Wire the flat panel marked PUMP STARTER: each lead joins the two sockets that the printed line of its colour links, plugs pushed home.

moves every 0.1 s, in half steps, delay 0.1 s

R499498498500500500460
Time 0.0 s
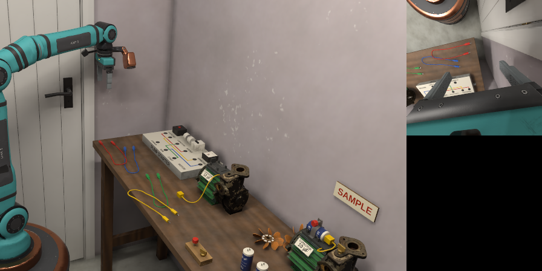C525 R406663719500600500449500586110

R499498496500500500460
R497500492500500500460
R490502480500500500460
R480506463500500500468
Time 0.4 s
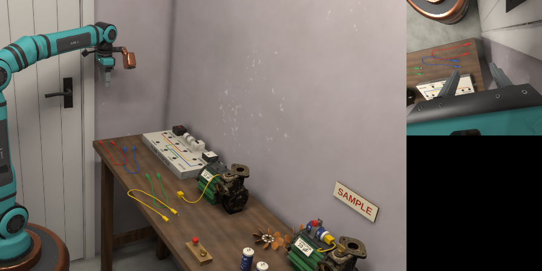C525 R406663719500600500449500586058

R456508439
R430510421500502500500
R406512407
R392512399500504500500
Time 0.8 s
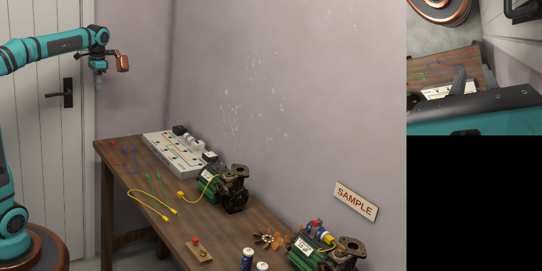C525 R395665706500600500450500586037

R386512395501506502500
R386512395499508503500
R397512400499510503500
R412514407499512503500
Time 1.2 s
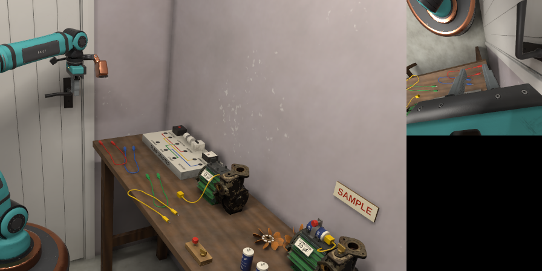C525 R377667690499600500453500588037

R443518416498518505500
R479522425496528508500
R511530426495540510500
R530536421496552512500
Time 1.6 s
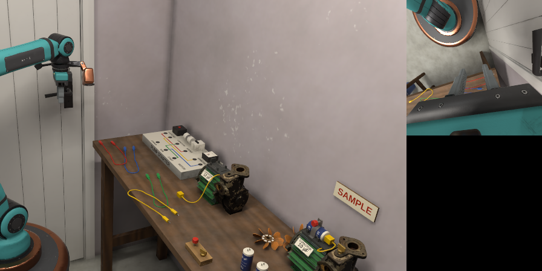C525 R369671675496600499465500594037

R538542413497558514500
R545542415499560513500
R550540422499558513500
R554540427500558511500
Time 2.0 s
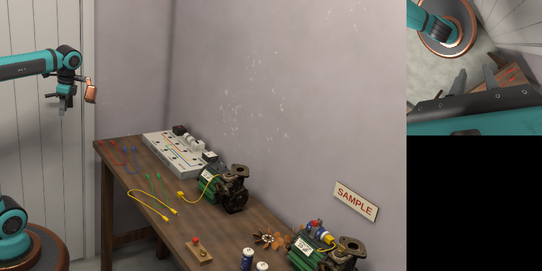C525 R376679660487599501499499600037

R560538433500556511500
R564538436502556510500
R572538441502556512500
R579540443504556511500
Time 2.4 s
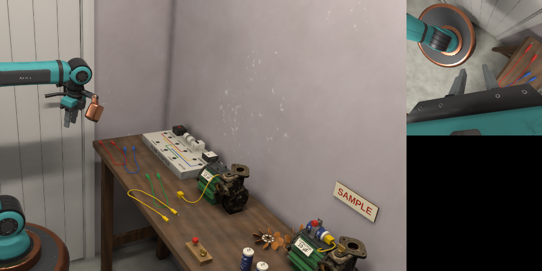C525 R388687647480598509538499593037

R588542444504558511500
R597544440506562511500
R605548438509568512500
R611550431512574510500
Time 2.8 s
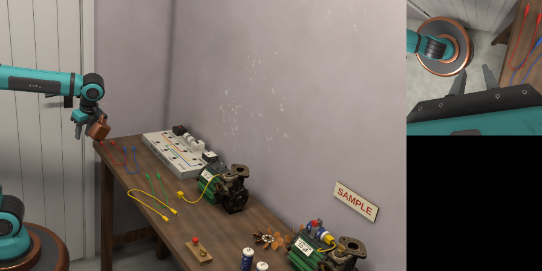C525 R404694637478595522569500572037

R611554425514576510500
R597552423514570508500
R579548430510560505500
R573540456507544502500
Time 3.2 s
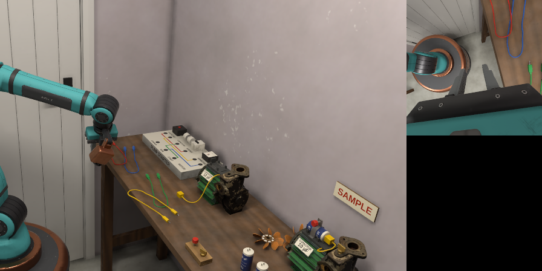C525 R420703626484592537592500540037

R580534485504530500500
R602528518503518501500
R619526539502510499500
R632524551500506500500
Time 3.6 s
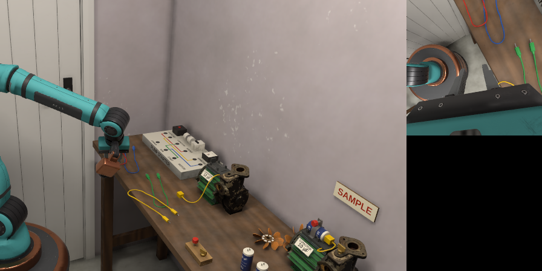C525 R436709624490590542597500522037

R635524559502504499500
R636526561502504499500
R632526562
R616526553
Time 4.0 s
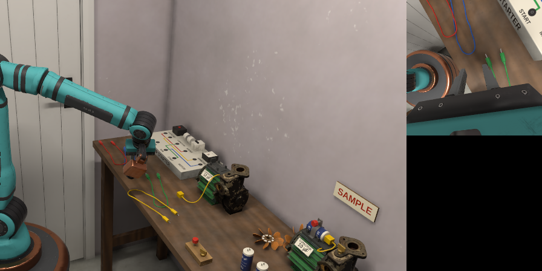C525 R460714634491590543598501520037

R597524543
R565522527
R540516515
R517510506499502498500
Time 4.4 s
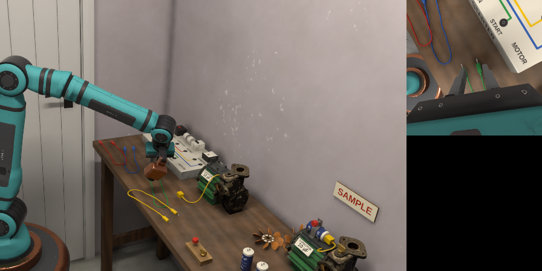C525 R476719641491590543598501520037

R505504502
hold
hold
hold
hold
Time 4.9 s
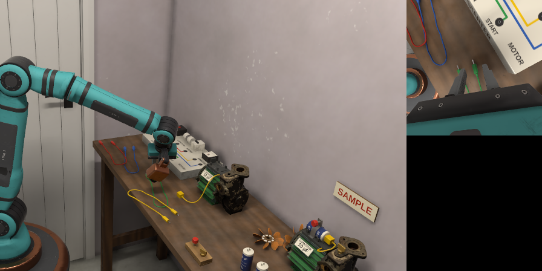C525 R478720642492590542598500519037

hold
R496496501
R496494501
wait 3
R496506501500500500493
R496514501
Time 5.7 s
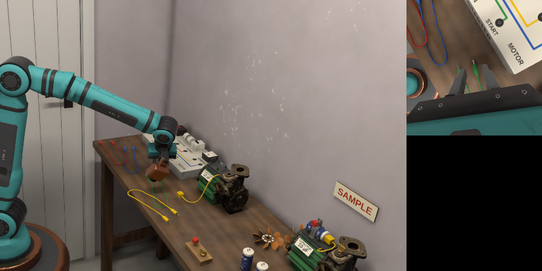C525 R478720642492590542598500519037

R496532501502498499500
R498544501
R498548501
R498542501
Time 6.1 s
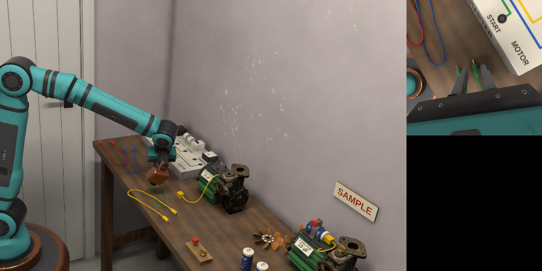C525 R477725642492590543598500520030

R498528501
R497514499
R496504500
hold
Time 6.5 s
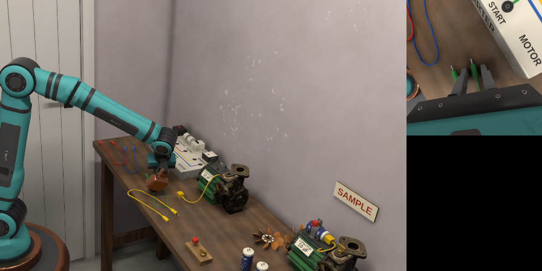C525 R477731642491590543598500520030

R498500501500500500470
R498500501
hold
hold
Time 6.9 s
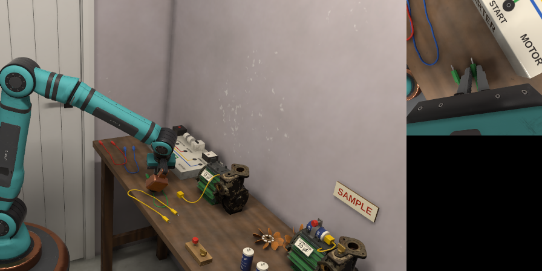C525 R477731642491590543598500520011

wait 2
R498496501
R493492498
R475480490
R449468478
R419462460
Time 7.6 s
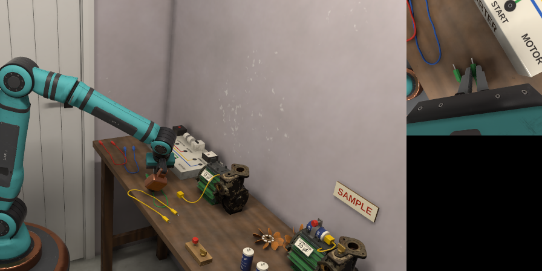C525 R475730641491590543598500520011

R395460447
R378462436
R370462431498500501500
R370464431
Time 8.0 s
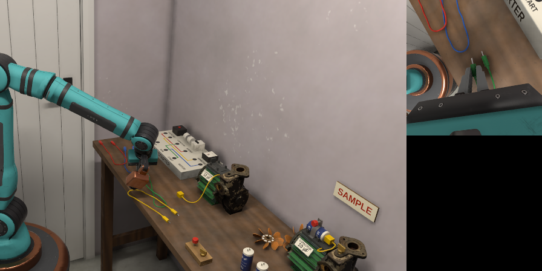C525 R457723631492590544598499520011

R375462433496498500500
R392458444491494499500
R409452455487488499500
R425438466479474495500
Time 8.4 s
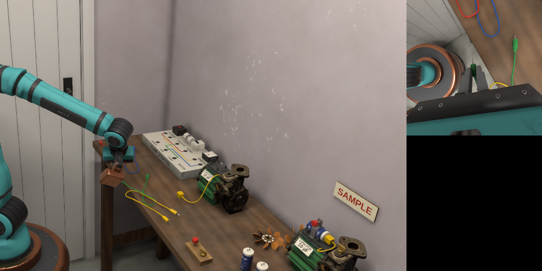C525 R436716620492591541598499521011

R432424472471458491500
R431420481462442484500
R428426490456430478500
R427446506455426472500
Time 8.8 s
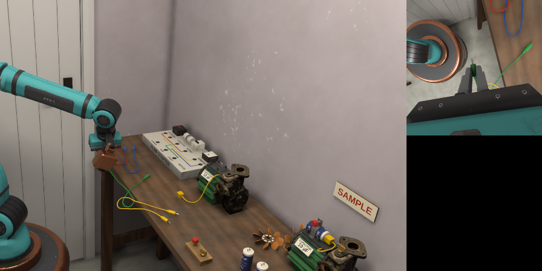C525 R424704615490597521589499546011

R429466522460424468500
R435484537465426464500
R443492547471428462500
R454496555478432457500
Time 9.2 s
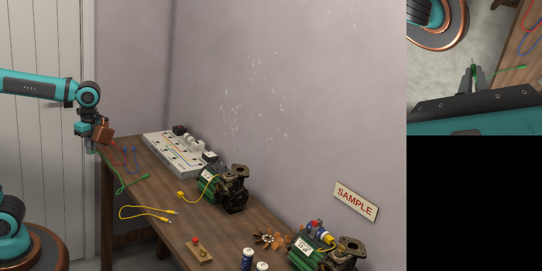C525 R410698621511599492553501585011

R467496561482436458500
R484494566486440452500
R500492570488442445500
R513492576494446438500
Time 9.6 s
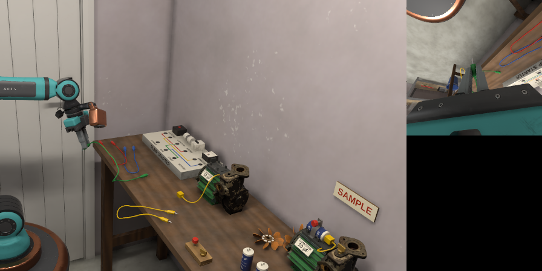C525 R406698630537592490522501598011

R522492582497448435500
R528494581501456440500
R534496575505466451500
R547498570506478464500
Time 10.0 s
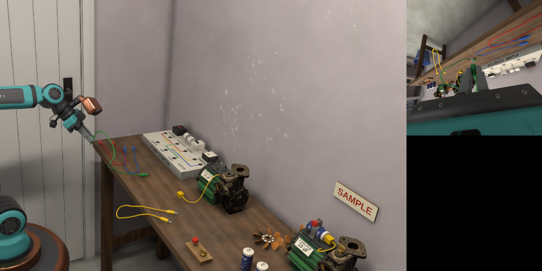C525 R410696644570571504492502600011

R568500573507486472500
R589504580505492479500
R606506584504494482500
R614506584503498484500
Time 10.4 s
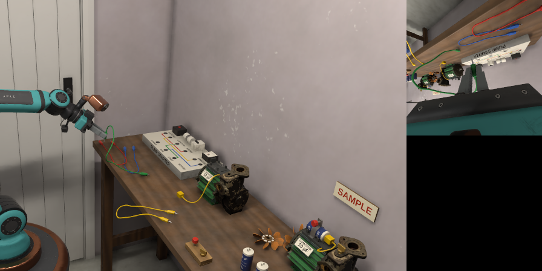C525 R425696659581557513483501599011

R619506584503498486500
R621506585503500486500
R623508585502500489500
R625510584502500489500
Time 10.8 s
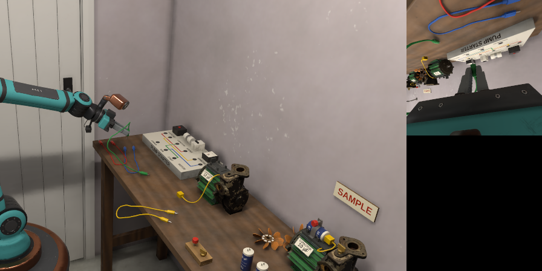C525 R444698672585551514483501599011

R627510583502500489500
R626512581503500490500
R624512582501500491500
R621514579
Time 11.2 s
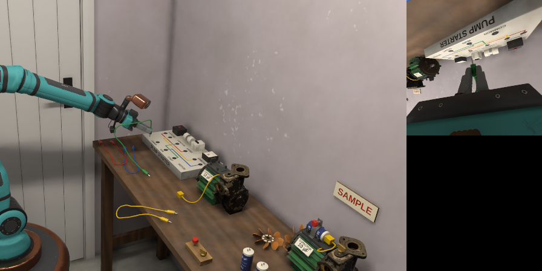C525 R466700687587547515483501599011

R616516577500500496500
R603516566
R585516556
R562514541501498497500
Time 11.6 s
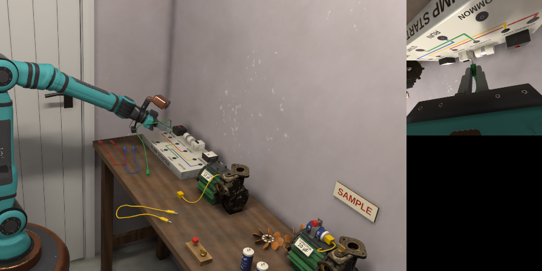C525 R487704701588545514483501599011

R537512525
R518508513
R506504504
hold
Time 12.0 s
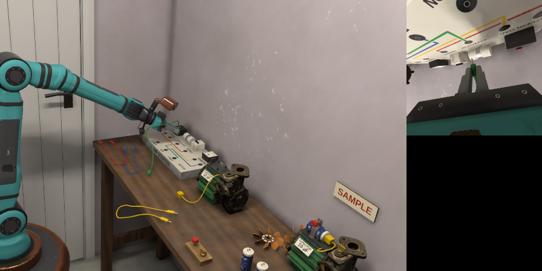C525 R494706706588544515482501598011

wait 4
R499496498
hold
hold
R501506497
R500516496
R500526496
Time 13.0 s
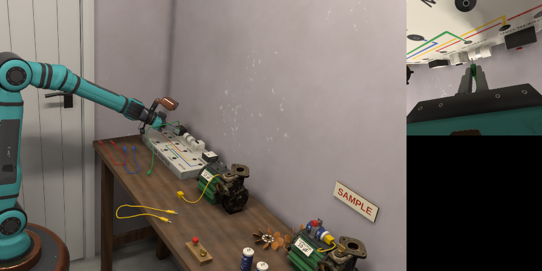C525 R494707706588544515482501598011

R499530498
R497528499
R498526501
R499520498
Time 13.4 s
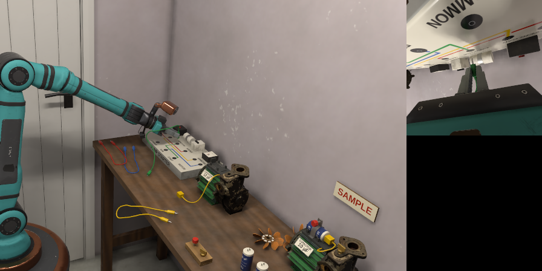C525 R494712705588544515482501598011

R499518498
R499516498
R497516499
hold
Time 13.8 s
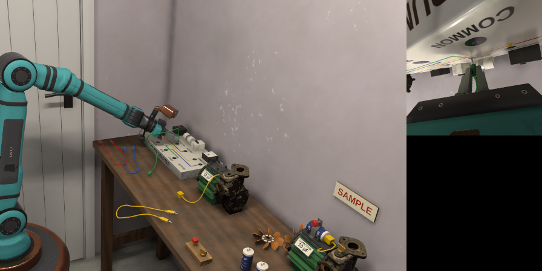C525 R494716705588544515482501598011

R499508498
hold
hold
hold
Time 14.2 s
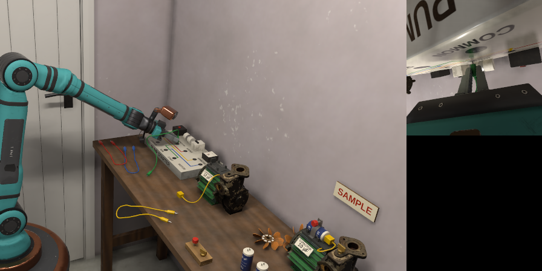C525 R494717706589544516482501598011

hold
hold
hold
R499508498
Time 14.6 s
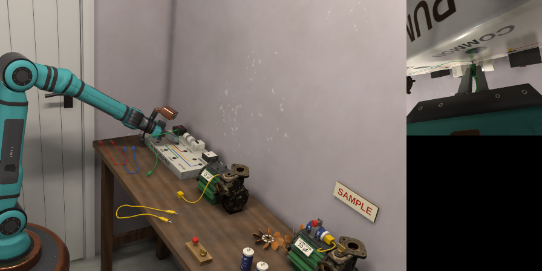C525 R494717706589544516482501598011

R499516498
R499526498
R501532497
R501530497
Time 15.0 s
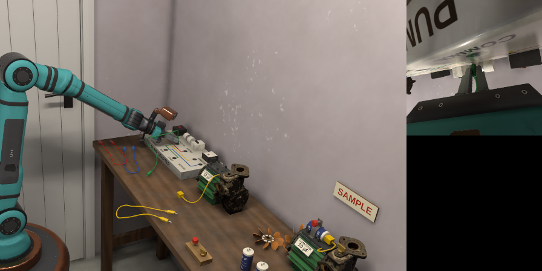C525 R494718706589543516482501598011

R501522497
R501512497
R501502497
R501496497
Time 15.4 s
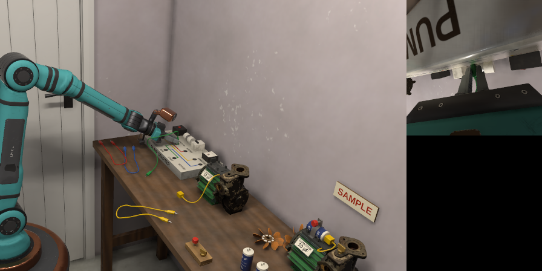C525 R494719706589542516482501598011

R499494498
hold
R499494498
hold
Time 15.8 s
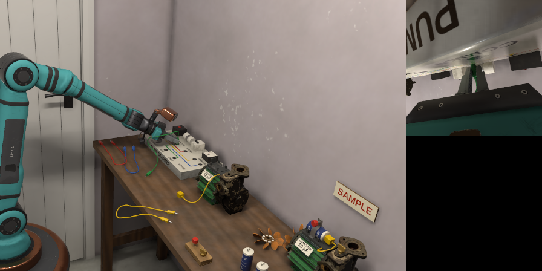C525 R494719706588544515482501598011

hold
hold
hold
hold
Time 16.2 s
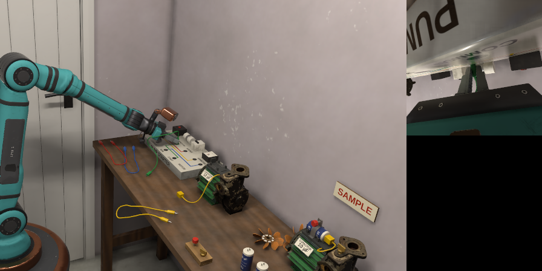C525 R494719706588544515482501598011

hold
hold
hold
hold
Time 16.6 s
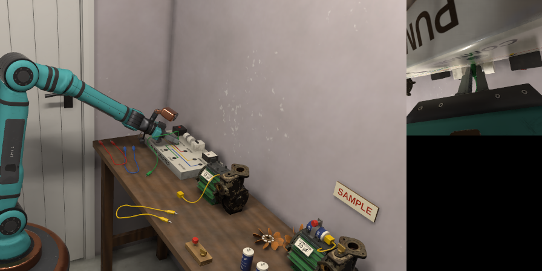C525 R494719706588545515482501598011

hold
R499494498499500498513
hold
hold
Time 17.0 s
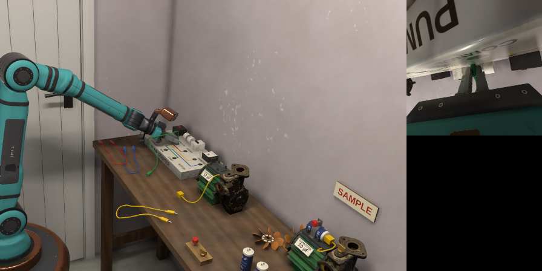C525 R494719706588545515482501598012

hold
R497498499
R495496498
R489494493
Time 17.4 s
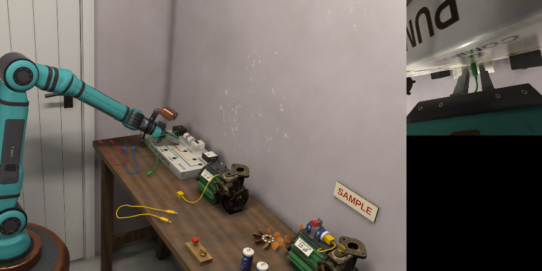C525 R494718706589544515482501598024

R471490485
R450486476
R419480460
R400480448
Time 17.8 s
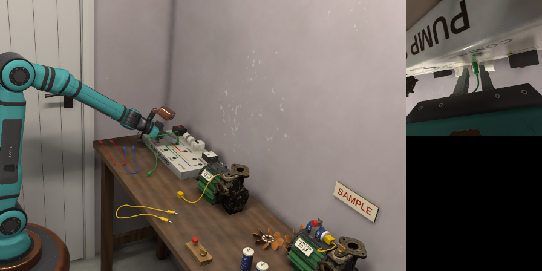C525 R490717704589544515482501598024

R382478435
R374480431
R371480428
R369480427
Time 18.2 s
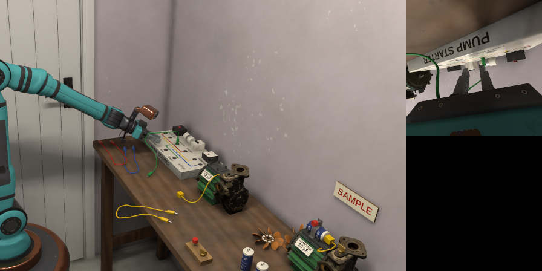C525 R471714693589543515482501598024

R368478425
R367478423
R370476425
R375476427
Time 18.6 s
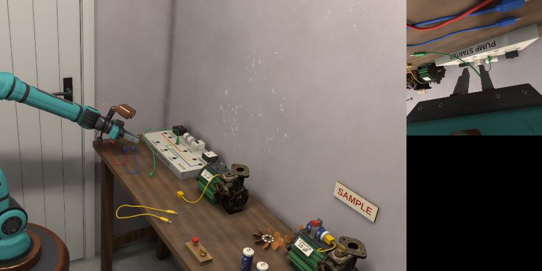C525 R445710679589543516482501598024

R383474432
R397470440500502504500
R422466456500500506500
R444458470499500513500
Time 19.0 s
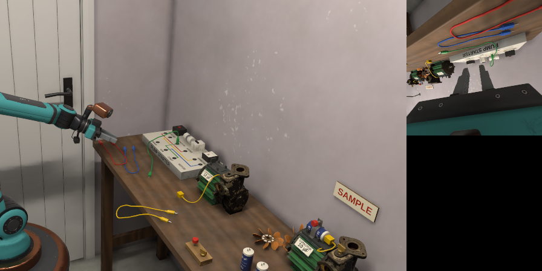C525 R426706668589544515482501598024

R452448475496500523500
R443438474494502534500
R431440474492506548500
R419452477492512560500
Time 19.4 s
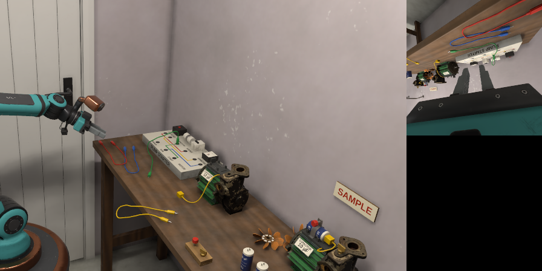C525 R416697662583554514483501599024

R411478484494524570500
R403498491496536576512
R402518500501546577500
R405528509504552575500
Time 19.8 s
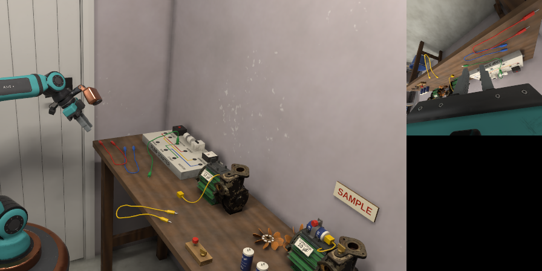C525 R401692659557582503495499600034

R414536521509558569500
R423538535514564565500
R433540548520568561500
R446538561526568559500
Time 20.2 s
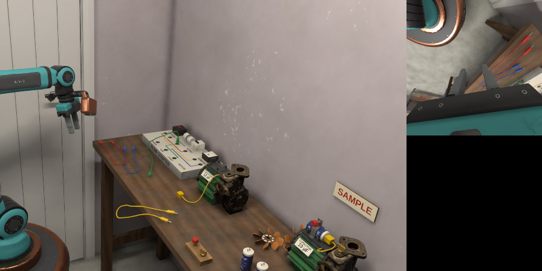C525 R385697662517599496528499596036

R462536570531568555500
R479534576533564550500
R500532575532556539500
R524528570528544528500
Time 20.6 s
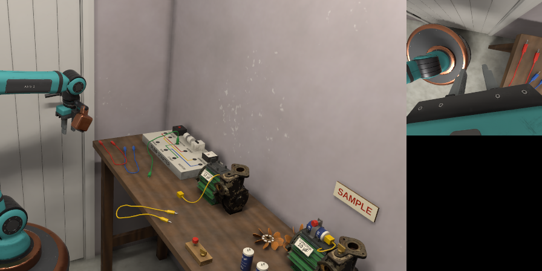C525 R377704673485598514564499577036

R559526572520530518500
R589524578515520512500
R610526585510510509500
R617528587507506506500
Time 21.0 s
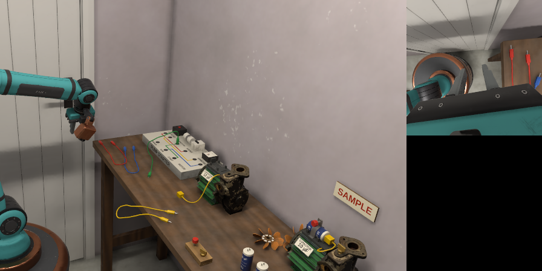C525 R385708687476592532579500561036

R620530583
R615532579504502500500
R600532568
R580530554
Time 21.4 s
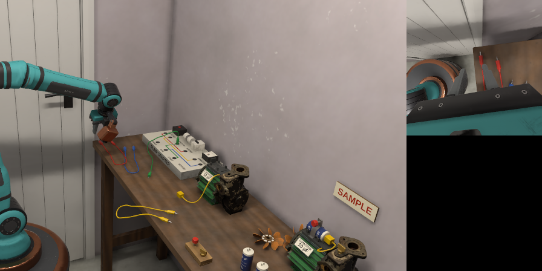C525 R406714702474590535581501559036

R551526534
R528520519
R512512508
R503506503
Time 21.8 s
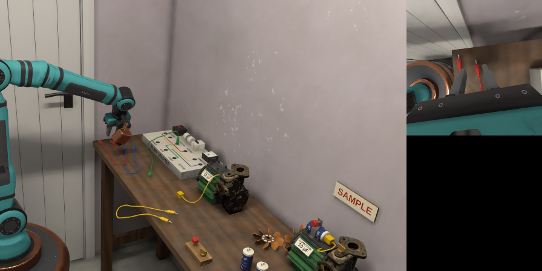C525 R418719710474589536581500559036

hold
hold
hold
R499506498500500500493
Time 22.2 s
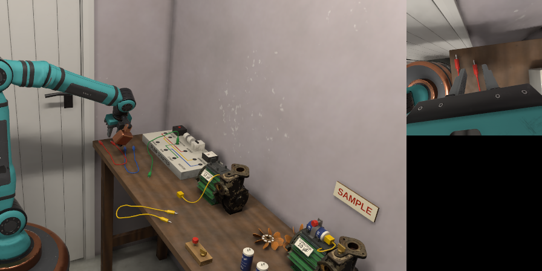C525 R418720710474589537581500559036

R499514498498500501500
R497530499
R497542499497500499500
R497546499
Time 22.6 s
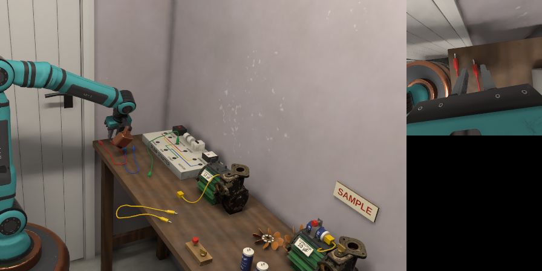C525 R418724710474590536581500559029

R499540498
R499526498
R499514498
hold
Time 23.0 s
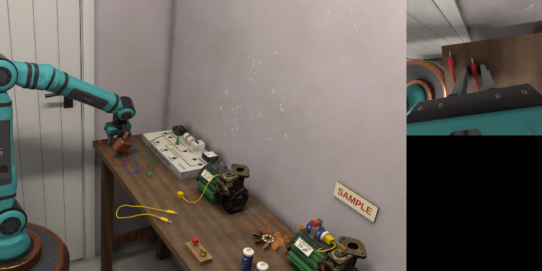C525 R418731710474590535581500559029

hold
hold
R499500498500500500471
hold
hold
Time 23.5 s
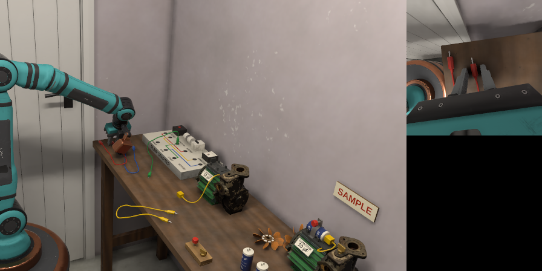C525 R418731710474590535581500559026

hold
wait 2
R497494499
R492488496
R473476484
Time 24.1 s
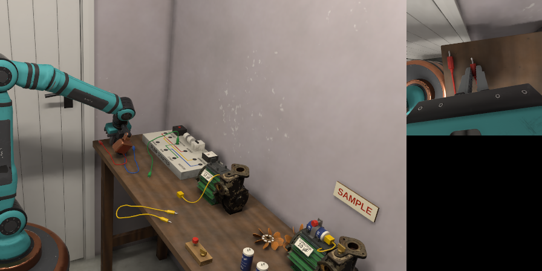C525 R418731710474590535581500559011

R450464469
R417456450
R395454436
R379454427497500499500
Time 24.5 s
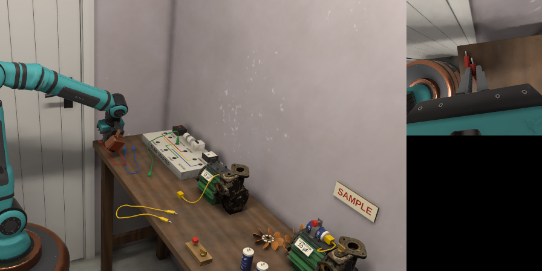C525 R408725704474590535581500559011

R376456424
R384454428495496498500
R396450432492492495500
R411440437482480487500
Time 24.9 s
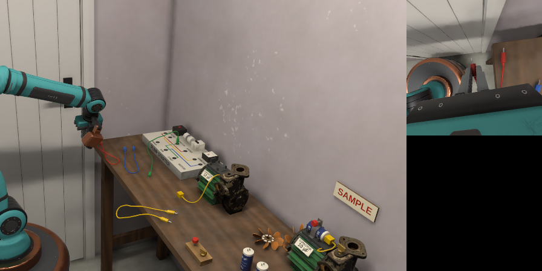C525 R387717691476591534581500559011

R420428440475466479500
R430420443469450469500
R441422445466438461500
R466438455466432455500
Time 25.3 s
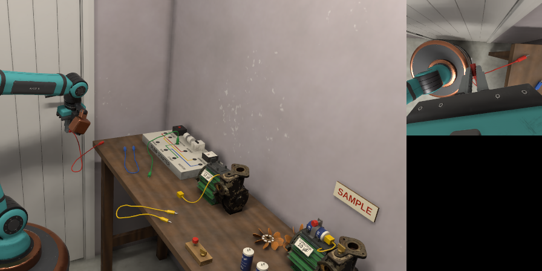C525 R373705681484598515566499575011

R493458469470428449500
R517478483476428447500
R529488491483430442500
R544492503489436440500
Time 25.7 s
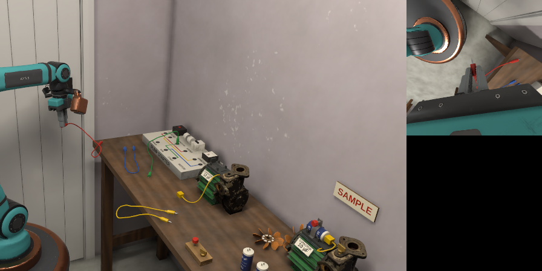C525 R373698675518598496522500598011

R556492513495440434500
R568490524501446429500
R573492531507450427500
R570490534511460436500
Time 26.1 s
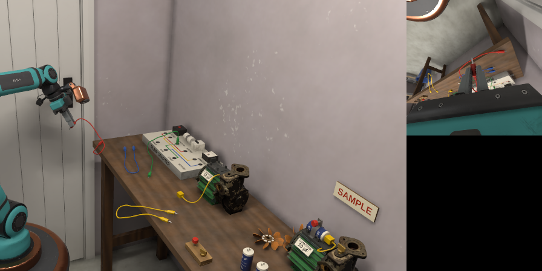C525 R384697679556582507487500599011

R567494537511468449500
R578496544511480460500
R594500553510488469500
R611502563508494476500
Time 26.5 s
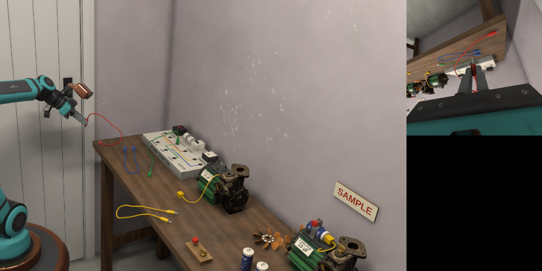C525 R396696685573565521472501596011

R622504570508496480500
R627506572506498483500
R630508574507498485500
R631508573506500487500
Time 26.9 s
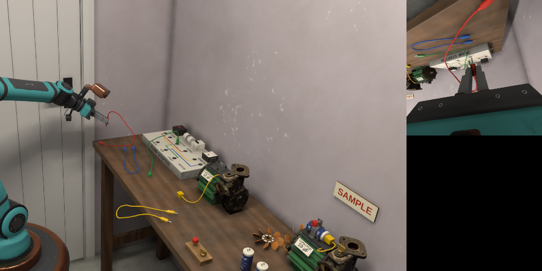C525 R417697697579555525469501595011

R632510575506500487500
R634510574506502487500
R634512574506502487500
R636514573505502490500
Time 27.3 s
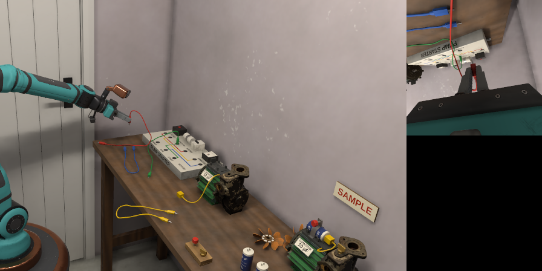C525 R440699711583548527469501595011

R636516573
R631518571502502495500
R623518567503502497500
R606518555
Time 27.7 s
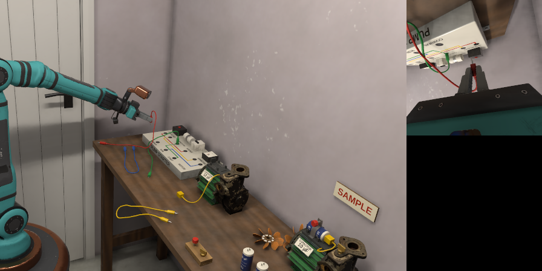C525 R463702724585545527469501595011

R584518543
R557514526
R532510516502500499500
R515504505
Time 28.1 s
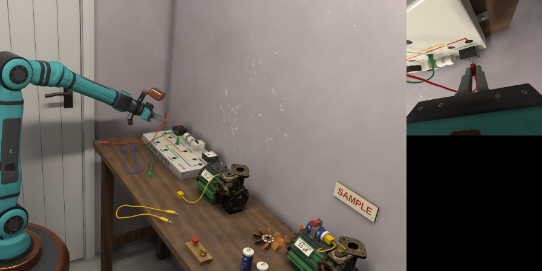C525 R477705732585544527469500595011

R506502500
hold
hold
hold
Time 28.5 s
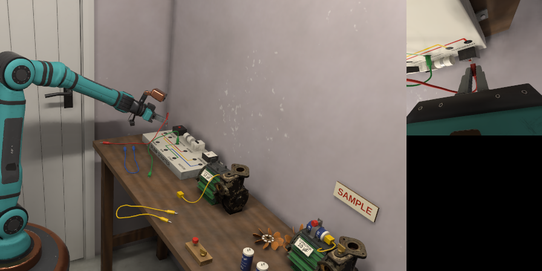C525 R479706733586544528469500595011

hold
R499508498
R499516498
R499526498
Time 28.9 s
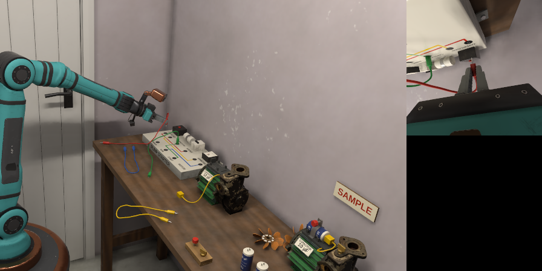C525 R479707733586544528469500595011

R499528496
R499528496
R499526498
R499522498
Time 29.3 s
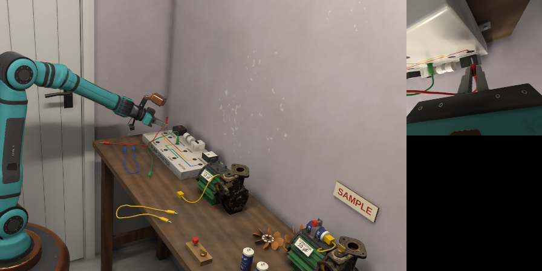C525 R479712733586544528469500595011

R499518498
R499516498
R499516498
R499518498
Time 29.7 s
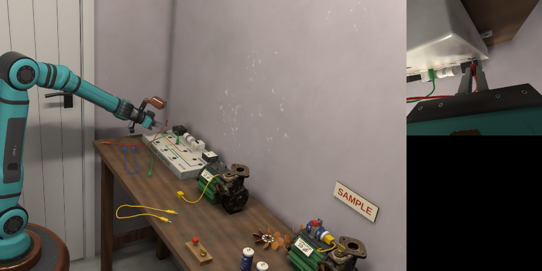C525 R479716733586544528469500595011

R499522498
R499526498
R499532498
R499528498
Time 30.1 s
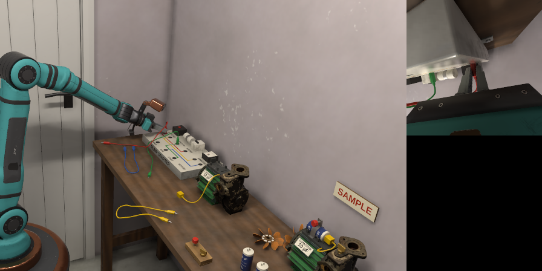C525 R479719733586542528469500595011

R499524498
R499514498
R499504498
R499498498
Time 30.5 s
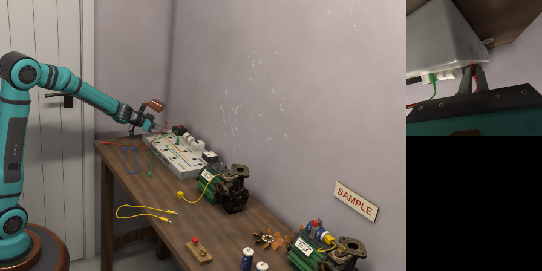C525 R479719733587541528469500595011

R499494498
hold
hold
hold
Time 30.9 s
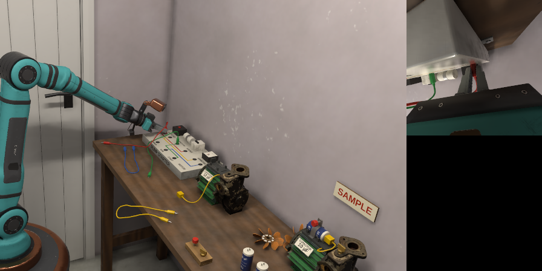C525 R479719733586544528469500595011

R499494496500500500513
hold
hold
hold
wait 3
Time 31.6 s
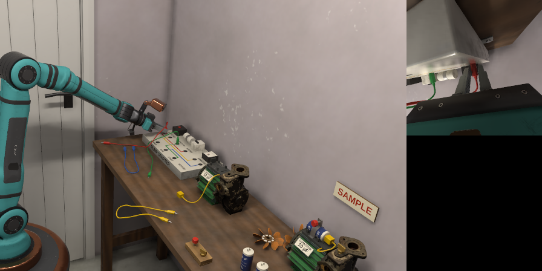C525 R479718733585544528469500595024

hold
R497498499
R495496498
R481492490
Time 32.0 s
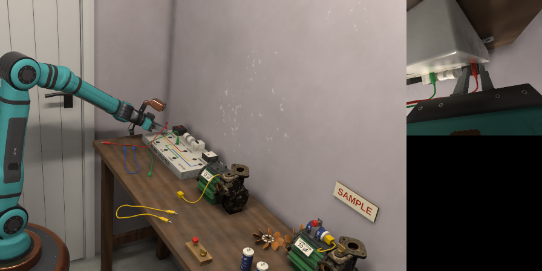C525 R478718733586544528469500595024

R463486480
R436482464
R411480450
R390480438
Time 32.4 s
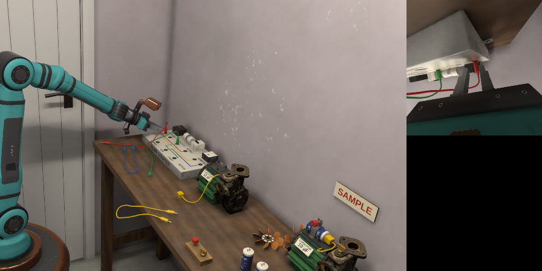C525 R471716729586544528469500595024

R378480430
R370480426
R370478425
R367478423
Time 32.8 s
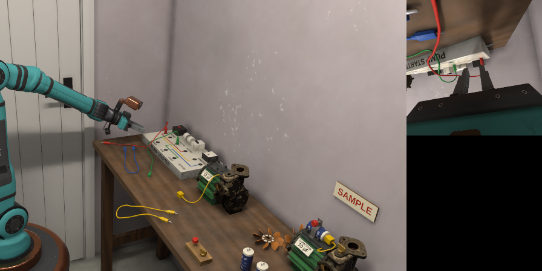C525 R449713717586543528469500595024

R367478423
R367478423
R370476425
R377474428
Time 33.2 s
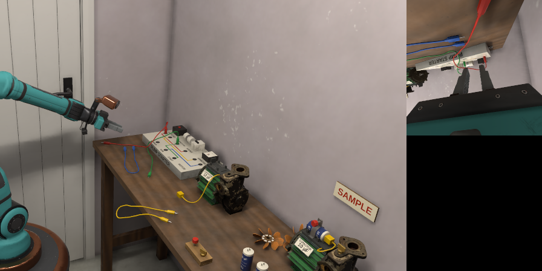C525 R423708702586543528469500595024

R388470435
R412464447
R440454465
R460440479497500510500
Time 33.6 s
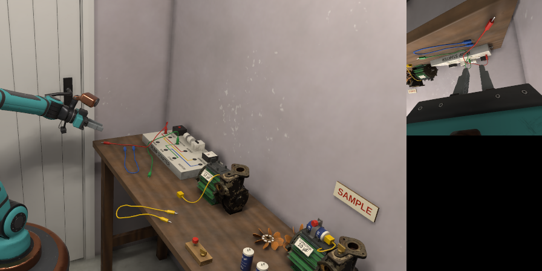C525 R407704692586543528469500595024

R464426483493500522500
R451432478489504538500
R431456470484508555500
R408494464481512571523
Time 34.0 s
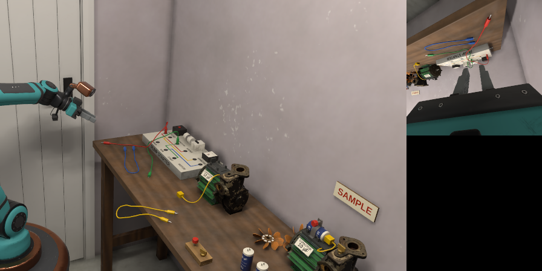C525 R400692688579557524471500596024

R387528461479516582500
R378550460479518589500
R377560462480520591500
R386562470483520592500
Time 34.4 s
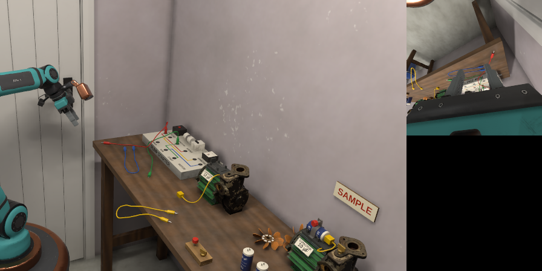C525 R381697681544589510480499598047

R401560479485522593500
R422554491488520588500
R446544499492518576500
R486536514496514559500
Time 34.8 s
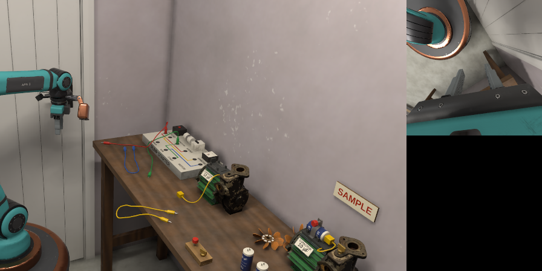C525 R364707678491600500492499600047

R533530532496510542500
R576526555498506529500
R602524569499502520500
R617524574499502513500
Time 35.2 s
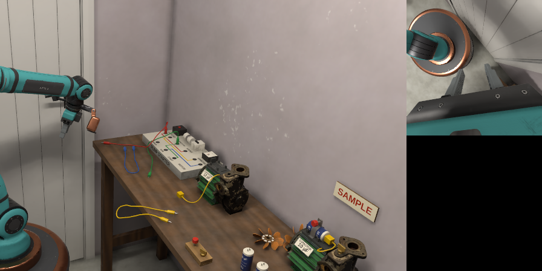C525 R371713684466594500498500600047

R624524576499500509500
R626524575500500506500
R623526574500500504500
R612528567
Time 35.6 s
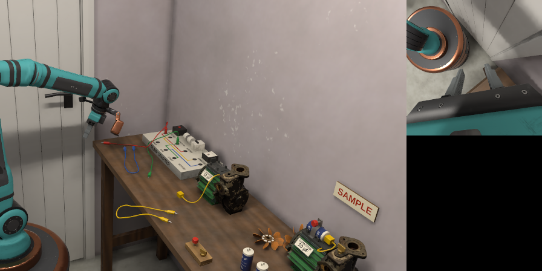C525 R393717698460592499498500600047

R594528557
R567524541
R539518524
R519514512
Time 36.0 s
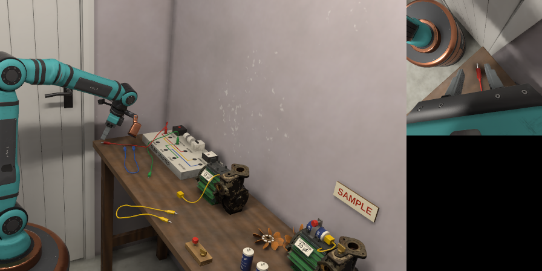C525 R409722708459591499498501600047

hold
R503502501
hold
R499498498
hold
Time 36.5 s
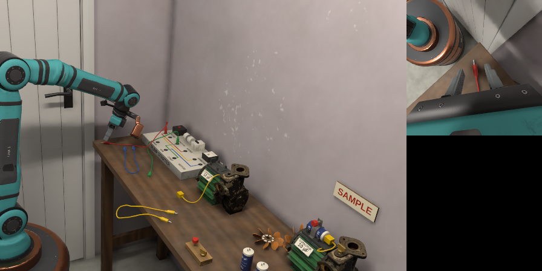C525 R410724709460591499498500600047

hold
R501506497502504499493
R501518497503508501500
R501530497501510502500
R501536497
R501530497
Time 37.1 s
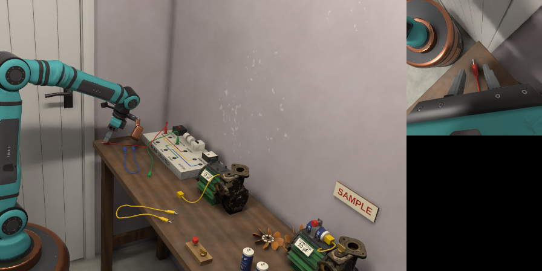C525 R411727709459591501502500600040

R499520498
hold
hold
R499500498502500499460
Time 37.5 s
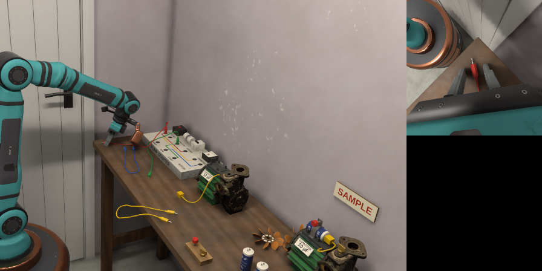C525 R411731709459591501503500600040

hold
hold
hold
hold
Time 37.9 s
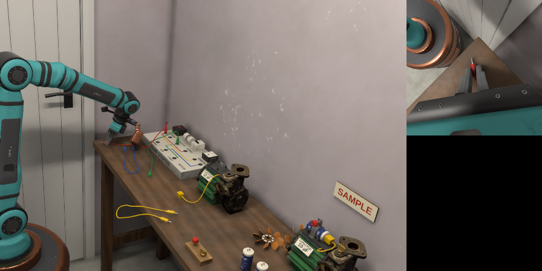C525 R411731709459591502503500600011

hold
R497496499
R494492496
R480484486
R462474472
R431466453
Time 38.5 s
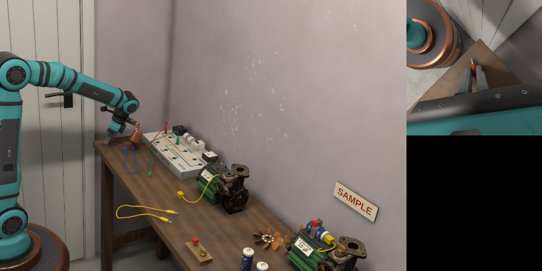C525 R409730708459591502503499600011

R406464437
R384464423
R375464416499500498500
R371464416
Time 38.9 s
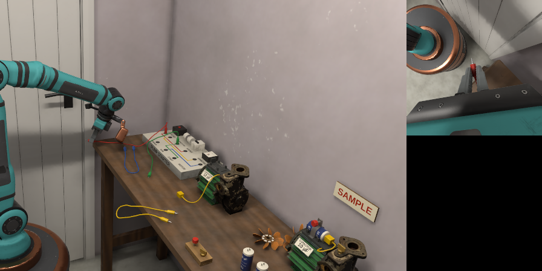C525 R393724696460591502503499600011

R373464417
R384464423499498496500
R402462432498498494500
R433452446498496490500
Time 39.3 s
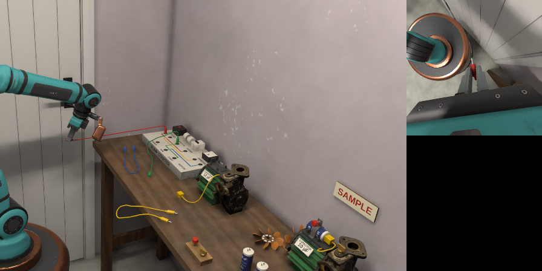C525 R372718683463593502503499600011

R457442454496492484500
R494422460499482464500
R522420466502476454500
R521446477502482465500
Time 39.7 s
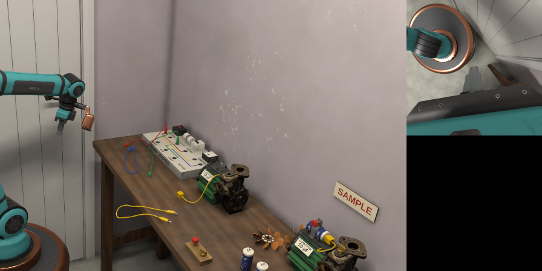C525 R366707674478598500496499600000

hold
hold
hold
hold
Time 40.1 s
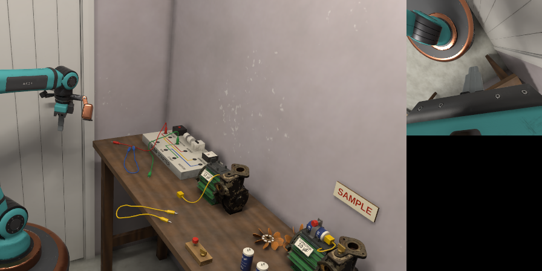C525 R369702672489599499490499599000

R507500506500500500540
R520502514500502500540
R549508535500508504540
R578514556499516509520
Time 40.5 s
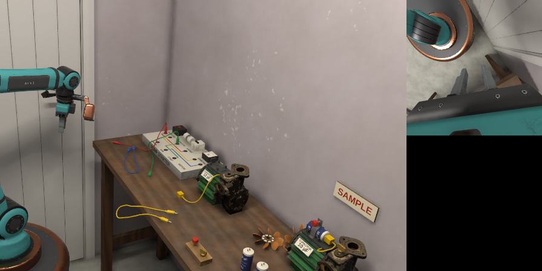C525 R371703674489599499491499600042

R606520578500526517500
R620522588499536522500
R624522593503542525500
R624522593503544525500
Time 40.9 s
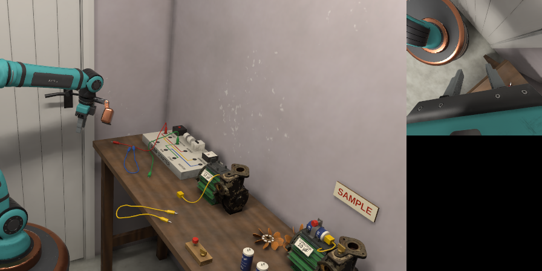C525 R392707690476597503511500599051

R622522593505544526500
R621526590507544525500
R606540578508540521500
R585556562508534516500
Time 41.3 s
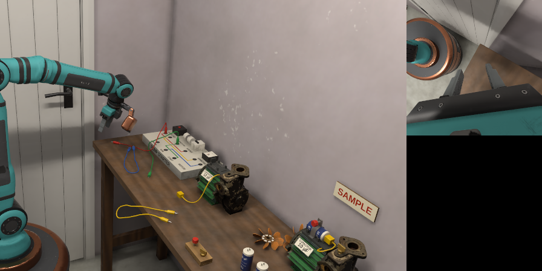C525 R411711704464593513534500594051

R554562542506522511500
R531558525
R512542510
R505524502
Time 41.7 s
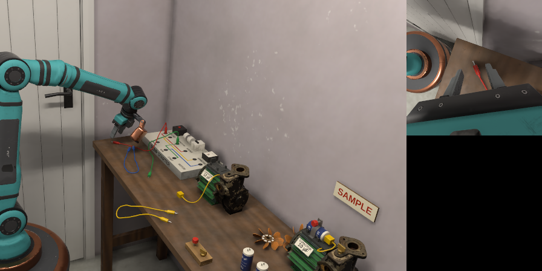C525 R421722712460590520546500589051

hold
hold
hold
R499508498500500500493
R497518499
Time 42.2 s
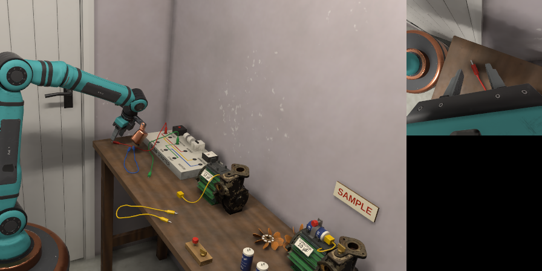C525 R422724712461590520546500589051

R497532499
R497536499499500498500
R499530498
R499520498
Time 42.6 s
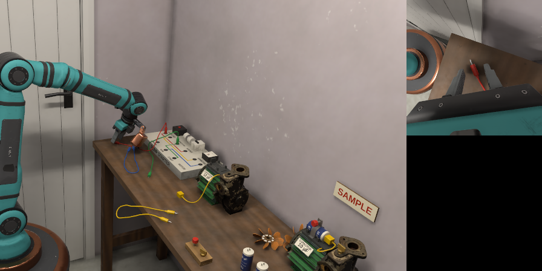C525 R421729712461590520546500589044

R499508498
hold
hold
R499500498500500500460
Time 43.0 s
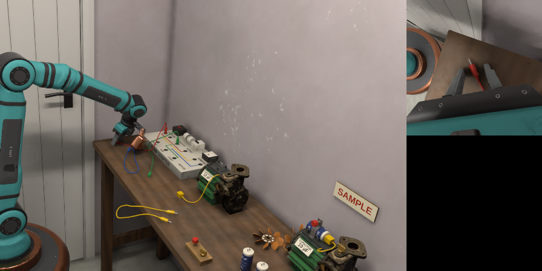C525 R422731712461590520546500589044

R499500498500500500460
R499500498500500500464
hold
R497500499
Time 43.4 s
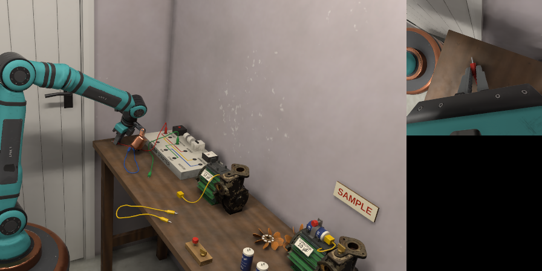C525 R422731712461590520546500589011

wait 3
R499490498
R503476497
R511442494
R520408490499498496500
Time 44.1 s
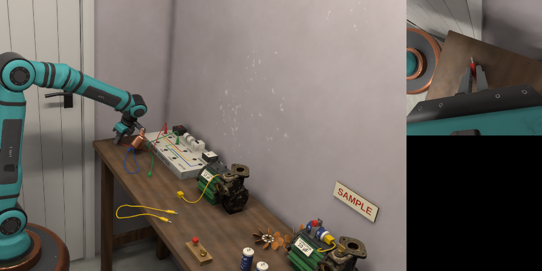C525 R422730712461590520546500589011

R529380487495488487500
R536370482490474474500
R553380476485454461500
R572400469486440450500
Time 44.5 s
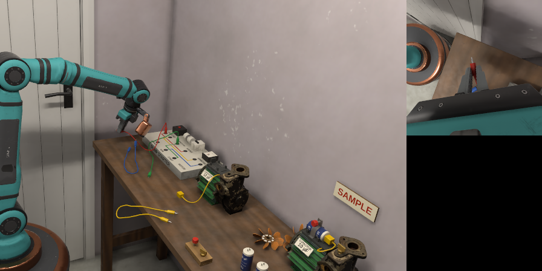C525 R427712710466593515540499592011

R599434463488432445500
R623464457494430443500
R640486452499430441500
R647494454508432440500
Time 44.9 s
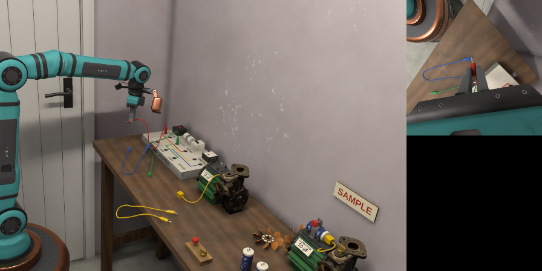C525 R442698704495600501502499600011

R642496456514434439500
R633494461519438442500
R619494469525444442500
R606492476532452441500
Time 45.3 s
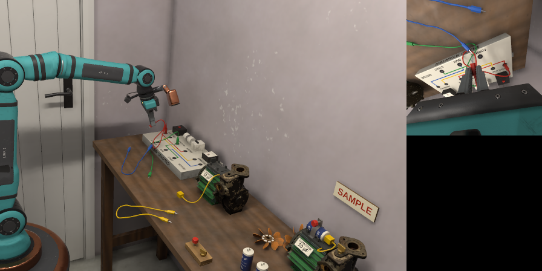C525 R468697697527596512461500592011

R589492482533460445500
R577492482533466451500
R565492486532472458500
R558494485529478464500
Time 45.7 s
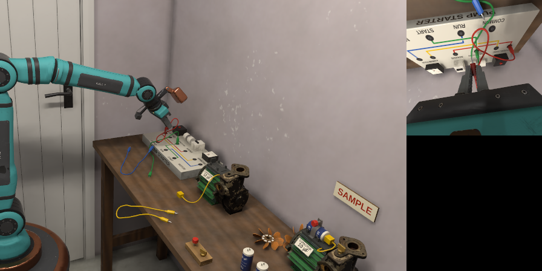C525 R485696694549578539438500578011

R553498487527484469500
R548502486524488472500
R546508487523494476500
R540516487522496479500
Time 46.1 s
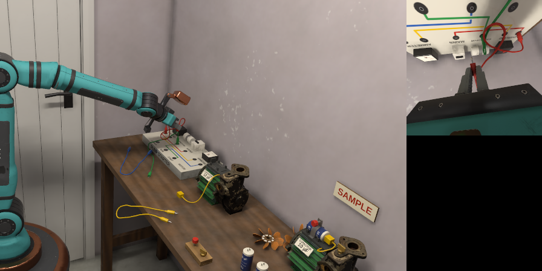C525 R495696691557559557429501570011

R534526489517500483500
R528534490512500485500
R521536492507500491500
R515536494
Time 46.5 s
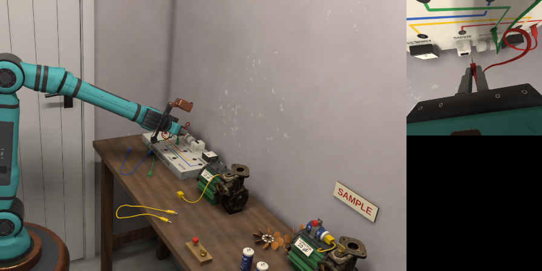C525 R502700689562546563428501570011

R509526497
R504516499
R499504498
hold
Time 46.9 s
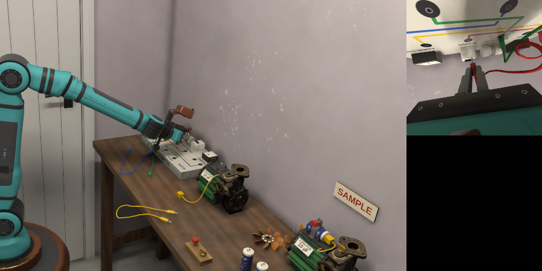C525 R504706688563544564428501569011

hold
hold
hold
R498506501
R498516501
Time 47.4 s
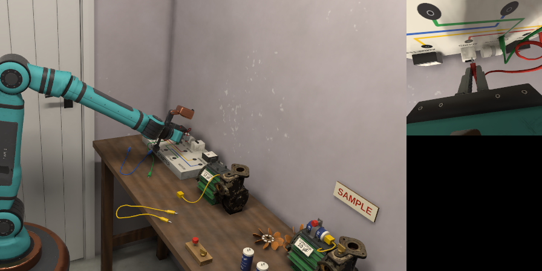C525 R504706688563544564428501569011

R498526501
R498528501
R498528501
R498526501
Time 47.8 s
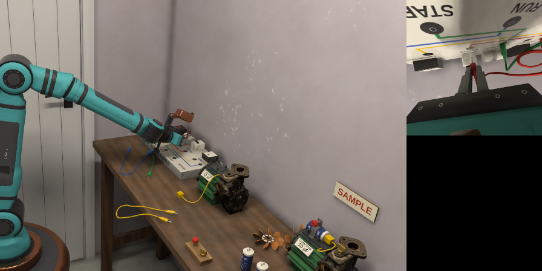C525 R504711689563544564428501569011

R498522501
R497518499
R497516499
R497516499
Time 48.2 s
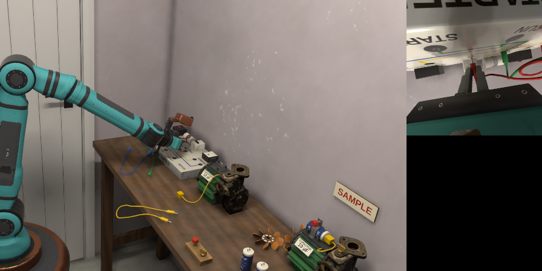C525 R504715689563544564428501569011

R498518501
R498522501
R498526501
R500532500
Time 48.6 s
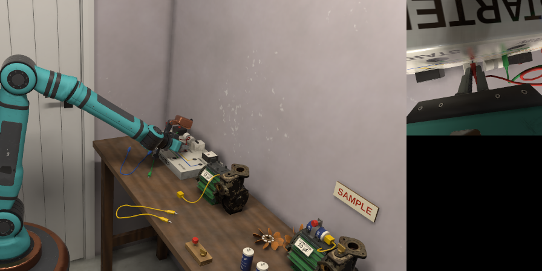C525 R504718689563543565428501569011

R500530500
R500522500
R498514501
R498502501
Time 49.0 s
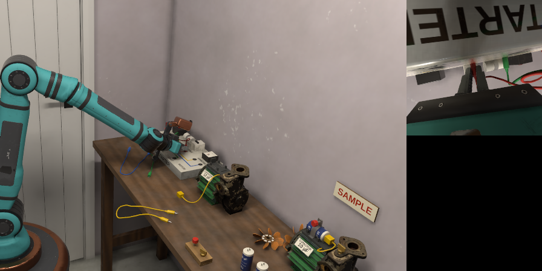C525 R504718689564541565428501569011

R498498501
R498494501
hold
hold
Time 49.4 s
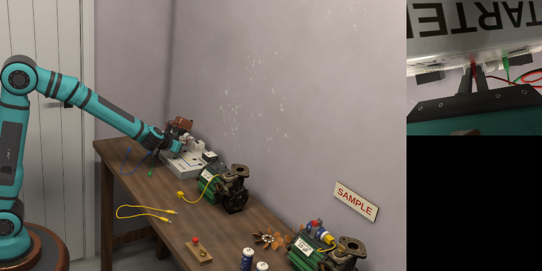C525 R504718689563544564428501569011

hold
R497494499500500500513
hold
hold
hold
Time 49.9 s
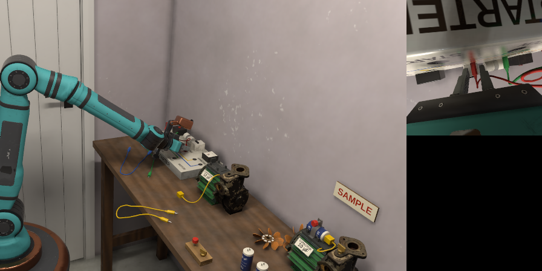C525 R504718689563544564428501569024

R497494497
R491488493
R481468484
R471440474
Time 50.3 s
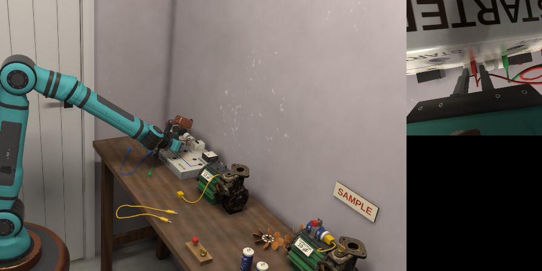C525 R503717688563544564428501569024

R470418471
R477414479495500504500
R486426490491500510500
R492438496484500514500
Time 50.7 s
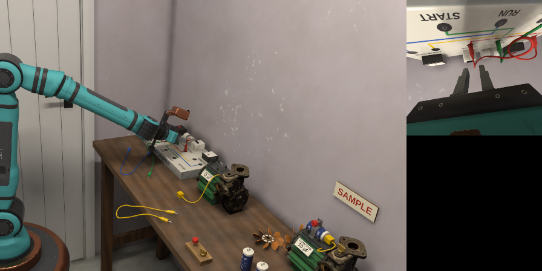C525 R499704683562546564428501569024

R492448495479500518500
R491452493476500522500
R487460488470498528500
R482468481464494535500
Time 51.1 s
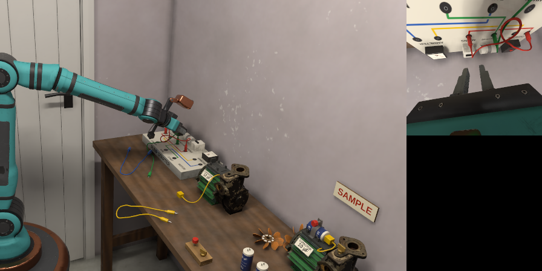C525 R498695683556560557428501569024

R474484471455484540500
R465500462446474544500
R455514453441464543528
R447526443438456540500
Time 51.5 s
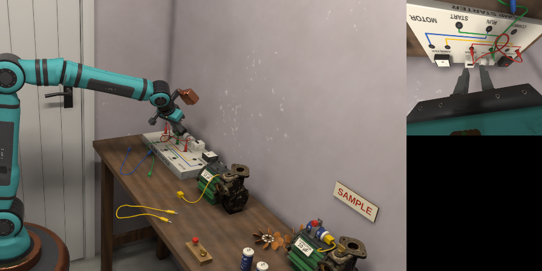C525 R493693678533585541420501560024

R442536434439450536500
R439544427439444531500
R437548423439440525500
R436550419436438517500
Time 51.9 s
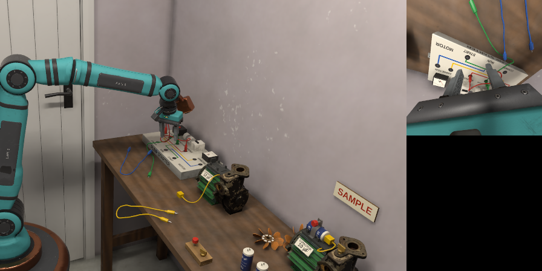C525 R484699666505599511406501533052

R438550419434438512500
R442552419434438505500
R451556426439444501500
R458566439450458497500
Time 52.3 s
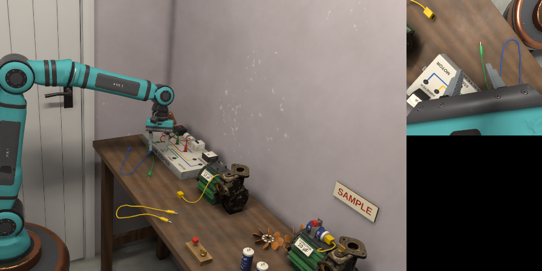C525 R473710650504595468400501491052

R467570457465474498500
R477568472
R486550484494496500500
R491532493
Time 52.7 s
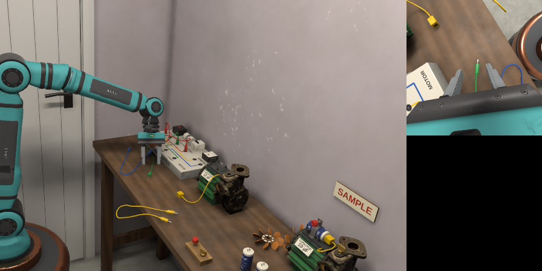C525 R469721644509589455402500480052

R495514498
hold
hold
hold
R498508501503502501493
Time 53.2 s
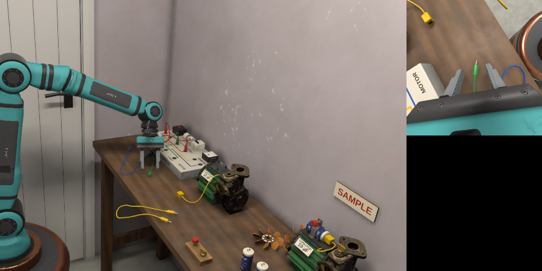C525 R468724643509589455402500480052

R498518501504504500500
R498532501504504500500
R498536501
R498532501
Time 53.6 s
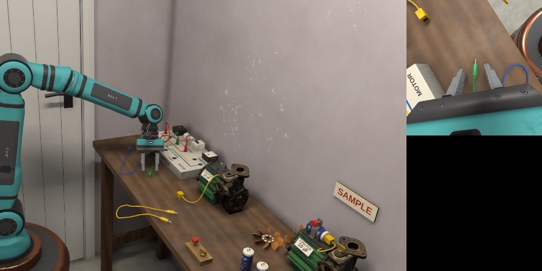C525 R468727643508590456402500482045

R500520500
R499510498498502501460
R499506498496502501460
R499504498496502501476
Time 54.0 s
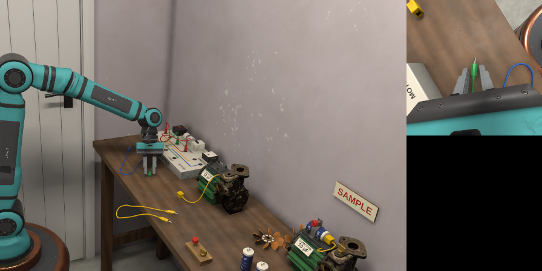C525 R468731644509591459402501481014

hold
hold
hold
R499492498
R500478500
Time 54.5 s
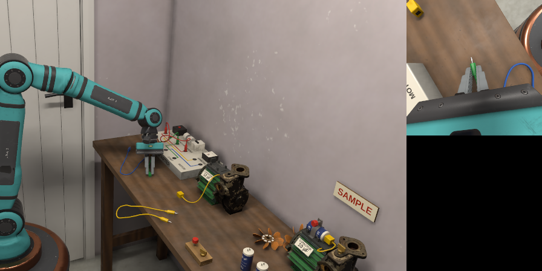C525 R468731644509591459402501481011

R503444501498502501500
R502412506509506501500
R502396510529520502500
R499402515546538504500
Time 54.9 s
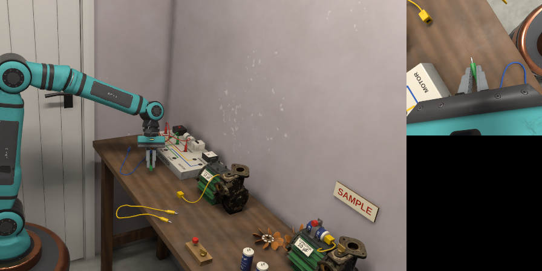C525 R469718645506593463401501486011

R502414518558554502500
R506422523563562496500
R515432529562564490500
R524440536563564485500
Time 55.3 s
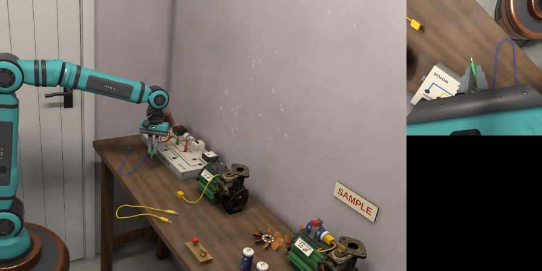C525 R470706648499600493401501517011

R537456542561560480500
R547470547559558474500
R552482549558552466500
R552488547559548459500
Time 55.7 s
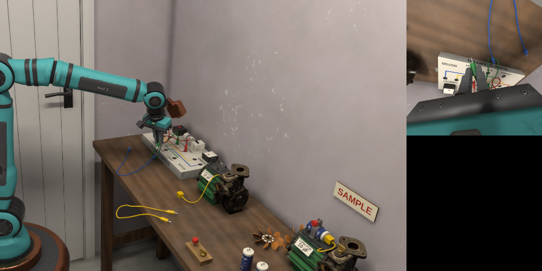C525 R477698656515595527414499552011

R551490545559542452500
R547492540557538451500
R540498532547528455500
R532504524539518460500
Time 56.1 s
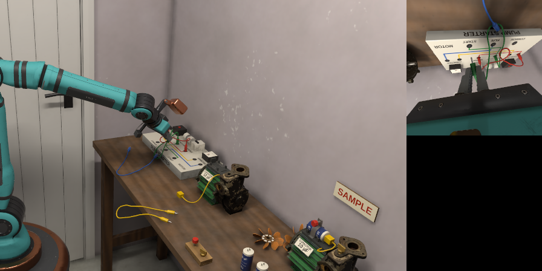C525 R486697664548572550430497571011

R524512519532508465500
R519516516527502469500
R513522512521500475500
R510524509515500482500
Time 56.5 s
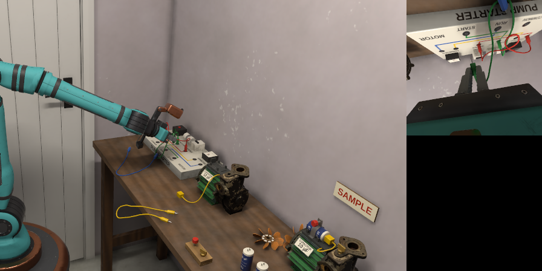C525 R490699667564550559433498574011

R507528506509502490500
R504528505
R501524504
R499514503
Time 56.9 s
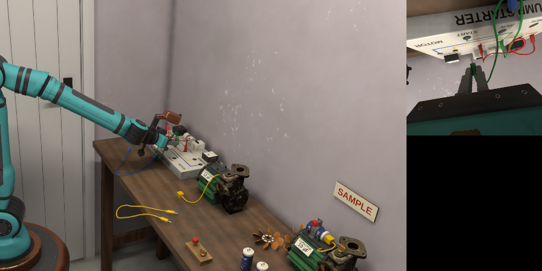C525 R492704668567542561434498575011

R498506501
R498500501
hold
hold
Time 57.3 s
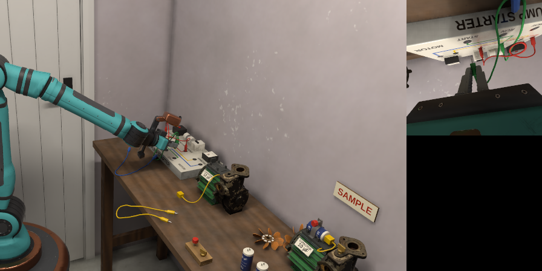C525 R492706668567543561434498575011

hold
R497506499
R497514499
R498524501
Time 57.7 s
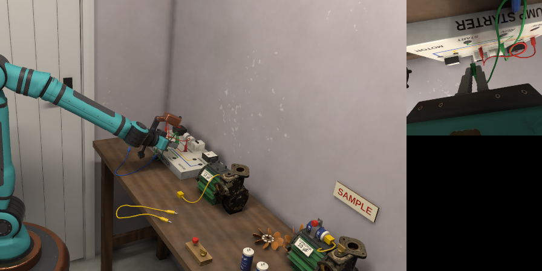C525 R492707668567543561434498575011

R498528501
R498528501
R497526499
R497520499
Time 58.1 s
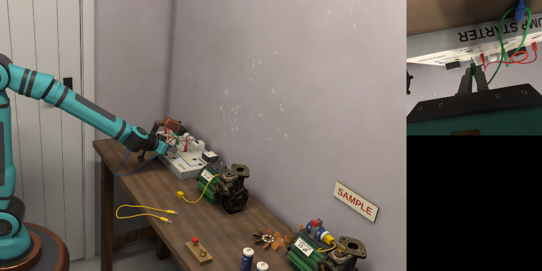C525 R492712669567543561434498575011

R498518501
R498516501
R498516501
R497510499
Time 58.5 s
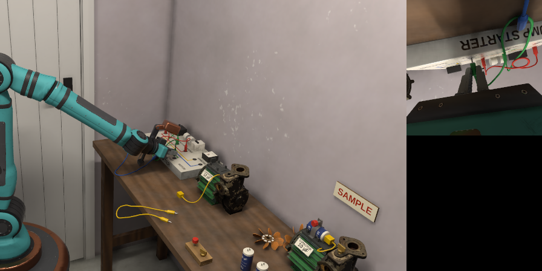C525 R492715669567543561434498575011

hold
R500502500
hold
hold
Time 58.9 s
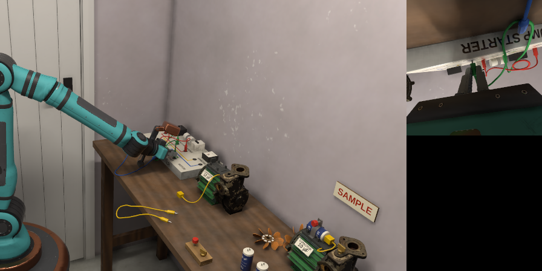C525 R492717669567542561433497575011

R498508501
R498516501
R498526501
R500530500
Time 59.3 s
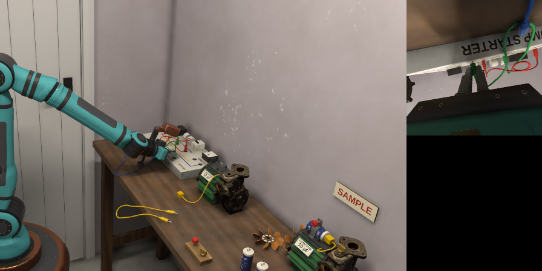C525 R492718668567542561434498575011

R500524500
R500522500
R500512500
R500502500496500506500
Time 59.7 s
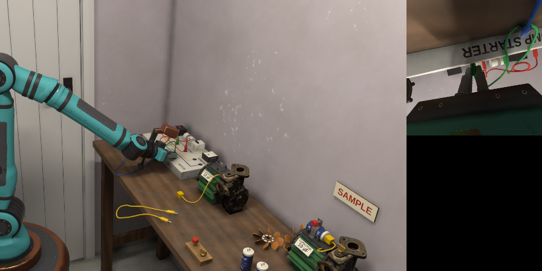C525 R492718668568539562433498574011

R500496500
R500494500
hold
hold
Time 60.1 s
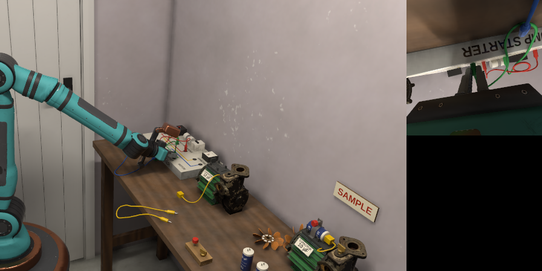C525 R492718669567542561433497574011

R498494501500500500513
hold
hold
R497496499
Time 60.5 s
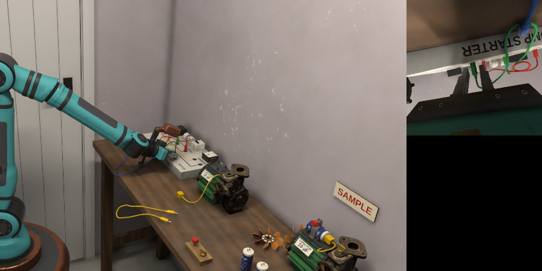C525 R492718669567543561433497574024

R497494499
R493490494
R488478490
R475452479
R467424474
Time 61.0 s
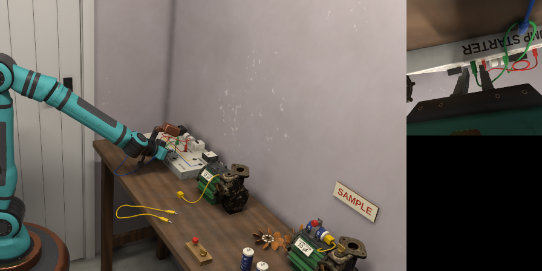C525 R491716667567543561433497574024

R469404475497500503500
R480402482492500507500
R491412486486500514500
R492424484480498520500
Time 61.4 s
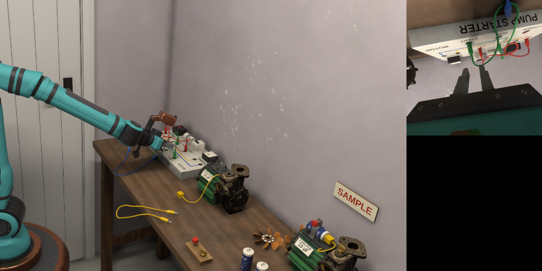C525 R487702664566545561433497574024

R491440471474494527500
R492458456467486531500
R492482437460472536500
R490502421453456539500
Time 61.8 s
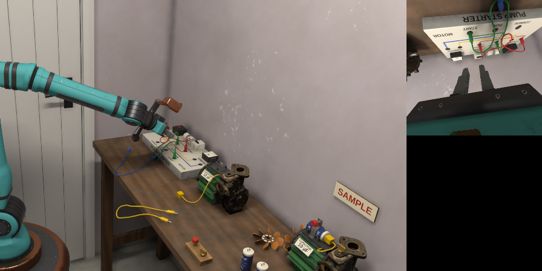C525 R486691659556562555431498572024

R488516404447444537500
R488522398444438533500
R488526393446432526500
R491526388447428519512
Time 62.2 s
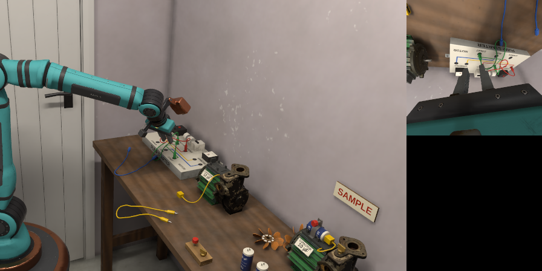C525 R484693642520589541410500544024

R495526382451424512500
R497524377453422507500
R499524377453418500500
R503526375454418496500
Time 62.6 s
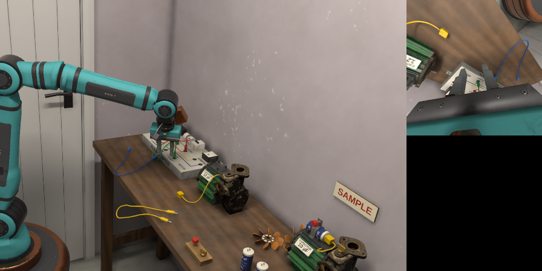C525 R484697623502598520400501506036

R505524375455416489500
R507524374458416486500
R510522377460416479500
R512522378462418473500
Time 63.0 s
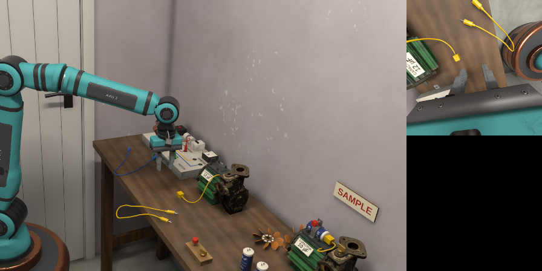C525 R485702601504600494410501456036

R514524382467420469500
R515532386471426468500
R511546398477444472500
R509562414484464480500
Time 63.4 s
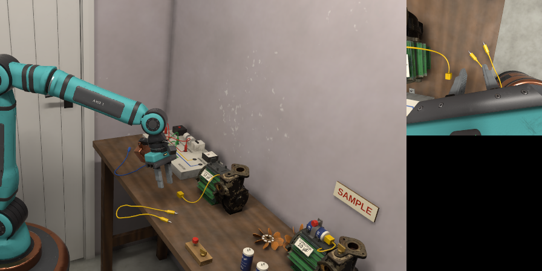C525 R488706579527594481441501419036

R504564441491482488500
R501558461
R498540482
R497522492
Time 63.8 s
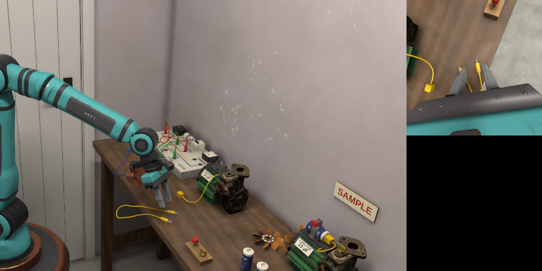C525 R489718566539590480455500411036

R497508499
hold
hold
R498498501
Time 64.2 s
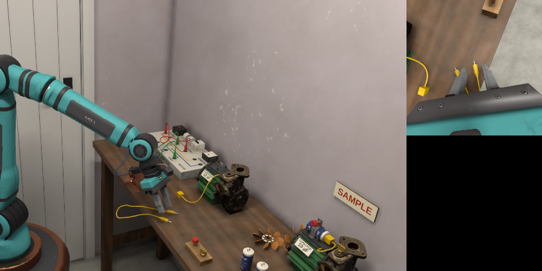C525 R489720566539590480455500411036

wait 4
R497498503
hold
hold
hold
R497504499500500500493
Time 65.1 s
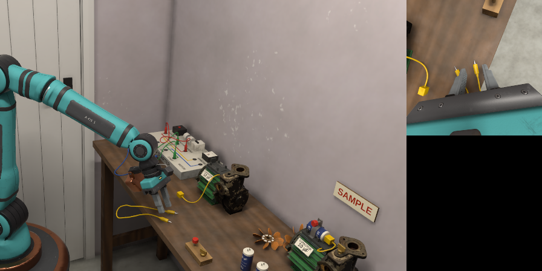C525 R489720566539590480455500411036

R497512499
R497528499
R497540499
R498544501
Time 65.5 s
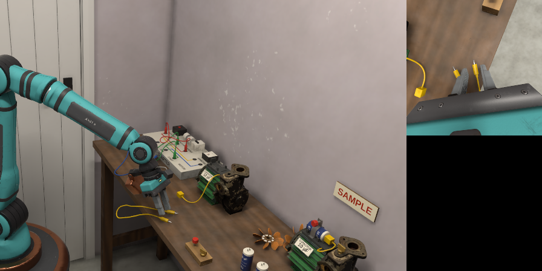C525 R489724566539590480455500411029

R498540501
R496526501
R496514501
hold
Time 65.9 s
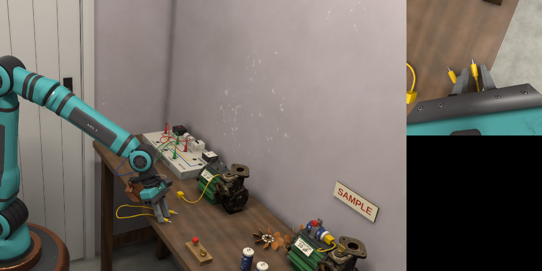C525 R489731566539590480455500411029

hold
hold
R497498499500500500471
hold
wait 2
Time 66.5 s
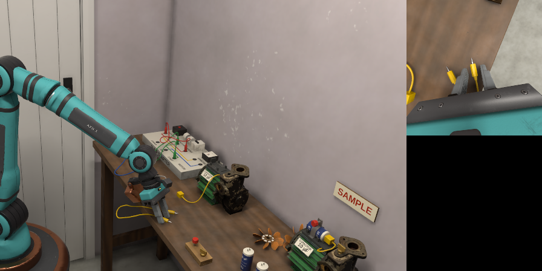C525 R489731566539590480455500411029

hold
hold
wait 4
R497486503
R493472505
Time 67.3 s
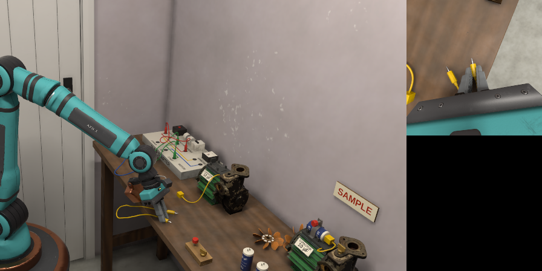C525 R489731566539590480455500411011

R486436507502502499500
R476402511503504503500
R469372514510514515500
R464364518517528528500
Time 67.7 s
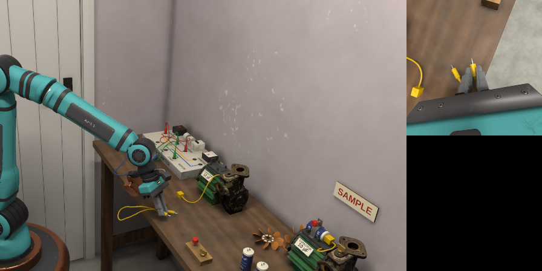C525 R487722567538590481454500411011

R468366516527548539500
R471370515535564543500
R481372513541574542500
R490374512545576536500
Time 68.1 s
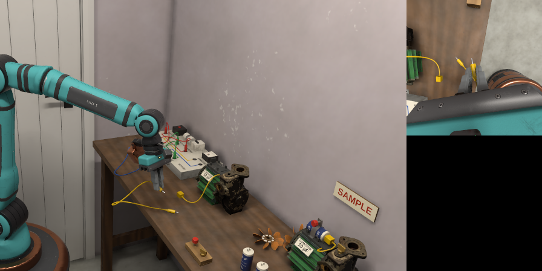C525 R482699569516598488434501425011

R498372511550578531500
R502372512552578525500
R505370513556578520500
R507368514558578513500
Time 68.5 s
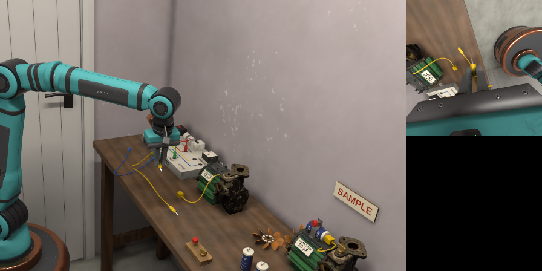C525 R481677572496599515407501465011

R509368514561578503500
R513366512561578497500
R514368514560578489500
R514370514558578483500
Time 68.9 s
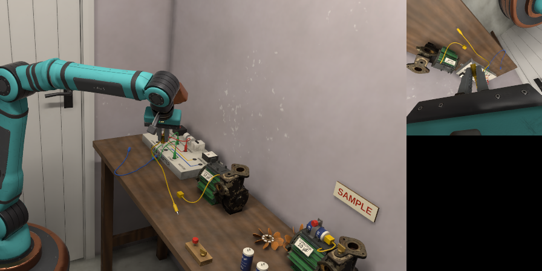C525 R483651574510585552402501518011

R509376518555578475500
R505382519551578470500
R496390529545576466500
R484398542536570465500
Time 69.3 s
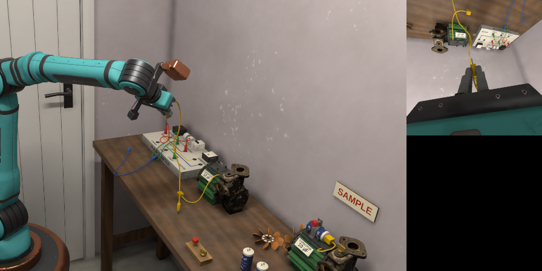C525 R485632577543565563417500556011

R459418568524550472500
R439442593513530482500
R426482613
R424518618
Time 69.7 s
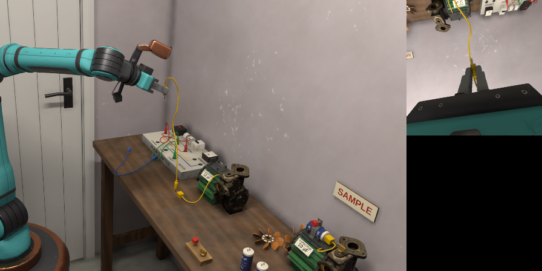C525 R478616590572544553441501581011

R437564606502498499500
R456596593500494500500
R484622576501488502500
R504632569501486502500
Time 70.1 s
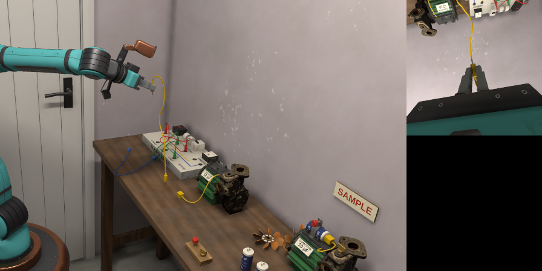C525 R468628609572543554440501580011

R525632568501484502500
R539626571500486500500
R552618577500486500500
R560612582500486500500
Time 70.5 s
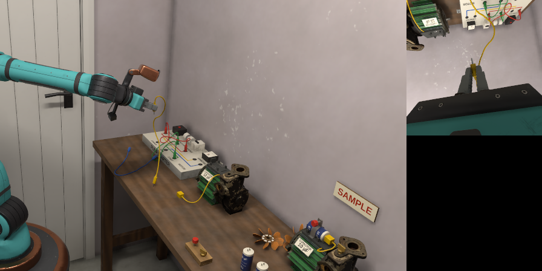C525 R472649620568544559434500575011

R568600590500486500500
R574592596500486500500
R580582601502486499500
R585574603502486499500
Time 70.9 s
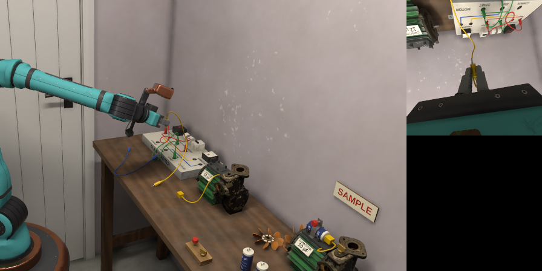C525 R484668636562544565428501569011

R589566603502486499500
R592562605500486500500
R591564603500488500500
R587570596502490499500
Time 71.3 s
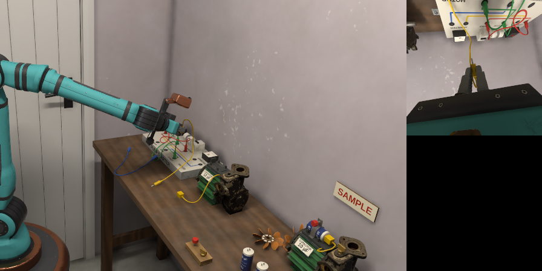C525 R502683657556544570421500562011

R568580575501494497500
R547586551
R522580526
R509566512
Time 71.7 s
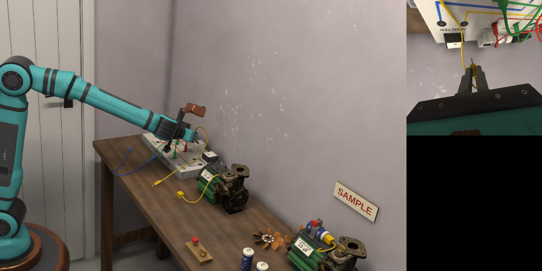C525 R513696669553544572419500559011

R501544504
R498524501
R498508501
hold
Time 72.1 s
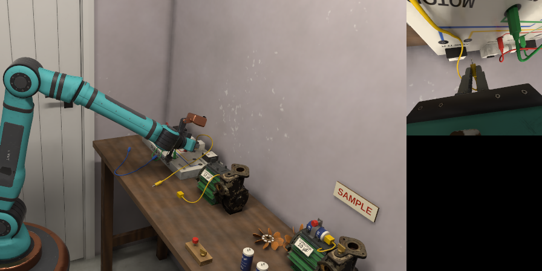C525 R515706670554543573419501559011

hold
hold
R497506499
R497514499
R497524499
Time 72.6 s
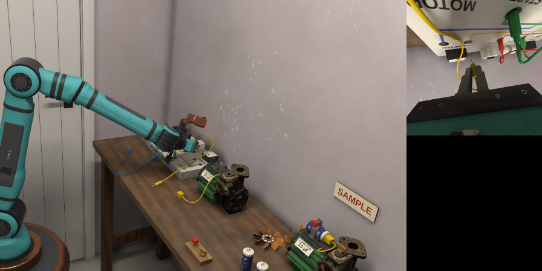C525 R515707670553543572419501559011

R496528501
R496528501
R498524501
R498520501
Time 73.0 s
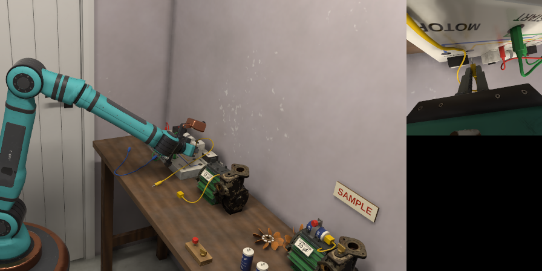C525 R515712670553543573419501559011

R497518499
R496516501
R498516501
R498518501
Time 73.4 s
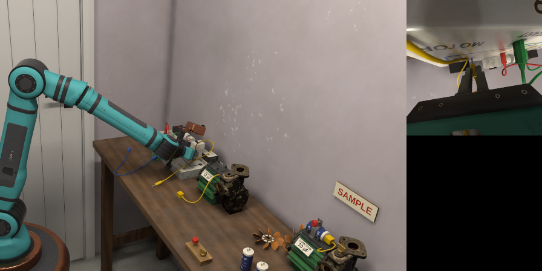C525 R515716670553543573419501559011

R498522501
R498528501
R498532501
R498530501
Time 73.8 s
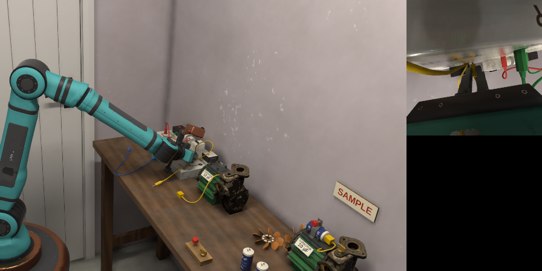C525 R514718670554542573419501559011

R498522501
R498512501
R498502501
R498496501
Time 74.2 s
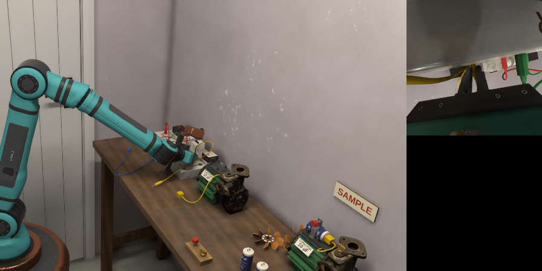C525 R515719670554541573419501559011

R498494501
R498492501
hold
hold
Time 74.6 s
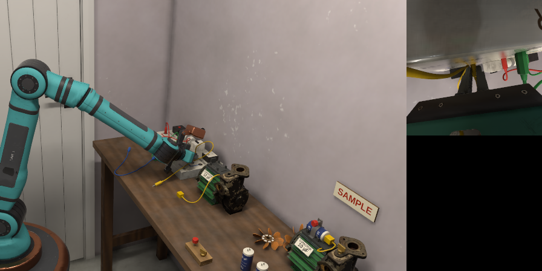C525 R515719670553543573419500559011

R497492499500500500513
hold
hold
hold
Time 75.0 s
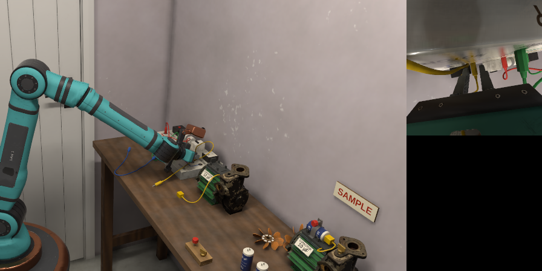C525 R515718670553544572419500559024

hold
R492494496
R488484490
R478458476
R473430467
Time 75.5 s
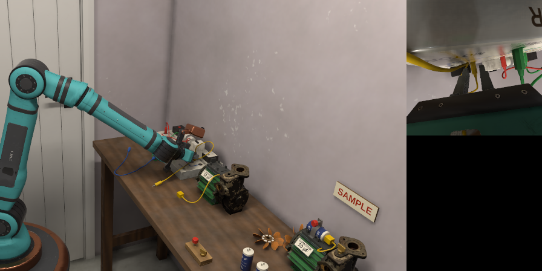C525 R514717669553544572419500559024

R476398470
R484380480
R491376493
R494388496
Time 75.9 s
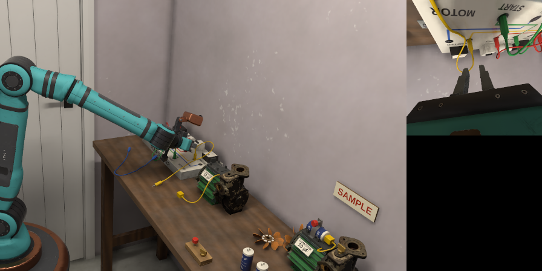C525 R510700664553544573419500559024

R495416498
R497448499
R498474501
hold
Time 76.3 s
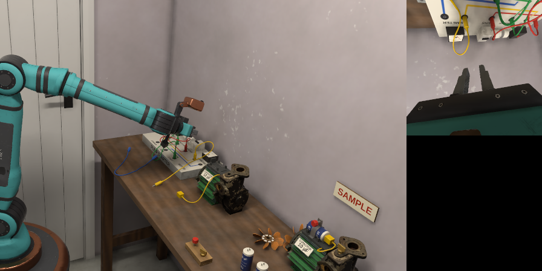C525 R510686664553544572419500559024

hold
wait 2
R491500493500500500536
R486502484498500501500
R470510466488500509500
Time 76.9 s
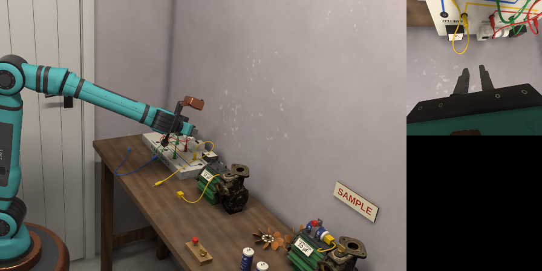C525 R510686664553544572419500559029

R460516451477500517500
R450524440463500527500
R446526435453500534500
R444528429443500542500
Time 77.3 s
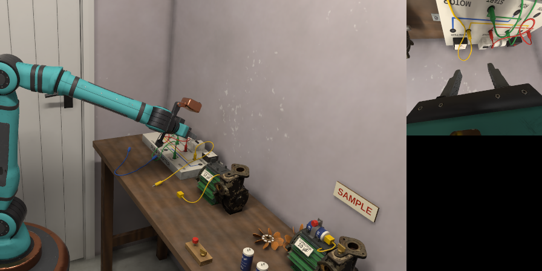C525 R504689656549556567419500559060

R441528422436502547500
R436530415431502549500
R431530412428502552500
R431530412428500552500
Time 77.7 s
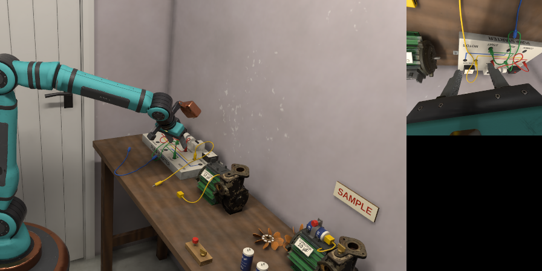C525 R494694643530587540419500559060

R436532415428502554500
R445540427434502548500
R456546444443502542500
R467552463462500529500
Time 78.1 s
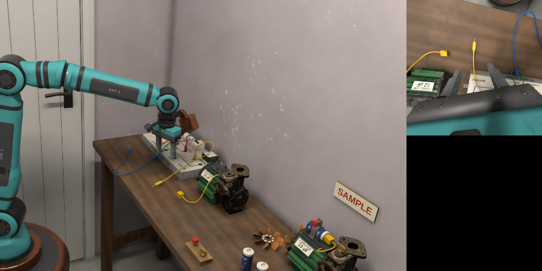C525 R483700627500600500420500560060

R480550480
R488538490
R494522496498500501500
R496508500498500501500
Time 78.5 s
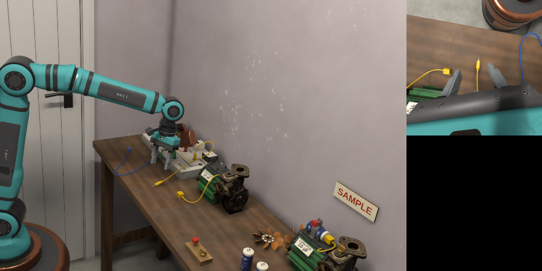C525 R479709622487598483420500560060

hold
hold
hold
R499506503500502500480
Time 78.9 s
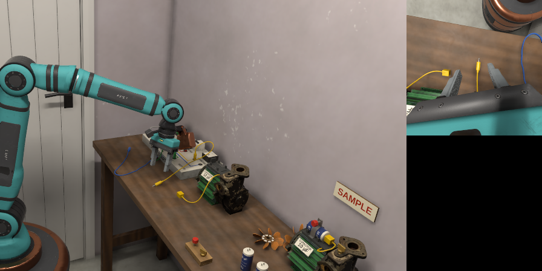C525 R478711622487598482420500560060

R498516505500506500500
R498538511500522500500
R499554515502538499500
R499566515502546499500
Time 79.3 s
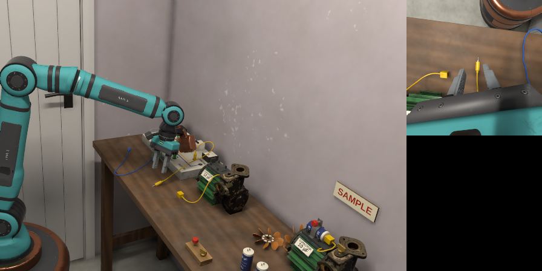C525 R478715623485598483425500566040

R499568513501544497500
R497560510499528498500
R498550505
R497532503
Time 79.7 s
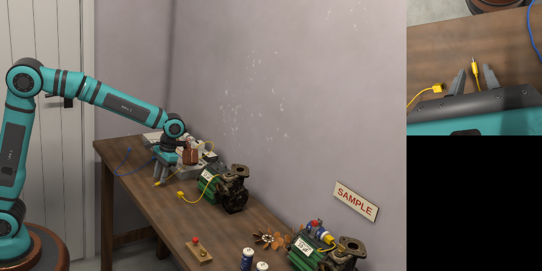C525 R479728625483598487443500582040

R498516501502500499460
hold
hold
hold
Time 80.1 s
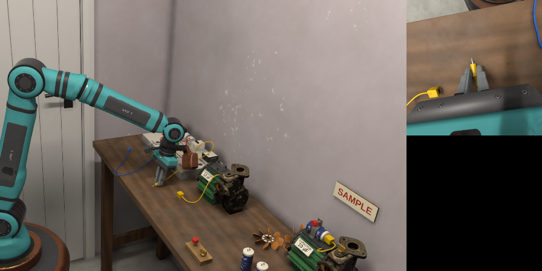C525 R479730625483598488443500582011

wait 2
R497488503
R496474508
R497438516
R498404524502500495500
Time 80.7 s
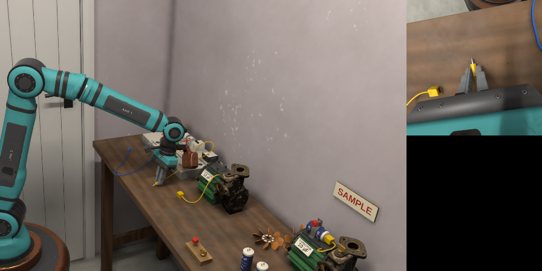C525 R479729626483598488443500582011

R502374533508504486500
R503362544516506475500
R505366560524510461500
R509380582531514450500
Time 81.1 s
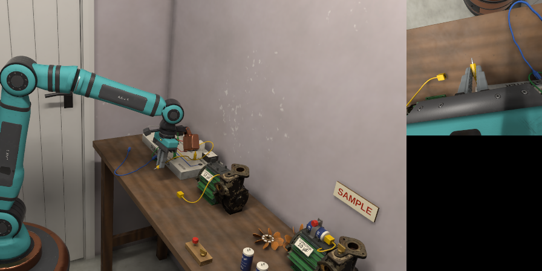C525 R479710631489599492444500583011

R509416612533516445500
R512450636533516445500
R512478653530516444500
R510488659529516445500
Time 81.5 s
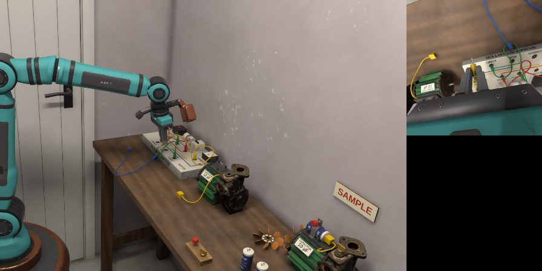C525 R481693649520597510452501588011

R508490659528514443500
R509490657526514443500
R507492647523514447500
R506492636521512452500
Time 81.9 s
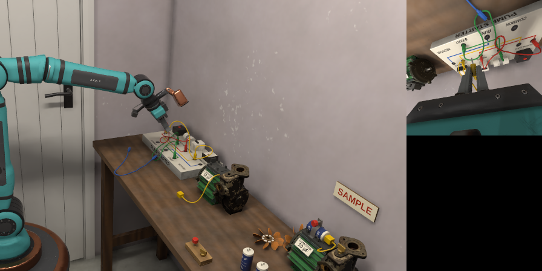C525 R483691676553582521461501592011

R503492618518510457500
R503492606515506460500
R502494593513504465500
R500498587510502471500
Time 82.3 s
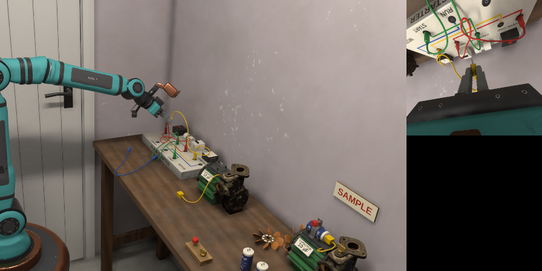C525 R485690698574562524469501595011

R499508584510500475500
R499518579507500478500
R500544568505498485500
R499566556
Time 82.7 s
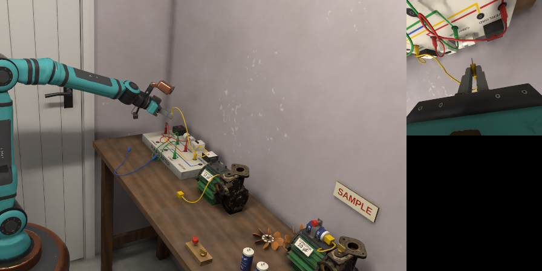C525 R485691713584548526470501595011

R499574537
R499564522
R499540509
R500522504
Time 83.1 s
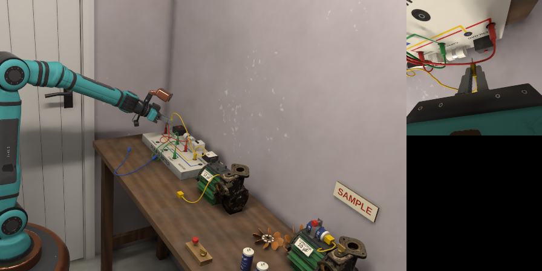C525 R485703722585545527469501595011

R498506501
hold
hold
hold
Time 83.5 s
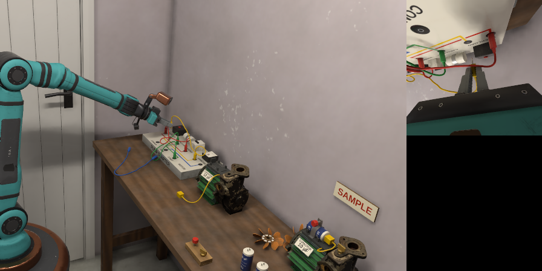C525 R485706722585545527469501595011

hold
hold
R499498498
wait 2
R499506496
R499516496
R499526498
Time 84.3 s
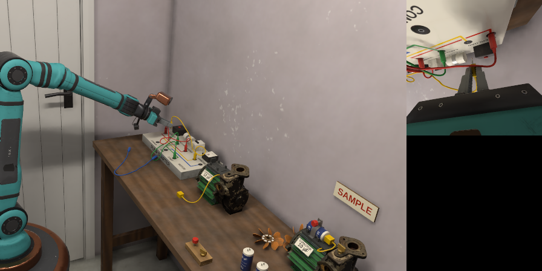C525 R485707722585545527469501595011

R499530498
R499530498
R499526498
R499522498
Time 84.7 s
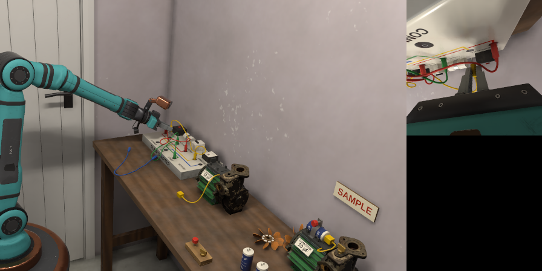C525 R485713722585545528469501595011

R499518498
R499516498
R499516498
R499520498
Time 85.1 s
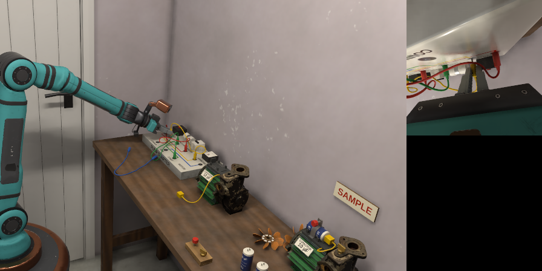C525 R485716722585545528469500595011

R499524498
R499530498
R499534498
R501534497
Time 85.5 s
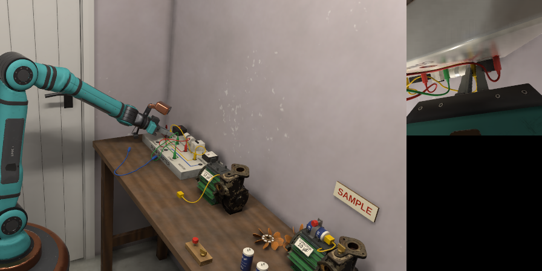C525 R485718722586543528469500595011

R499524498
R501514497
R501504497498502505500
R501498497
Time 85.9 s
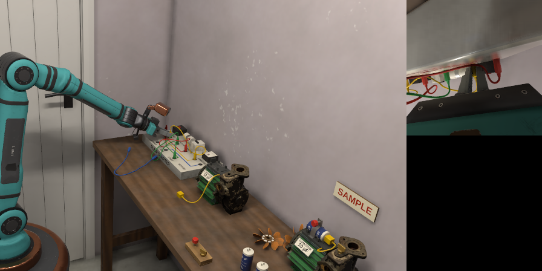C525 R485719722586542528469500595011

R499496498
R499494498
hold
hold
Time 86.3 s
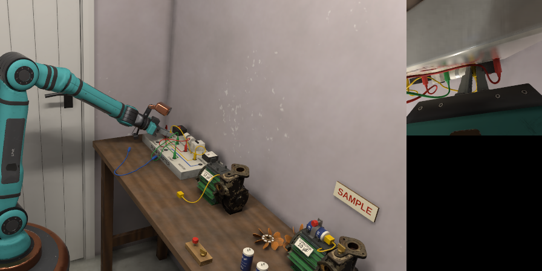C525 R485719722585545527469501595011

R499494496500500500513
hold
hold
hold
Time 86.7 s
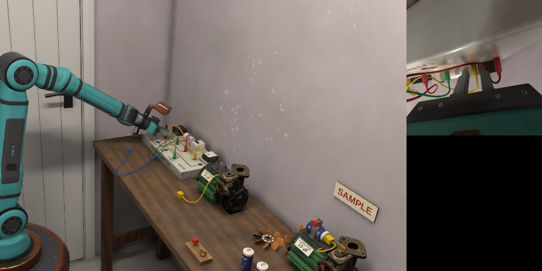C525 R485718722585545527469500595024

hold
R492494496
R483484495
R469458490
R459430487
R463398486
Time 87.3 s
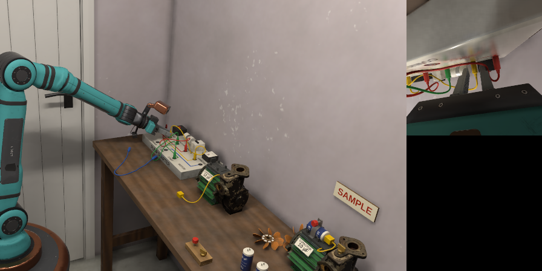C525 R482715721585545527469501595024

R477380489
R490378495
R495388498
R495418498
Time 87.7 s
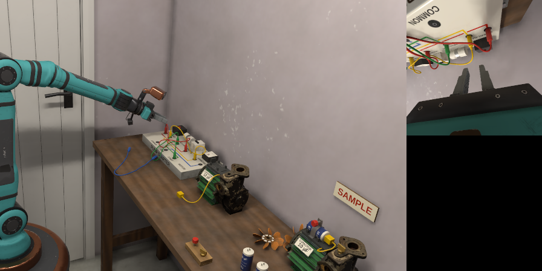C525 R478697719585545527469501595024

R497446497
hold
R499490498
hold
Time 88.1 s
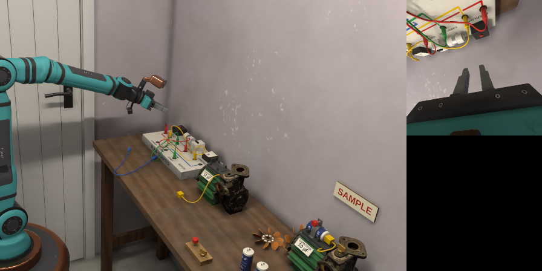C525 R477686719585545527469501595024

hold
hold
R492502495500500500512
R484506487499504503500
R471518472498516511500
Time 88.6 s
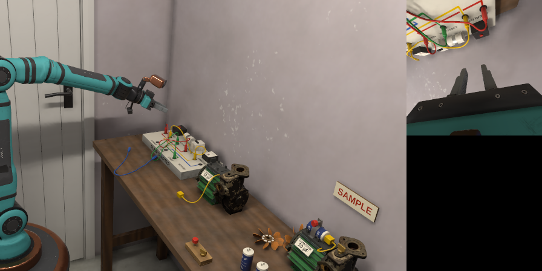C525 R477686719585545527469501595036

R460526461495534525500
R452536456494552543500
R448538457497564555500
R446538458501570559500
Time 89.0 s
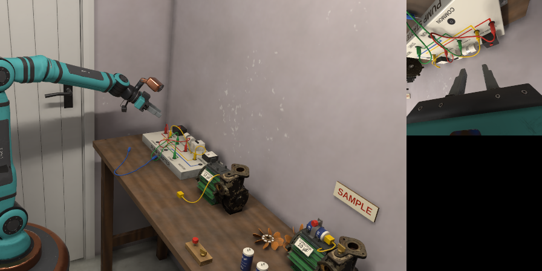C525 R470691712580559508491499600036

R444536459506572562500
R443534461512574562500
R442530464520574559500
R441530468527574556500
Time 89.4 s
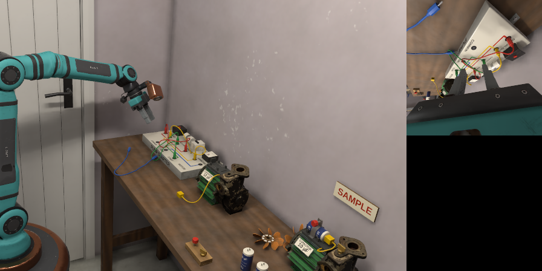C525 R461698706551584482534499594036

R442528470532572552500
R443528474538574550500
R447528477543574546500
R451526482549574540500
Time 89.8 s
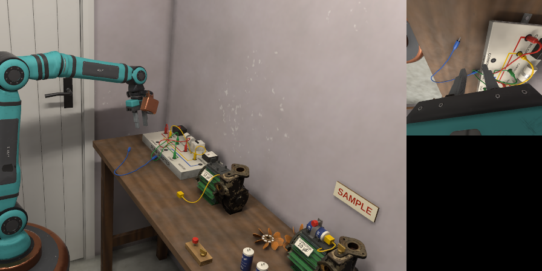C525 R451704701514598487572499569036

R454526485553572534500
R462526489555572527500
R467528493556570520500
R476534494552564513500
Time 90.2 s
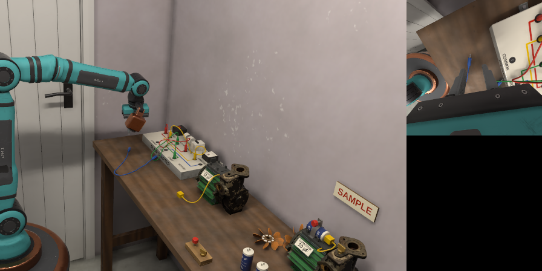C525 R443709699495598518595499531036

R481538494543554507500
R485542495529536502500
R489544493515518501500
R492534495506506500500
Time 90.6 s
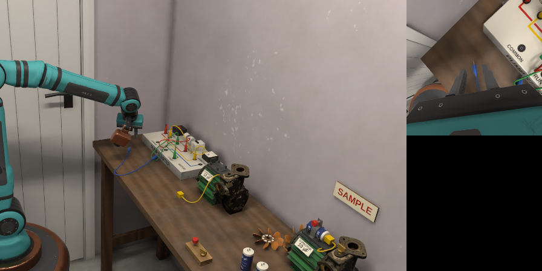C525 R440716698500591542600500500036

R494522496
hold
R497502499
hold
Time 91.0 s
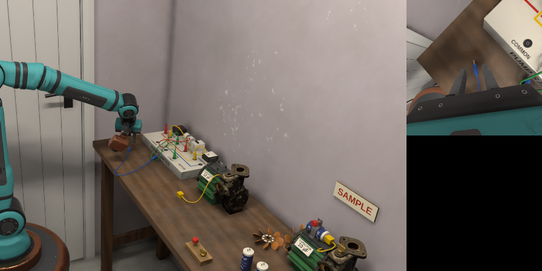C525 R439720697501590544600500499036

hold
R497504499500500500493
R497514499
R497530499
R500542500
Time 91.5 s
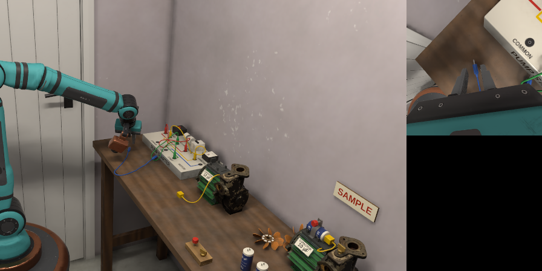C525 R439722697501590544600500499029

R500546500
R499542498
R497528499
R497514499
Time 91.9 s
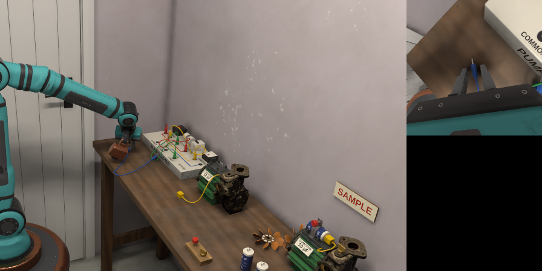C525 R439730697501590544600500499029

hold
R499500498
R499500498500500500471
hold
hold
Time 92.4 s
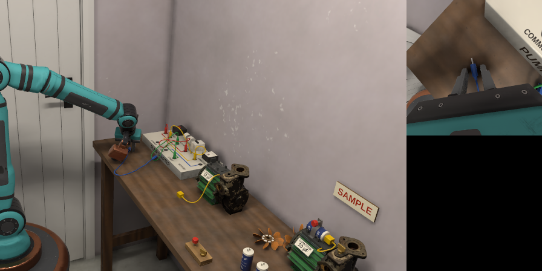C525 R439731697501590544600500499020

hold
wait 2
R499490498
R498476494
R499440485497500499500
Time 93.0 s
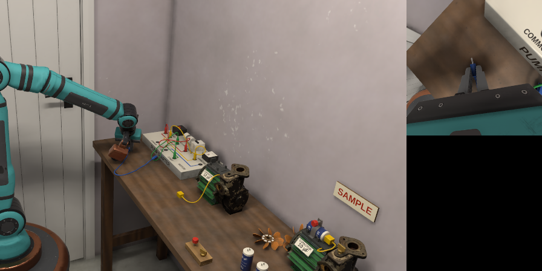C525 R439731697500590544600500499011

R497404475494498500500
R498374467482486498500
R499366462471472498500
R504370458459454494500
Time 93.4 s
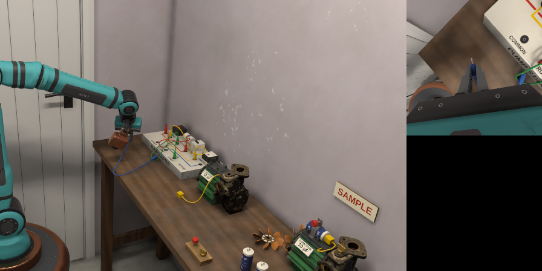C525 R439714693499592538600499503011

R514376457452438490500
R526382454448428485500
R536386455447424479500
R547388455450422474500
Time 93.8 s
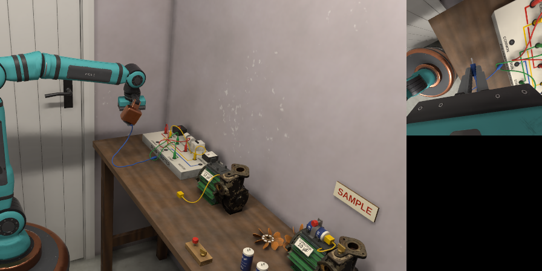C525 R442692685497600509592499540011

R551386458454422468500
R554386463458422462500
R554384467465422457500
R552382472469422452500
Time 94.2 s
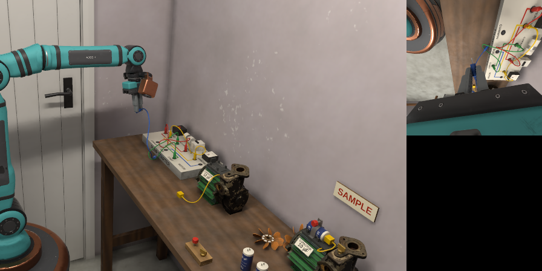C525 R451673678518597485563500578011

R547380478477422449500
R541378485482420445500
R533376490488420445500
R524378495496420444500
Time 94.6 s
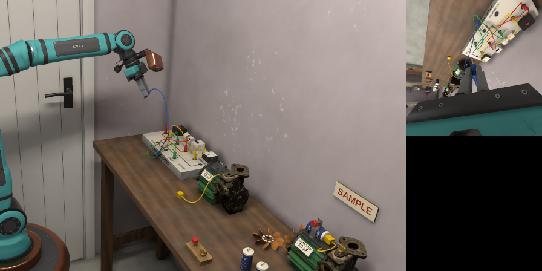C525 R460652674553584490519500598011

R513382500503422444500
R500392500508426448500
R487400499514430450500
R476412492516438458500
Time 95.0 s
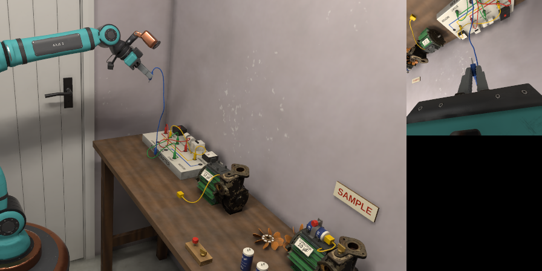C525 R462632674575563521473500596011

R464420483517448464500
R440436465513464476500
R417456448508480486500
R402500436
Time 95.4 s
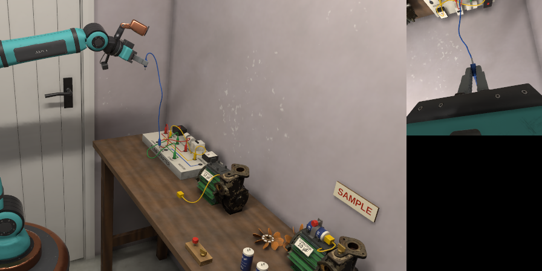C525 R454619670575546548446500584011

R407548434
R442596447
R481624460
R523636475498500501500
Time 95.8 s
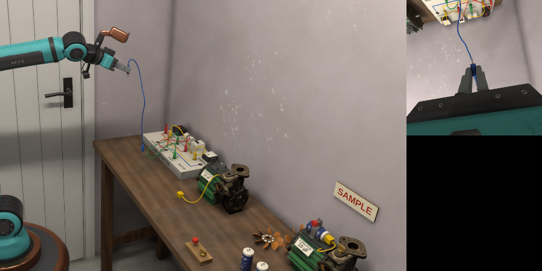C525 R440628660575543550444500583011

R553636482
R579626488
R595618491
R606608493
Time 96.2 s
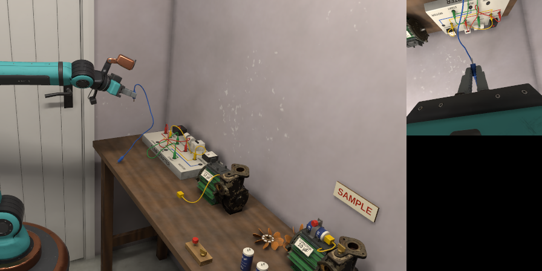C525 R450652657575544550444500583011

R615600494500500500500
R623588497
R630576499
R634566504
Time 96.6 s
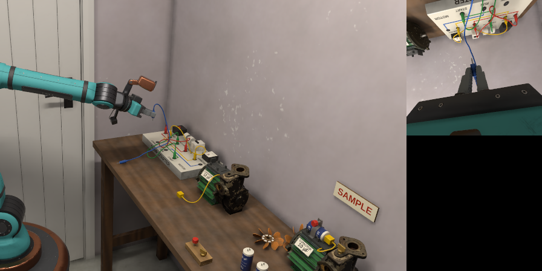C525 R471670656575544550444500583011

R637560507
R639556506
R639556508
R637558507
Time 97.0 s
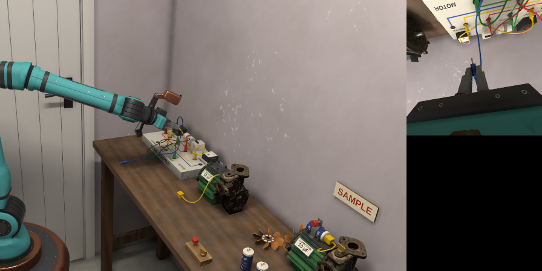C525 R496681657574544550444500583011

R629562510
R603572507
R570582504
R535580502
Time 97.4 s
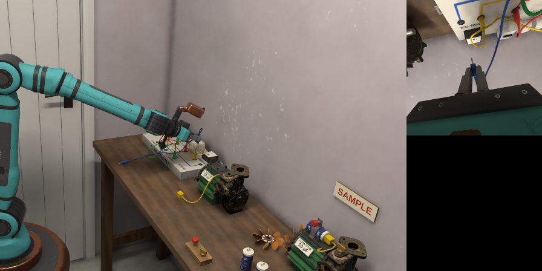C525 R518694659574544550444500583011

R513568501
R503546501
R498524501
hold
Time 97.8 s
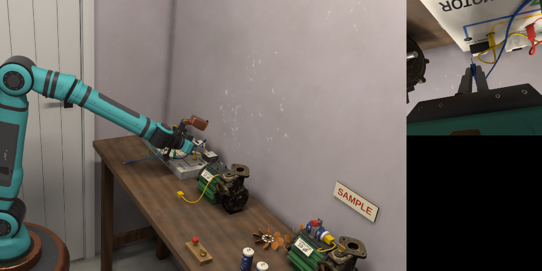C525 R521705659575544550444500583011

hold
R498498501
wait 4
R496496501
hold
hold
hold
R498506501
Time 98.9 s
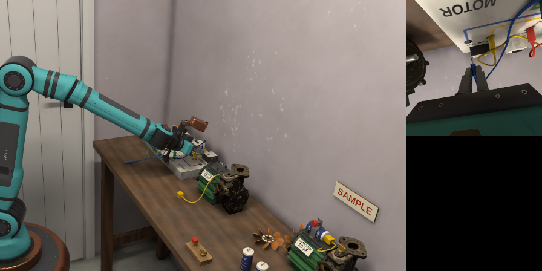C525 R521706659575544550444500583011

R498516501
R498526501
R498530501
R496528501
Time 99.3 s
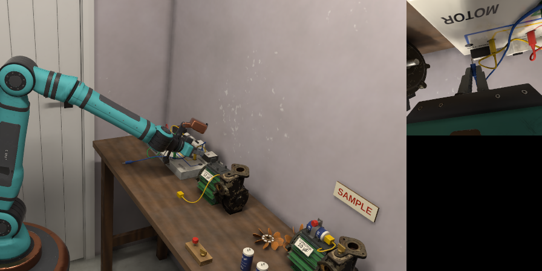C525 R521710659575544550444500583011

R496526500
R496520500
R498518501
R498516501
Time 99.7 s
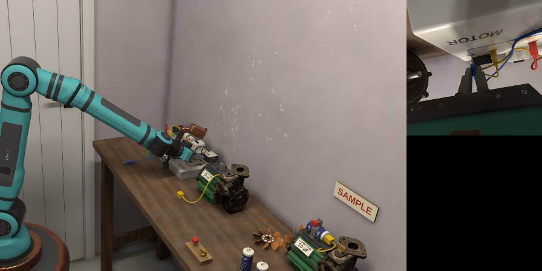C525 R521714659575544550444500583011

R498516501
R497518499
R498522501
R498530501
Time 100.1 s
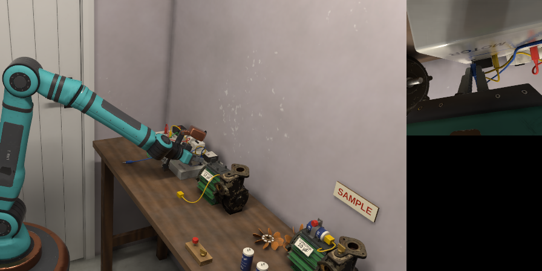C525 R521717659575543550444500583011

R498534501
R498534501
R498522501
R498512501
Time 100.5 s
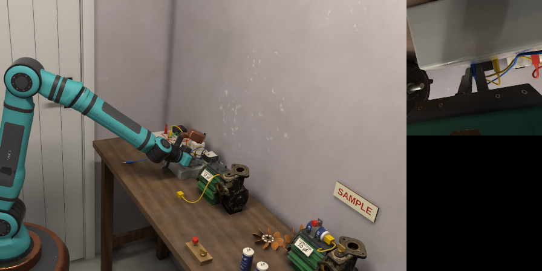C525 R521719659576541551444500583011

R498502501
R498498501
R497494499
hold
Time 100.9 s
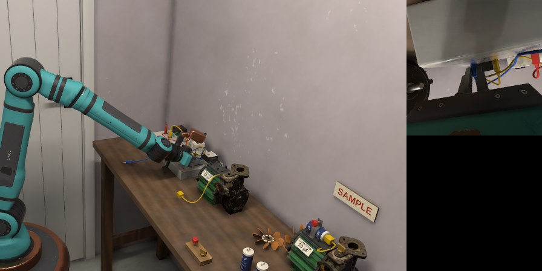C525 R521719659575543550444500583011

hold
hold
R496494500500500500513
hold
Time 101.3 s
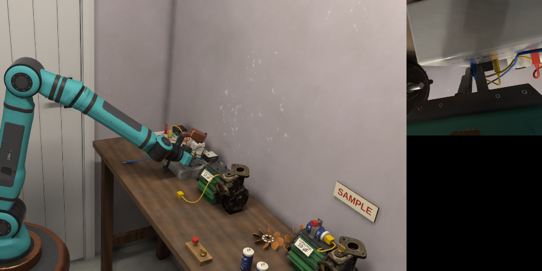C525 R521719659575544550444500583011

hold
hold
R496494500
R490488495
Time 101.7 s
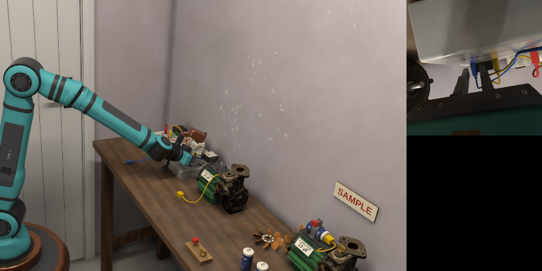C525 R521718659575544550444500583024

R479466489
R467436480
R464406477
R470388483498500501500
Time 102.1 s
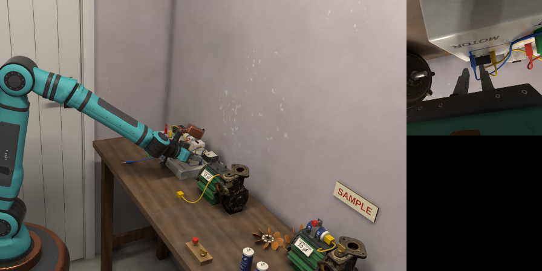C525 R517711657575544550444500583024

R480394492498500505500
R487412499493500509500
R485436499488502515500
R479454501486504520500
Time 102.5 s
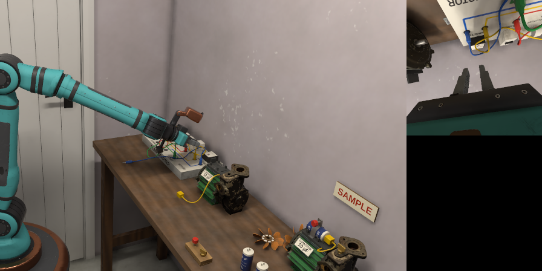C525 R514694655573548549444500583024

R473468502486510525500
R466482500484516527500
R456492501483522530500
R448498502482526532500
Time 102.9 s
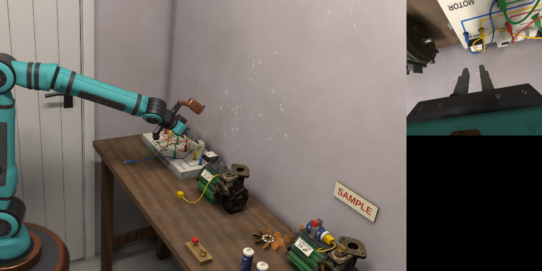C525 R509690655567563540449500586024

R434506505483532536500
R421514506482536543500
R402522511483542551530
R385526513484548559500
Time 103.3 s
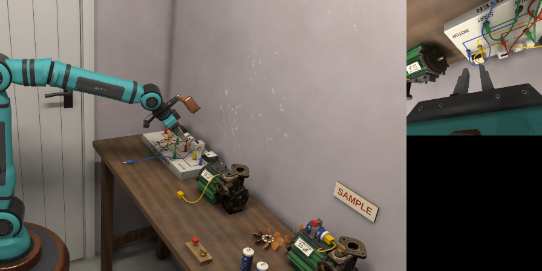C525 R497691656556580520467499594024

R370528516486554567500
R362526519492556571500
R355526524495552574500
R351526530501540578500
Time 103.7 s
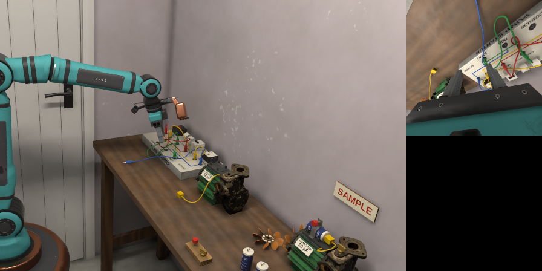C525 R475696659524597501499499600054

R354536533506526574500
R366554530508514567500
R396578524507506548500
R431596515506500528500
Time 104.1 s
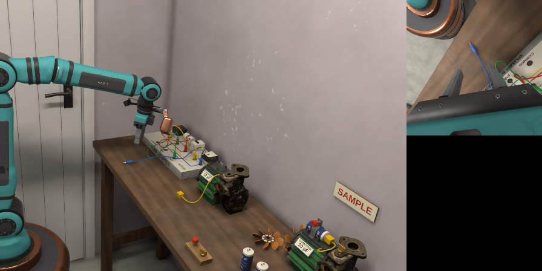C525 R450704664482598502516501599054

R463598509
R481582505
R488558502501500502500
R494534500
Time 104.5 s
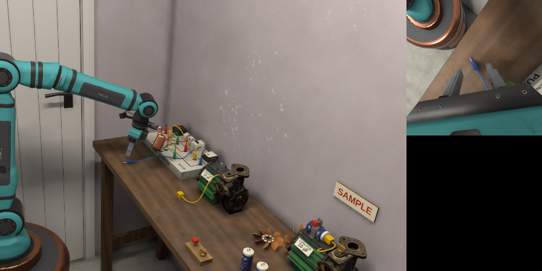C525 R444720666474597504515500599054

hold
R498504501
hold
hold
hold
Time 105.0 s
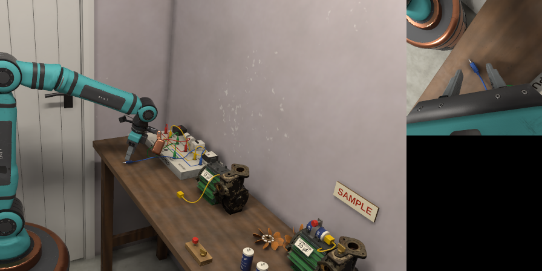C525 R443724666474596504516500599054

hold
R499498498
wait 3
R497508499501500504493
R497518499501500508500
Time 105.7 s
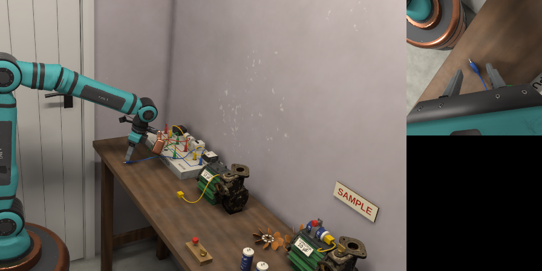C525 R444724666474596504516500599054

R497530499501500508500
R497534499
R497528499
R499518498
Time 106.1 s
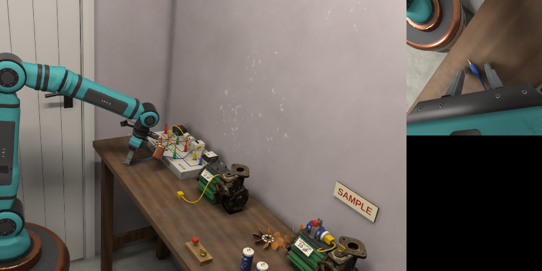C525 R443729666470595504515500599047

R500508500
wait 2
R497498499500500500460
R497498499500500500460
R497498499500500500460
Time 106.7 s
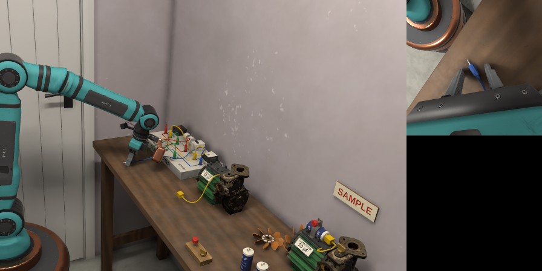C525 R443731666470595505515500599047

hold
hold
hold
R500498500500500500465
hold
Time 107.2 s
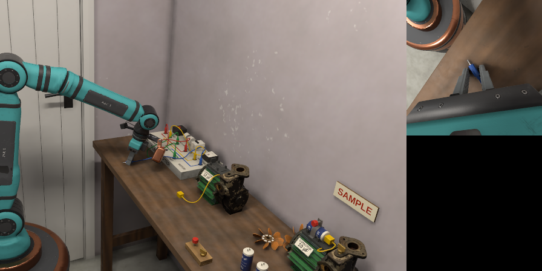C525 R443731666470595504515500599014

hold
hold
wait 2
R498488501
R501472502
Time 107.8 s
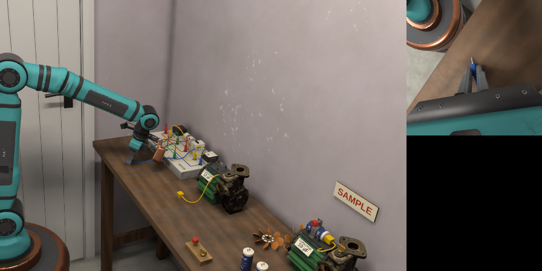C525 R444731666470595504516500599011

R505438502499500492500
R512406504498498482500
R519386506494492455500
R528382507491486431500
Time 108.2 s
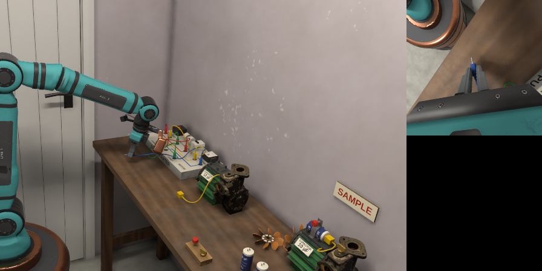C525 R446717667480598503514500599011

R538394511491480414500
R552406519493476407500
R572432533497474405500
R588452546499474406500
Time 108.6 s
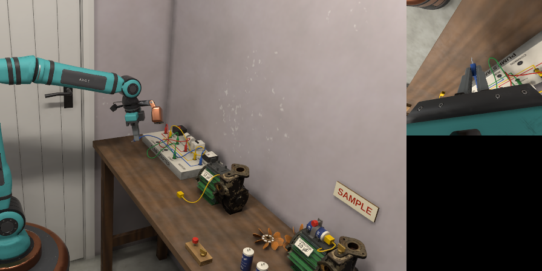C525 R453702669526597498503501600011

R596468556503476411500
R592478558506478419500
R574486551508480431500
R558492541507484444500
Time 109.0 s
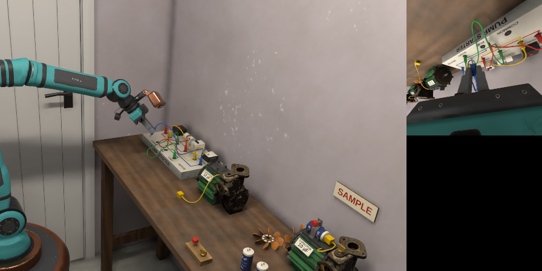C525 R469696678570571506490502599011

R542498532507488455500
R534502524507492461500
R528508519505494468500
R523512517504498471500
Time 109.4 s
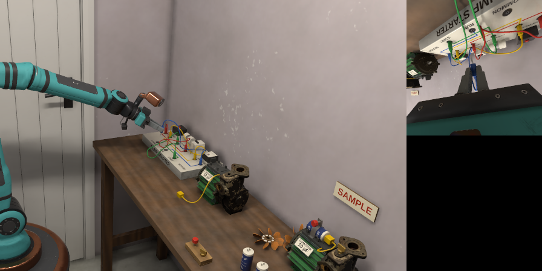C525 R477696684586548514484501599011

R518520515504498477500
R516528513504500482500
R514538510
R511542507500500496500
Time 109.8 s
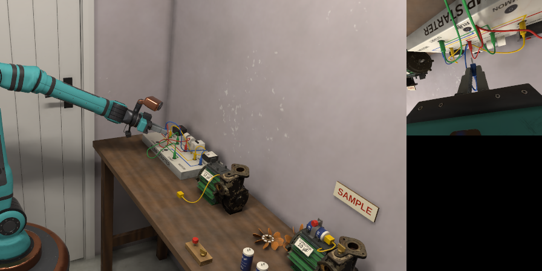C525 R481700686592536515483502599011

R505532502
R502520499
hold
hold
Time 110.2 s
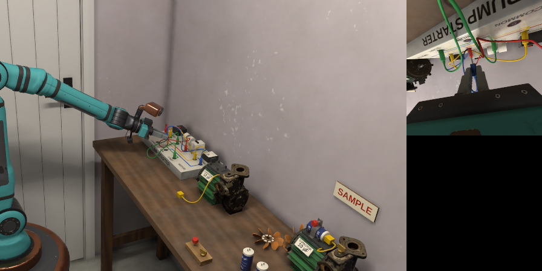C525 R482706687592535516483502598011

hold
R498506501
R498516501
R498526501
R499528498
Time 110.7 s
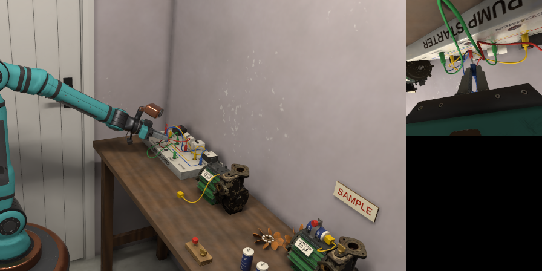C525 R482708687592535516483502599011

R499528498
R499526498
R497522499
R497518499
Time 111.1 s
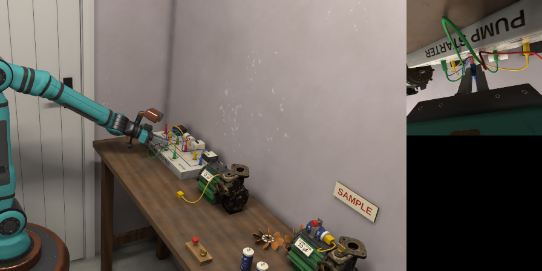C525 R482713687592535516483502598011

R497516499501500502500
R500516500500500504500
R500520500498500507500
R500522500498500507500
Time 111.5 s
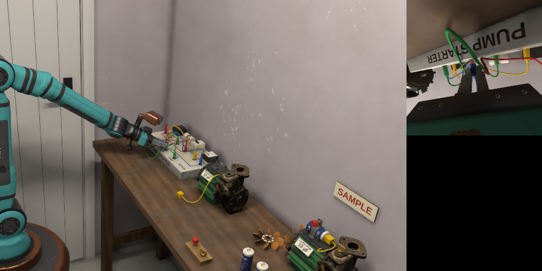C525 R482717687592537515483502599011

R500526500
R499530498
R499526498
R500524500
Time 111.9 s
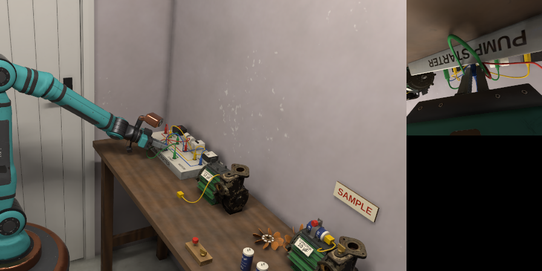C525 R482718687592537515483501599011

R500514500
R500502500
R500498500
R499494498
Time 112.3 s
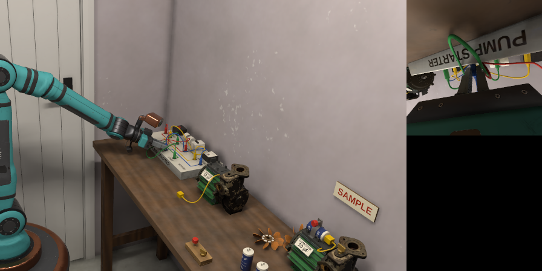C525 R482718687591538515483502599011

hold
hold
hold
R499494498499500498513
hold
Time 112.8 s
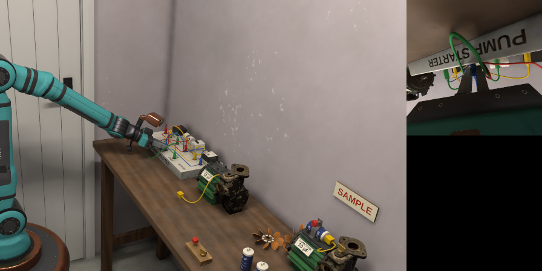C525 R482718687591539515483502598011

hold
hold
R498498501
hold
hold
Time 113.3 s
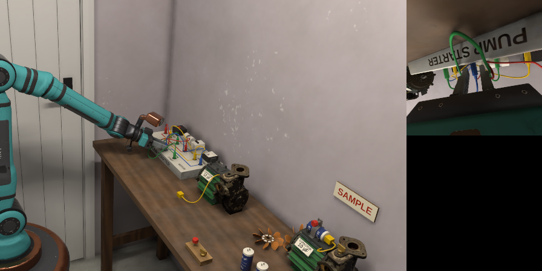C525 R482718687591539515483502598024

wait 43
R495496498
R488490496
R475472495
R459446494
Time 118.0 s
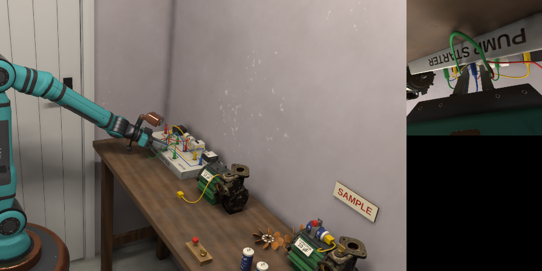C525 R482718687591539515483502598024

R457414493
R468388495
R483376495
R493380498
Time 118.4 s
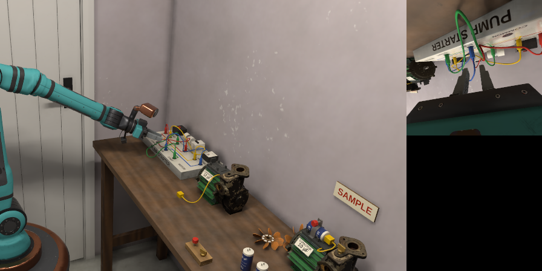C525 R475705686591538515483502598024

R496400500
R496432500
R497462499502500499500
hold
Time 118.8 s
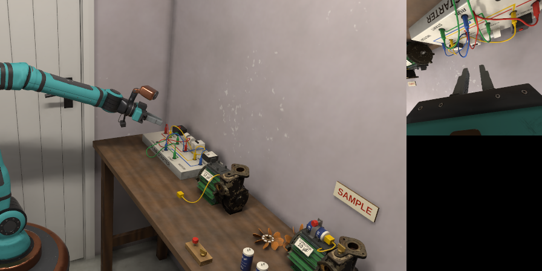C525 R474687686591539515483502598024

R499494498
hold
hold
R496490500
R493482498499500503500
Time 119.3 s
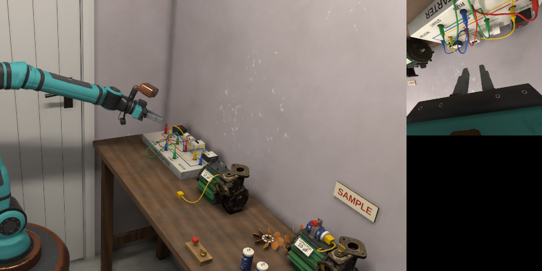C525 R474685686591539516483501598024

R490472497499500509500
R485466495498500518500
R478464493495502527500
R466466494494502536540
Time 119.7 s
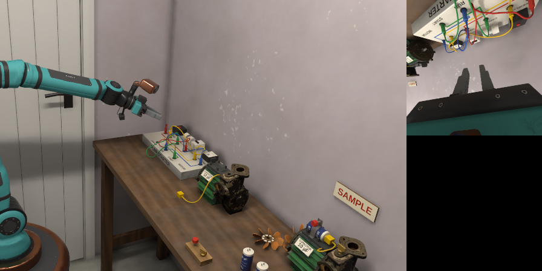C525 R473681685588545515483501598024

R448472492493500545540
R430478490493498551540
R424484490494498547528
R428490490495500538500
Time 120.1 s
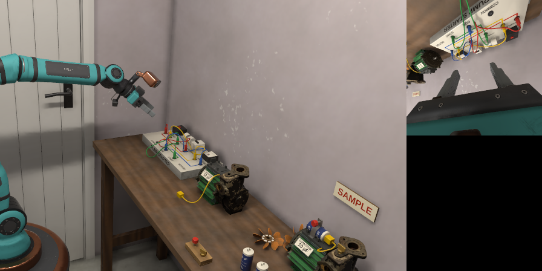C525 R463676684573567512483501599079

R449496493
R470498494
hold
hold
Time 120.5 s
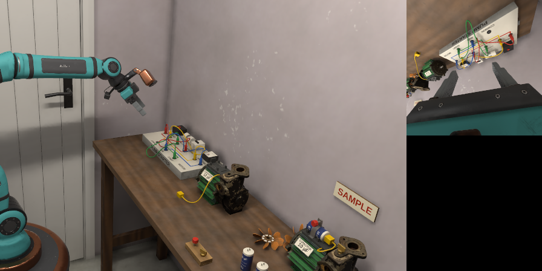C525 R455676683564576511483500599079

R497498499
hold
hold
hold
hold
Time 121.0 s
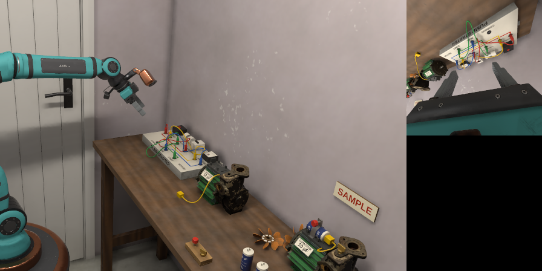C525 R455676683564576511483500599079

hold
hold
hold
hold
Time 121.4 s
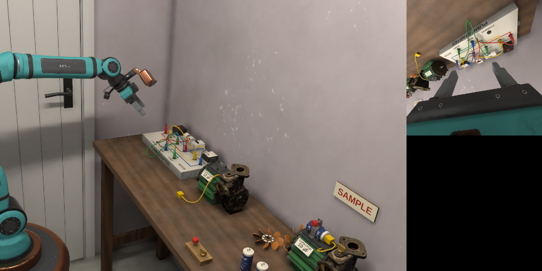C525 R455676683564576511483500599079

hold
hold
hold
hold
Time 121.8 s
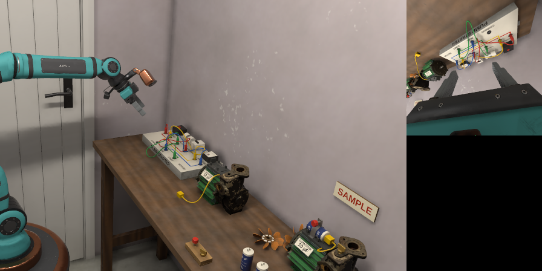C525 R455676683564576511483500599079

done
